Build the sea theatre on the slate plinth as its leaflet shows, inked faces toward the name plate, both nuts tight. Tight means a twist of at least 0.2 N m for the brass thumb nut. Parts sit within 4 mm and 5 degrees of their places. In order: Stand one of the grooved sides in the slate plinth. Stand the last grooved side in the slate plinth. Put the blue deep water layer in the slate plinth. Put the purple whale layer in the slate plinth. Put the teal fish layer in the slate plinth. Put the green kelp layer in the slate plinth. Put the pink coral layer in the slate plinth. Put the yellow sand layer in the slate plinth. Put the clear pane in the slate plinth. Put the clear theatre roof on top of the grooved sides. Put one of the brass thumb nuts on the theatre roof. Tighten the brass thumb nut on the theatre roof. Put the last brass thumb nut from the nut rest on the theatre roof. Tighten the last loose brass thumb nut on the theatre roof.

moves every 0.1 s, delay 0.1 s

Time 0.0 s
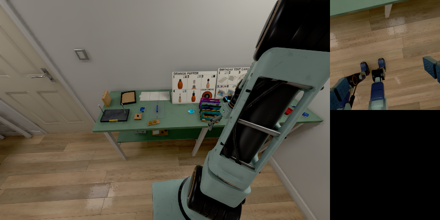C546 R588640346500600500599500511138e550510294

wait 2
B501498500
B502495500
B502492500
B503490500
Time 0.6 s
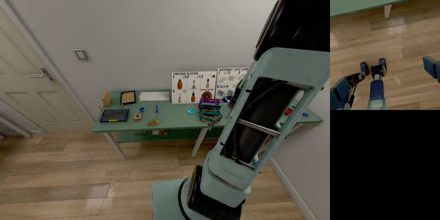C546 R588640346500600500599500511138e549510294

B504488500
B504486500
B505484500
B506481500
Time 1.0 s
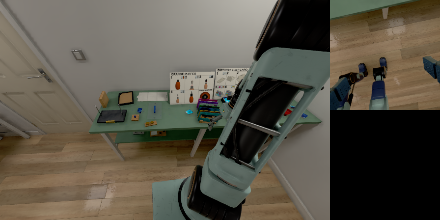C546 R588640346500600500599500511138e549510294

B506479500
B507477500
B508476500
B508474499
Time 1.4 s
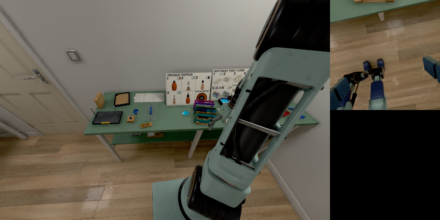C546 R588640346500600500599500511138e548510294

B509472499
B509470500
B510469500
B510467500
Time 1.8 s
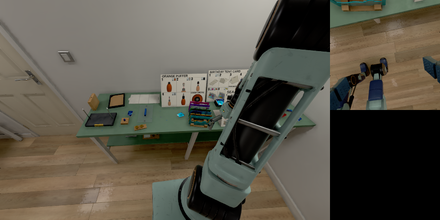C546 R588640346500600500599500511138e548510294

B511466500
B511465500
B511463500
B512462500
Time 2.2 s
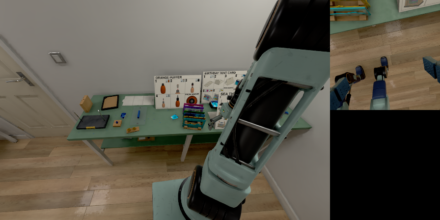C546 R588640346500600500599500511138e548510293

B512462499
B512462499
B512461500
B512461500
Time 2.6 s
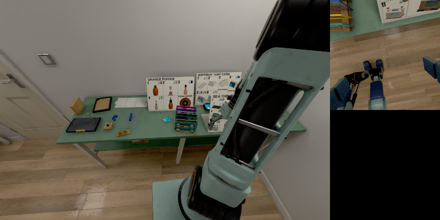C546 R588640346500600500599500511138e548510293

B512460500
B512460500
B513460500
B513461500
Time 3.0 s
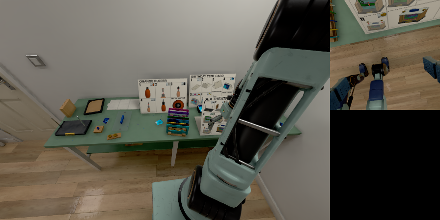C546 R588640346500600500599500511138e548510293

B512461500
B512462499
B512461499
B512462500
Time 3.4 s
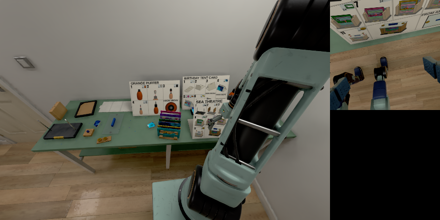C546 R588640346500600500599500511138e548510294

B511463500
B511465500
B511466500
B510467500
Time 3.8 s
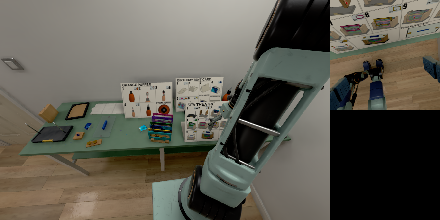C546 R588640346500600500599500511138e548510294

B509469500
B509470500
B509471499
B509473499
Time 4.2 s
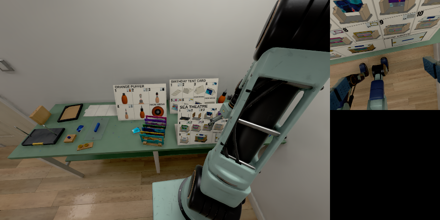C546 R588640346500600500599500511138e548510294

B508476500
B507478500
B506479500
B506481500
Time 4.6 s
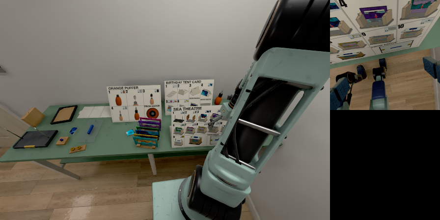C546 R588640346500600500599500511138e549510294

B505484500
B505486500
B504488500
B503490500
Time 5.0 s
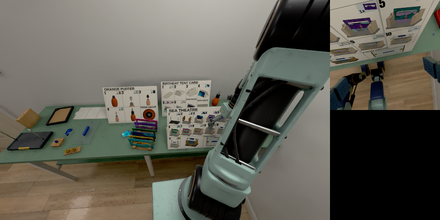C546 R588640346500600500599500511138e549510294

B502492500
B502495500
B501497500
hold
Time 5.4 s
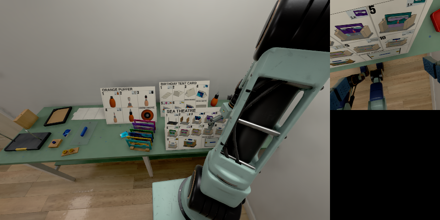C546 R588640346500600500599500511138e550510294

hold
hold
hold
R500489500
R501476501
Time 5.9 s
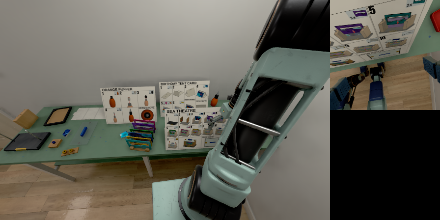C546 R588640346500600500599500511138e550510294

R504463507
R509457516500500500460
R517461532499500500460
R524471546499500500460
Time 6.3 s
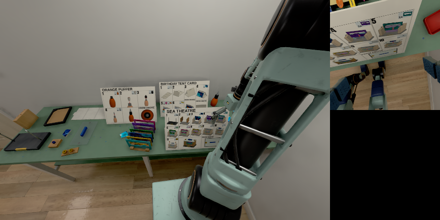C546 R590625349500600501599500511138e547507289

R528482555499501500460
R529490555500505500460
R524497545501517500460
R517502533501531500460
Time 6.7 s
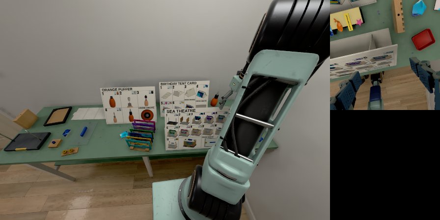C546 R601615370500600499600500508092e554515304

R512505525501537499466
R511506521501537499500
R510507519501538500500
R510508518501538500500
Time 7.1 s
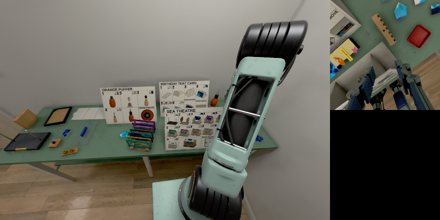C546 R608617382500600500591500458043e557523315

R509509518500538499500
R509510518500537499500
R509511517500538500500
R510511516501537500500
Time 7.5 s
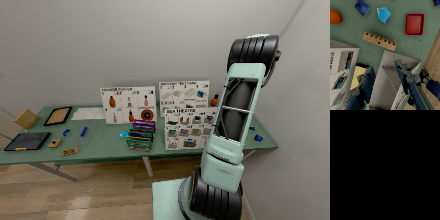C546 R612621391500600500553500415043e558532324

R508513515501537499500
R506516513500538499500
R505518511500538500500
R505520508501538500500
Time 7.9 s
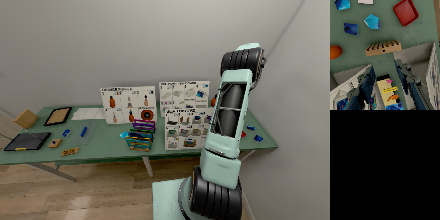C546 R615626397500600499498499400043e560541331

R503521504501537499500
R501521502500537499500
R501521501500537500500
R501522501500537500500
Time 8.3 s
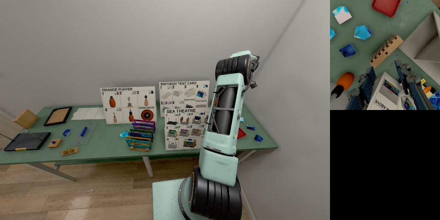C546 R617635399500600500444500417043e559547336

R500522500500538499500
R499522500500538499500
R500522500500537500500
R500522500500534500500
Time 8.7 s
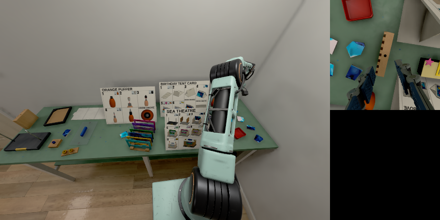C546 R617645399500600500408500461043e557552339

R501522500500525499500
R500520500500516499500
R500513499
R500503500501501500500
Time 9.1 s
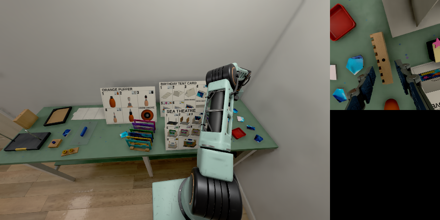C546 R617655399500600499400500500043e557558342

R499499500501500500500
hold
R501501501
R503506502
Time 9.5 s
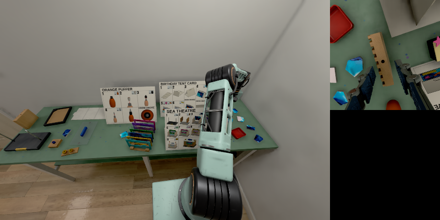C546 R617656399500600500400500501043e556557342

R503513503
R502520503
R502523502
R501521501
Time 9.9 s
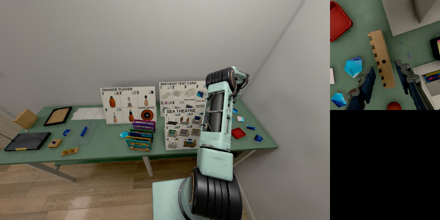C546 R618661400500600500400500501043e558561343

R500517500
R500509500
R500503499
R500500500
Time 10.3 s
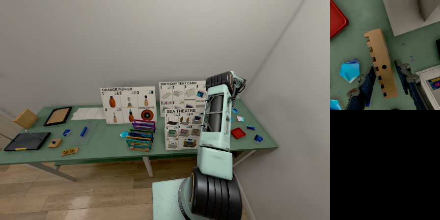C546 R618668401500600500400500501043e559565344

R500500500500500500460
R500500500500500500460
R500500500500500499460
R500499500500500499463
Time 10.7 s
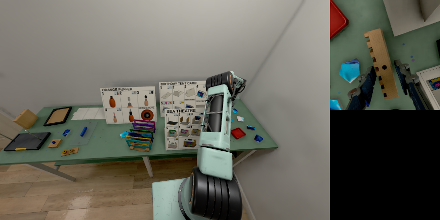C546 R618668400500600500400500501037e559565344

hold
hold
hold
hold
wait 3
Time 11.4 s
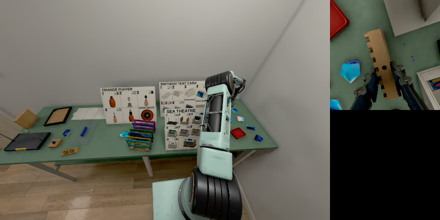C546 R618668400501600500400501501025e558565344

R500498500
hold
hold
hold
R499488500
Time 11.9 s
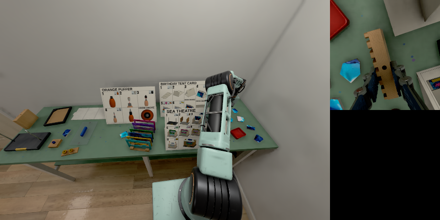C546 R618668400501600500400501501025e558565344

R499473500
R498455500500498500500e494479494
R496443498500494500500e492473492
R492437497499483500500
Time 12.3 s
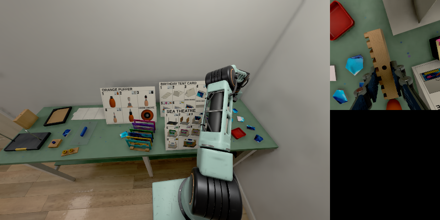C546 R617654400501600500400501499025e557559342

R489436496499472500500
R489436496499465501500
R489438496499462501500
R489440496499461501500
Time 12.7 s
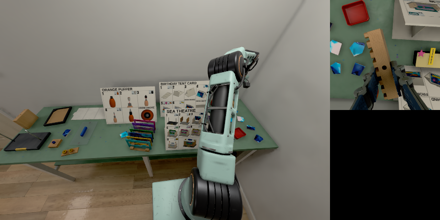C546 R613626399501600500410501457025e553545336

R487441495499461500500
R480444493500461500500
R470449490500460501500
R458461486499461501500
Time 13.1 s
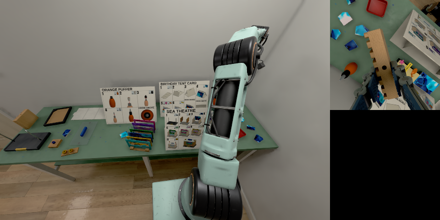C546 R605601396501600501450501414025e551533328

R449473483499461500500
R444485481499461500500
R442494480499461501500
R442499480499460501500
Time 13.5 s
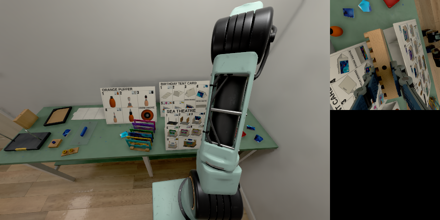C546 R583591389501600501507501400025e541519314

R441499480499460500500
R441499480499461500500
R443499480499462501500
R442499480499461501500
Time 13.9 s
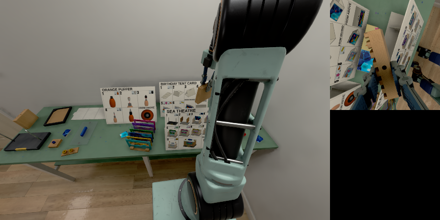C546 R558591380502600501563500422025e533509298

R442499480499461501500
R442499481499462501500
R442499480499462501500
R443499480499467500500
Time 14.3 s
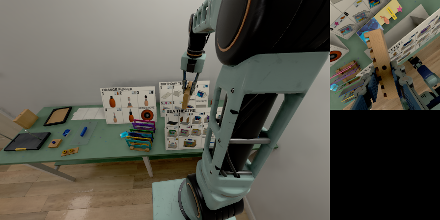C546 R532591371501600501596500471025e531505286

R444499481499474500500
R455499485500484501500
R470500489500493501500
R487499495
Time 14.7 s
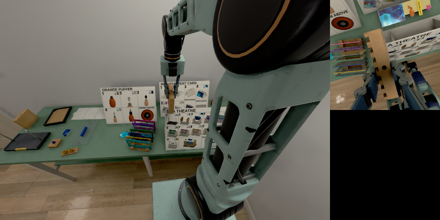C546 R510591364501600501600499504025e529504280

R496499499
hold
hold
hold
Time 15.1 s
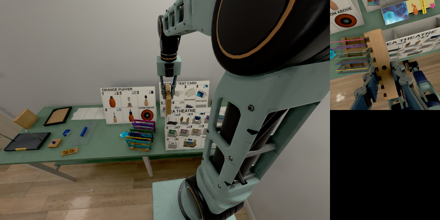C546 R508591363500600500600500505025e528504279

hold
R501500500
hold
R500500500
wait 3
B500501500
B500503500
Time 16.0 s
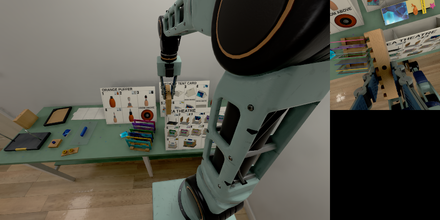C546 R508591363500600500600500505025e528504279

B500505500
B500507500
B501508500
B501510500
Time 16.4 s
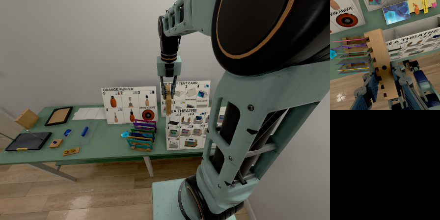C546 R508591363500600500600500505025e529504279

B501511500
R500499500 B500512500
B501514500
B501516500
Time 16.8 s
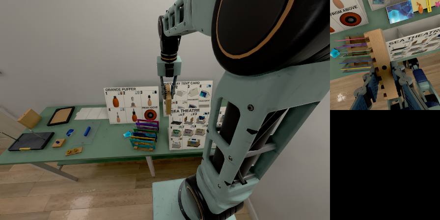C546 R508591363500600500600500505025e529504279

B501517500
B501519500
B501520500
B501522500
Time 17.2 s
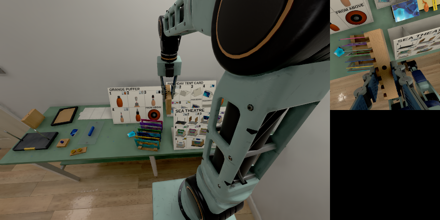C546 R508591363500600500600500505025e529504279

B501523500
B501524500
B501525500
B502526500
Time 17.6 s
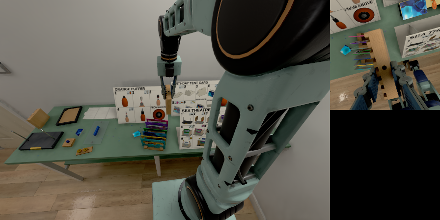C546 R508591363500600500600500505025e530504279

B502528500
B502529499
B502531499
B502532500
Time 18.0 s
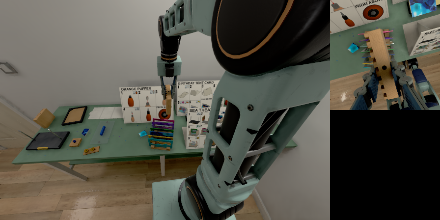C546 R508591363500600500600500505025e530504279

B501532500
B501533500
B502534500
B502535500
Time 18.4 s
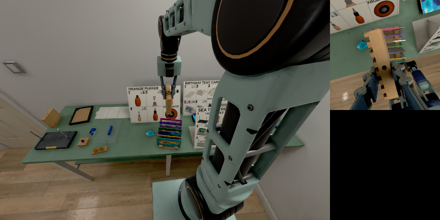C546 R508591363500600500600500505025e530504280

B502536500
B502536500
B502537500
B502538500
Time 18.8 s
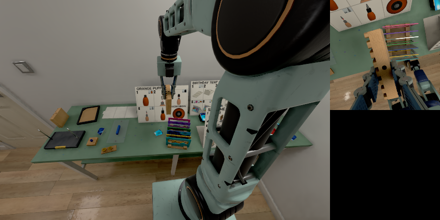C546 R508591363500600500600500505025e530504279

B502539500
B502539500
B502539500
B502540500
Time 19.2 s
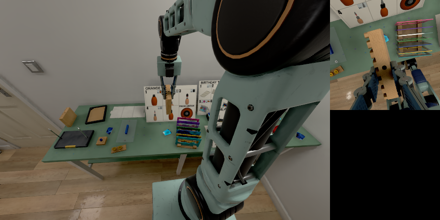C546 R508591363500600500600500505025e531504279

B503541500
B503540500
B502540499
B502540499
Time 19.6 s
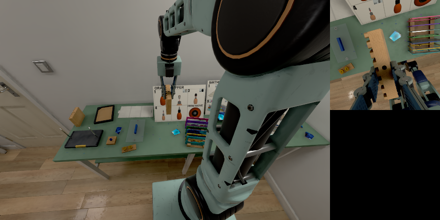C546 R508591363500600500600500505025e530504279

B502540500
B502541500
B502541500
B502540500
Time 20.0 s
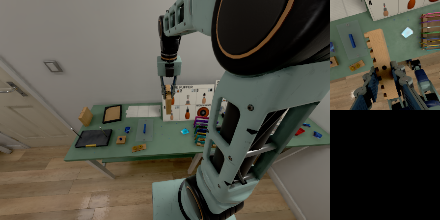C546 R508591363500600500600500505025e531504279

B502541500
B502540500
B503540500
B503540500
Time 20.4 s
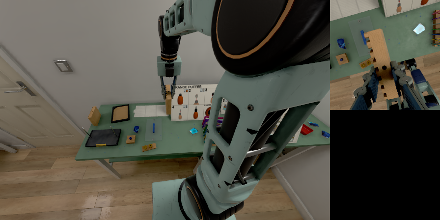C546 R508591363500600500600500505025e531504279

B502539500
B502538500
B502538500
B502537500
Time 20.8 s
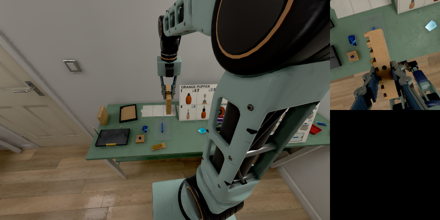C546 R508591363500600500600500505025e530504280

B502537500
B502536499
B502535499
B502534500
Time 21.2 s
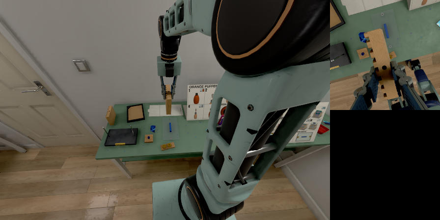C546 R508591363500600500600500505025e530504279

B502533500
B502532500
B501531500
B501531500
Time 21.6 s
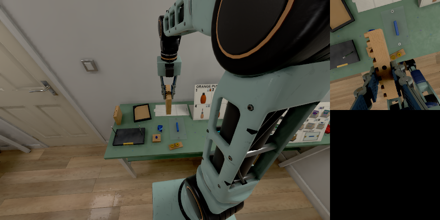C546 R508591363500600500600500505025e530504279

B502530500
B502528500
B501526500
B501525500
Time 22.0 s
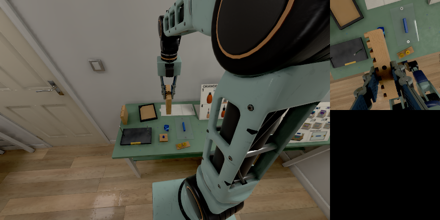C546 R508591363500600500600500505025e530504279

B501524500
B502523500
B501521500
B501520500
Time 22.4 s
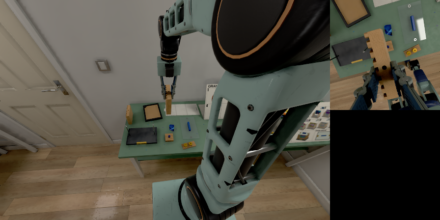C546 R508591363500600500600500505025e530504279

B501518500
B501517500
B501516500
B501514500
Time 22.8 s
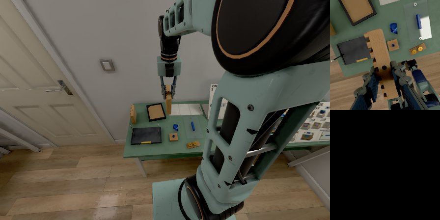C546 R508591363500600500600500505025e529504279

B501512500
B500511500
B500509500
B500508500
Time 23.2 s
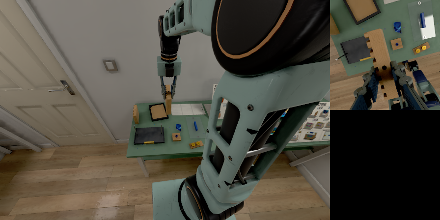C546 R508591363500600500600500505025e529504279

B501506500
B501505500
hold
hold
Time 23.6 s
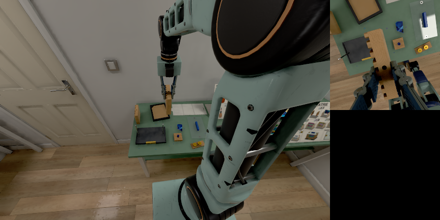C546 R508591363500600500600500505025e529504279

hold
hold
hold
R497510499
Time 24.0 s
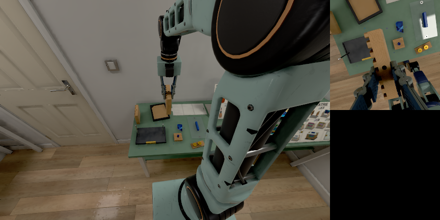C546 R508591363500600500600500505025e528504279

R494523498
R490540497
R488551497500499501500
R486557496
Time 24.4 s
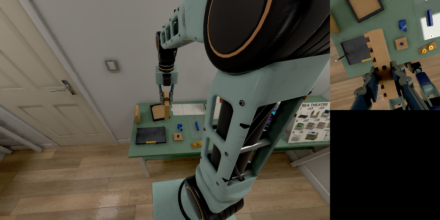C546 R505605363500600500600500505025e527505282

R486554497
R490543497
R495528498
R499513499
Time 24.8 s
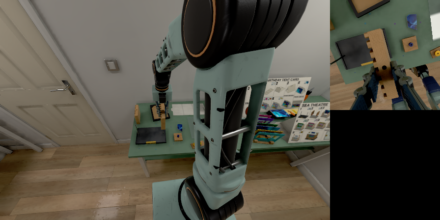C546 R500626361500600500600500505025e523508290

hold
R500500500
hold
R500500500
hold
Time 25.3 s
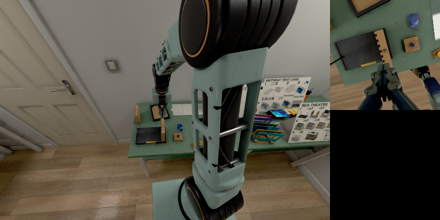C546 R500628361500600500600500505000e522508292

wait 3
R500511500500500500540
R500523500500500500540
R500538501500500500540
R500545501500500500538
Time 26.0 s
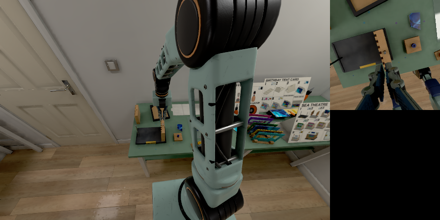C546 R500635362500600500600500505012e521509295

R500540500
R500529500
R500514500
R500504500
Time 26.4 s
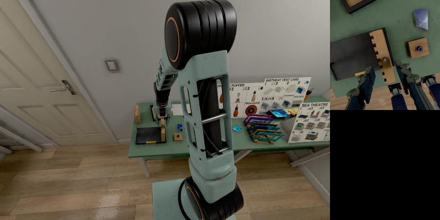C546 R500651362500600500600500505044e517515305

hold
hold
R500506500
R500513500
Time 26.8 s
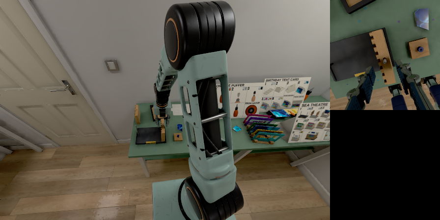C546 R500651362500600501600500505044e517515306

R500519500
R500522500
R500520499
R500515499
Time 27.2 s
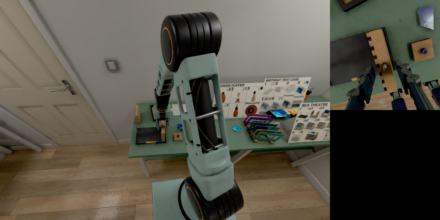C546 R500660362500600500600500505044e515519311

R500508500
hold
R500500500
R500500500500499500460
R500500500500499500460
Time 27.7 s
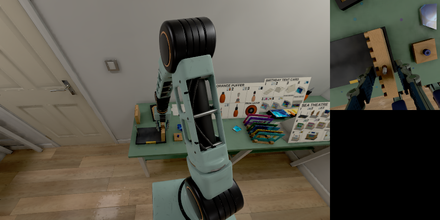C546 R500663362500600500600500505044e514521313

R500500500500500500460
R500500500500500500463
hold
hold
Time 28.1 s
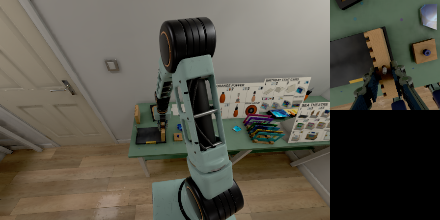C546 R500663362500600500600500506026e514521313

hold
hold
R500494500
R501488500
R501485500
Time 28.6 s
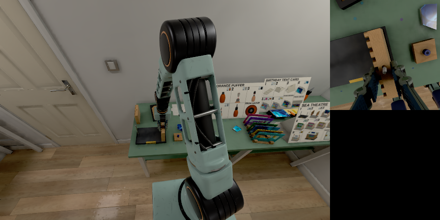C546 R500662361500600500600500506025e514521312

R501486499
R500493500
R500503500
R500510500
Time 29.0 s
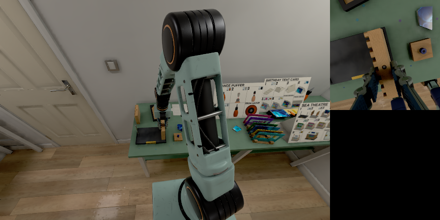C546 R500657362500600500600500506025e515518310

R500512500
R500510500
R500508500
R500505500
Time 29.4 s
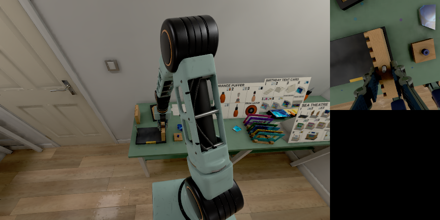C546 R500662362500600500600500506025e514520312

hold
hold
R500499500
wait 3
R500500500500500500514
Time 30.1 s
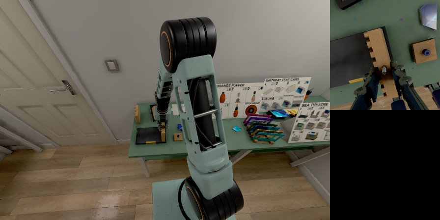C546 R500663361500600500600500506025e514521313

hold
hold
hold
hold
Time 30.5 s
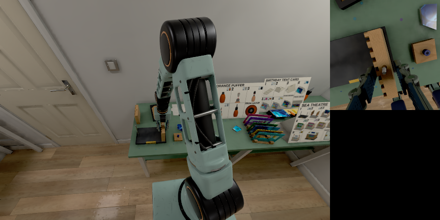C546 R500663362500600500600500506040e514521313

hold
R500497500
R500488500
R499475501
R497461502
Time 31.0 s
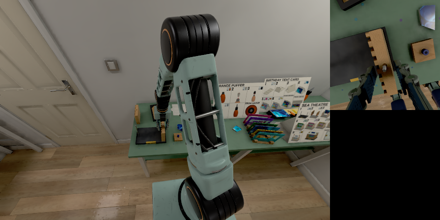C546 R500659361500600500600500506040e515520312

R489458510500500500504
R472473524500499500500
R458490535499498500500
R454503539499498499500
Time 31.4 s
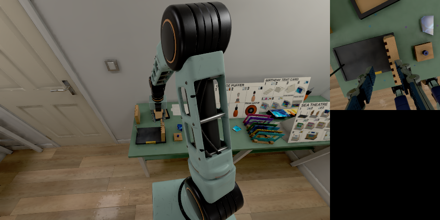C546 R492645369499600501600501507044e515516306

R453508539500498500500
R454511538
R454513539501498501500
R453515539
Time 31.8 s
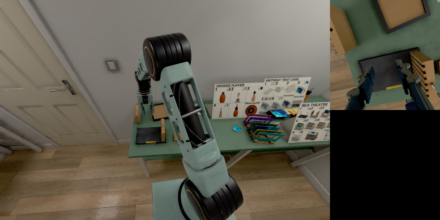C546 R472648386500600499600500510044e504528318

R455514538501498500500
R455513537
R461512532501499501500
R471510524
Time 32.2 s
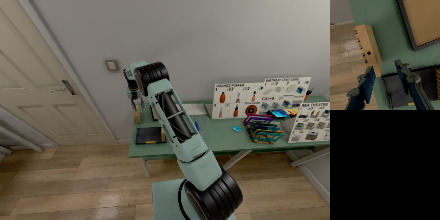C546 R452654402501600499599500512044e493549330

R482506516
hold
R498500502
R500500501
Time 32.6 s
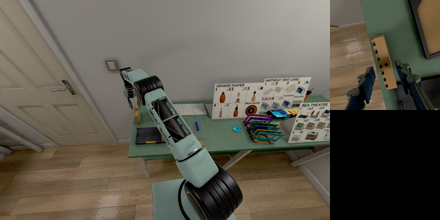C546 R446656407500600499599500513044e489564334

hold
hold
R500506500
R500513500
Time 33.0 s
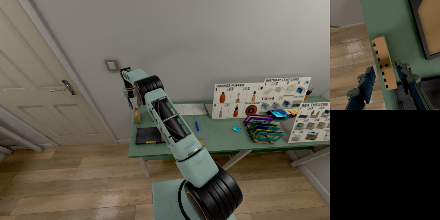C546 R446656408499600500599501513044e489564334

R500520500
R500522500501500500500
R500521499
R500515500
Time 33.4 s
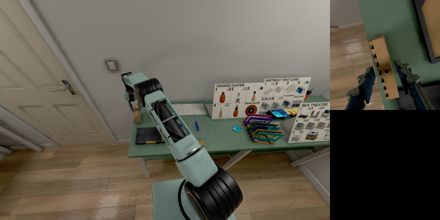C546 R446665407500600500599500513044e488567335

R500508500
R500503500
hold
R500500500500500500460
R500500500500500500460
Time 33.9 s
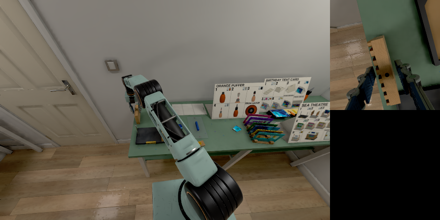C546 R446668407500600501599500513044e488569336

R500500500500500500460
R500500500500500500464
hold
hold
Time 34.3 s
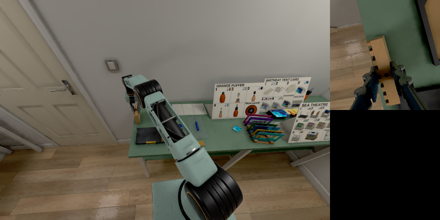C546 R446668407500600501599500513026e488569336

hold
hold
R500489500
R501476499500498500500
R501461496500492500500
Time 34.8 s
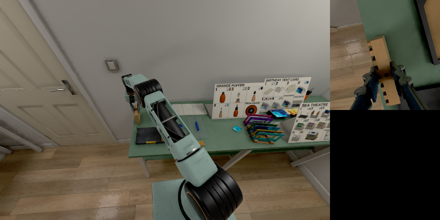C547 R446665407500600501599500513025e488568335

R502455491500485500500
R502463487500474500500
R503475485500465500500
R503483485499463499500
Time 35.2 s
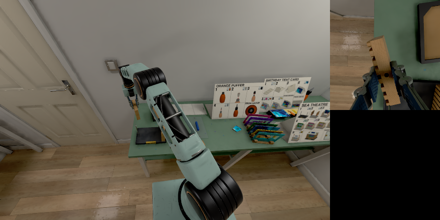C546 R446649403499600501590500543025e491555332

R503484485499462499500
R504483485500461500500
R504483485500462500500
R503483485500463500500
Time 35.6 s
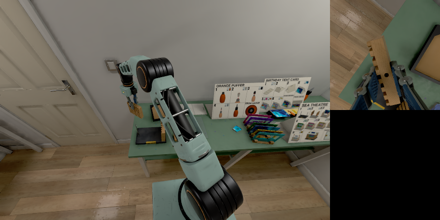C546 R448642396499600501552500586025e496545328

R503484484499463500500
R503484484499462499500
R504484485500461499500
R503484485500462500500
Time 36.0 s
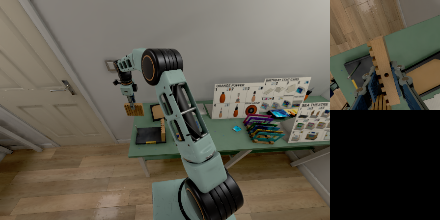C546 R449635390500600501497499600025e501537325

R503483484499462500500
R504485483499462500500
R503487483500462500500
R504489481500462500500
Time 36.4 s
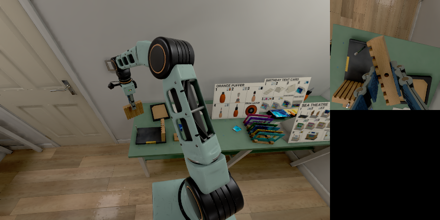C546 R451629383499600500442499582025e508531322

R504491480500462500500
R504494479499462500500
R505496479499463500500
R505497477499464500500
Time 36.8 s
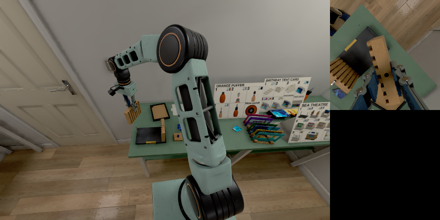C546 R453626374499600500407499536025e514526319

R505499476500467500500
R504504478500477500500
R504509483499490500500
R503507491499497499500
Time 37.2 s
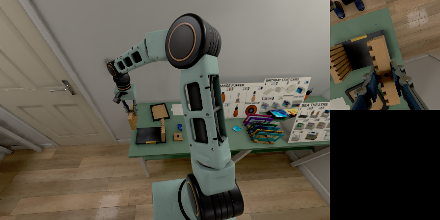C546 R454627364499600500400499495025e519521316

hold
R499499500500500500500
hold
R500500500
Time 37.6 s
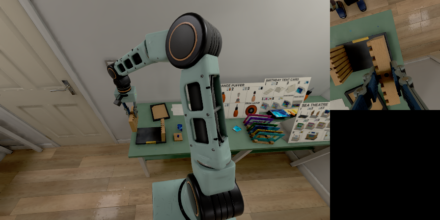C546 R455628363500600500400500494025e519521315

R500502500
R500504500
R500505500
R500505500
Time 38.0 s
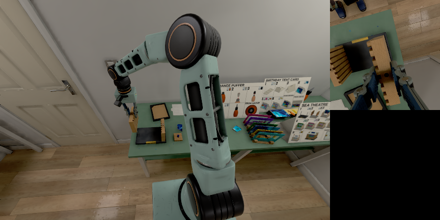C546 R455630363500600500400500494025e519522315

R501504499
R500505499
R500505500
R500505500
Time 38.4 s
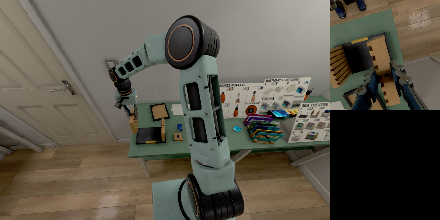C546 R455632362500600500400500494025e518522316

R500505500
R500505500
R500504500
hold
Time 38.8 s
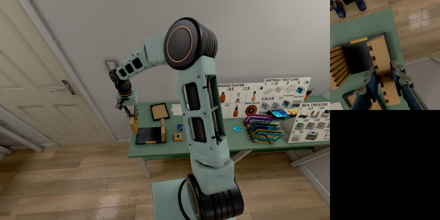C546 R455634363500600500400500494025e518523317

R500499500
hold
hold
hold
hold
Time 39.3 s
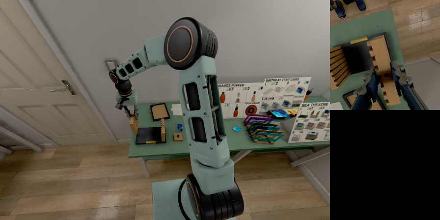C546 R455634363500600500400500494025e518523317

hold
hold
R501497500
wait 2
R500501500
R500503500
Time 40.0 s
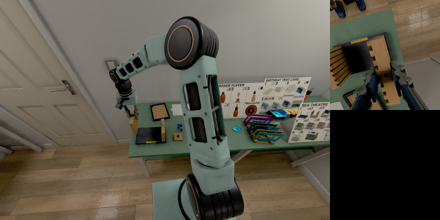C546 R455633363500600500400500494025e518523317

R500504500500501499500
R500503500
hold
hold
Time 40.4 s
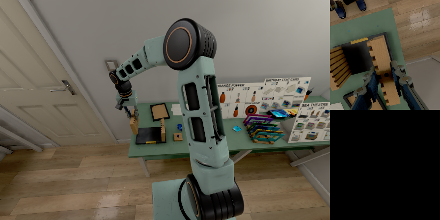C546 R455635363501600500400501495025e517523317

hold
R500499500
R500501500
R500509500
R500519500
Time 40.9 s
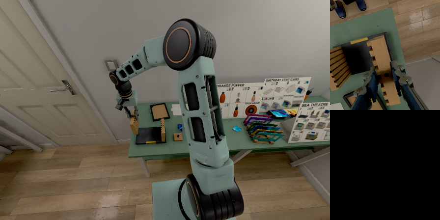C546 R455636363501600500400501495025e517523318

R500529500
R500535500
R500538500
R500536500
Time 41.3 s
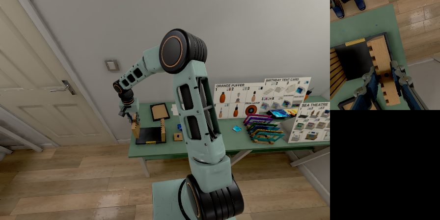C546 R455649363501600500400501495025e515528322

R500530500
R500523500
R500515499
R500508499
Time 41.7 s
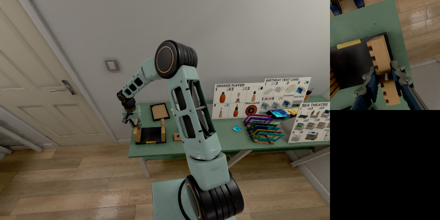C546 R455662363501600500400501495025e511535327

R500502500
hold
R500501500
hold
R500499500
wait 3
R500500500500500500515
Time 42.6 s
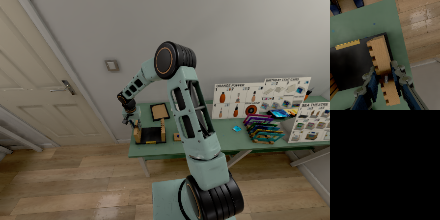C546 R455663363501600500400501495025e511536328

hold
hold
hold
R500498500
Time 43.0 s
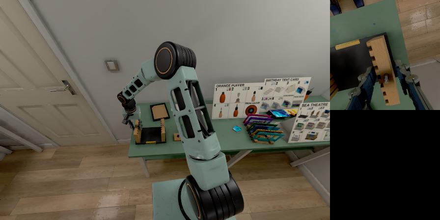C546 R455663363501600500400501495041e511536328

R500488500
R501476500
R507461499
R515455498500500500472
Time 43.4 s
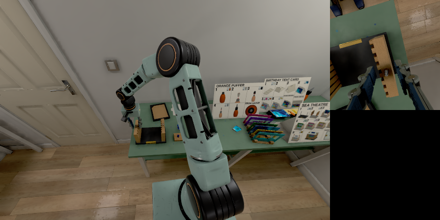C546 R455656363501600500400501495041e512533326

R523469497
R526489497500501500500
R517500498
R506501499500500500500
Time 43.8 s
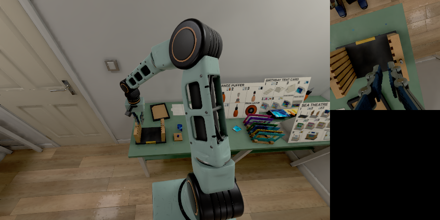C546 R465645361500600501400500496013e521524319

hold
hold
hold
B500497500
B500492500
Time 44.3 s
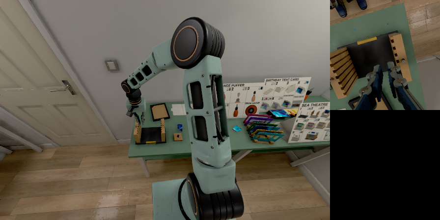C546 R465645361500600501400500496013e522523318

B499487500
B499482500
B498477500
B498472500
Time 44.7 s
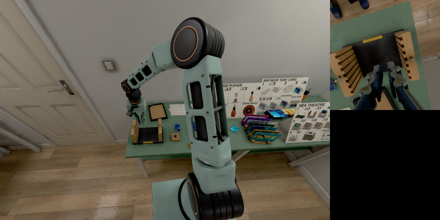C546 R465645361500600501400500496013e521523318

B498469500
B499467500
B498465500
B498464500
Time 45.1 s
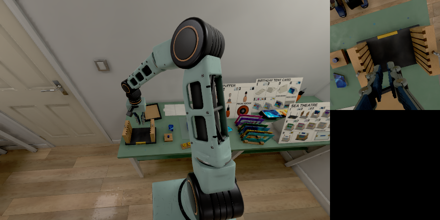C546 R465645361500600501400500496013e520523318

B498464500
B498465500
B498468500
B498469500
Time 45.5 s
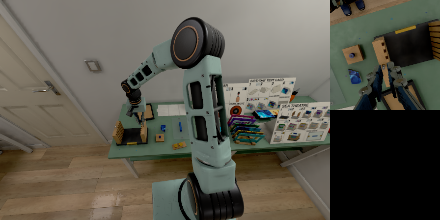C546 R465645361500600501400500496013e520523318

B498472500
B499476500
B499482500
B499487500
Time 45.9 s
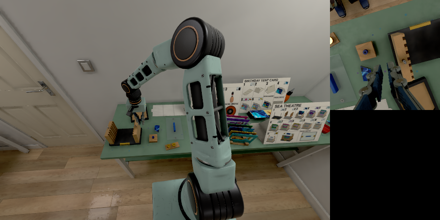C546 R465645361500600501400500496013e520523318

B499491500
hold
hold
hold
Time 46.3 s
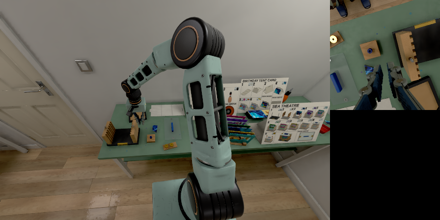C546 R465645361500600501400500496013e521523318

hold
hold
R512501500500501500500
R526502500500502500500
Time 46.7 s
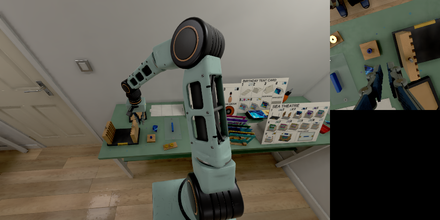C546 R466645361500600501400500496013e522523318

R543502500500506500500
R556503501500511500500
R564504501500517500500
R566504500500521500500
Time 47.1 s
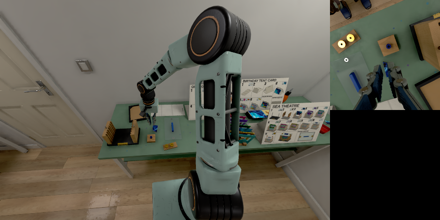C546 R486646362500600501400500508013e530519314

R565504500499522500500
R567504500499522500500
R567504501500522500500
R567504501500522499500
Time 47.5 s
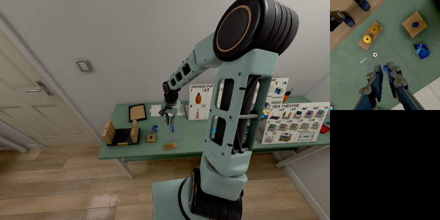C546 R515648361499600501409499541013e541515307

R565503500500521499500
R566504500500522499500
R566504500499522499500
R566504501499522499500
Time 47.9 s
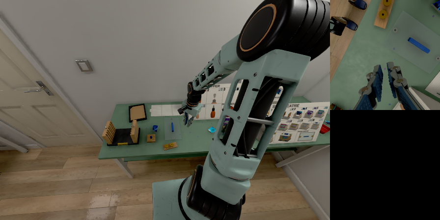C546 R545650362500600501427499569013e550514303

R566504501500522499500
R566504500500522500500
R567504501500522500500
R567504501500522499500
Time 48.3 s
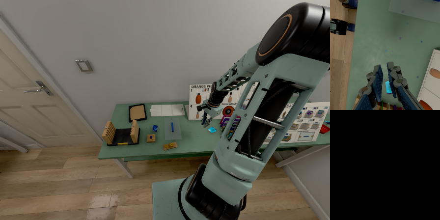C546 R574652362499600500454500589013e561517303

R565504501500521499500
R565504501500522499500
R566505500500522499500
R566504500500521499500
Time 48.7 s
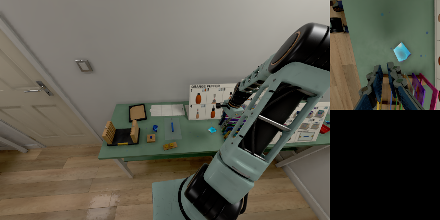C546 R603653362499600500486500599013e572523305

R565504501501518499500
R561504501501514499500
R547503500500508499500
R533502500e511513505
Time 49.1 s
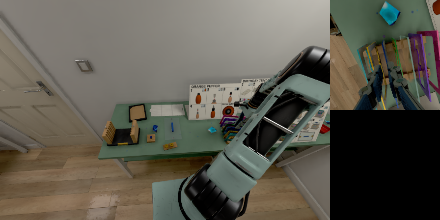C546 R630655362499600500511500599013e584532307

R515501501e503506504
R504500501
hold
hold
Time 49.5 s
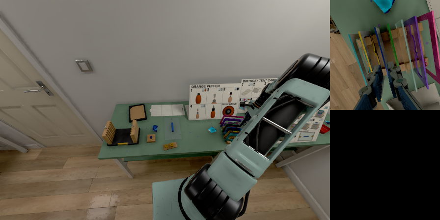C546 R637656362500600500512500599013e588536308

hold
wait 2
R499500500
hold
hold
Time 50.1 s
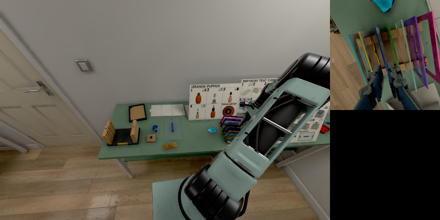C546 R636655362500600500512500599013e588536308

hold
R500508501500501500500
R499515501
R499517501
R500514500
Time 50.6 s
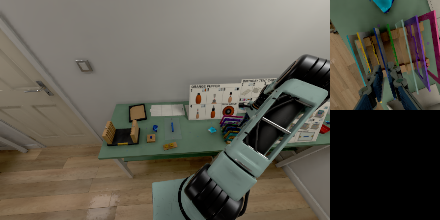C546 R636659362500600500513500599013e588538309

R500509500
hold
hold
R500500500501500500487
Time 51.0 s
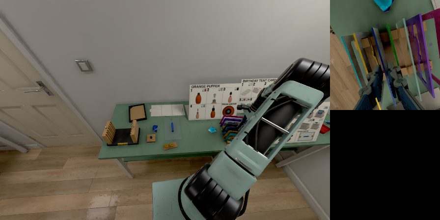C546 R636663362500600500513500599013e589540310

R500500500
hold
hold
hold
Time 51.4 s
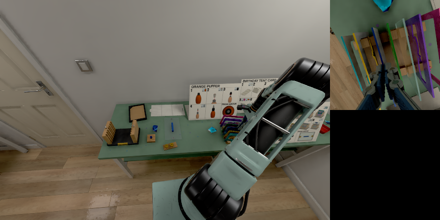C546 R636663362500600501513499599002e589539310

hold
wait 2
R500489500
R500475500
R500458500
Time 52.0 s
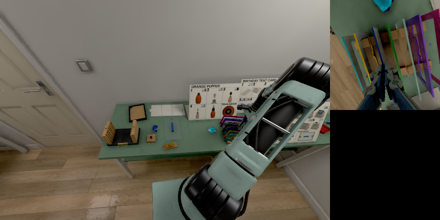C546 R636661362500600501513499599002e589538309

R498446499
R488445500
R474450501
R455469503
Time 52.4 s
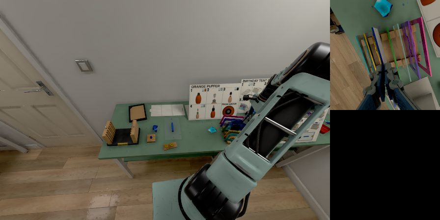C546 R634640362500600501513499599002e582528303

R442487504499499500500
R436496504499498500500
R435497503
R436496503500498501500
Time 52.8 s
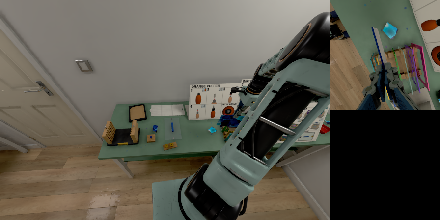C546 R610631364501600501511499599002e568517299

R436496503
R437496503499498501500
R436496504
R437497503499498501500
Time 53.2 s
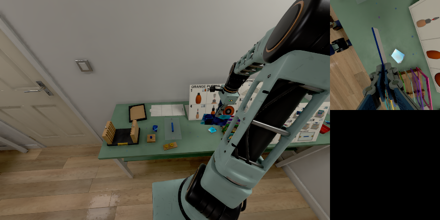C546 R582630365501600501508499600002e556511296

R436497503500498501500
R435496504500498501500
R435496504500498501500
R436496503
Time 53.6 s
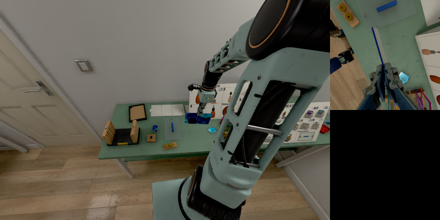C546 R554628367501600501506499600002e546509294

R436497503500498501500
R436496503
R436496504500498501500
R436497504500498501500
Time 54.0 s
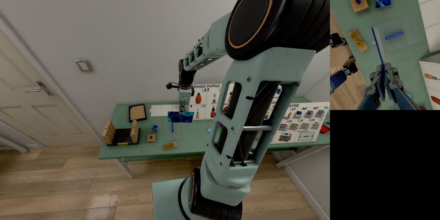C546 R525626368500600501503499600002e538509295

R436497504500498501500
R436496504500498501500
R436496503500498501500
R436497504500498500500
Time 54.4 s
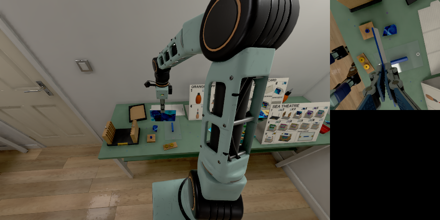C546 R497625370500600500500500600002e531511301

R436497504500498500500
R435498504501498501500
R435499503501498501500
R437499503
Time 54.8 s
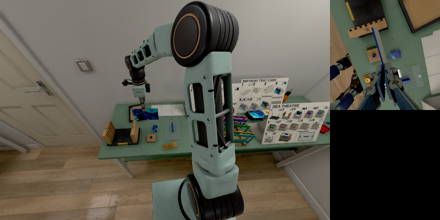C546 R468624372500600500497500600002e519518310

R435500504500498501500
R437501504
R442501503
R455502502
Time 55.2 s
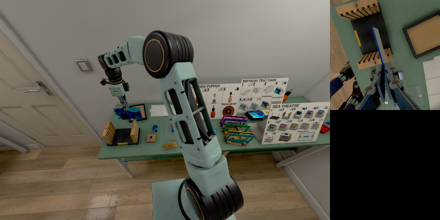C546 R440623373501600499495501600002e503529318

R469503501
R485502501
hold
hold
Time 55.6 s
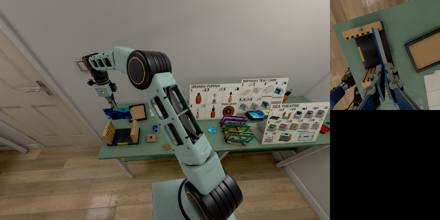C546 R426624374500600500495500600002e494537320

hold
R500508500500499500500
R500516500
R501518500500499501500
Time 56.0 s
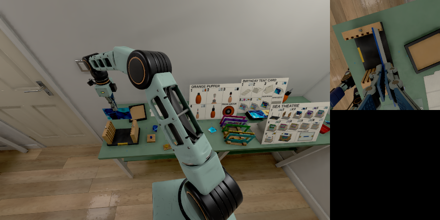C546 R426626374500600500494500600002e494537321

R501515500
R501513500
R500514500
R500522500
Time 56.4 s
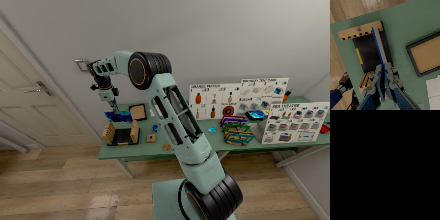C546 R426633374499600500494500600002e494539322

R500531500
R500538500
R500538500
R500535500
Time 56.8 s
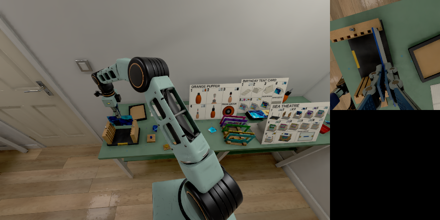C546 R426645374499600500494500600002e492543324

R500529500
R500519500
R500511500
R500505500
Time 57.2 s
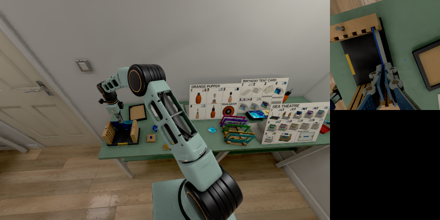C546 R426658374499600500494500600002e490548327

hold
hold
R501501500500500500514
hold
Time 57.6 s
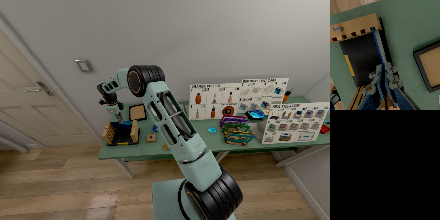C546 R426659374499600500494500600002e489549327

R500495500
R501484500500500500490
R514480501
R535485502
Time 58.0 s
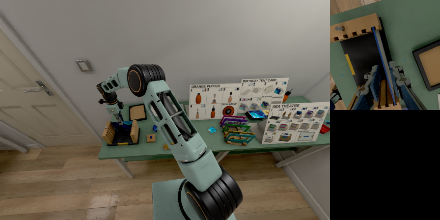C546 R426656374499600500494500600019e490548326

R553493502
R562498502499501500508
R563500502499502500500
R563501503500502500500
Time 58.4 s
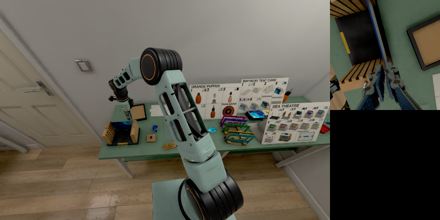C546 R447652375499600501494499600006e503536325

R564501503500502500500
R563501502499502499500
R563501503499502499500
R562501503
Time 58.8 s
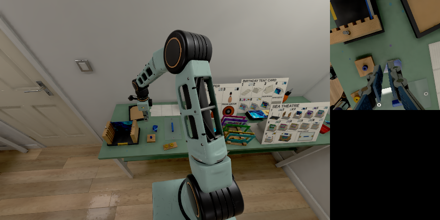C546 R475653376499600501498499600013e519527323

R563501503500501499500
R563501502500502499500
R562500502
R563501503499502499500
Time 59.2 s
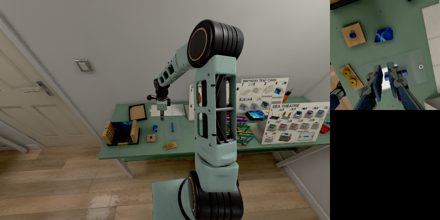C546 R502653377499600501500499600013e533523319

R562501503
R562501503500502500500
R563501503500502500500
R564501503500502499500
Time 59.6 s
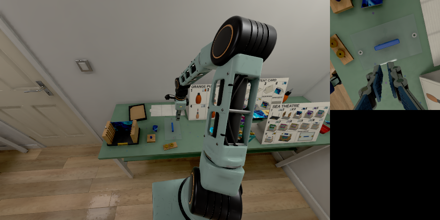C546 R530654378499600501502499600013e546522317

R563501503500502499500
R563501503500502499500
R563501503500502499500
R562502502500502499500
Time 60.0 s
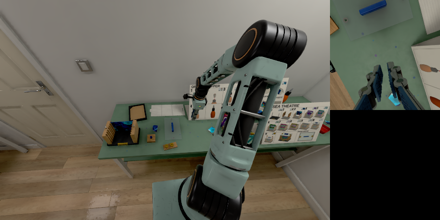C546 R559654379499600500505500600013e559524315

R563501503500502500500
R563501503500502500500
R563501503
R563501503501502499500
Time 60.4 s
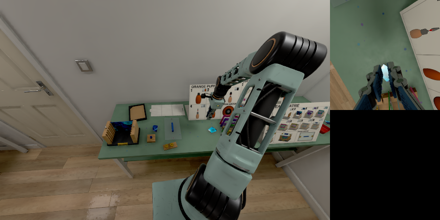C546 R586655380499600500508500600013e571529314

R564501503
R563502503500502499500
R562502503
R560501503
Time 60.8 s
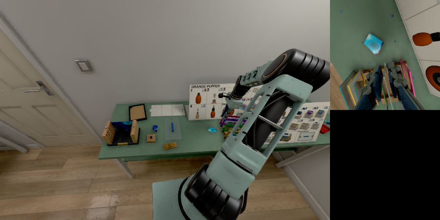C546 R614655381499600500511500599013e584538314

R551501502501501499500
R537501501
R522500501
R509500501
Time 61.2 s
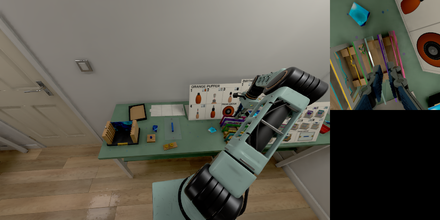C546 R636655382499600500512500599013e593549315

hold
hold
hold
R500507501
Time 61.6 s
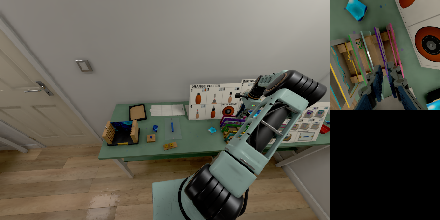C546 R639655382500600501512499599013e594550315

R500514501
R499517500
R499514500
R500509500
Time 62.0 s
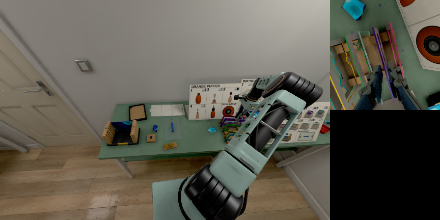C546 R639660382500600501512499599013e594552316

hold
hold
R500499500500500500487
hold
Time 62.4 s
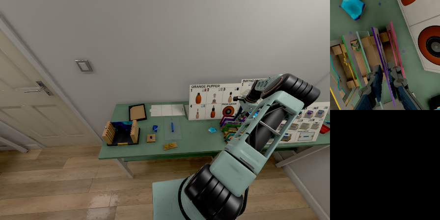C546 R639663382500600501512499599013e595554316

hold
hold
hold
hold
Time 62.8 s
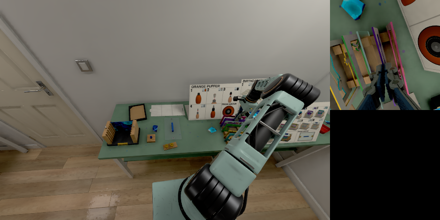C546 R639662382500600501512499599002e595554316

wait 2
R500489500
R500475500
R500457500
R497446499
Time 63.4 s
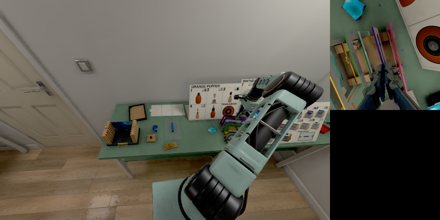C546 R639657382500600501512499599002e594551315

R486444498
R473451498
R455469497
R441488496499499501500
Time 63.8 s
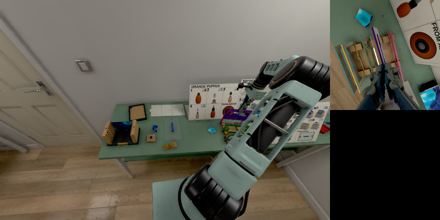C546 R633634382501600501512498599002e587538310

R435496496
R435496496499498500500
R435496496e474479491
R435496496499498501500
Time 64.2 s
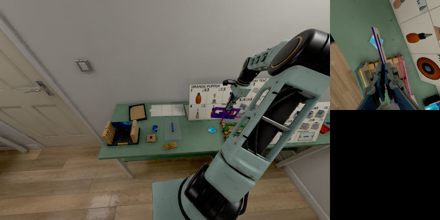C546 R605631380501600501510499599002e574524306

R435496496
R434496496500498501500
R434497496500498501500
R434496496500498501500
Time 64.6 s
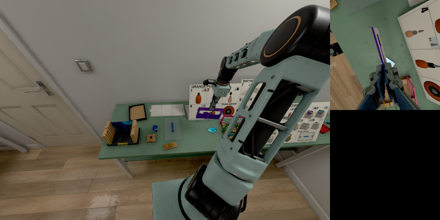C546 R577629379501600501508499600002e562517302

R437496496
R436496496499498501500
R434497496
R435497496500498500500
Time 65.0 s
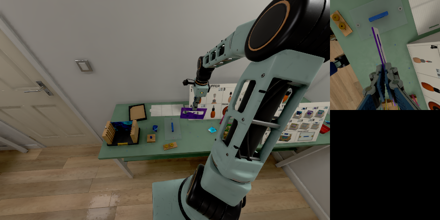C546 R548627377500600501505499600002e551513301

R435496495500498500500
R435496495500498501500
R435496497500498501500
R436497497500498501500
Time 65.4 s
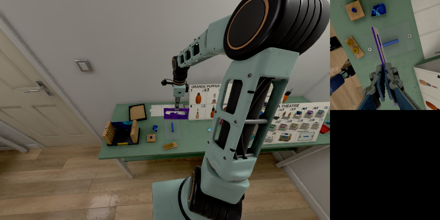C546 R519626375500600500502499600002e542512302

R436497496500498501500
R435496496500498501500
R435496496500498500500
R435497496500498500500
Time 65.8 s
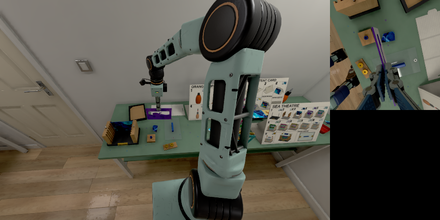C546 R491624373500600500499500600002e532514307

R435498496
R435498496500498501500
R436499496
R435500496501498501500
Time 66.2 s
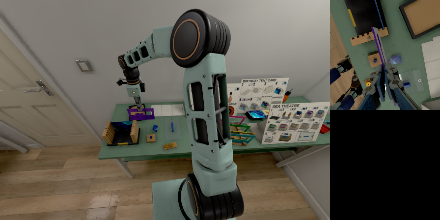C546 R462623372501600499497501600002e519521314

R437500497
R440500496
R455502497
R471504498
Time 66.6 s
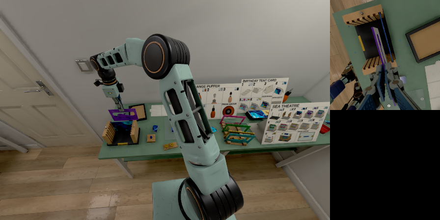C546 R434623370501600500495500600002e503531320

R488503500
R497500501
hold
R500500500
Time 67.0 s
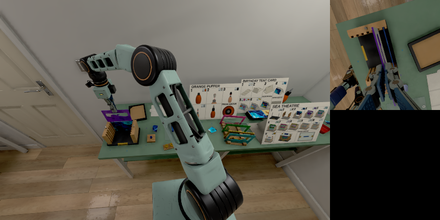C546 R426624369500600500495500600002e497535321

R500502500
R500508500500499500500
R501515500
R501517500
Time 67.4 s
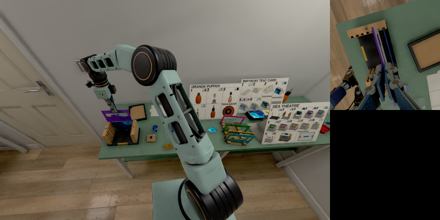C546 R426625370500600500494500600002e497535321

R500516500
R500513500e502506506
R500514500e502506506
R500522500e498507506
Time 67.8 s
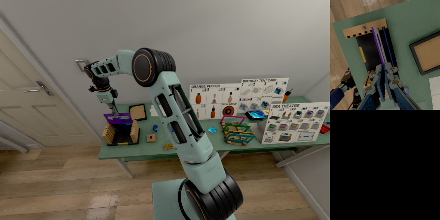C546 R426632370500600500494500600002e497537323

R500531500e496510506
R500537500
R500539500500500501500
R500536500
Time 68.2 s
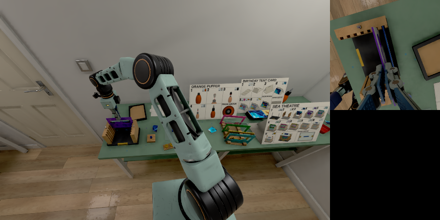C546 R427645370500600500494500600002e495542326

R500528500
R500519499
R500511500
R500505500
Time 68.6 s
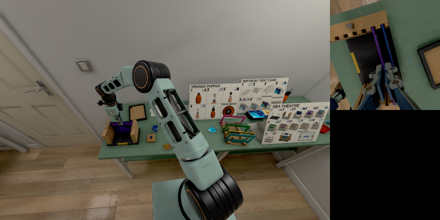C546 R426658370499600500494500600002e493547328

hold
hold
hold
R501501499500500500514
hold
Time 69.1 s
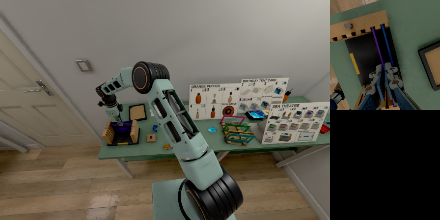C546 R426659370499600500494500600002e493548329

R501499499500500500505
R501488501
R505478502
R525475498
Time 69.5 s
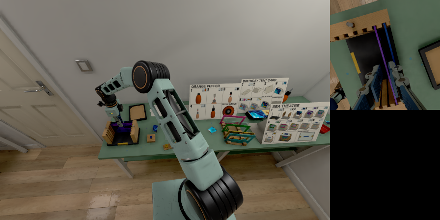C546 R427657369500600500494499600014e494546328

R547479495
R561486494499501500500
R565493494
R566499493499502500500
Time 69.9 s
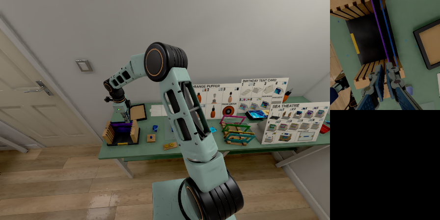C546 R444648368499600501495499600007e507533324

R566501493
R567502494499502499500
R566503494499502499500
R566503493499502499500
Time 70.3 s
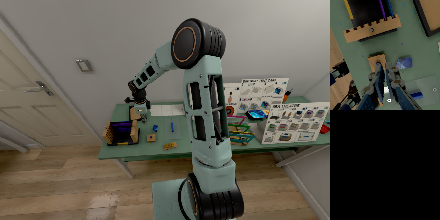C546 R474648365498600501497499600007e523522318

R567503493499502499500
R567503494500502499500
R566503494500502499500
R565503493499502499500
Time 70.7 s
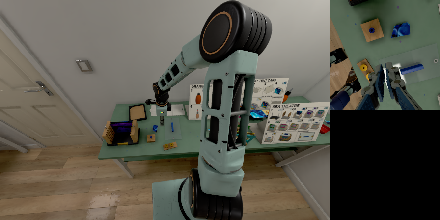C546 R503650362499600501500499600006e537516310

R566503493499502499500
R567503494
R565503494500502499500
R565503494
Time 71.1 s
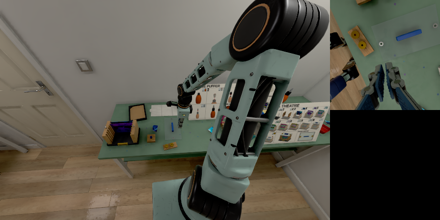C546 R532651359499600500503500600006e549514304

R566503494500502499500e529502490
R566503494500502500500
R566503494500502499500
R566503494500502499500
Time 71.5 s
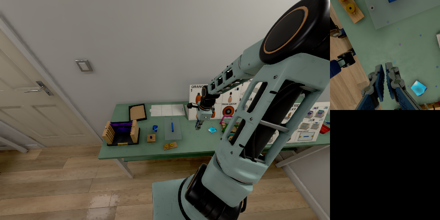C546 R561652356499600500506500600007e562515299

R566503494500502499500
R566503493500502499500
R566503494500502499500
R566503494
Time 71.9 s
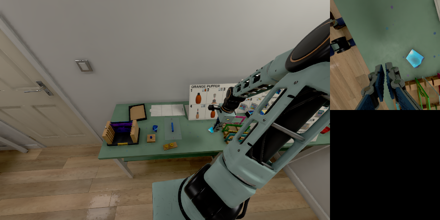C546 R590654353499600500509500600006e574519296

R566504494500502499500
R565503493
R560503494
R548502496
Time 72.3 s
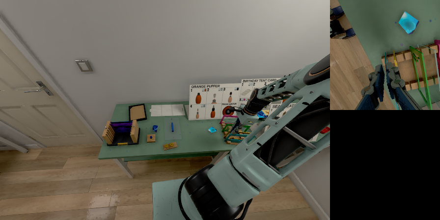C546 R619655350499600500511500599006e587526293

R532502497
R516500499500501499500
R504500500
hold
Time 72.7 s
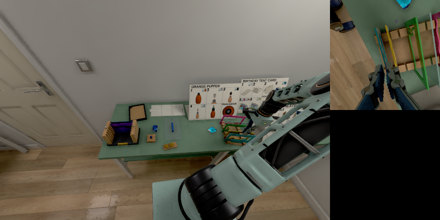C546 R635656349499600500512500599006e594532292

hold
R500507500
R500514500
R499516500501500500500
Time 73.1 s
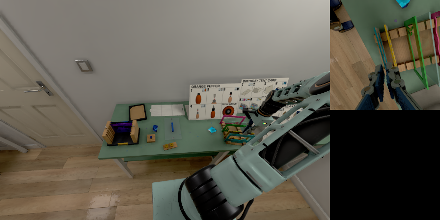C546 R635657349500600500512500599007e594532293

R499514500
R500508500
hold
hold
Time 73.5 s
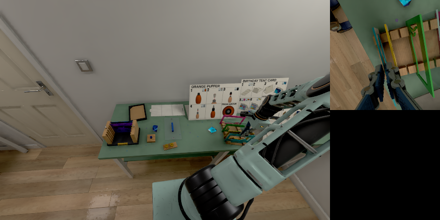C546 R634663349500600501512499599006e596535294

R500500500500500500493
hold
hold
hold
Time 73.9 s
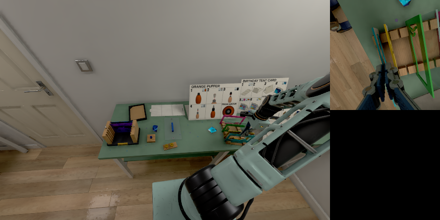C546 R634663349500600501512499599003e596535294

hold
hold
R500489500
R500476500
R500459500
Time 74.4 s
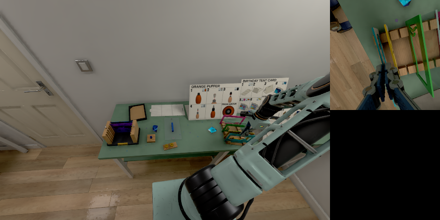C546 R634661349500600501512499599002e595534293

R498446500
R488443501
R474450501
R457470503499499500500
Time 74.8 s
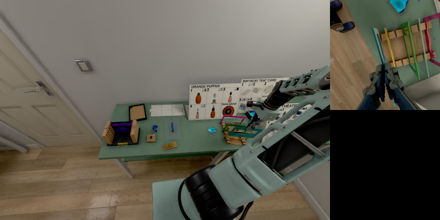C546 R632640349500600501512499599002e587524288

R442487505
R436496505499499501500
R436496505500498501500
R436496504500498501500
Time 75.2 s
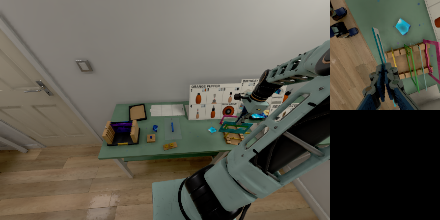C546 R609631351501600501511499599002e572514286

R436496505500498501500
R435497505
R435497505499498501500
R437496505499498501500
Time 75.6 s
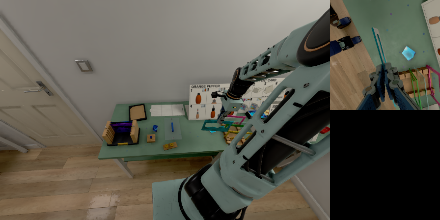C546 R581630353501600501508499600002e559508284

R437496505500498501500e483496498
R436496505500498501500
R436496505500498501500
R436496506500498501500
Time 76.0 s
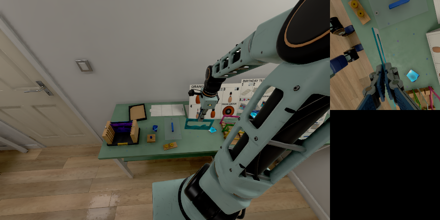C546 R553628355501600500505500600002e550506284

R436497505
R436497505500498501500
R436496506500498501500
R437496506500498501500
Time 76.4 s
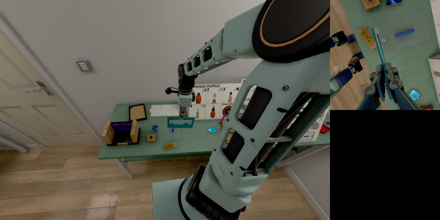C546 R524626358501600500502500600002e544506288

R436496506
R437497505500498501500
R436497505
R437497505501498501500
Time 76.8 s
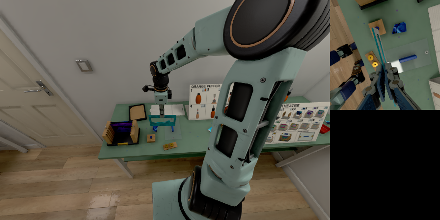C546 R496624360501600500500500600002e539510298

R436496505501498501500
R435497505500498501500e476518530
R436499506500498501500
R437500506
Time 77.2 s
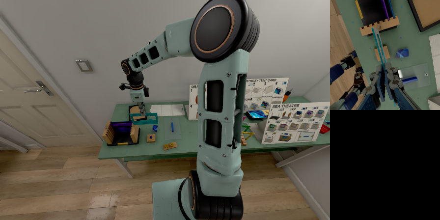C546 R468623362501600500497500600002e528517311

R437500505501498501500
R438500504
R442500504
R456502503
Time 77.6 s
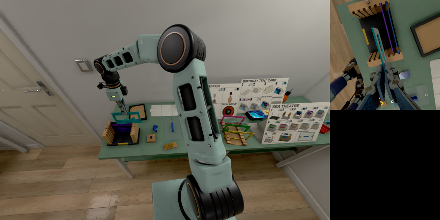C546 R440623364501600500495500600002e511528321

R472504502
R488502502
hold
hold
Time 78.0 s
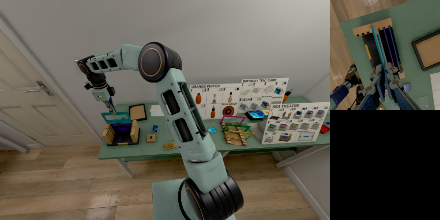C546 R426624365500600500495500600002e501535323

R500500500
R500502500
R500508500500499500500
R500515500
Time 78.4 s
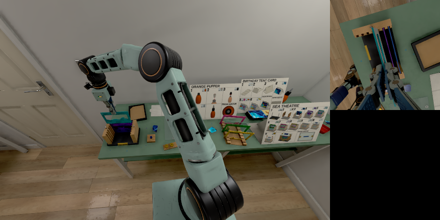C546 R426624365500600500495500600002e501535323

R500517500
R500515500
R501514500
R501515500
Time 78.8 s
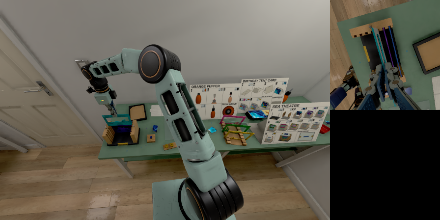C546 R426631365500600500494500600002e501537324

R500522500
R500531500
R500537500e497516511
R500538500e497517511
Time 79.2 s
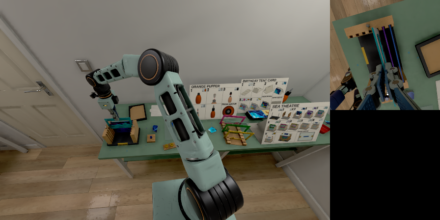C546 R426641365500600500494500600002e499540327

R500535500e495515508
R500528500
R500520500
R500511500
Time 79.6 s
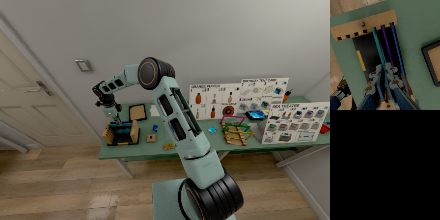C546 R426656366500600500494500600002e497547330

R500504500
hold
R500501500
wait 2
R500501499
R500501499500500500514
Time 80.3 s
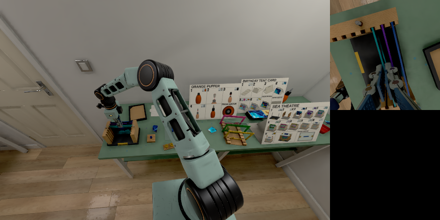C546 R426659366500600500494500600002e497548331

R500501499
R500499499500500500503
R501489501
R506478503
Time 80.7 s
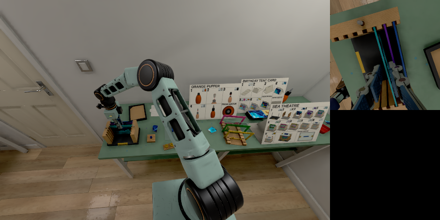C546 R426659365500600501494499600019e496548331

R526474502
R548478501500500500508
R562485502499501500500
R567492501499502500500
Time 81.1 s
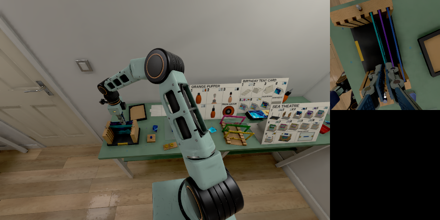C546 R437649366499600501494499600007e506538328

R568498501
R567501501499502499500
R567503502499502499500e539485490
R566504501499502499500e538488489
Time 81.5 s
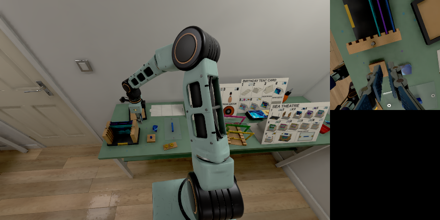C546 R467648366499600501497499600013e525527323

R568503501
R566503501500502499500
R567503501500502499500
R567503501499502499500
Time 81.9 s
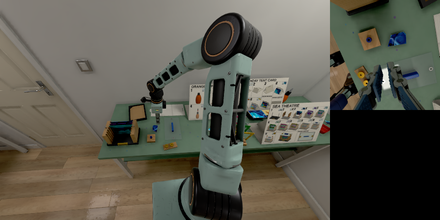C546 R496649367499600501499499600013e541521317

R568503502499502500500
R566503502500502500500
R567503501500502499500
R565503501500502499500
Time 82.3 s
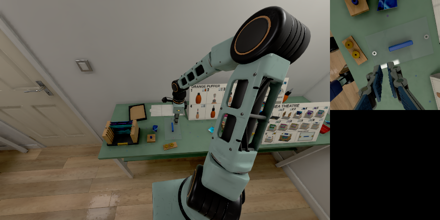C546 R526650367499600500502500600013e554519310

R567503502500502499500e531504490
R566503502500502499500
R566503501500502499500
R566503501500502499500
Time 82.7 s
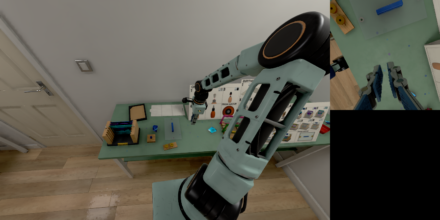C546 R555652368499600500505500600013e567521305

R568503501500502499500
R567504502500502500500
R567503502
R566503501500502499500
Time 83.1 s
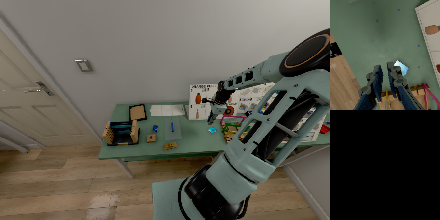C546 R585653368499600500508500600013e580526302

R565503501
R567503502500502499500e528523495
R565504502
R561504501501501499500
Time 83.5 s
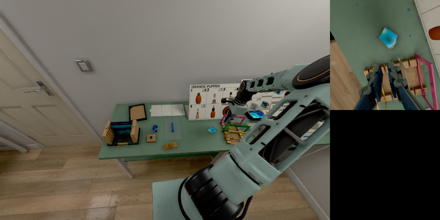C546 R615654369499600500510500599013e593535300

R547502501
R533501500
R516501501
R504500501
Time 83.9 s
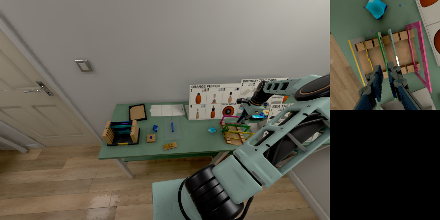C546 R636656369499600500511500599013e601544299

hold
hold
R500507500
R500514500500501500500
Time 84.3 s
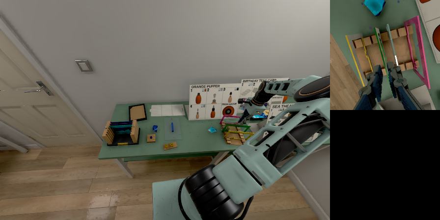C546 R637656369500600501511499599013e601545300

R499517501
R499514501
R500509500
hold
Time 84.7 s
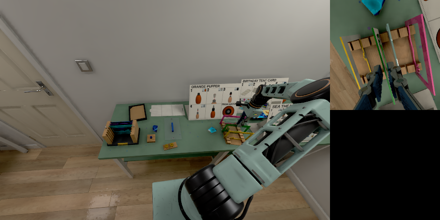C546 R637662369500600500512500599013e602548301

hold
R500499500500500499487
hold
R500500500500500500500
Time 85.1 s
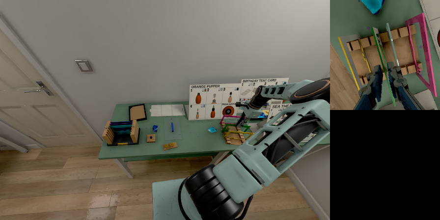C546 R637663369501600500512500599011e602548301

hold
hold
hold
R500489500
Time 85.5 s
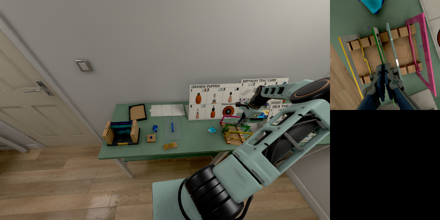C546 R637663369501600500512500599002e602548301

R500475500
R500458500
R497447499
R487444499
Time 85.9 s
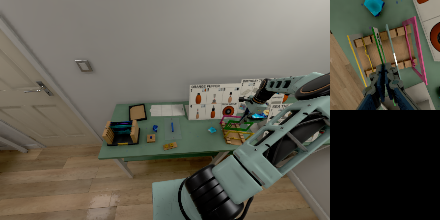C546 R637649369501600501512499599002e600543299

R474451499
R456470499e477473490
R441487498499499500500e475474491
R435496497499498501500
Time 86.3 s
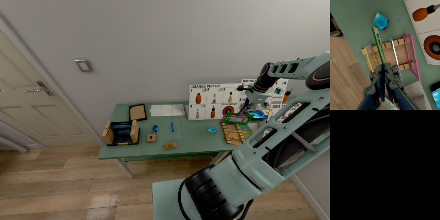C546 R622631368501600501512499599002e590529294

R435496498499498501500
R434497498500498501500
R435497497500498501500
R436496497
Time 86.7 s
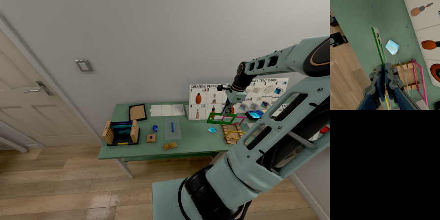C546 R593630367501600501509499600002e578519292

R436496498499498501500
R435496498
R436496497500498501500
R435496497500498501500
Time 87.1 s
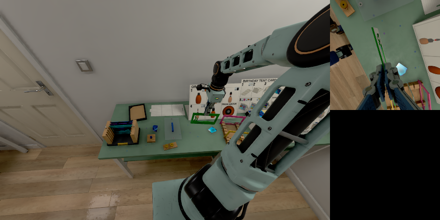C546 R565628366501600500507500600002e565513291

R436496497500498500500e482496503
R436497498500498501500e484498505
R436497498500498501500e483498508
R436496498500498501500
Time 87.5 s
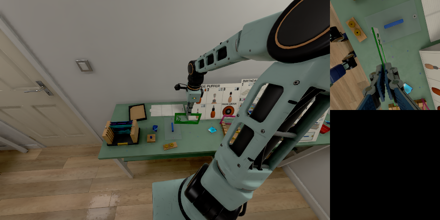C546 R537627365501600501504499600002e555510292

R435496498500498501500
R436496498500498501500
R437496498500498501500
R435496497500498501500
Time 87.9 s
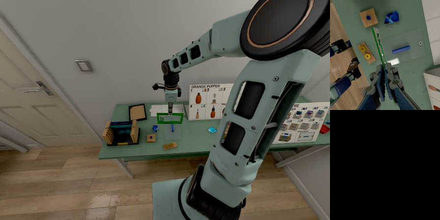C546 R508625364501600500501500600002e547511298

R435497498
R436497498500498501500
R436497498500498501500
R436498498500498501500e473516524
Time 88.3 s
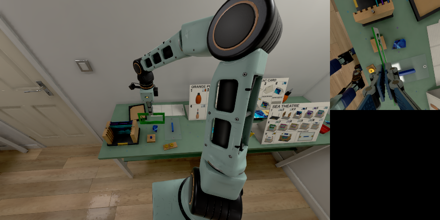C546 R479623363501600500498500600002e537514307

R436499497500498501500e470519524
R436499498e466520521
R436499498501498501500e462521518
R438500497e460522515
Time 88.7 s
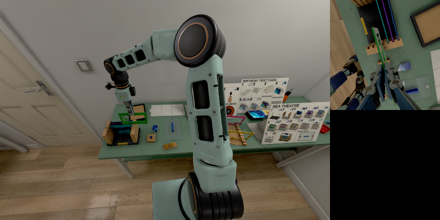C546 R451622362501600499496501600002e523523318

R442501498
R455502498
R471504499
R487502500
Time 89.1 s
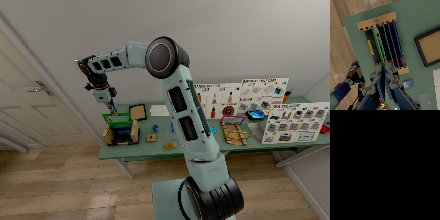C546 R429623361501600500494500600002e506533323

hold
R500500500
hold
R500501500
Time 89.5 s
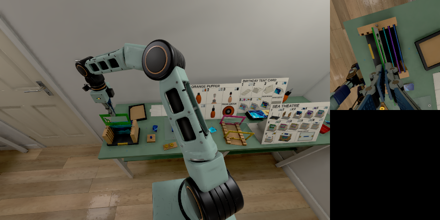C546 R427624361500600500494500600002e503534324

R501508500
R501515500500499500500
R500518500
R500515500
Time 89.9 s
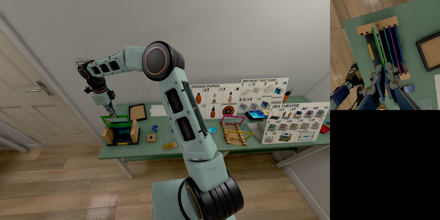C546 R427628361500600500494500600002e503535324

R501513500
R500514500
R500522500
R500531500
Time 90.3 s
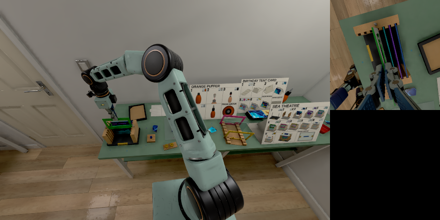C546 R427635361500600500494500600002e502537326

R500537500
R500538500
R500536500e495517510
R500529500
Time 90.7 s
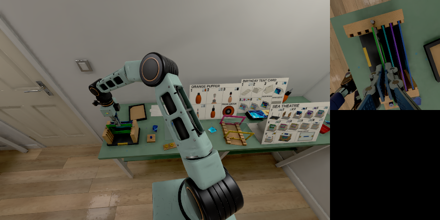C546 R427651361500600500494500600002e500543329

R500519500
R500511500
hold
R500501500
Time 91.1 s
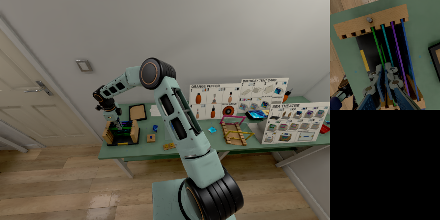C546 R427659361500600500494500600002e498547331

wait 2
R500501499
R500501499500500500514
hold
R500499499
R500489501500500500492
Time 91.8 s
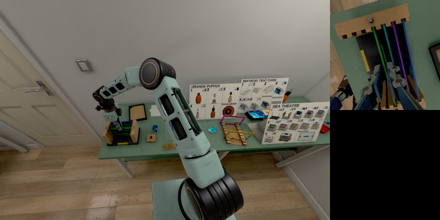C546 R427659361500600500494500600015e498547331

R504479503
R523474505
R544478506499501500506
R557485508
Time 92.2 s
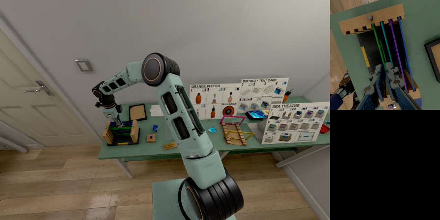C546 R431651362500600501494499600005e503542330

R562493509499501500500e545478496
R564499509e544482496
R564501509499502499500e540485494
R564502509499502499500
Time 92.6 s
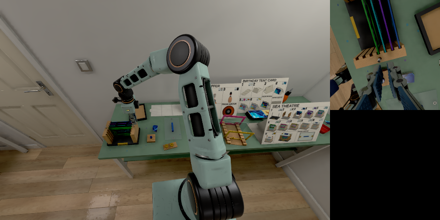C546 R457648366499600500495500600012e522532327

R563502509499502500500
R564503509499502500500
R564503509499502499500
R563503509499502499500
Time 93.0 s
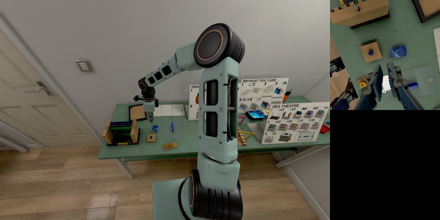C546 R485649369499600499498501600012e538526323

R563503508
R564503509499502499500e534500491
R563503509
R563503509499502500500
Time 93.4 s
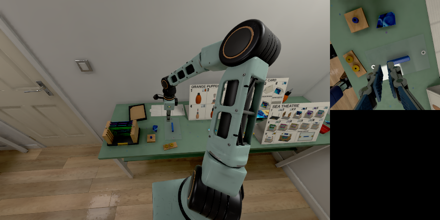C546 R513650373499600498501502600012e553525319

R563503509
R563503509500502499500
R564503510500502499500
R564503509499502499500
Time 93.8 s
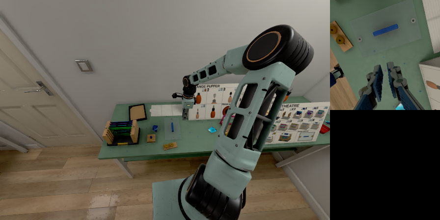C546 R541651377499600497504503600012e566527315

R563503509
R562503509500502500500e528515495
R562503509500502500500e528517495
R565503509500502499500e525518497
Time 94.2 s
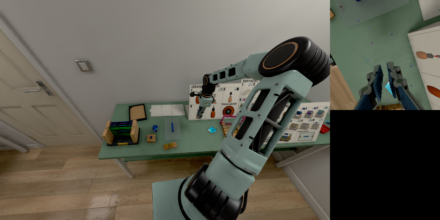C546 R569652381499600496506504600012e578532312

R563503509500502499500
R563503509500502499500
R563503509500502499500
R562503510
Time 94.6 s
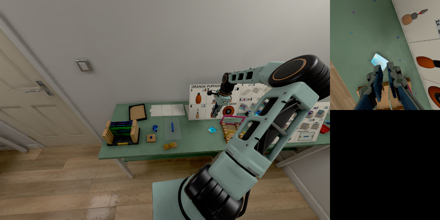C546 R598653385499600496509504599012e589541312

R563503510500501499500
R562503509500501499500
R558503509500501499500
R544502507500501499500
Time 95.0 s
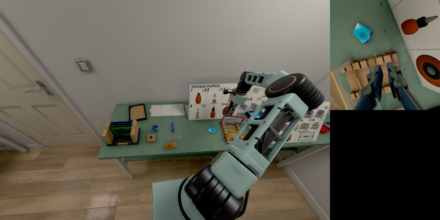C546 R625655389499600495511505599012e597555315

R530502505
R515501503
hold
R500499501
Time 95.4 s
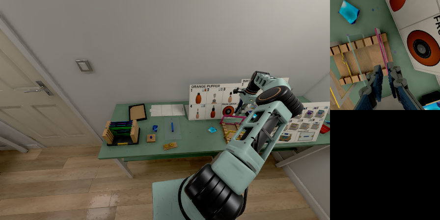C546 R639655390499600495512505599012e598566319

hold
R500501500
R500507500
R500513500
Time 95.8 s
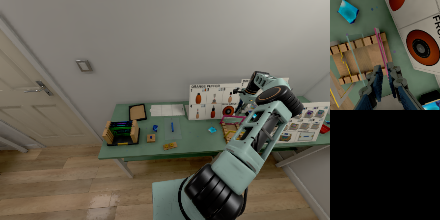C546 R639655391499600495512505599012e598566319

R500517500
R500516500
R500509499
hold
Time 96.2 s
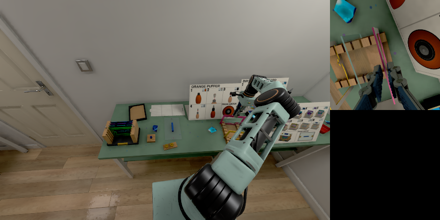C546 R640662391499600495512505599012e599569320

hold
R500500500500500500487
hold
hold
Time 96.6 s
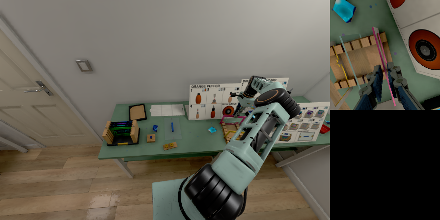C546 R640662390499600495512505599011e599569320

hold
hold
hold
R500488501
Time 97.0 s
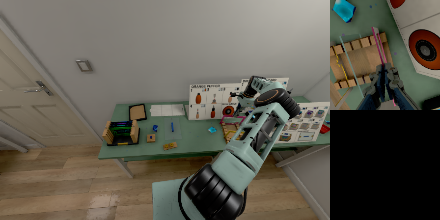C546 R640662390499600495512505599002e599569320

R500474502e499491497
R500456502
R498445502
R486443501
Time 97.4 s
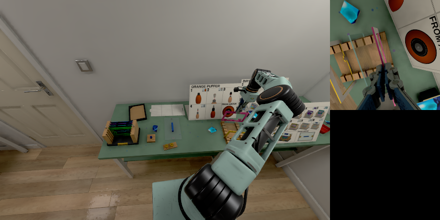C546 R640649391500600495512505599002e598565319

R471452498
R453470493
R440487489500499500500
R436496488e484461479
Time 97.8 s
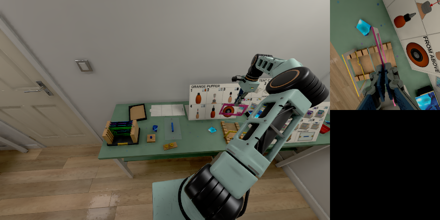C546 R624632390500600495512504599002e593548314

R435497489500499501500
R435497489500498502500
R434496489500498502500
R435496489500498501500
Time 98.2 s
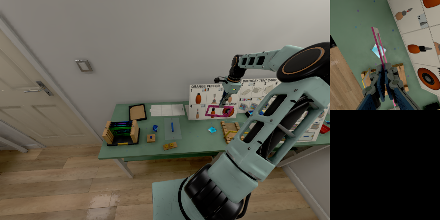C546 R596630384501600496509504600002e584532306

R434496489500498501500
R436496490500498501500e478484495
R434496490500498501500e479486496
R436496489500498501500
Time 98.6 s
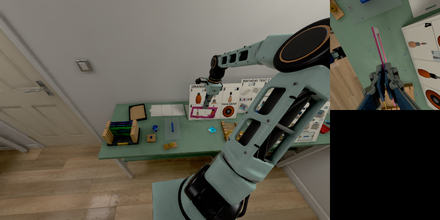C546 R567628380500600497506503600002e573522303

R436496489500498501500
R435496489500498501500
R435496490
R435496489500498500500
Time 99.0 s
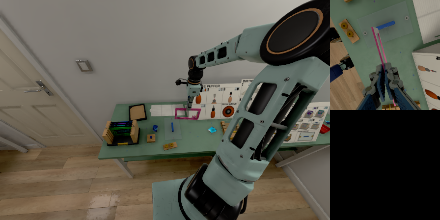C546 R538627375500600498503502600002e562517302

R435496489
R435497489501498501500e480499508
R435496489501498501500
R435496489500498501500
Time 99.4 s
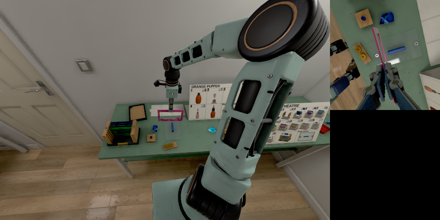C546 R510625370500600498501502600002e551515305

R434496489500498501500
R435497489501498501500
R436497490501498501500
R436498490
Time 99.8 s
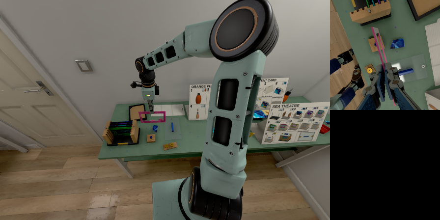C546 R481623365500600499498501600002e540516310

R435499490500498501500e469514519
R435499490501498501500e466517518
R435500490
R437500490501499501500
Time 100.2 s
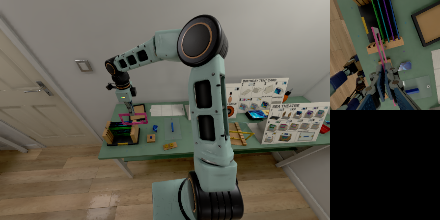C546 R452623361500600499495501600002e525523318

R441500490
R456502493501499501500
R471504495
R487502498
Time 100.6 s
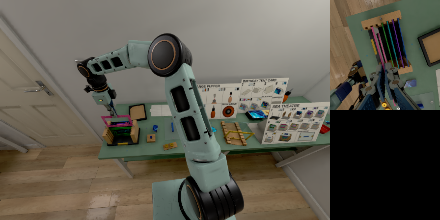C546 R429623357500600500494500600002e508531322

hold
hold
R500500500500500500500
hold
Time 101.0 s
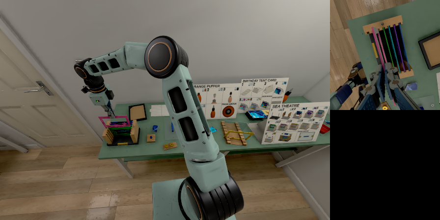C546 R427624357499600500494500600002e505532322

R500502500
R501508501
R501515501
R500517500
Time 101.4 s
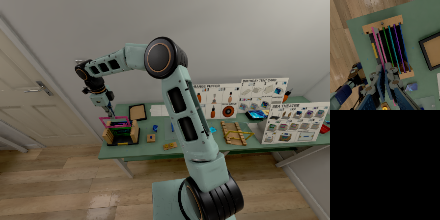C546 R427626357500600500494500600002e505533323

R500516500
R500514500
R500514500
R500522499
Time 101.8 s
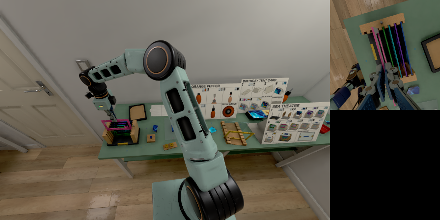C546 R427633357500600500494500600002e504535324

R500531499e496513510
R500538500
R500538501
R500535500
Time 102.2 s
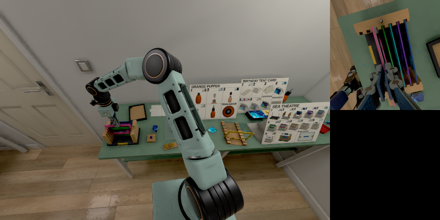C546 R427647357500600500494500600002e502540328

R500529500
R500520500
R500511500
R500505500
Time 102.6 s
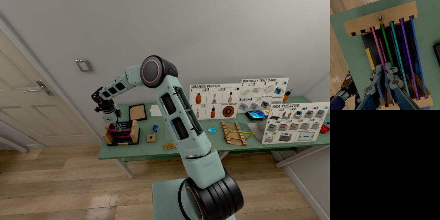C546 R427659357500600500494500600002e500546331

hold
hold
R500501499
R500501499500500500514
hold
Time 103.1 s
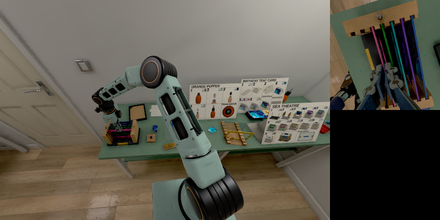C546 R427659357500600500494500600002e499546331

R500499499
R501489501500500500497
R506479503
R526474501
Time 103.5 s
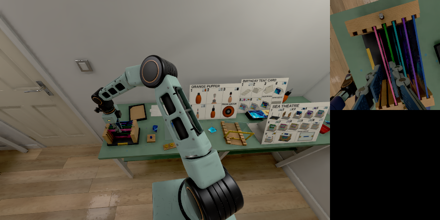C546 R427657357500600500494500600016e500545330

R547477499500501500506
R560485499e545470491
R565493499500501499500e546474489
R566498499500502499500
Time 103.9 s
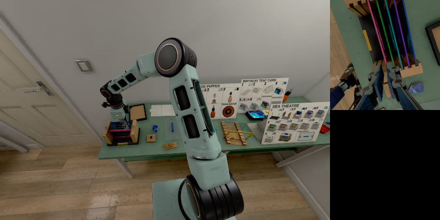C546 R445648357499600501495499600012e514533326

R566501499
R567502499499502499500
R566503499
R565503499500502499500
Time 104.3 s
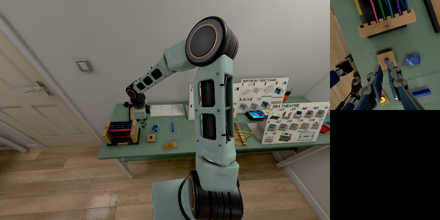C546 R474648357500600502498498600013e532522319

R565503499e533488481
R566503499500502499500e532491481
R568504499500502499500e530492480
R566503498500502499500e528494480
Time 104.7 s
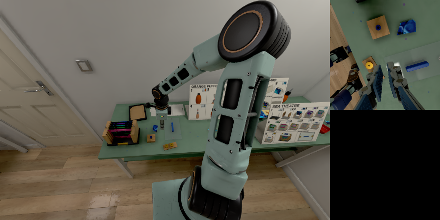C546 R503649356500600502501498600013e547517310

R566503499500502499500e527495481
R565503499500502499500
R565503499500502499500
R565503499501502499500
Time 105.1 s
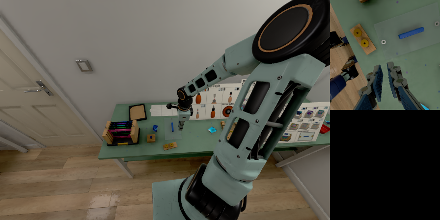C546 R533651356500600503503497600013e559515301

R566503499501502500500
R566503499
R567503499500502499500
R565503500e528510488
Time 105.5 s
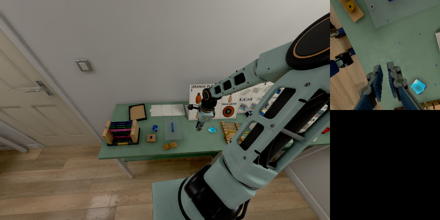C546 R562652355499600504506496600013e572517294

R565503499501502499500e530512487
R566503499501502499500e528514488
R567503499501502499500e527516489
R567503500501502499500e527518490
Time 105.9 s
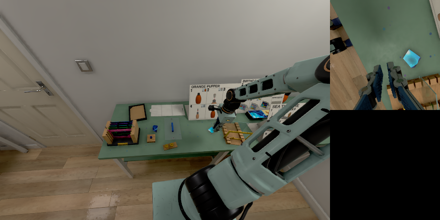C546 R591654354500600504509496600013e585522289

R566503500501502499500e526520492
R564503499500502499500e525521493
R560503499
R547503500501501499500
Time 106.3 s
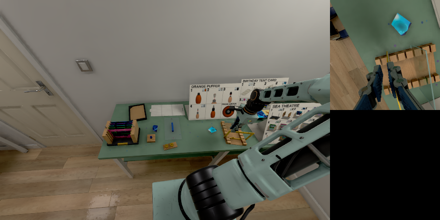C546 R620655354500600505512495599013e597532284

R532502500
R516500500
hold
hold
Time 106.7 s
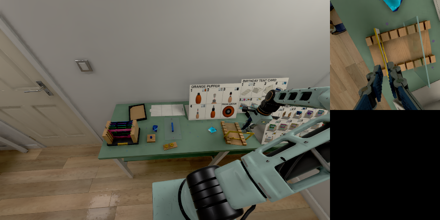C546 R635656353500600506512495599013e603538283

hold
R500507501
R500514501
R499516501
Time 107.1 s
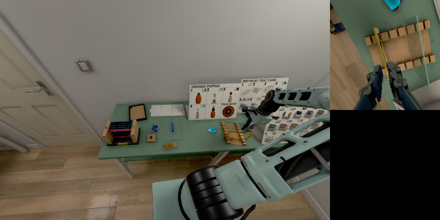C546 R635657354501600506512494599013e603538284

R499515501
R500509501
R501503500
hold
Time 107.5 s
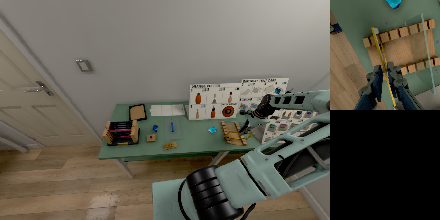C546 R635663354501600506512494599013e604541286

R500500500500499500487
hold
hold
hold
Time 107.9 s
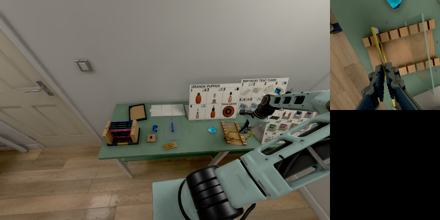C546 R635663354501600506512494599003e605541286

hold
hold
R499489499
R499475498
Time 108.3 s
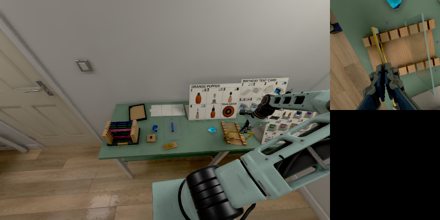C546 R635662354501600506512494599002e605541286

R500459497
R498447497
R488445498e479473485
R474451498e475472487
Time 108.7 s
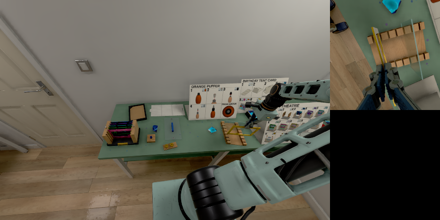C546 R634643353501600506512494599002e599532281

R457468499499500500500e471472492
R442486500e470475497
R435496500499499501500
R436497500499498501500
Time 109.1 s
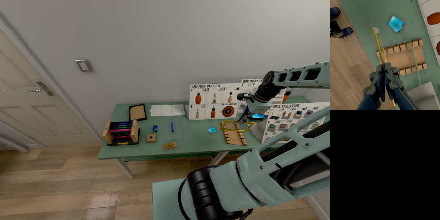C546 R614631352502600506511494599002e586520277

R436497500499498501500
R435496500499498501500
R436496500499498501500
R437497500499498501500
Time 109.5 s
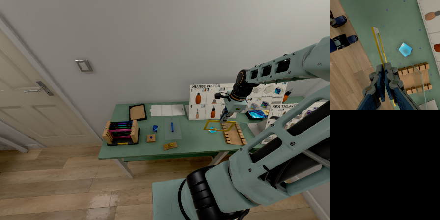C546 R585630353502600505509495600002e572512278

R436497500499498501500e475491501
R436496500e477493502
R437496500500498501500
R436496501
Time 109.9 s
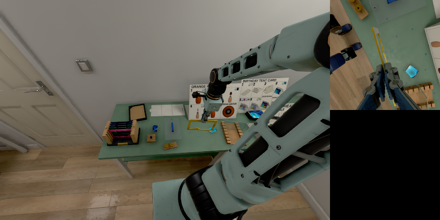C546 R557628353502600504506496600002e559507279

R435496501499498501500
R436497500499498501500
R436497500499498501500
R436496500
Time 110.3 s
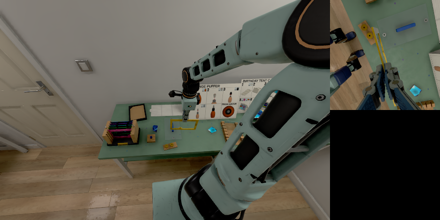C546 R529627353502600503503497600002e550506281

R435496501500498501500
R436497502500498502500e495508527
R436497501499498502500e493510531
R436496501499498501500e487512532
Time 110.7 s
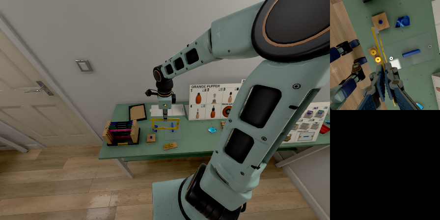C546 R501625353501600502500498600002e546508291

R436496501500498501500e482513531
R435496500500498501500e477514532
R437498500e473516531
R436499500500498501500
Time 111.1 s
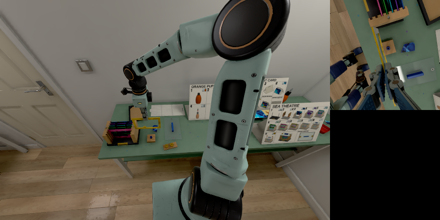C546 R472623353501600501498499600002e538514306

R436499500
R437499500500498501500
R437500499
R442501499
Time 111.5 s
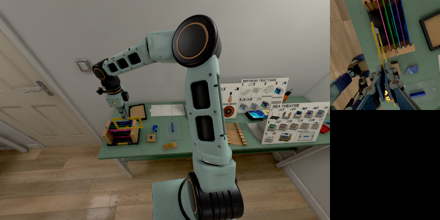C546 R444623353501600500495500600002e522523318

R457502500
R473503500
R487502500
hold
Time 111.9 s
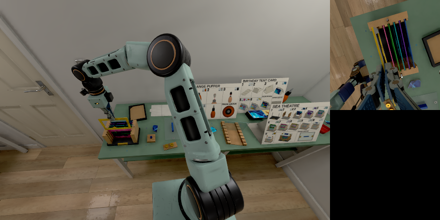C546 R428624353501600500495500600002e507531322

hold
hold
R500508501
R500516501e501507508
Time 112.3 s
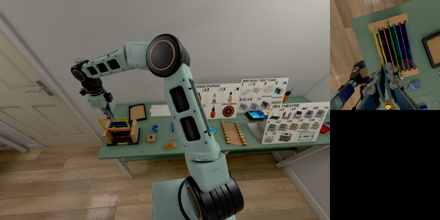C546 R427624353500600500495500600002e507531322

R501518501500499501500e501507508
R501516500
R501514499
R500514500
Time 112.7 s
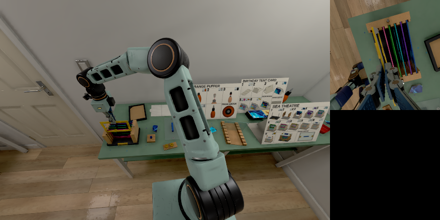C546 R428632353499600500494500600002e507534325

R500522500
R500531500
R500537500
R500539500
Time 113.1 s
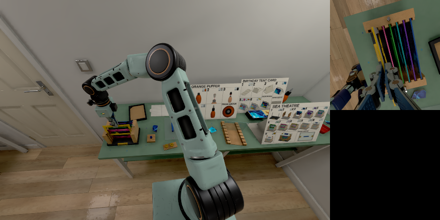C546 R428643353500600500494500600002e505537327

R500536500
R500529500
R500518500
R500511500
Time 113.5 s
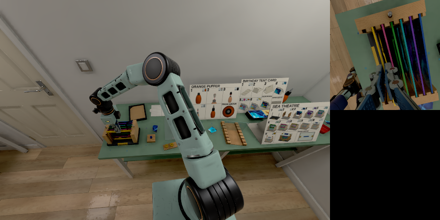C546 R428657353500600500494500600002e502544330

R500505500
hold
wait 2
R501501499499500500514
hold
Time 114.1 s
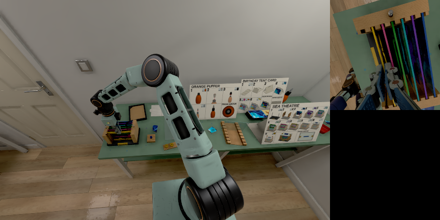C546 R427659353500600501494499600002e501545331

R500499500500500500504
R500490501e505496500
R504480502
R523475503
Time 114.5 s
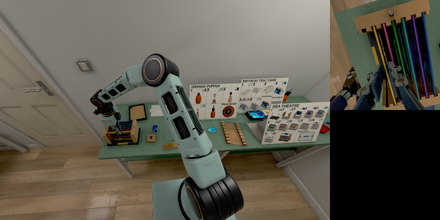C546 R428657353500600500494500600011e502544331

R542478505500501500507
R556484507
R561492507500501500500
R562497507499502500500e544482491
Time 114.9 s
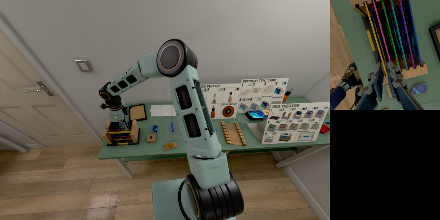C546 R444648355499600501495499600013e515534328

R564500507499502499500e543485491
R564502507
R563503507500501499500
R562503507499502499500
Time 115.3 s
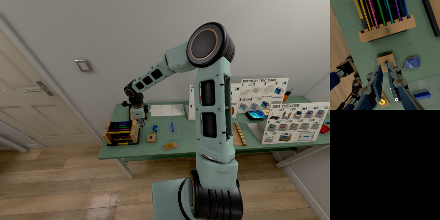C546 R472648358499600501497499600013e534526322

R564503507499502499500
R564503507500502500500e535494485
R563503507500502500500e534496485
R563503507500502499500e531498486
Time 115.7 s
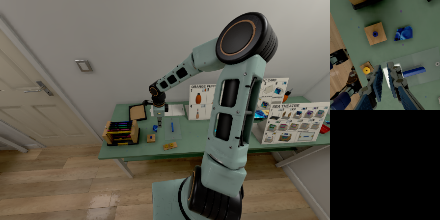C546 R499649361499600501500499600013e549521316

R561503507500502499500
R563503507
R562503507499502499500
R562503507
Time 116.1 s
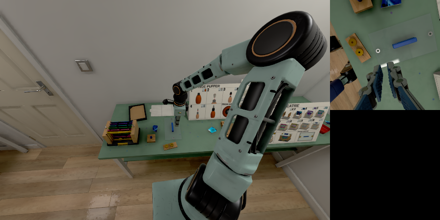C546 R527651364499600501502499600013e563521309

R562503507500502499500
R563502507
R562502507500502499500e528511489
R563503507
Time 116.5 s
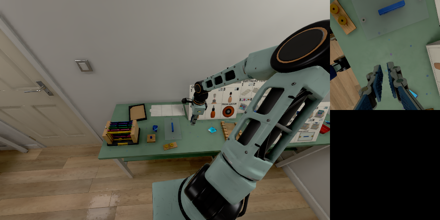C546 R555652367499600500505500600013e575523304

R562504507500502500500
R563503507
R563503508501502499500
R563503508
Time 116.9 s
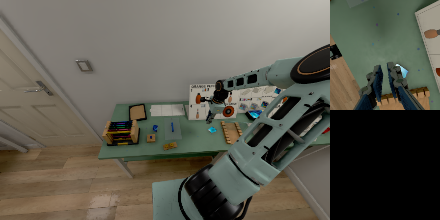C546 R582653370499600500508500600013e587530300

R562503507500502499500
R564503507e523524498
R562503507500502499500e522526499
R560503507
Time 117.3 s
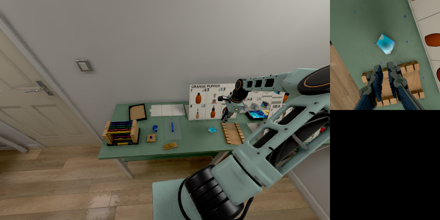C546 R611654373499600500510500599013e597539298

R557503507
R544502506
R530501504
R514500502
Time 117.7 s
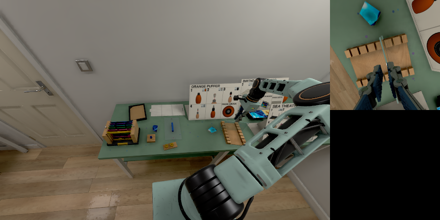C546 R634655375499600500511500599013e604551300

R504500501
hold
hold
R500507500
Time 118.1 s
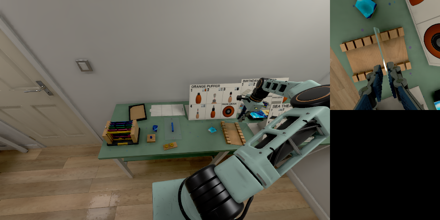C546 R638655376500600500511500599013e605553301

R500514500
R499518500
R499515501501501500500
R500508501
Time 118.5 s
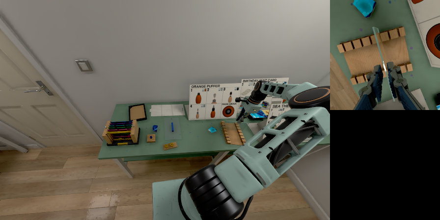C546 R638660375500600500511500599013e606555302

hold
R500501499
R500501499500500500487
R500500500
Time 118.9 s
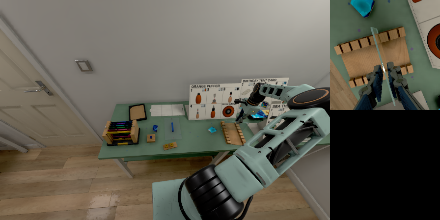C546 R638662376500600501512499599013e606556302

hold
hold
hold
hold
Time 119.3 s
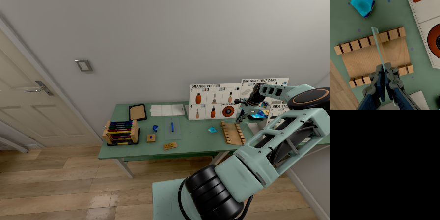C546 R638662376500600501512499599002e606556302

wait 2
R500488500
R497476499
R483467497
R467465496e487468488
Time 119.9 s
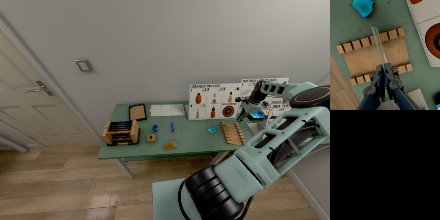C546 R637657375500600501512499599002e605552301

R451471494500499500500e483465488
R441483492e480468491
R436489491499498501500e477470494
R436489492499498501500e476473496
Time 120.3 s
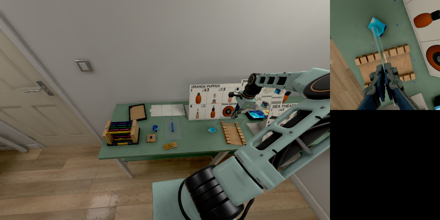C546 R618646373501600502511498599002e597537295

R437490492499498501500e476476497
R436490492e475478498
R436489491499498501500e474479498
R435489491e473481499
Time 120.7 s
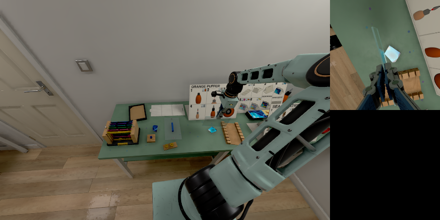C546 R590641369501600501509499600002e586526294

R436489492500498501500e474483500
R436489492500498501500
R438490492
R437490492499498501500
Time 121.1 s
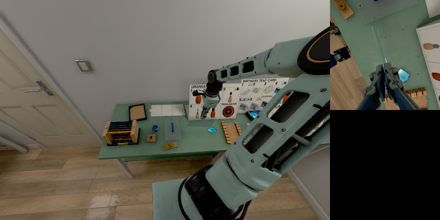C546 R562637366501600501506499600002e573517293

R437489492
R436489492500498501500
R437489492500498500500e479495505
R436489492500498501500
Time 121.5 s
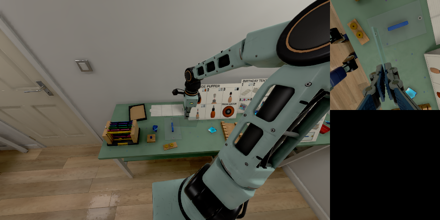C546 R534632362501600501503499600002e561513295

R437490492500498501500
R437490492500498501500
R436489492500498501500
R436489492
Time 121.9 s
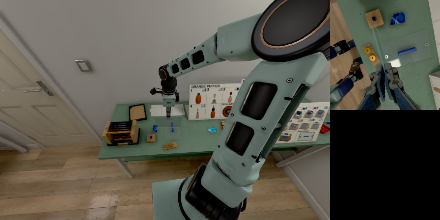C546 R506627359501600501500499600002e551512299

R437490492500498501500
R438491492e477510522
R436493492500498501500
R437496493500498501500
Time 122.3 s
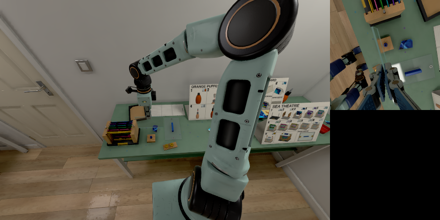C546 R477623355501600500498500600002e540515307

R436499492500498501500
R436502492
R438503492501499501500
R441503492
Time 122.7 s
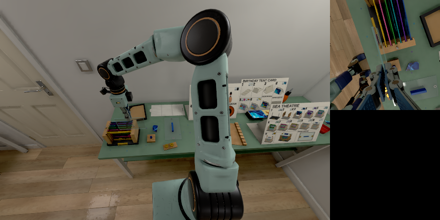C546 R449622351501600500496500600002e524522317

R455503494501499501500e469519511
R470504496e480514508
R486502499e491506503
R496500500500500501500e498501500
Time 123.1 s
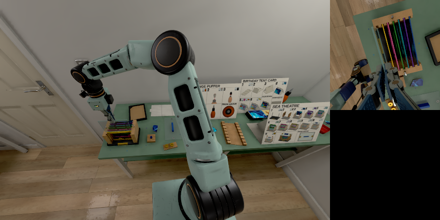C546 R429624348501600500494500600002e509530322

hold
hold
hold
hold
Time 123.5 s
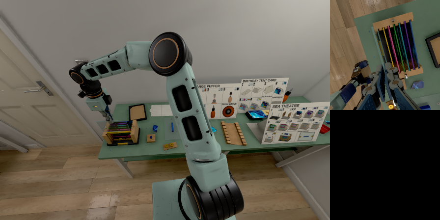C546 R428624349500600500494500600002e508530322

R501508500
R501516500
R500518500
R500515500
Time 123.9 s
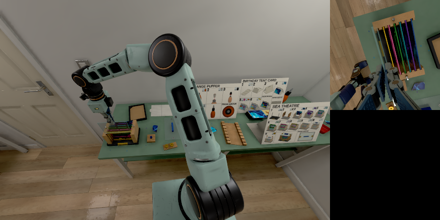C546 R428629349500600500494500600002e508531323

R500513500
R501514500
R500522500
R500530500
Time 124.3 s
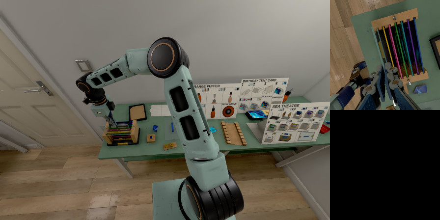C546 R428635349500600500494500600002e507533324

R500537500
R500539500
R500534500
R500528500e495514508
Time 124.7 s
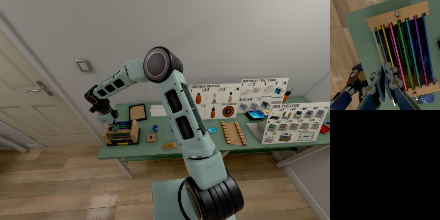C546 R428652349500600500494500600002e503539328

R500519500e497511506
R500511500
R500505499
hold
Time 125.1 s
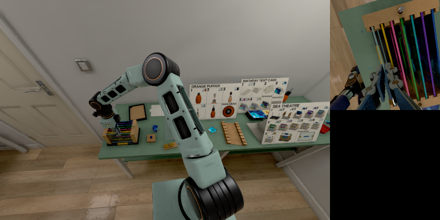C546 R428659349500600500494500600002e501544330

hold
hold
hold
R500501499500500500514
hold
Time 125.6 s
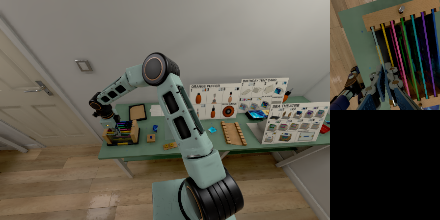C546 R428659349500600501494499600002e501544330

R500498500
R501489502500500500491
R505479504500502500500
R523473510500508500500
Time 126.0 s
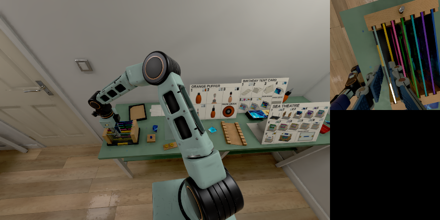C546 R428656348500600501495499600015e502543330

R543475516500516500520
R557483521500524500500
R562490522499530500500e540477491
R562499522499532500500e536483493
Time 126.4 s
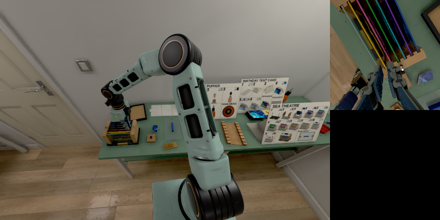C546 R448647356500600501523499597017e514532326

R561507522500532500500e529488494
R559516521500532499500
R557523521499531499500
R556527520499531500500
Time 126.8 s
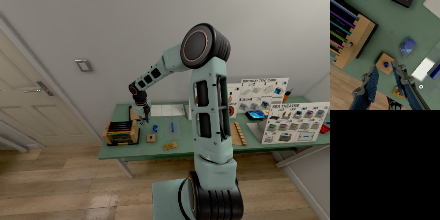C546 R475651365500600501567500575030e528526323

R556527520500532500500
R557527521500533500500
R556527520500531500500
R554527519500528499500
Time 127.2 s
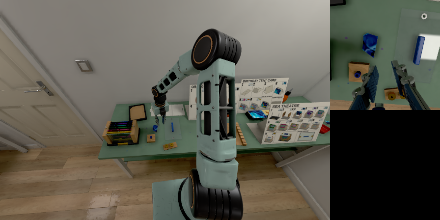C546 R499663374499600500594501535030e536529326

R552526519501525499500e518515512
R536523514501516500500
R520519507500507500500
R507510503500502499500
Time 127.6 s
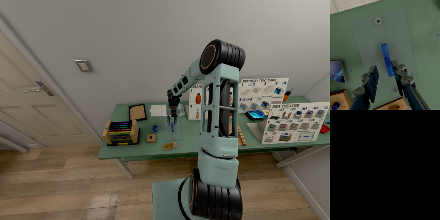C546 R518675381499600500600501504030e543536331

R502503501
hold
hold
R500505500501500500500
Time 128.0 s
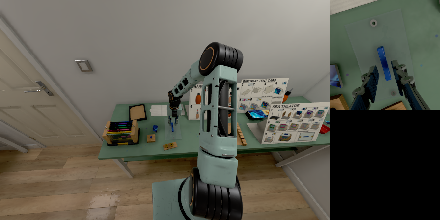C546 R519676381500600500600500503030e544537333

R500511500
R499515500
R499516500
R500515500
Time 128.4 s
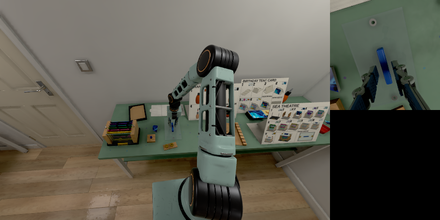C546 R519681381500600500600500503030e543540334

R500513500
R500508500
hold
hold
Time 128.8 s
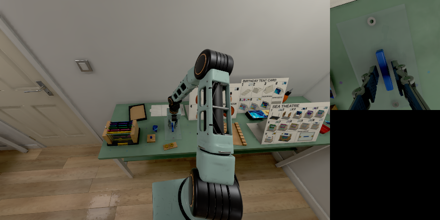C546 R519686381500600500600500503030e542543337

R500499500500500499470
hold
hold
hold
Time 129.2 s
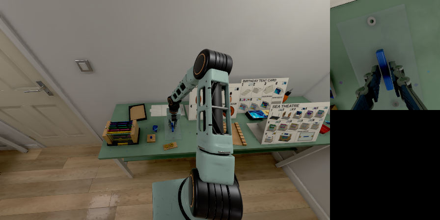C546 R519686381501600500600499503015e541543337

hold
hold
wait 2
R500490500
R499477500
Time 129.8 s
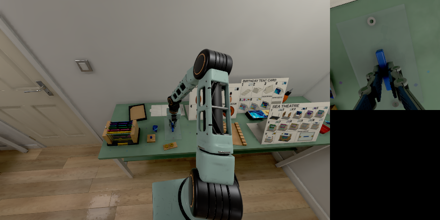C546 R519686381501600500600499503013e541543337

R492462498500498500500
R483453496500495500500
R469453494500486500500
R457458490500476500500e493482484
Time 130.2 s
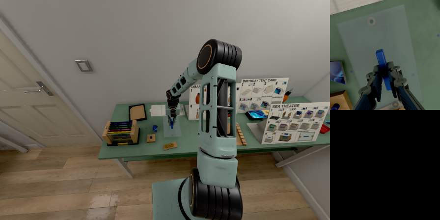C546 R516671381500600501600499507013e541534330

R451463489499471500500
R450464489499470500500
R449465489500469501500
R448467489500468501500
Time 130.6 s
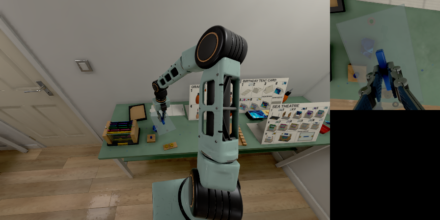C546 R496654376501600500589499545013e537527324

R445476488500469500500
R441487488500469500500
R439495487500469501500
R439499487499469501500e475519515
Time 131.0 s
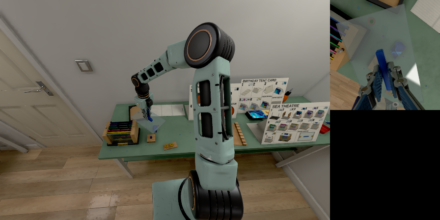C546 R471643371500600501558499582013e529527323

R439500486500469501500e472522515
R439500487500470501500e468523512
R442499487501474501500e466522509
R445500488501480501500
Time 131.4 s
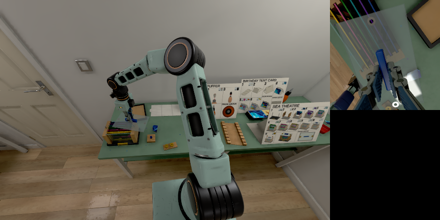C546 R445643365500600500515500599013e516536329

R461505491500489501500
R480510496500496501500
R493507499
hold
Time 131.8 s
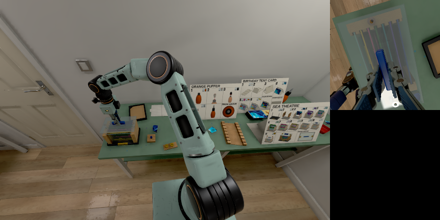C546 R428646361500600500494500600013e504544331

hold
hold
hold
hold
R500500500
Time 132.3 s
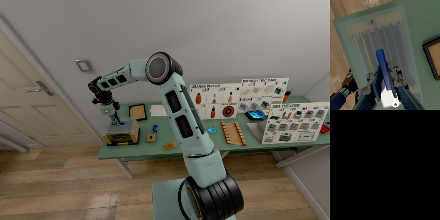C546 R427646361499600500495500600013e504544332

R501503500
R501505500
R500505500
R500504500
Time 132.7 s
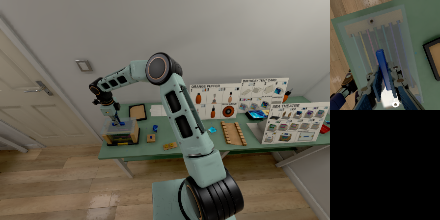C546 R427648361499600500495500600013e504545332

R500505500
R500505499
R500505499
R500504500
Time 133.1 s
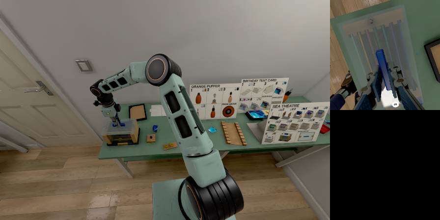C546 R427650361499600500495500600013e503546332

R500505500
R500505500
R501505500
hold
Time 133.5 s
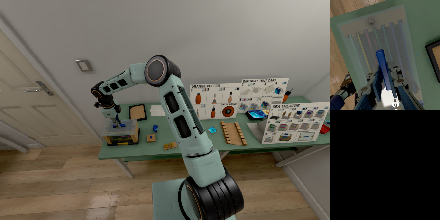C546 R427653361500600500495500600013e503547333

R501502500500500500500
hold
R500499500
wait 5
R500500500500500500515
hold
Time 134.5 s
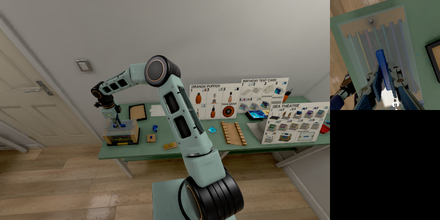C546 R427653361499600500495500600013e502547333

hold
hold
R501497500
R502488500
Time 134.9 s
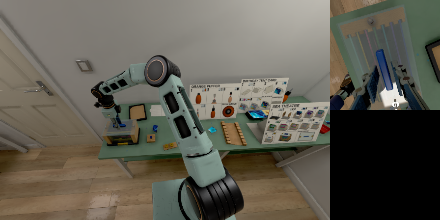C546 R427653361500600500495500600029e502547333

R509481498
R529483494500499500500
R549489490500498500510
R559495488500497500500
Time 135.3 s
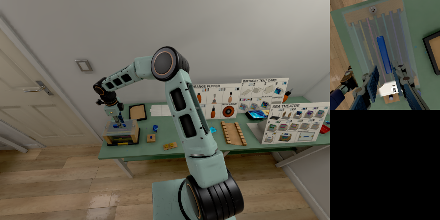C546 R436646360499600501494499600029e508540331

R561501488500496500500e544475489
R561508488499495499500
R559515488499495499500
R556522488499496499500
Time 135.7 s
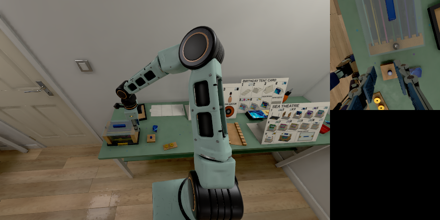C546 R463648354499600501487499599039e527528325

R555526489499496499500
R556527489499496499500
R556527489500496500500e526499496
R556528489500495500500e525501497
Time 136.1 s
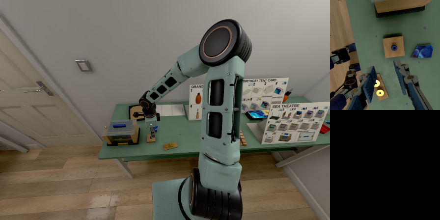C546 R487659349499600501481499598039e539525321

R555527489500496499500e522503499
R553526490500496499500e519503500
R547526490e514505502
R528524494500498499500
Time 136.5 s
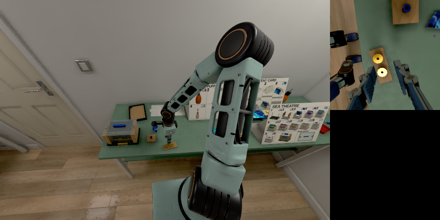C546 R511671345499600501475499597039e549526321

R512520497500499499500
R503510500
hold
hold
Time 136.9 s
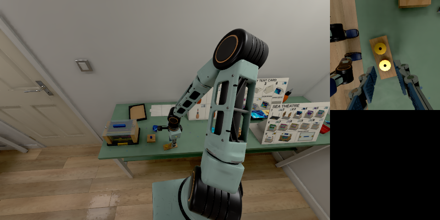C546 R516678343499600501474499596039e550529324

R499500500
hold
R500500500
R501502500
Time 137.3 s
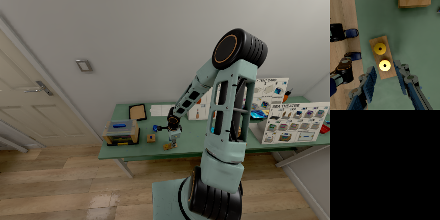C546 R516678343500600501474499596039e549529324

R500508500
R500514500499500500500
R500517501
R500514500
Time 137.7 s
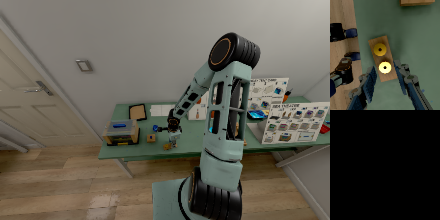C546 R516682343500600500474500597039e548531327

R500508499
R500502500
hold
R500499501500500500461
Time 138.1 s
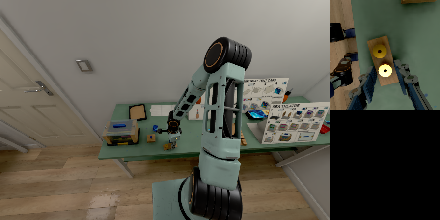C546 R516685343500600500474500597039e546534329

hold
R500500500
hold
hold
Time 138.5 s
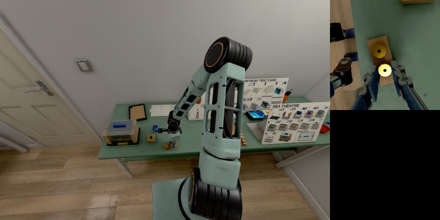C546 R516685343500600500474500597025e546534329

hold
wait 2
R500489500
R498477500500499500500
R489465503500493500500
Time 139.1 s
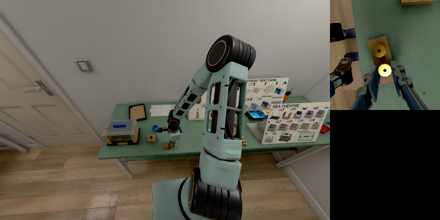C546 R516682343500600500474500596024e547533328

R477461507500485500500
R469467510499474500500
R465477510499465500500
R464482511500462500500e504510510
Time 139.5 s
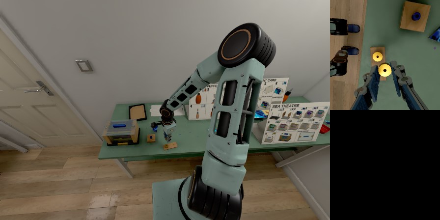C546 R506667347500600500447500585024e551526321

R464482511500462501500
R464483511500462501500
R464483510500462500500
R464483510500462500500
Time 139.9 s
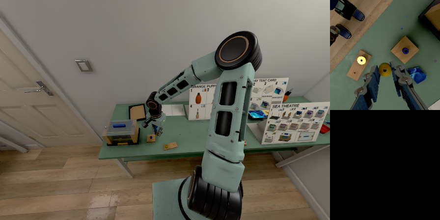C546 R490659351500600500409500541024e552531326

R464482510500462501500
R465482511501462501500
R464482511501462500500
R464483510500462500500e485518516
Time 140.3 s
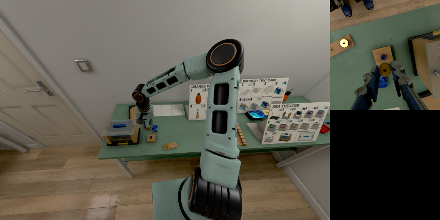C546 R474651356500600500401500484024e548537332

R464485510500463500500e484520516
R462490511501464500500
R460495512501468500500
R467503509500479500500
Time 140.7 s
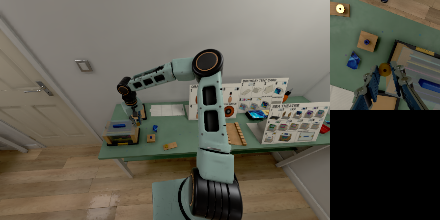C546 R458646360501600500425501434024e539545339

R479508506500491501500
R491507503
hold
hold
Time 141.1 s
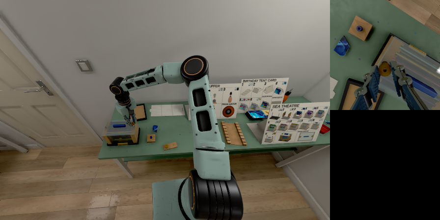C546 R450648363500600500434500425024e531551342

R500499500
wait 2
R500501500
R500504500
R500506500
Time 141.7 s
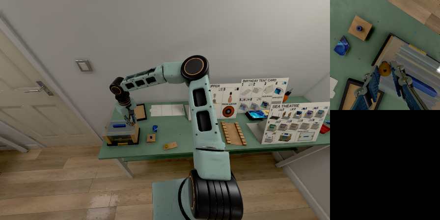C546 R450648363500600500434500425024e531551342

R500506500
R500505500
R500505500
R500505500
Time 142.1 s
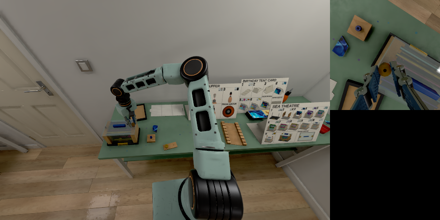C546 R450651363500600500434500425024e531552342

R500506500
R500505500
R500500500
hold
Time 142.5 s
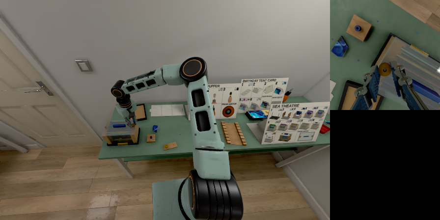C546 R450652363500600500434500425024e530553343

hold
hold
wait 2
R500500500500524500500
R500500500500547500500
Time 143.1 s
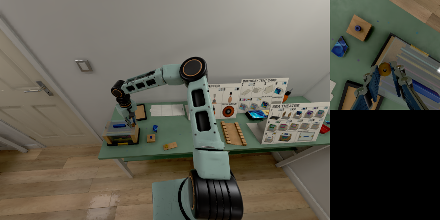C546 R450652363500600500434500425024e530553343

R500500500500555500500
R500500500500557500500e492487492
R501500500500557500500
R501500500500556500500
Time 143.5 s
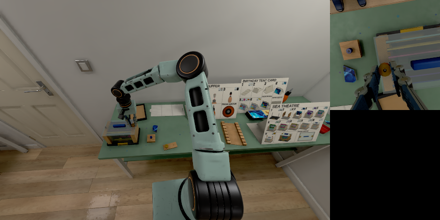C546 R450652363500600500400500494023e527547339

R501500500500556499500
R501500500500556499500
R501500500500557500500e490488490
R501500500500557500500
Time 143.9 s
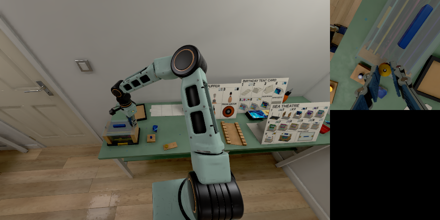C546 R450652363500600500429500571023e522540334

R501500500500555499500
R501500500500556499500
R501500499500557499500
R501500499500556499500e488491489
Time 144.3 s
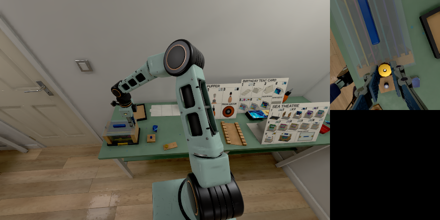C546 R450652363499600500508500600023e517535329

R501500499500557500500
R501500499500556500500
R501501499500557499500
R501501499500556499500
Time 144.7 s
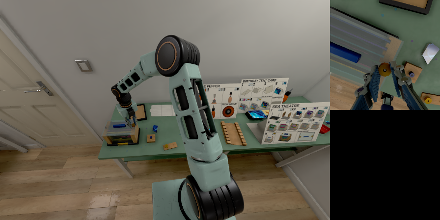C546 R450652362499600500581501558023e511531324

R501501499500556499500
R501501499500556499500
R501501499500556499500e488497490
R501501499500556500500
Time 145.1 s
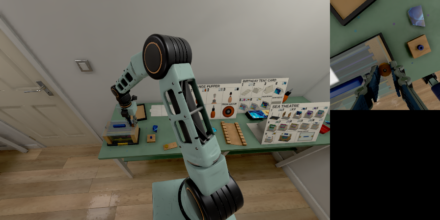C546 R450652362500600501597501477023e504529318

R501501499500556500500
R501501499500554499500
R501501499500548499500
R501501499500540499500
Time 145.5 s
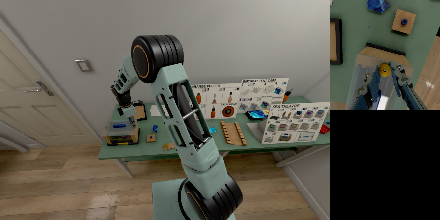C546 R450652363500600501547501412023e499527313

R501501499500524499500
hold
hold
hold
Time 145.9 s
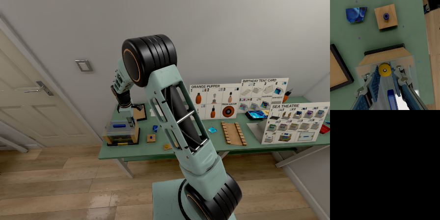C546 R450652363500600501510501400023e496527311

R501501499499500500514
R501501499499500500510
hold
hold
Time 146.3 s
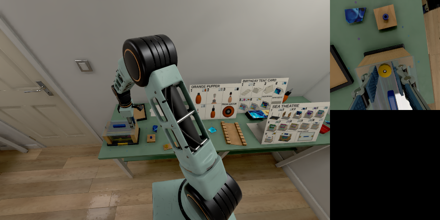C546 R450653362500600500509500400033e496527311

R499500500500486500500
R500500500500463500500
R500500500500448500500
R500500500500443500500e516503513
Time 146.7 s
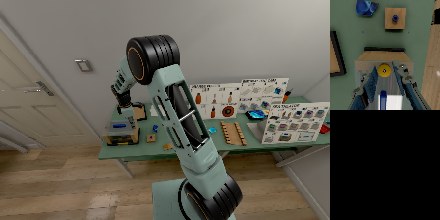C546 R450653362500600500544500410033e497528313

R500500500500442500500
R501500500500443500500
R500499500500443500500
R500500500499443500500
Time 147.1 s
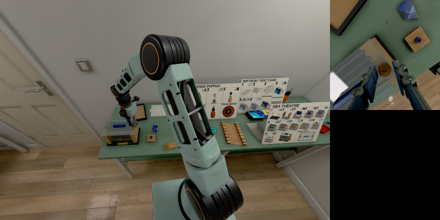C546 R450652362500600501597500477033e504528318

R500500500499444500500
R500500500500442500500e517507515
R500500500500443500500
R500500501499442500500
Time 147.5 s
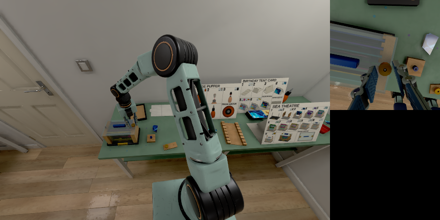C546 R450652362500600500581500559033e510531323

R500500501499442500500
R500500500500443500500
R501500499500443500500
R500500499500443500500
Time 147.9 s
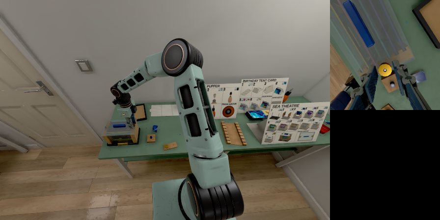C546 R450652362500600500505500600033e516535329

R500500500499444500500e515514514
R500500500499442500500
R500501501500443500500
R500500500500442500500
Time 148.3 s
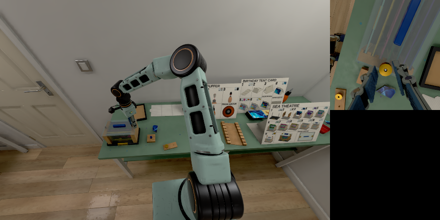C546 R450652362500600500427501569033e522540334

R500500500500442500500e513515511
R500500500500443501500
R500501500500442500500
R500500500500443500500
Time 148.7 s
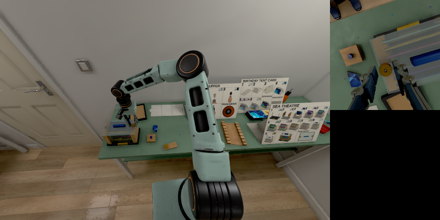C546 R450652362500600500401500488033e527546339

R499500500500446500500e508516509
R500500500500454500500
R500500500500468500485
R500500500500486500500
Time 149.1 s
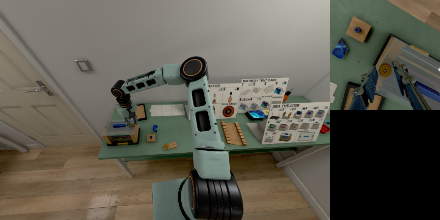C546 R450652362500600500436500423033e531552342

hold
hold
hold
hold
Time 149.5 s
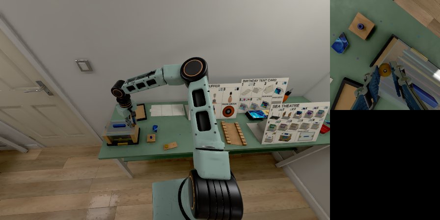C546 R450652362500600500441500419024e531553343

R500500500500513500500
R500500500500536500500
R500500500500553500500e493488494
R500500500500558500500
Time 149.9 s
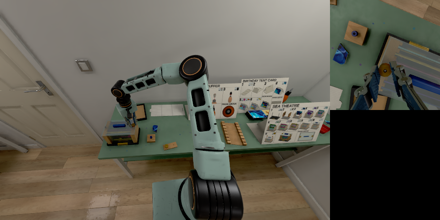C546 R450652362500600500416500445023e530551342

R500500500500557500500
R501500500500557500500
R501500500500558500500e490487491
R501500500500558499500
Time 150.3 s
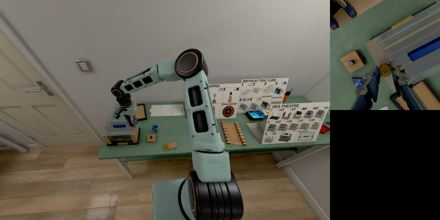C546 R450652362499600500404500529023e526545338

R501501500500557499500
R501501500500558499500
R502501500500557499500
R502501500500558499500e488489489
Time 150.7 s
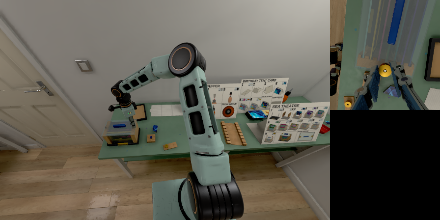C546 R450652363499600500460500592023e521539333

R502501499500558499500
R502501499500558499500
R502501499500557499500
R502501499499558500500
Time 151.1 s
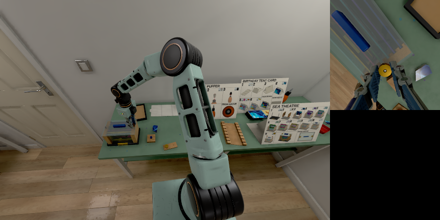C546 R450652363499600500546500589023e515534328

R502501499500557500500
R502501498500558499500e487494489
R502501498499557499500
R502501498499557499500
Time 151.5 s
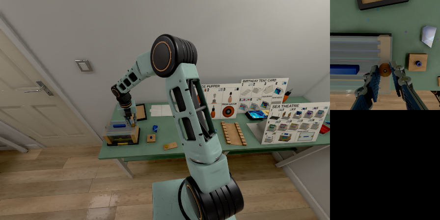C546 R450652363499600501597501522023e509530322

R501501498500557499500
R501501498500558499500
R501501498499557499500
R501501498500557499500
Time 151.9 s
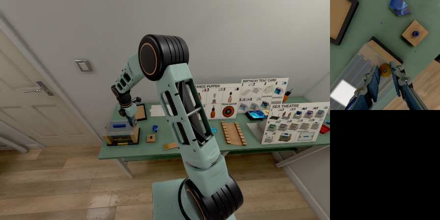C546 R450652363499600500579501439023e503528317

R501501498500553499500
R501501499500546499500e490500493
R501501499500533499500
R501501499500515500500
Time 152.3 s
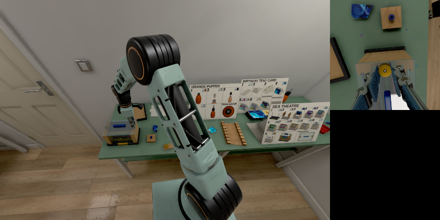C546 R450652363500600501517501401023e497527312

hold
hold
R501501499499500499515
R501501499499500499509
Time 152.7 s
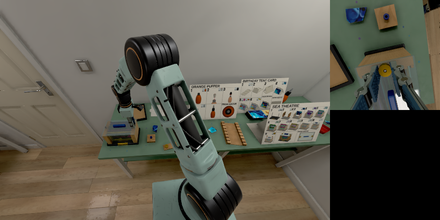C546 R450652363500600501510501400024e497527312

R500500500500499500500
hold
R500500500500496500500
R499500500500476500500
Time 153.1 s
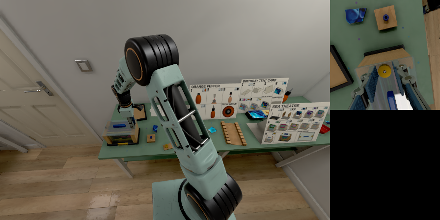C546 R450652362500600500511500401033e497527312

R499500500500454500500
R500500500500444500500
R500500500500443500500
R500500500499442500500
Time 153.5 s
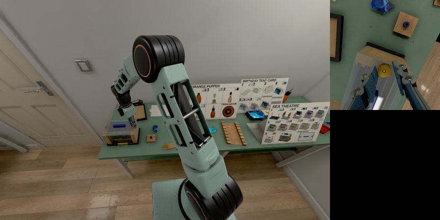C546 R450652362500600501571500430033e500528315

R500500500499443500500
R500500500500442500500e517506514
R500500500500442501500
R500500500499443500500
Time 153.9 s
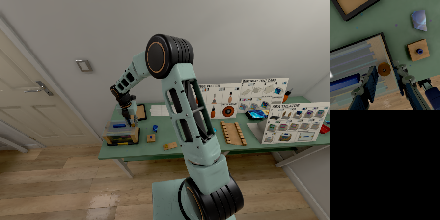C546 R450652362500600501600500510033e506529320

R500500500499443500500
R499501500500442500500
R500500500500443500500
R500500500500443500500
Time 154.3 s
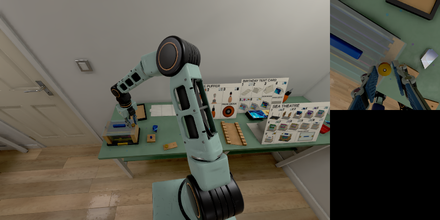C546 R450652362500600500556500583033e513532326

R500500500500443500500e516512515
R500500500499442500500
R500500501499444500500
R500501500500444500500
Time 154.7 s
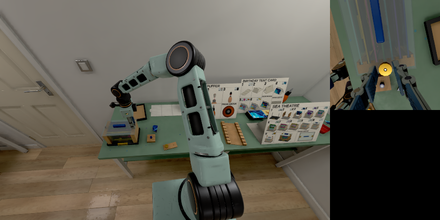C546 R450652362500600500473500596033e519537332

R500501499500443500500
R500500500500442500500
R500500501500443500500e512515512
R500500500500442500500
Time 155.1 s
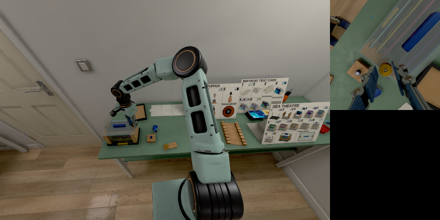C546 R450652362500600500409500541033e524542336

R500500500500444500500
R499500499500443500500
R500500500500443500500e510517510
R500500500499450500500
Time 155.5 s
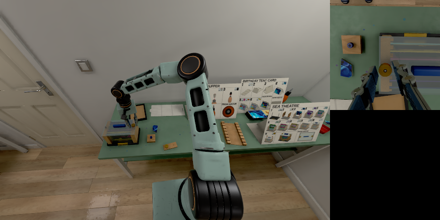C546 R450652362500600500410500457033e528549340

R500501501499459500486
R499500500500476500500
hold
hold
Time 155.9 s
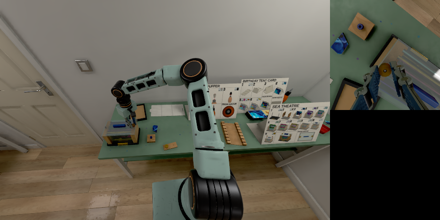C546 R450653362500600500441500419024e531554343

R500500500500505500500
R500500500500525500500
R501500500500546500500e496489494
R501500500500556500500
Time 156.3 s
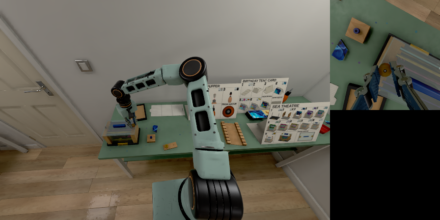C546 R450653362500600500422500437023e530553343

R501500500500557500500
R501500500500557500500e491485491
R501500500500558499500
R501500500500557499500
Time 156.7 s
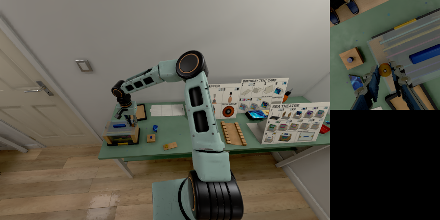C546 R450653362499600500402500518023e527546339

R501500500500557499500e489487490
R501500500500557499500
R501500500500557499500
R501500499500557499500
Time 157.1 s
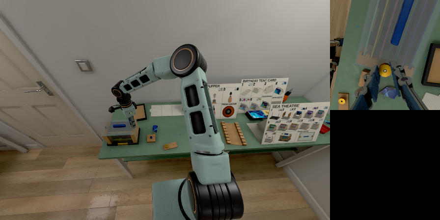C546 R450653363499600500450500587023e522540334

R501500499500558499500e487489488
R502500499500558499500
R502501499500557499500
R502501499500557499500
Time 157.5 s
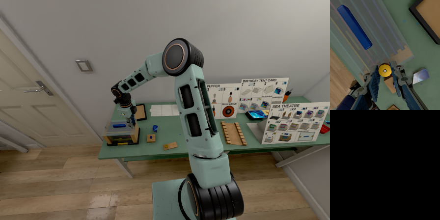C546 R450652363499600500535500594023e517535329

R502501499499558499500
R502501499499557499500
R502501499500557499500e487494489
R501501499500557499500
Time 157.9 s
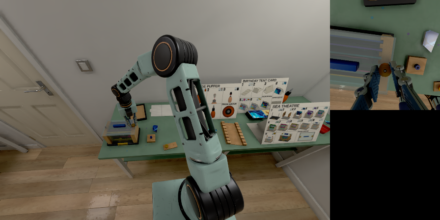C546 R450652363499600500594501533024e510531323

R501501499500557499500
R501501499500557499500
R501501499500557499500
R501501499500557499500
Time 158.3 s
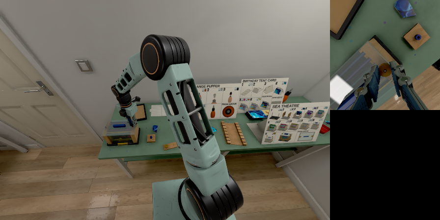C546 R450653363499600500586501449023e504529318

R501501499500556499500
R501501499500550499500e489499491
R501501499500540499500
R501501499500524499500
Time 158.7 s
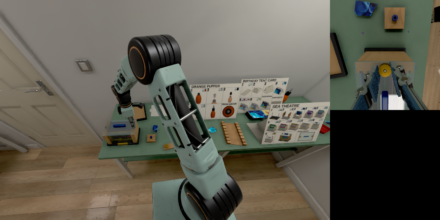C546 R450652363500600500524501403023e498527313

R501501499500508500500
hold
hold
R501501499499499499515
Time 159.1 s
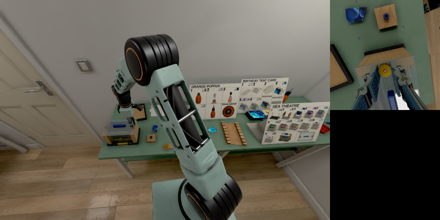C546 R450652363499600501510501400023e497527312

R501501499499499499509
hold
hold
R500500500500496500500
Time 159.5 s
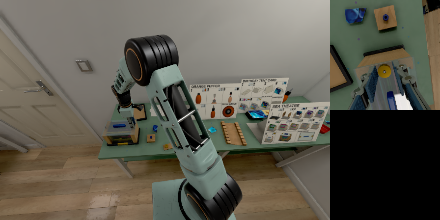C546 R450653362500600500510500401033e496528312

R500500500500476500500
R500500500500454500500
R500500500500444500500
R500500500500443501500
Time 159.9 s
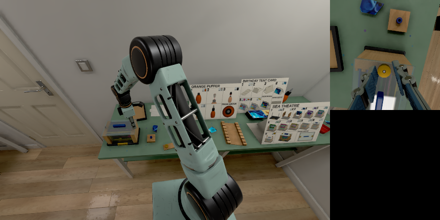C546 R450653362500600500554500416033e499528314

R500499500500442501500e517503514
R500499501500443500500
R500500500500443500500
R499500500499443500500
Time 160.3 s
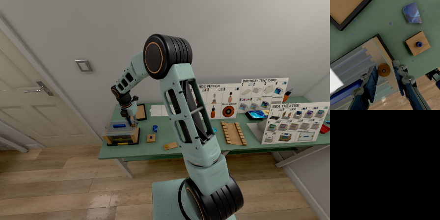C546 R450653362500600501599500488033e505529319

R500500500499443500500
R500500500500443500500e515508514
R500500499500443500500
R500500500500444500500
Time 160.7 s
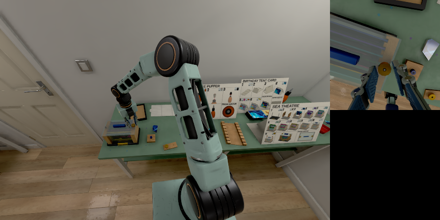C546 R450653362500600500573500569033e512532325

R500500501500444500500
R500500500500443500500
R500500500499442500500e515514514
R499500500499442500500
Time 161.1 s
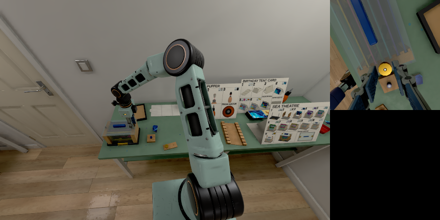C546 R450652362500600500495500600033e517535330

R500500501500442500500
R500500500500442500500
R500500499500443500500e512515513
R500501500500442500500
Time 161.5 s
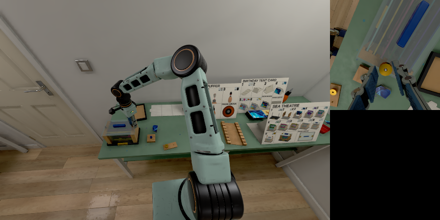C546 R450652362500600500420500560033e523541335

R500501500500443500500
R500500500500442500500
R499500500500442500500e510516510
R500500500500444500500
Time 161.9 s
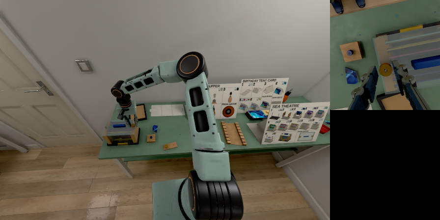C546 R450652363500600500403500477033e528547340

R500500500500450500500
R500500500500459500486
R499500500500476500500
hold
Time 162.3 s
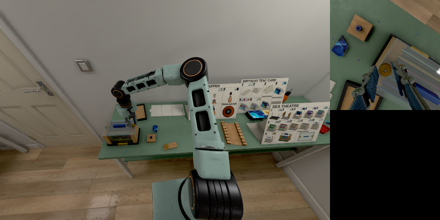C546 R450652362500600500439500421026e531553343

R500500500500499500500
R500500500500504500500
R500500500500524500500e499497498
R500500500500546500500
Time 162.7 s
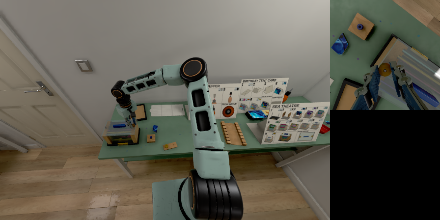C546 R450652362500600500436500423024e531553343

R500500500500556500500
R501500500500557500500
R501500500500557500500e492487492
R501500500500556500500
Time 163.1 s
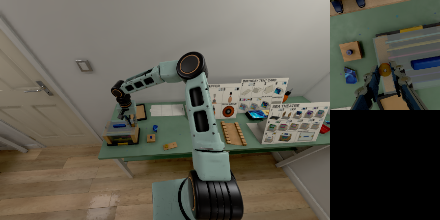C546 R450652362500600500400500496023e528547340

R501500500500558500500
R501501500500558499500
R501501500500558499500e488487490
R501501500500558499500
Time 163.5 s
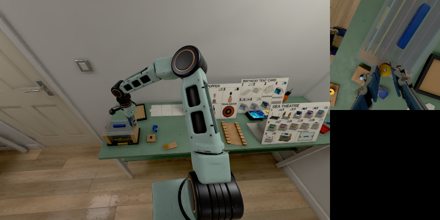C546 R450652363500600500433500574023e523542336

R501501500500557499500
R502501499500557499500
R502501499500558499500
R502501499500557499500e488491489
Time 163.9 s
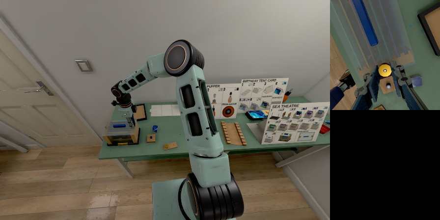C546 R450653363499600500514500599023e518536330

R502501499500558499500
R502501499500558499500
R502501499500557499500
R502501499500556499500
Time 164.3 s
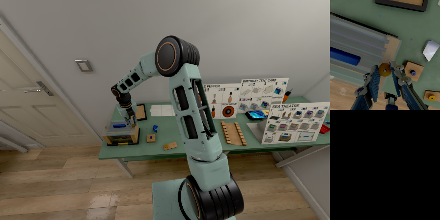C546 R450653363499600500585501552023e512532325

R502501499500557499500
R501501499500558499500e487496489
R501501499500557499500
R501501499500557500500
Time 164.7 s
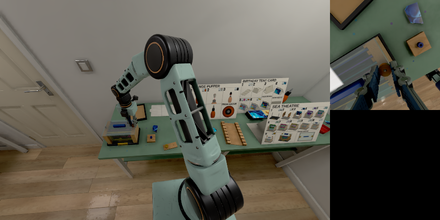C546 R450652363499600501595501469023e506529320

R501501499500558499500
R501501499500556499500
R501501499500550499500
R501501499500541500500
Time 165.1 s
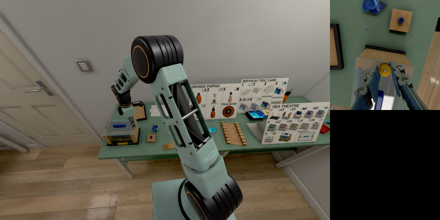C546 R450652363500600500539500408023e499528314

R501501499500524500500
R501501499500507499500
hold
hold
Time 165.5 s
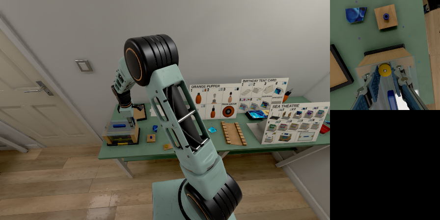C546 R450652363500600500510501401023e496527312

R501501499500499500514
R501501499500499500509
hold
hold
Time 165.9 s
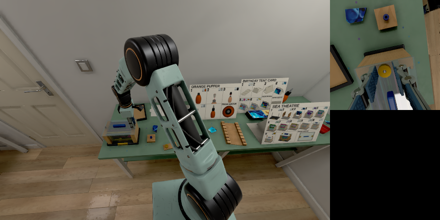C546 R450653362500600501510501401033e496527312

R500500500500496500500
R500500500500476500500
R500500500500454500500
R500500500499445500500e515503514
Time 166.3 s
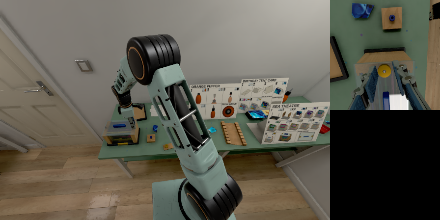C546 R450653362500600501534501406033e498527312

R500500500500443500500
R499500501500444500500
R499500500500442500500
R500500500500443500500e516506514
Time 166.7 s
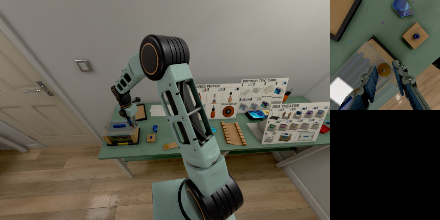C546 R450653362500600500594500466033e503529318

R501500500499444500500
R500500500499444500500
R499500500500443500500
R500500500500443500500
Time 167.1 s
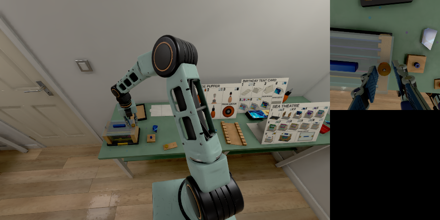C546 R450653362500600500587500549033e510531323

R500500500500444500500
R500501500499444500500e516511515
R500500500499443500500
R500500501500443500500
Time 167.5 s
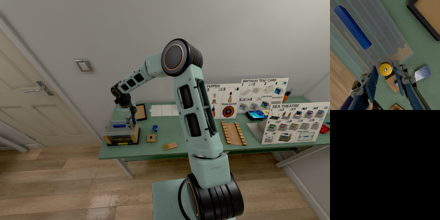C546 R450653362500600500519500598033e516535329

R500500500500443500500
R500500499500442500500e514514512
R500501500500443500500
R500501500500443500500
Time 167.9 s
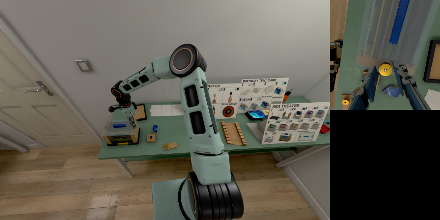C546 R450652362500600500437500578033e522540334

R500500500500445500500
R500500500499451500500
R500500500499459500467e509513509
R500500500500477500500
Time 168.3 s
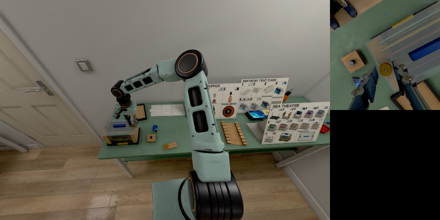C546 R450652362500600500401500511033e526545338

hold
R500500500500499500500
hold
hold
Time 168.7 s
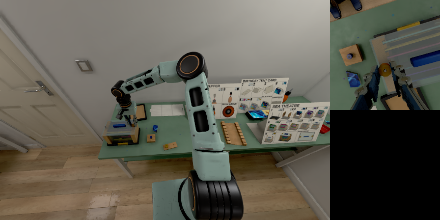C546 R450653362500600500400500497023e528548340

R501500500500504500500
R501500500500523500500
R501500500500543500500
R501500500500551500500
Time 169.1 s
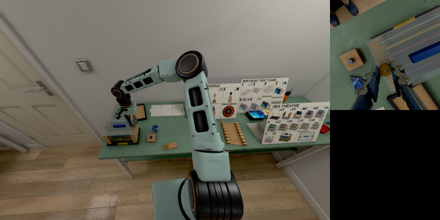C546 R450653362500600500402500520023e527546339

R501500500500553499500e491488491
R501500500500554499500
R501500500500554499500
R501500500500555499500
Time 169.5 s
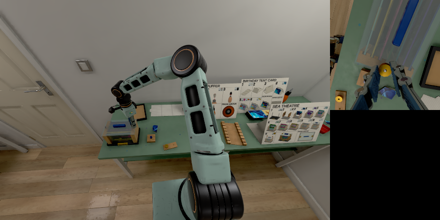C546 R450653362499600500446500584023e523541335

R502500499500554499500
R502501499500554499500e489490490
R502501499500553499500
R502501499500553499500
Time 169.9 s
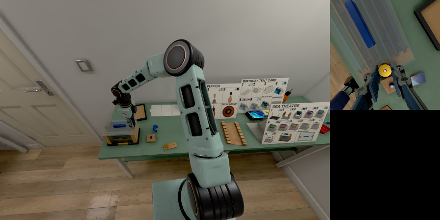C546 R450653363499600500524500597023e518536330

R502501499500553499500
R502501499500554499500
R502501499500551499500
R502501499500544499500
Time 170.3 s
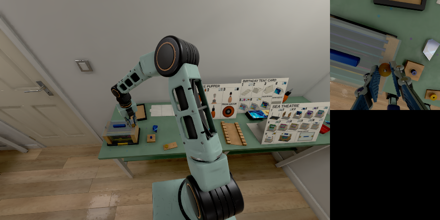C546 R450653363499600500586500551023e512532325

R502501499499536500500e493497494
R501501499499533500500
R501501499500532499500
R501501499500532499500
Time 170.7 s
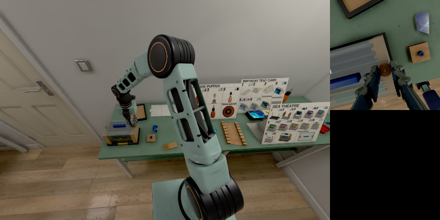C546 R450653363499600500600501498023e508530321

R501501499500532499500
R501501499500532499500
R501501499500530500500e495499496
R501501499500519500500
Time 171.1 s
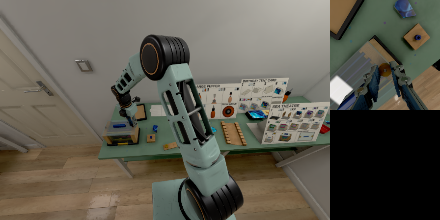C546 R450653363500600501588501453023e504529318

hold
hold
R501501499499513499500
R501501499499523499500
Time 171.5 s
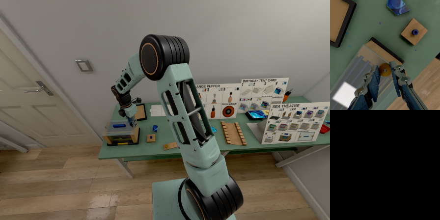C546 R450653363499600501582501442023e503528317

R501501499500517500500
R501500499500507500500
hold
hold
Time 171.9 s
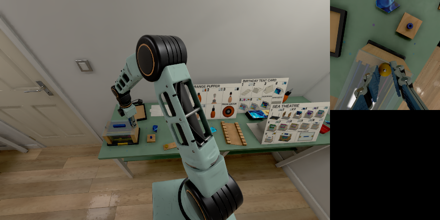C546 R450653362499600501569501428024e502528316

R501500499500501499515
R501500499500501499514
hold
hold
R500494500
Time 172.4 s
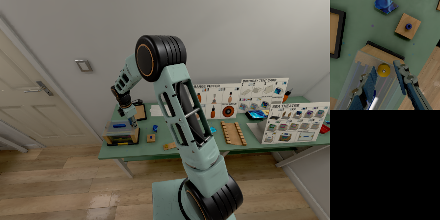C546 R450653362500600501569500427038e501528316

R502483500499499500500
R512480496500491501500
R529489490500477501500
R540499485500467500504
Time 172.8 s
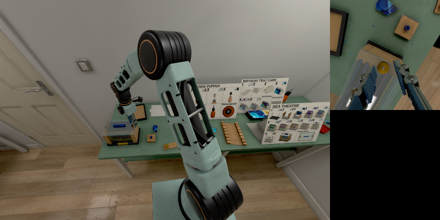C546 R453647362500600501573501431038e505525313

R540504485500463499500
R536509486500461499500
R534516487499461499497
R534521487499461499500
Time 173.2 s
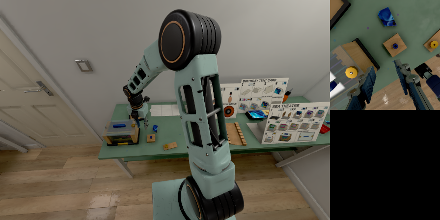C546 R469649355500600501598501479042e516519311

R533523487499460500500e523503510
R533522487499460500500e523504510
R534522487500461499500e521504509
R533522487500461499500e519505509
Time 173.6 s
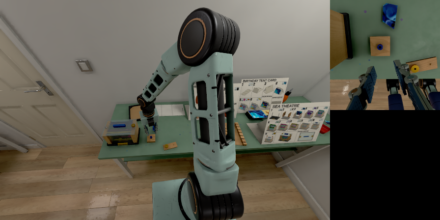C546 R484658350499600500593500538039e526519314

R532521487500462500500
R533522487500461500500
R533522487500462500500
R528522489500469499500
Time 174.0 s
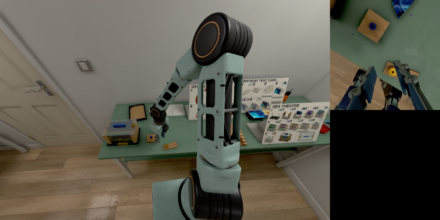C546 R498668344499600501556500583039e534521318

R517523494500482499500
R507519497500491499500
hold
R501501500
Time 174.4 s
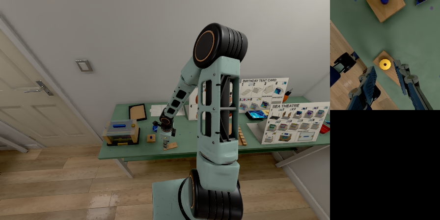C546 R507677341500600501526500597039e535526323

hold
hold
hold
R500507500
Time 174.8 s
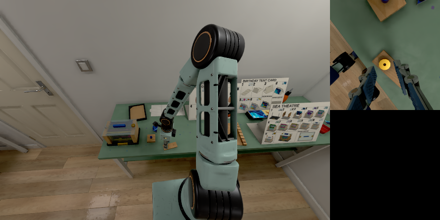C546 R507678341500600501525499597039e534526323

R499514500
R498517500499500500500
R499515500
R500509500
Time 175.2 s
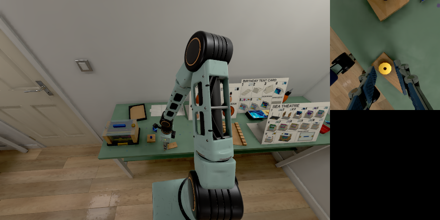C546 R507684341500600500526500597039e531529326

hold
hold
R500500500500500500461
R500500500
hold
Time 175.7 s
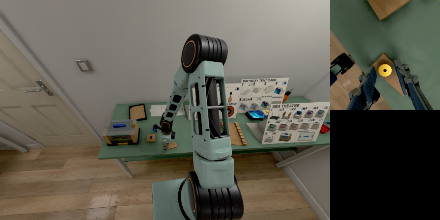C546 R507685341500600500526500597039e529531328

hold
hold
hold
hold
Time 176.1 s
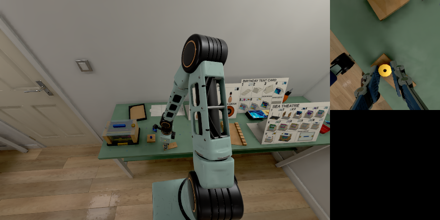C546 R507685341500600500526500597024e529531328

hold
R500488500
R497474501
R485462503500494500500
R471457505500486500500
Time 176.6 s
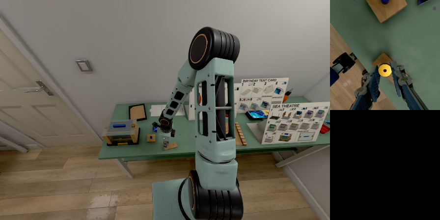C546 R505677341500600500525500597024e533527324

R460461507499474500500e514492491
R454469508499465500500e508503503
R452473510499461501500
R451473510500460501500
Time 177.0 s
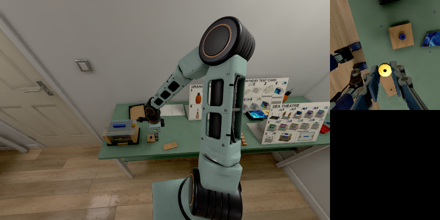C546 R488661344501600500483500598024e538523320

R451473509500460501500
R451474509500459501500
R451479509500460500500
R448484509500460500500
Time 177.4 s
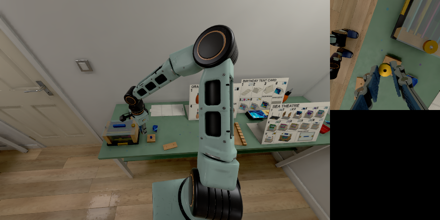C546 R467649348500600500429500570024e536528325

R446489510500460501500
R446492510501461501500e471530521
R446495510501460501500
R446498510501460501500
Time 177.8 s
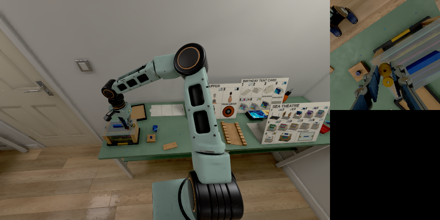C546 R443645353501600500401501517024e524540334

R446500510501461501500
R446500510501462501500
R444500511501464501500
R444501511501468501500
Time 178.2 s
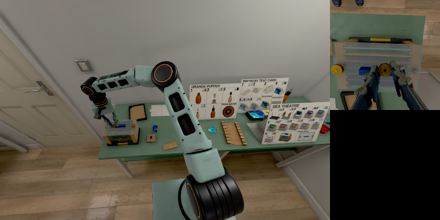C546 R419644357500600499409500459024e506554338

R459507507502481501500
R476511504502493501500
R490507503
R497502502
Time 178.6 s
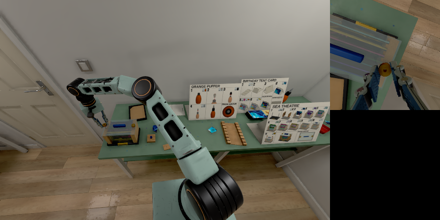C546 R404648360501600500421501438024e488566334

hold
hold
R500501500
R500503500500499500500
R500505500
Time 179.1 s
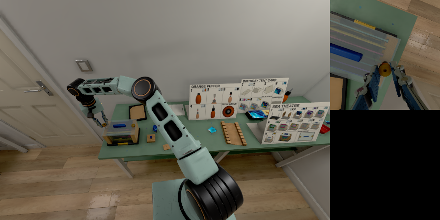C546 R404648360500600501421500438024e487566334

R500506500
R500506500
R500506500
R500506500
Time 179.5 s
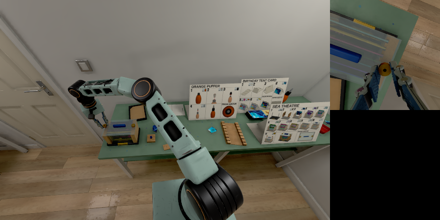C546 R404650360500600501422500438023e487567335

R500505500e500507503
R500504500e500505502
R500500500e499498499
hold
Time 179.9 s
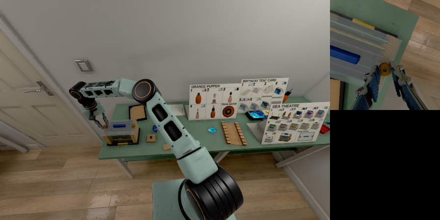C546 R403652360500600501422500438023e487569335

hold
hold
hold
hold
R501500500499523500500
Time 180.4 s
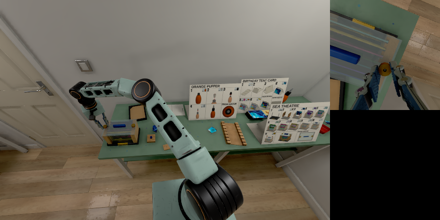C546 R404652360500600501422500438023e487568335

R501500500499547500500
R501500500500556500500
R501500500500555500500
R501500500500554500500e496496497
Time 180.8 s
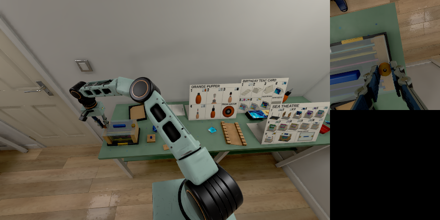C546 R404652360500600500400500499023e486566333

R501500500500555499500
R501500501500556500500
R501500501500556500500
R501500501500556499500
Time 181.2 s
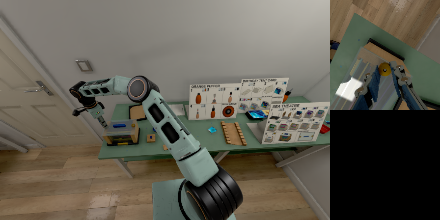C546 R404652360500600500432500573023e485563332

R501500500500555499500e497495495
R501500500500556500500
R502500500500556500500
R502500500500556499500
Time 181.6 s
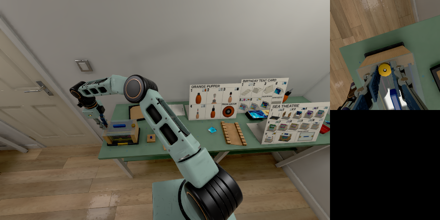C546 R404652360499600500510500600023e484560329

R502500500500555499500
R502500500500555499500e496496494
R502500500500555499500
R502501500500555499500
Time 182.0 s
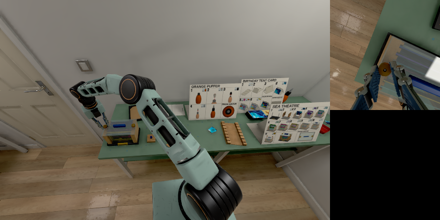C546 R404652360500600500580500559023e482557326

R502501500500555499500
R502501500500556499500
R502501500500555499500e495497494
R502501500500555499500
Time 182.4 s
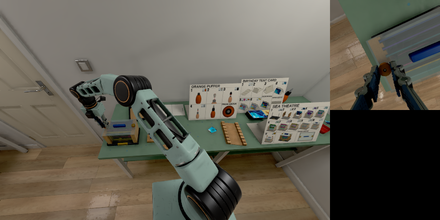C546 R404652360499600500598500480023e479555322

R502501500500556499500
R502501500500555499500
R502501500500555499500
R502501500500548499500
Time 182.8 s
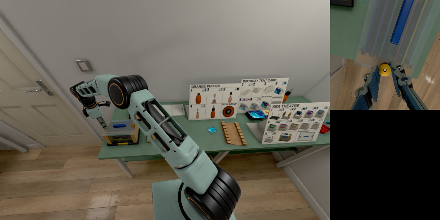C546 R404652360499600500550500413023e477553319

R502501500500539499500
R502501500500523499500
hold
hold
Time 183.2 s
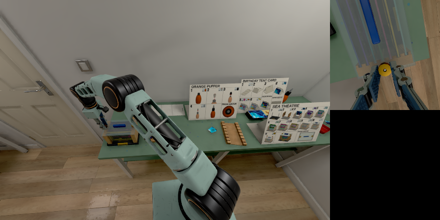C546 R403652360499600500505500400023e474552316

R502501499500500499515
R502501499500500499510
hold
hold
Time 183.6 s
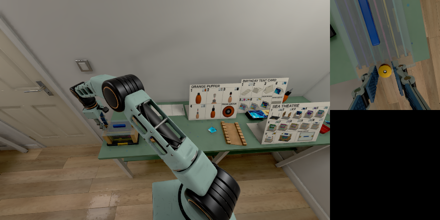C546 R404652360500600500504500400033e474552316

R499500500500495500500
R500500500500475500500e505502507
R500500500500454500500
R500500500500445500500
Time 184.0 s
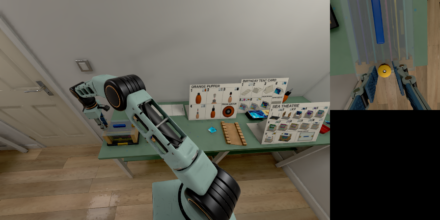C546 R404652360500600500530500405033e475552317

R500500500500443500500
R500500500499442500500
R500500500499442500500
R500500500500443500500e507506511
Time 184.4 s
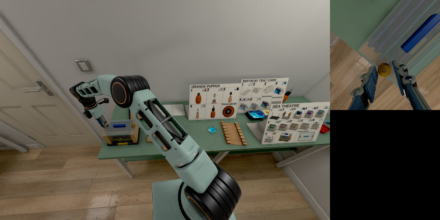C546 R404652360500600500592500461033e477554321

R500500500500443500500
R500500501500443500500
R500500500500442500500
R500500499499442500500
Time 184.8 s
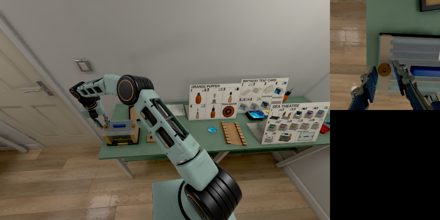C546 R404652360500600500589500546033e480556325

R500500500499443500500
R500500501500443500500e506508508
R500500499500443500500
R500500500500443500500
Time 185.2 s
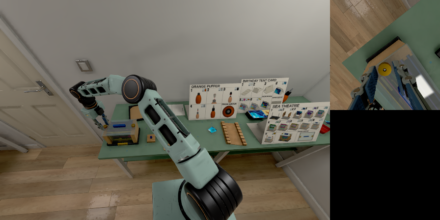C546 R404652360500600500522500598033e483559328

R500500500500443500500
R500501500500443500500
R500501500500443500500e505508507
R500500500500442500500
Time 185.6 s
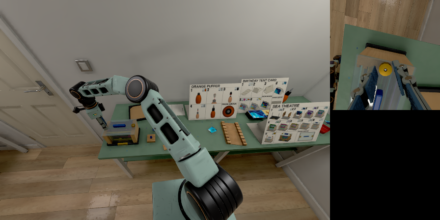C546 R404652360500600500439500579033e484562330

R500500500500442500500
R500500500500443500500
R500500500500443500500e504508506
R500500500500443500500
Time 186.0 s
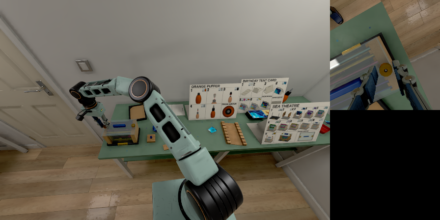C546 R404652360500600500400500505033e486565333

R500500501500443500500
R500500500500450500500
R500500500500460500485e503507504
R500500499500476500500
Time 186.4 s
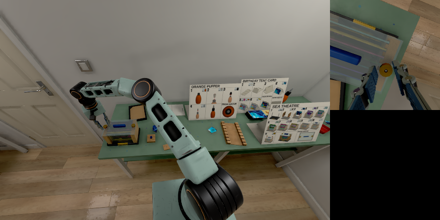C546 R404652360500600500427500432033e487568335

R500500500500492500500
hold
R500500501500504500500
R500500501500525500500
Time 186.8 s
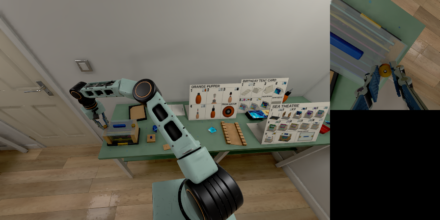C546 R404652360500600500437500423024e488569335

R500500501500547500500
R501500501500555500500
R501500501500558500500e498494497
R501500501500558500500
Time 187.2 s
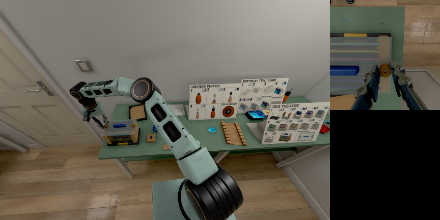C546 R404652360500600500402500479023e487567334

R502500501500558500500
R502500501500558499500
R502500501500558499500e496495495
R503501501501559499500
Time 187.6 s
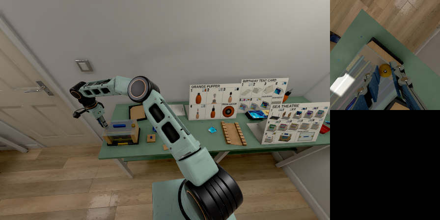C546 R404652360499600500421500561023e486564332

R503501501500558499500
R503501501500558499500
R503501500500558499500e496494494
R504501500500559499500
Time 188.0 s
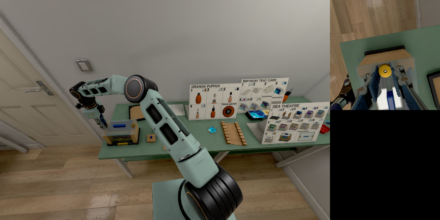C546 R403652360499600500497500600023e484560329

R504501500499558499500
R504501499499558498500
R503501499499559498500
R503501499500559499500e495495494
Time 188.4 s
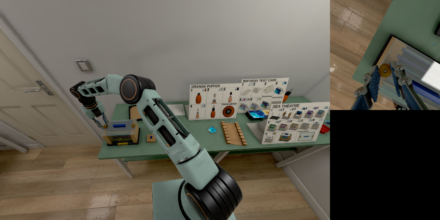C546 R404652360499600500575501566024e482558326

R503501498500558499500
R503501498500558499500
R503501498500557499500
R502501498499557499500
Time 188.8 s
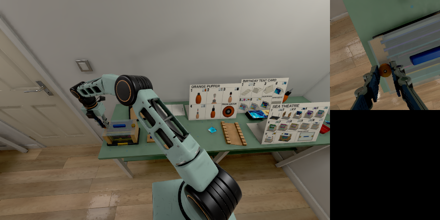C546 R404652360499600500599501485023e480555323

R502501498499558499500
R502501498500558499500e494497492
R502501498500556499500
R501501499500552499500
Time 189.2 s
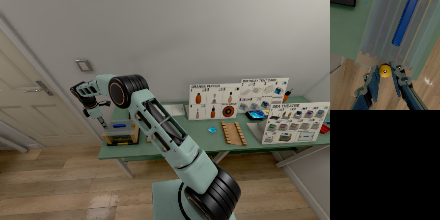C546 R404652360499600500553501415023e477553319

R501501499500542499500
R501501499500524499500
R501501499500509500500
hold
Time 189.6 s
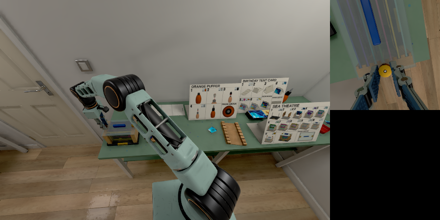C546 R404652360499600500505500400023e475552316

hold
R501501500500500499515
R501501500500500499509
hold
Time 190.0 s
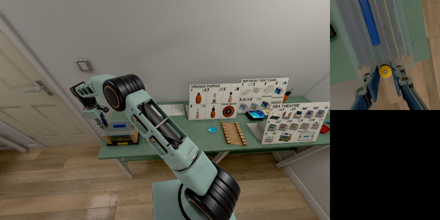C546 R404652360500600500504500400029e475552316

hold
R500500499500495500500
R500500499499475500500
R499500500499454500500
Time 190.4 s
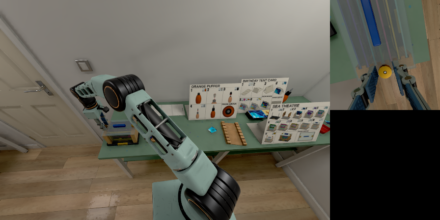C546 R404652360500600500512500401033e475552316

R500500501500444500500e508504512
R500500500500443501500
R500499500500443501500
R499500500500442500500
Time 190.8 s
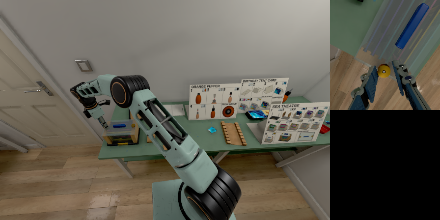C546 R404653360500600500582500443033e477554320

R499500500500443499500
R500500500499442500500
R500499500499443500500
R500500500500442500500e507508510
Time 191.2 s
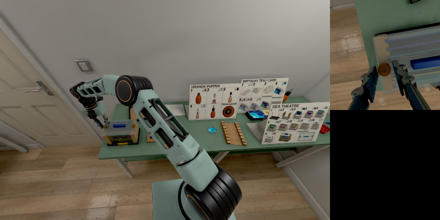C546 R404652360500600500597500526033e480556324

R500501500500443500500
R500500500500443500500
R500499500500442500500
R500500500500443500500
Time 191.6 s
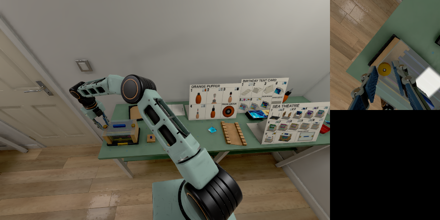C546 R404652360500600500542500591033e482559327

R500501501500443500500
R500500500500443500500e503509508
R500500500500442500500
R500500500500443500500
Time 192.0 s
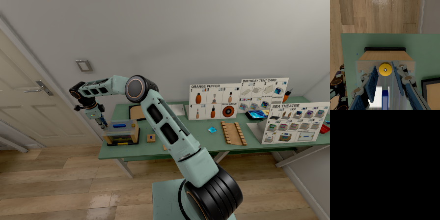C546 R404652360500600500458500591033e484561330

R499500499500443500500
R500500500500442500500
R500500501500443500500e503509506
R500500500500442500500
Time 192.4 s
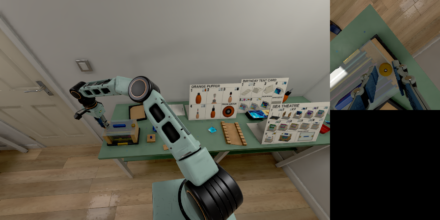C546 R404652360500600500403500526033e486564332

R500500500500442500500
R499499500500443500500
R500500500500449500500e501507504
R500501499500459500486
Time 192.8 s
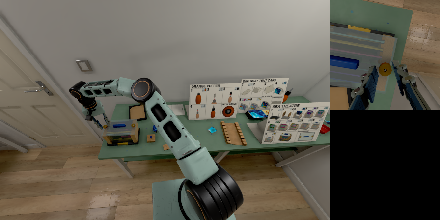C546 R404652360500600500417500444033e487567334

R500500500500477500500
R500499500500493500500
hold
R500500500500504500500
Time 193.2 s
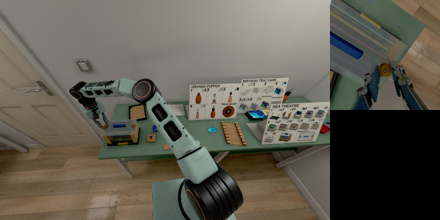C546 R404652360500600500437500422024e487569335

R500500500500524500500e500498499
R500500500500546500500
R500500500500556500500e498495497
R500500500500557500500
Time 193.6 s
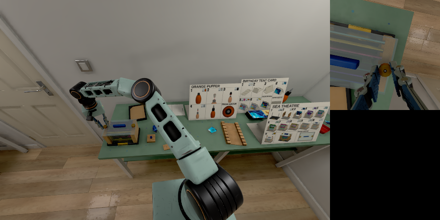C546 R404652360500600500409500459023e487568334

R500500500500558500500
R500500500500557500500
R501500500500557499500e497495496
R501500500500557499500
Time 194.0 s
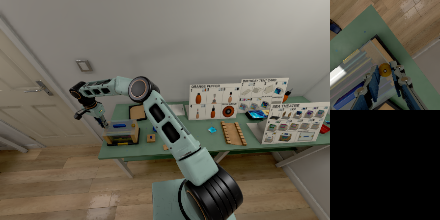C546 R404652360500600500410500543023e486564332

R501500500500558499500
R501500500500558499500
R502500500500557499500
R502500500500557499500e497495495
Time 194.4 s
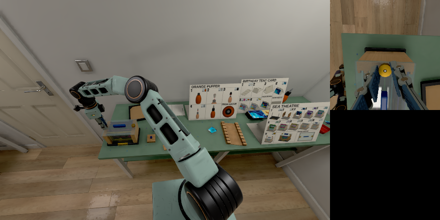C546 R404652360500600500476500597023e484562330

R502500499500557499500
R502500499500558499500
R502500499500557499500
R502500499500558499500
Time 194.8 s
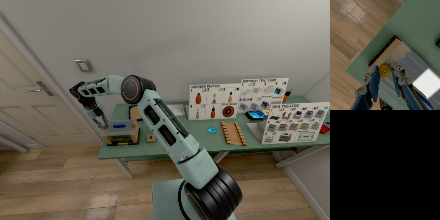C546 R404652360500600500559500581023e482559327

R502501499500557499500e496496494
R502501499500558499500
R501501498500558499500
R501501498500558499500
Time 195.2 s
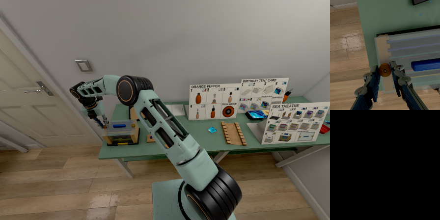C546 R404652360500600500600500507023e480557324

R501501498500557500500
R501501498500557500500
R501501499500557499500e494498492
R501501499500557499500
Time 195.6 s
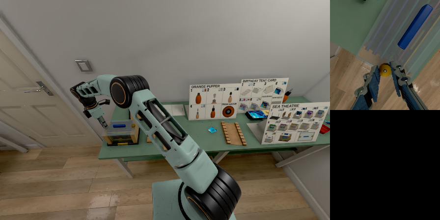C546 R404652360499600500570501428023e477554320

R500501499500551500500
R500501499500541500500
R500501499500523499500
hold
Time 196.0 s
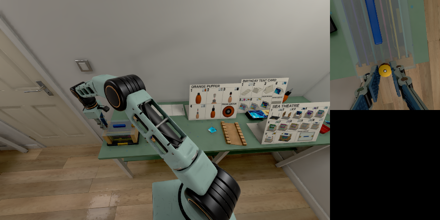C546 R404652360499600500508500400023e475553317

R500501499500501500500
hold
hold
R500501499500500500515
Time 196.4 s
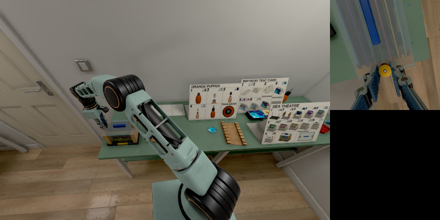C546 R404652360500600500505500400023e474552316

R500501499500500500509
hold
R500499501
R500499501500496500500
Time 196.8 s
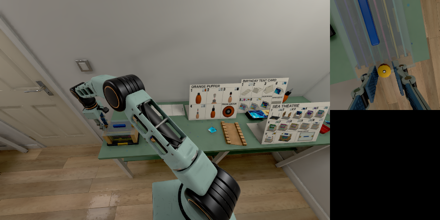C546 R404653360500600500505500400033e474552316

R500499501500476500500
R500500500500454500500
R500500500500444500500e508505512
R500500500500443500500
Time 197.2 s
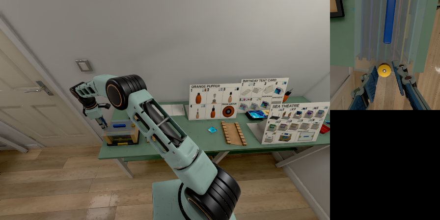C546 R404652360500600500550500413033e476553318

R500500501500442500500
R500500500499443500500
R500500500499442500500
R500500501500443500500
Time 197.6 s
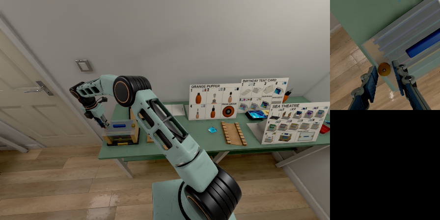C546 R404652360500600499599500483033e479555322

R500500500500444500500
R500500499500443500500e506507510
R500501500500442500500
R500500500500442500500
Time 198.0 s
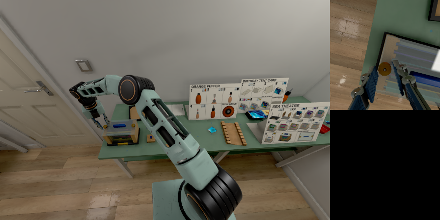C546 R404652360500600500577500564033e481558326

R500500500500442500500
R500500500500442500500
R500500500500443500500e505509508
R500500500500443500500
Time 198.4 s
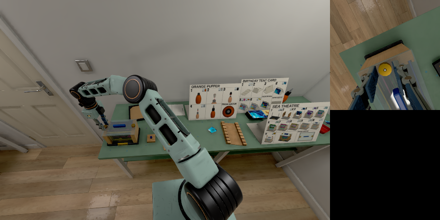C546 R404652360500600500500500600033e483560329

R500501500500443500500
R499500500500443500500
R500500500500443499500
R501500500500443500500
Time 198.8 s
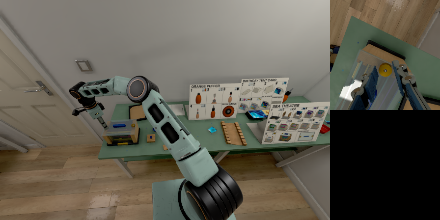C546 R404652360500600500423500564033e485563331

R500500500500443500500e505508507
R500500500500442500500
R500501500500442500500
R500500500500444500500
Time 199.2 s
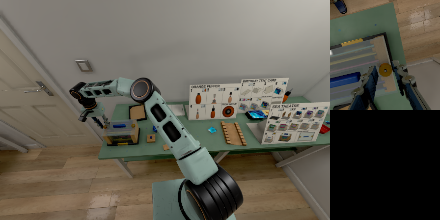C546 R404653360500600500402500482033e486567334

R500500500500450500500e502508504
R500500500500459500486
R500500500500477500500
R500500500500492500500
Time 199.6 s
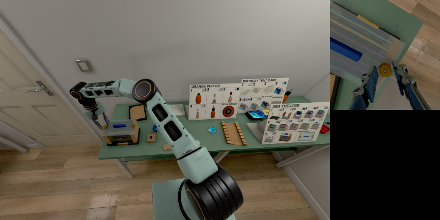C546 R404652360500600500435500424030e487569335

hold
R500500500500504500500
R500500500500524500500
R500500500500546500500
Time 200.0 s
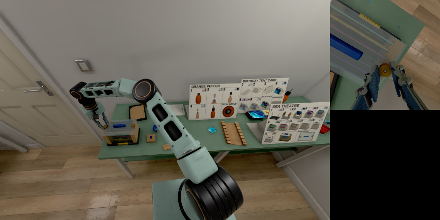C546 R404652360500600500432500427024e487569335

R500500500500556500500e497495497
R500500500500557500500
R500500501500558500500
R500501501500558500500
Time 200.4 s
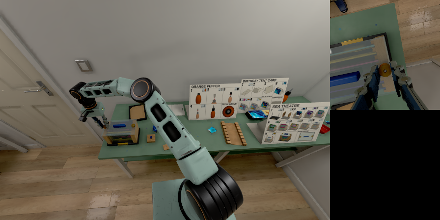C546 R404653360500600500400500501023e486567334

R501501501500557500500e497494496
R501501500500557499500
R501501500500558499500
R501501500500558499500e497494494
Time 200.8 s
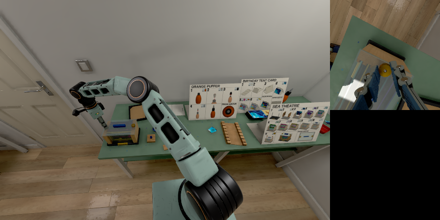C546 R403652360500600500437500577023e485564332

R502501500500558499500
R502501500500558499500
R502501500500558499500e496495495
R502501499500557499500
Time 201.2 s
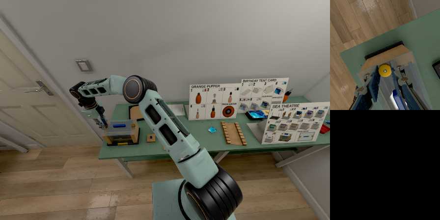C546 R404652360500600500520500598023e483560329

R502501499500557499500
R502501499500557499500
R502501499500557499500
R502501498500557499500e496496494
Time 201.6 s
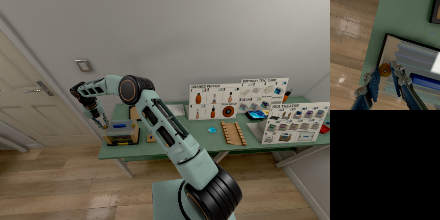C546 R404653360499600500588500548023e481558326

R501501498500557499500
R501501498500557500500
R501501498500558500500
R501501498500558499500
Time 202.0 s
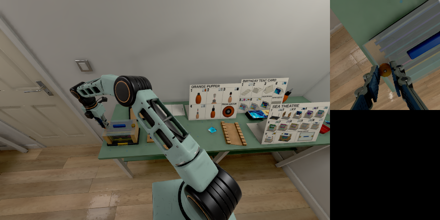C546 R404653360499600500593501464024e479555323

R501501498500558499500
R501501499500556500500
R500501499500550500500e496498494
R500501499500540500500
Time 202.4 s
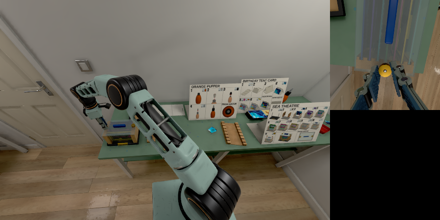C546 R404653360499600500533500406023e476553318

R500501499500523500500
R500501499500508499500
hold
hold
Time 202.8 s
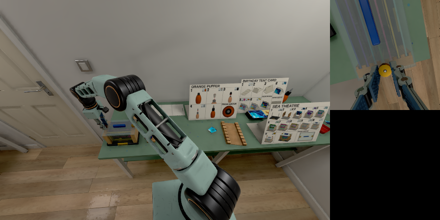C546 R404653360500600500504500400023e475553317

R500501499500499500515
R500501499500499500509
hold
R500499501
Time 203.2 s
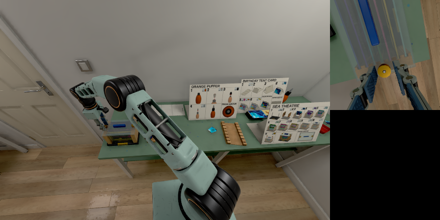C546 R404653359500600500505500400033e475553317

R500499501500496500500
R500500501500477500500
R500501500499456500500
R500500500499445500500
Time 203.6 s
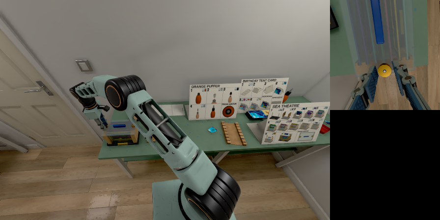C546 R404653360500600500529500404033e475553317

R500499500500443501500
R500500500500444500500e509505511
R500500500500443500500
R500501501499444500500
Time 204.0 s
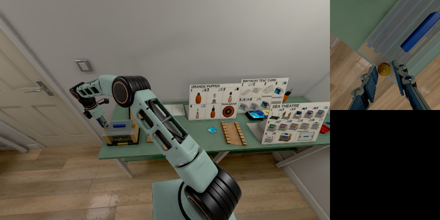C546 R404653360500600500591500459033e478555322

R500500500500444500500
R500500500500445500500
R500500500500445500500
R500500500500444500500
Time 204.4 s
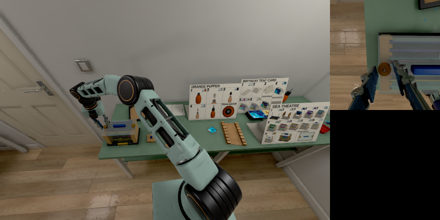C546 R404653360500600500591500542033e480557325

R500500500500444500500e505508509
R500500500500443500500
R500500500499444500500
R500500500500444500500
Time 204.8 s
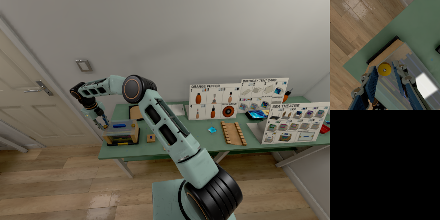C546 R404653360500600500528500596033e483560328

R499500500500445500500
R500501500500443499500e504509506
R500500500500444500500
R500500500500444500500
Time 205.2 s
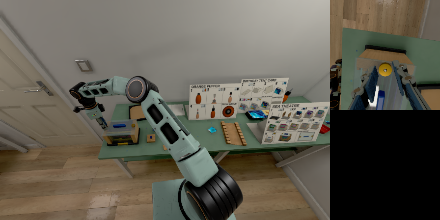C546 R404653360500600500446500584033e484563331

R500500500500445500500
R500500500500444500500e504508506
R500500500500444500500
R500501500500444500500
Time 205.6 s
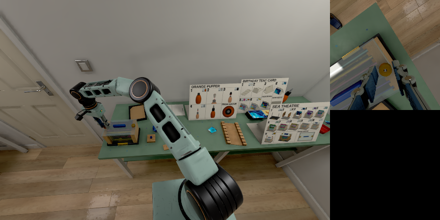C546 R404653360500600500401500515033e486566333

R500500500500446500500
R500500500500451500500
R500500500500460500467e503507504
R500500500500476500500
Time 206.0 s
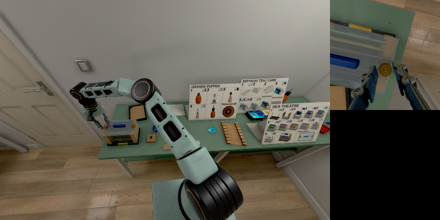C546 R404653360500600500419500442032e487568335

hold
R500500500
R500500500500505500500
R500500500500525500500
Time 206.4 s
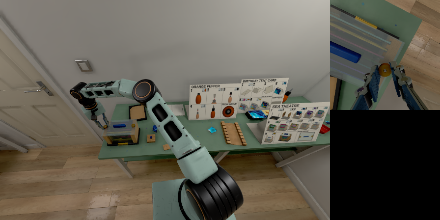C546 R404653360500600500427500432023e487569335

R500500500500546500500
R500500500500556500500
R500500500500557500500e498496497
R500500500500558500500
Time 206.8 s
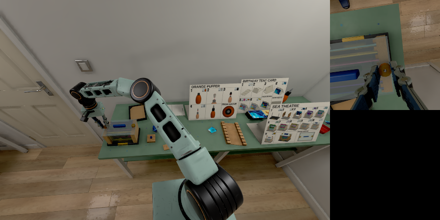C546 R404653360500600500400500493023e486567334

R501500500500559500500
R501501500500558500500
R501501500500557500500
R501501500500558500500e496493495
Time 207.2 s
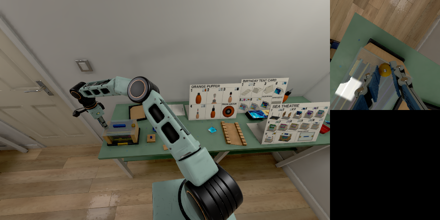C546 R404653360500600500431500572023e485564332

R501501500500557499500
R501501500500557499500
R501501499500558499500e496496495
R501501499500557499500
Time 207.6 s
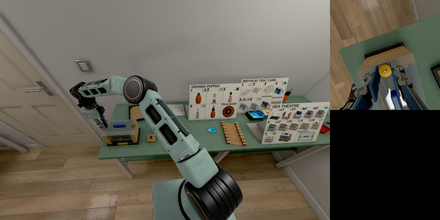C546 R404653360500600500511500599023e483561329

R502501499500556499500
R501501499500547499500
R501501499500537499500
R501501499500533500500
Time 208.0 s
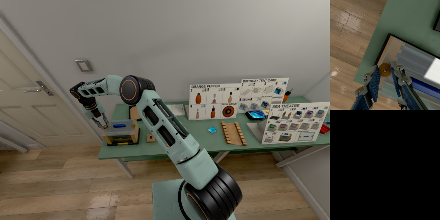C546 R404653360500600500577500564023e481559327

R501501499500531500500
R501501499500531499500
R501501499500532499500e498499497
R501501499500532500500
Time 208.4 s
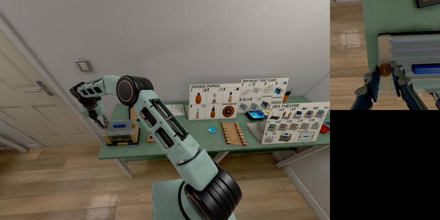C546 R404653360500600500598500521023e480557325

R501501499500530500500
R501501499500519499500
hold
R501501500499502500500
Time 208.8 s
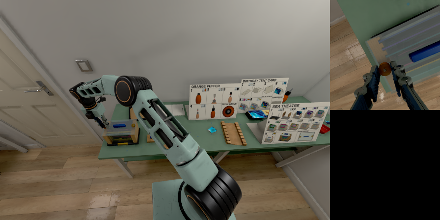C546 R404653360500600500599500488024e479556323

hold
hold
R501501500500514499500
R501501500500525499500
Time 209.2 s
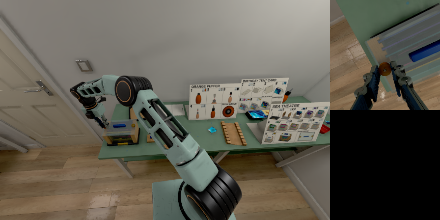C546 R404653360500600499599500485024e479556323

R501501500501519500500
hold
hold
hold
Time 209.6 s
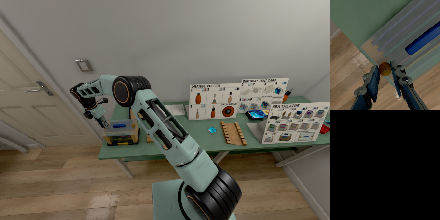C546 R403653360499600500593501464025e478555322

R502500501499518499500
R502500501499534499500
R502500500500531499500
R501500499501522500500
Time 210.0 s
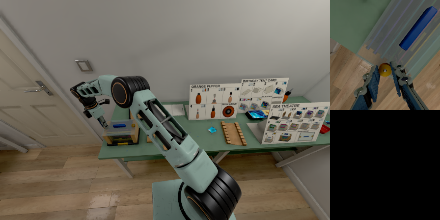C546 R404653360500600499577500436024e478555321

R501500499500512500500
hold
hold
R501500499500501499515
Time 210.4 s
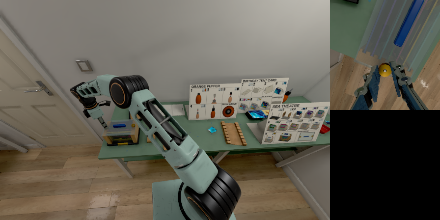C546 R404653360499600500567501426024e477554320

R501500499500501499514
hold
hold
R499498500
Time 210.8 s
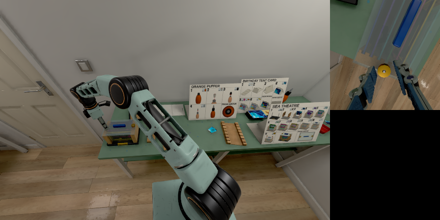C546 R404653360500600500567500425038e477554320

R500491500
R501480499e507491500
R506467495500499501500
R513459490499499501532
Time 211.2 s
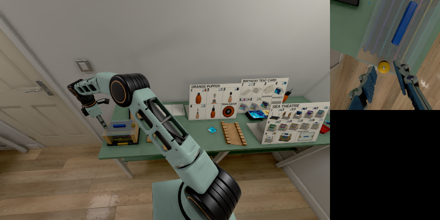C546 R404647359500600500567500426038e478552320

R524458481
R533462473
R536467472
R533470474
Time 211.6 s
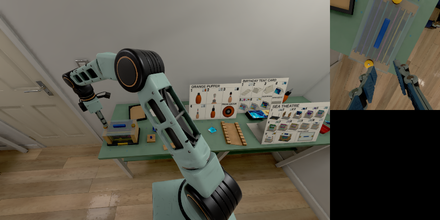C546 R416630350498600500567501426038e489534314

R525477480
R516485486
R508493494
hold
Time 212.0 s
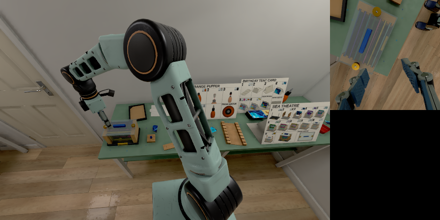C546 R425621342498600500567501426070e500521306

hold
hold
hold
hold
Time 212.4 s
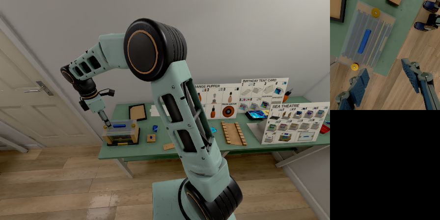C546 R425621342499600499567500426070e500521306

hold
hold
hold
hold
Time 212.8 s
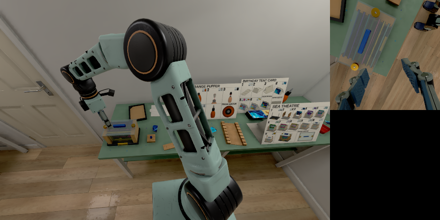C546 R425621342499600499567500426070e500521306

hold
hold
hold
hold
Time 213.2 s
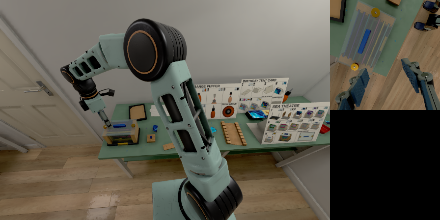C546 R425621342499600499567500426070e500521306

done
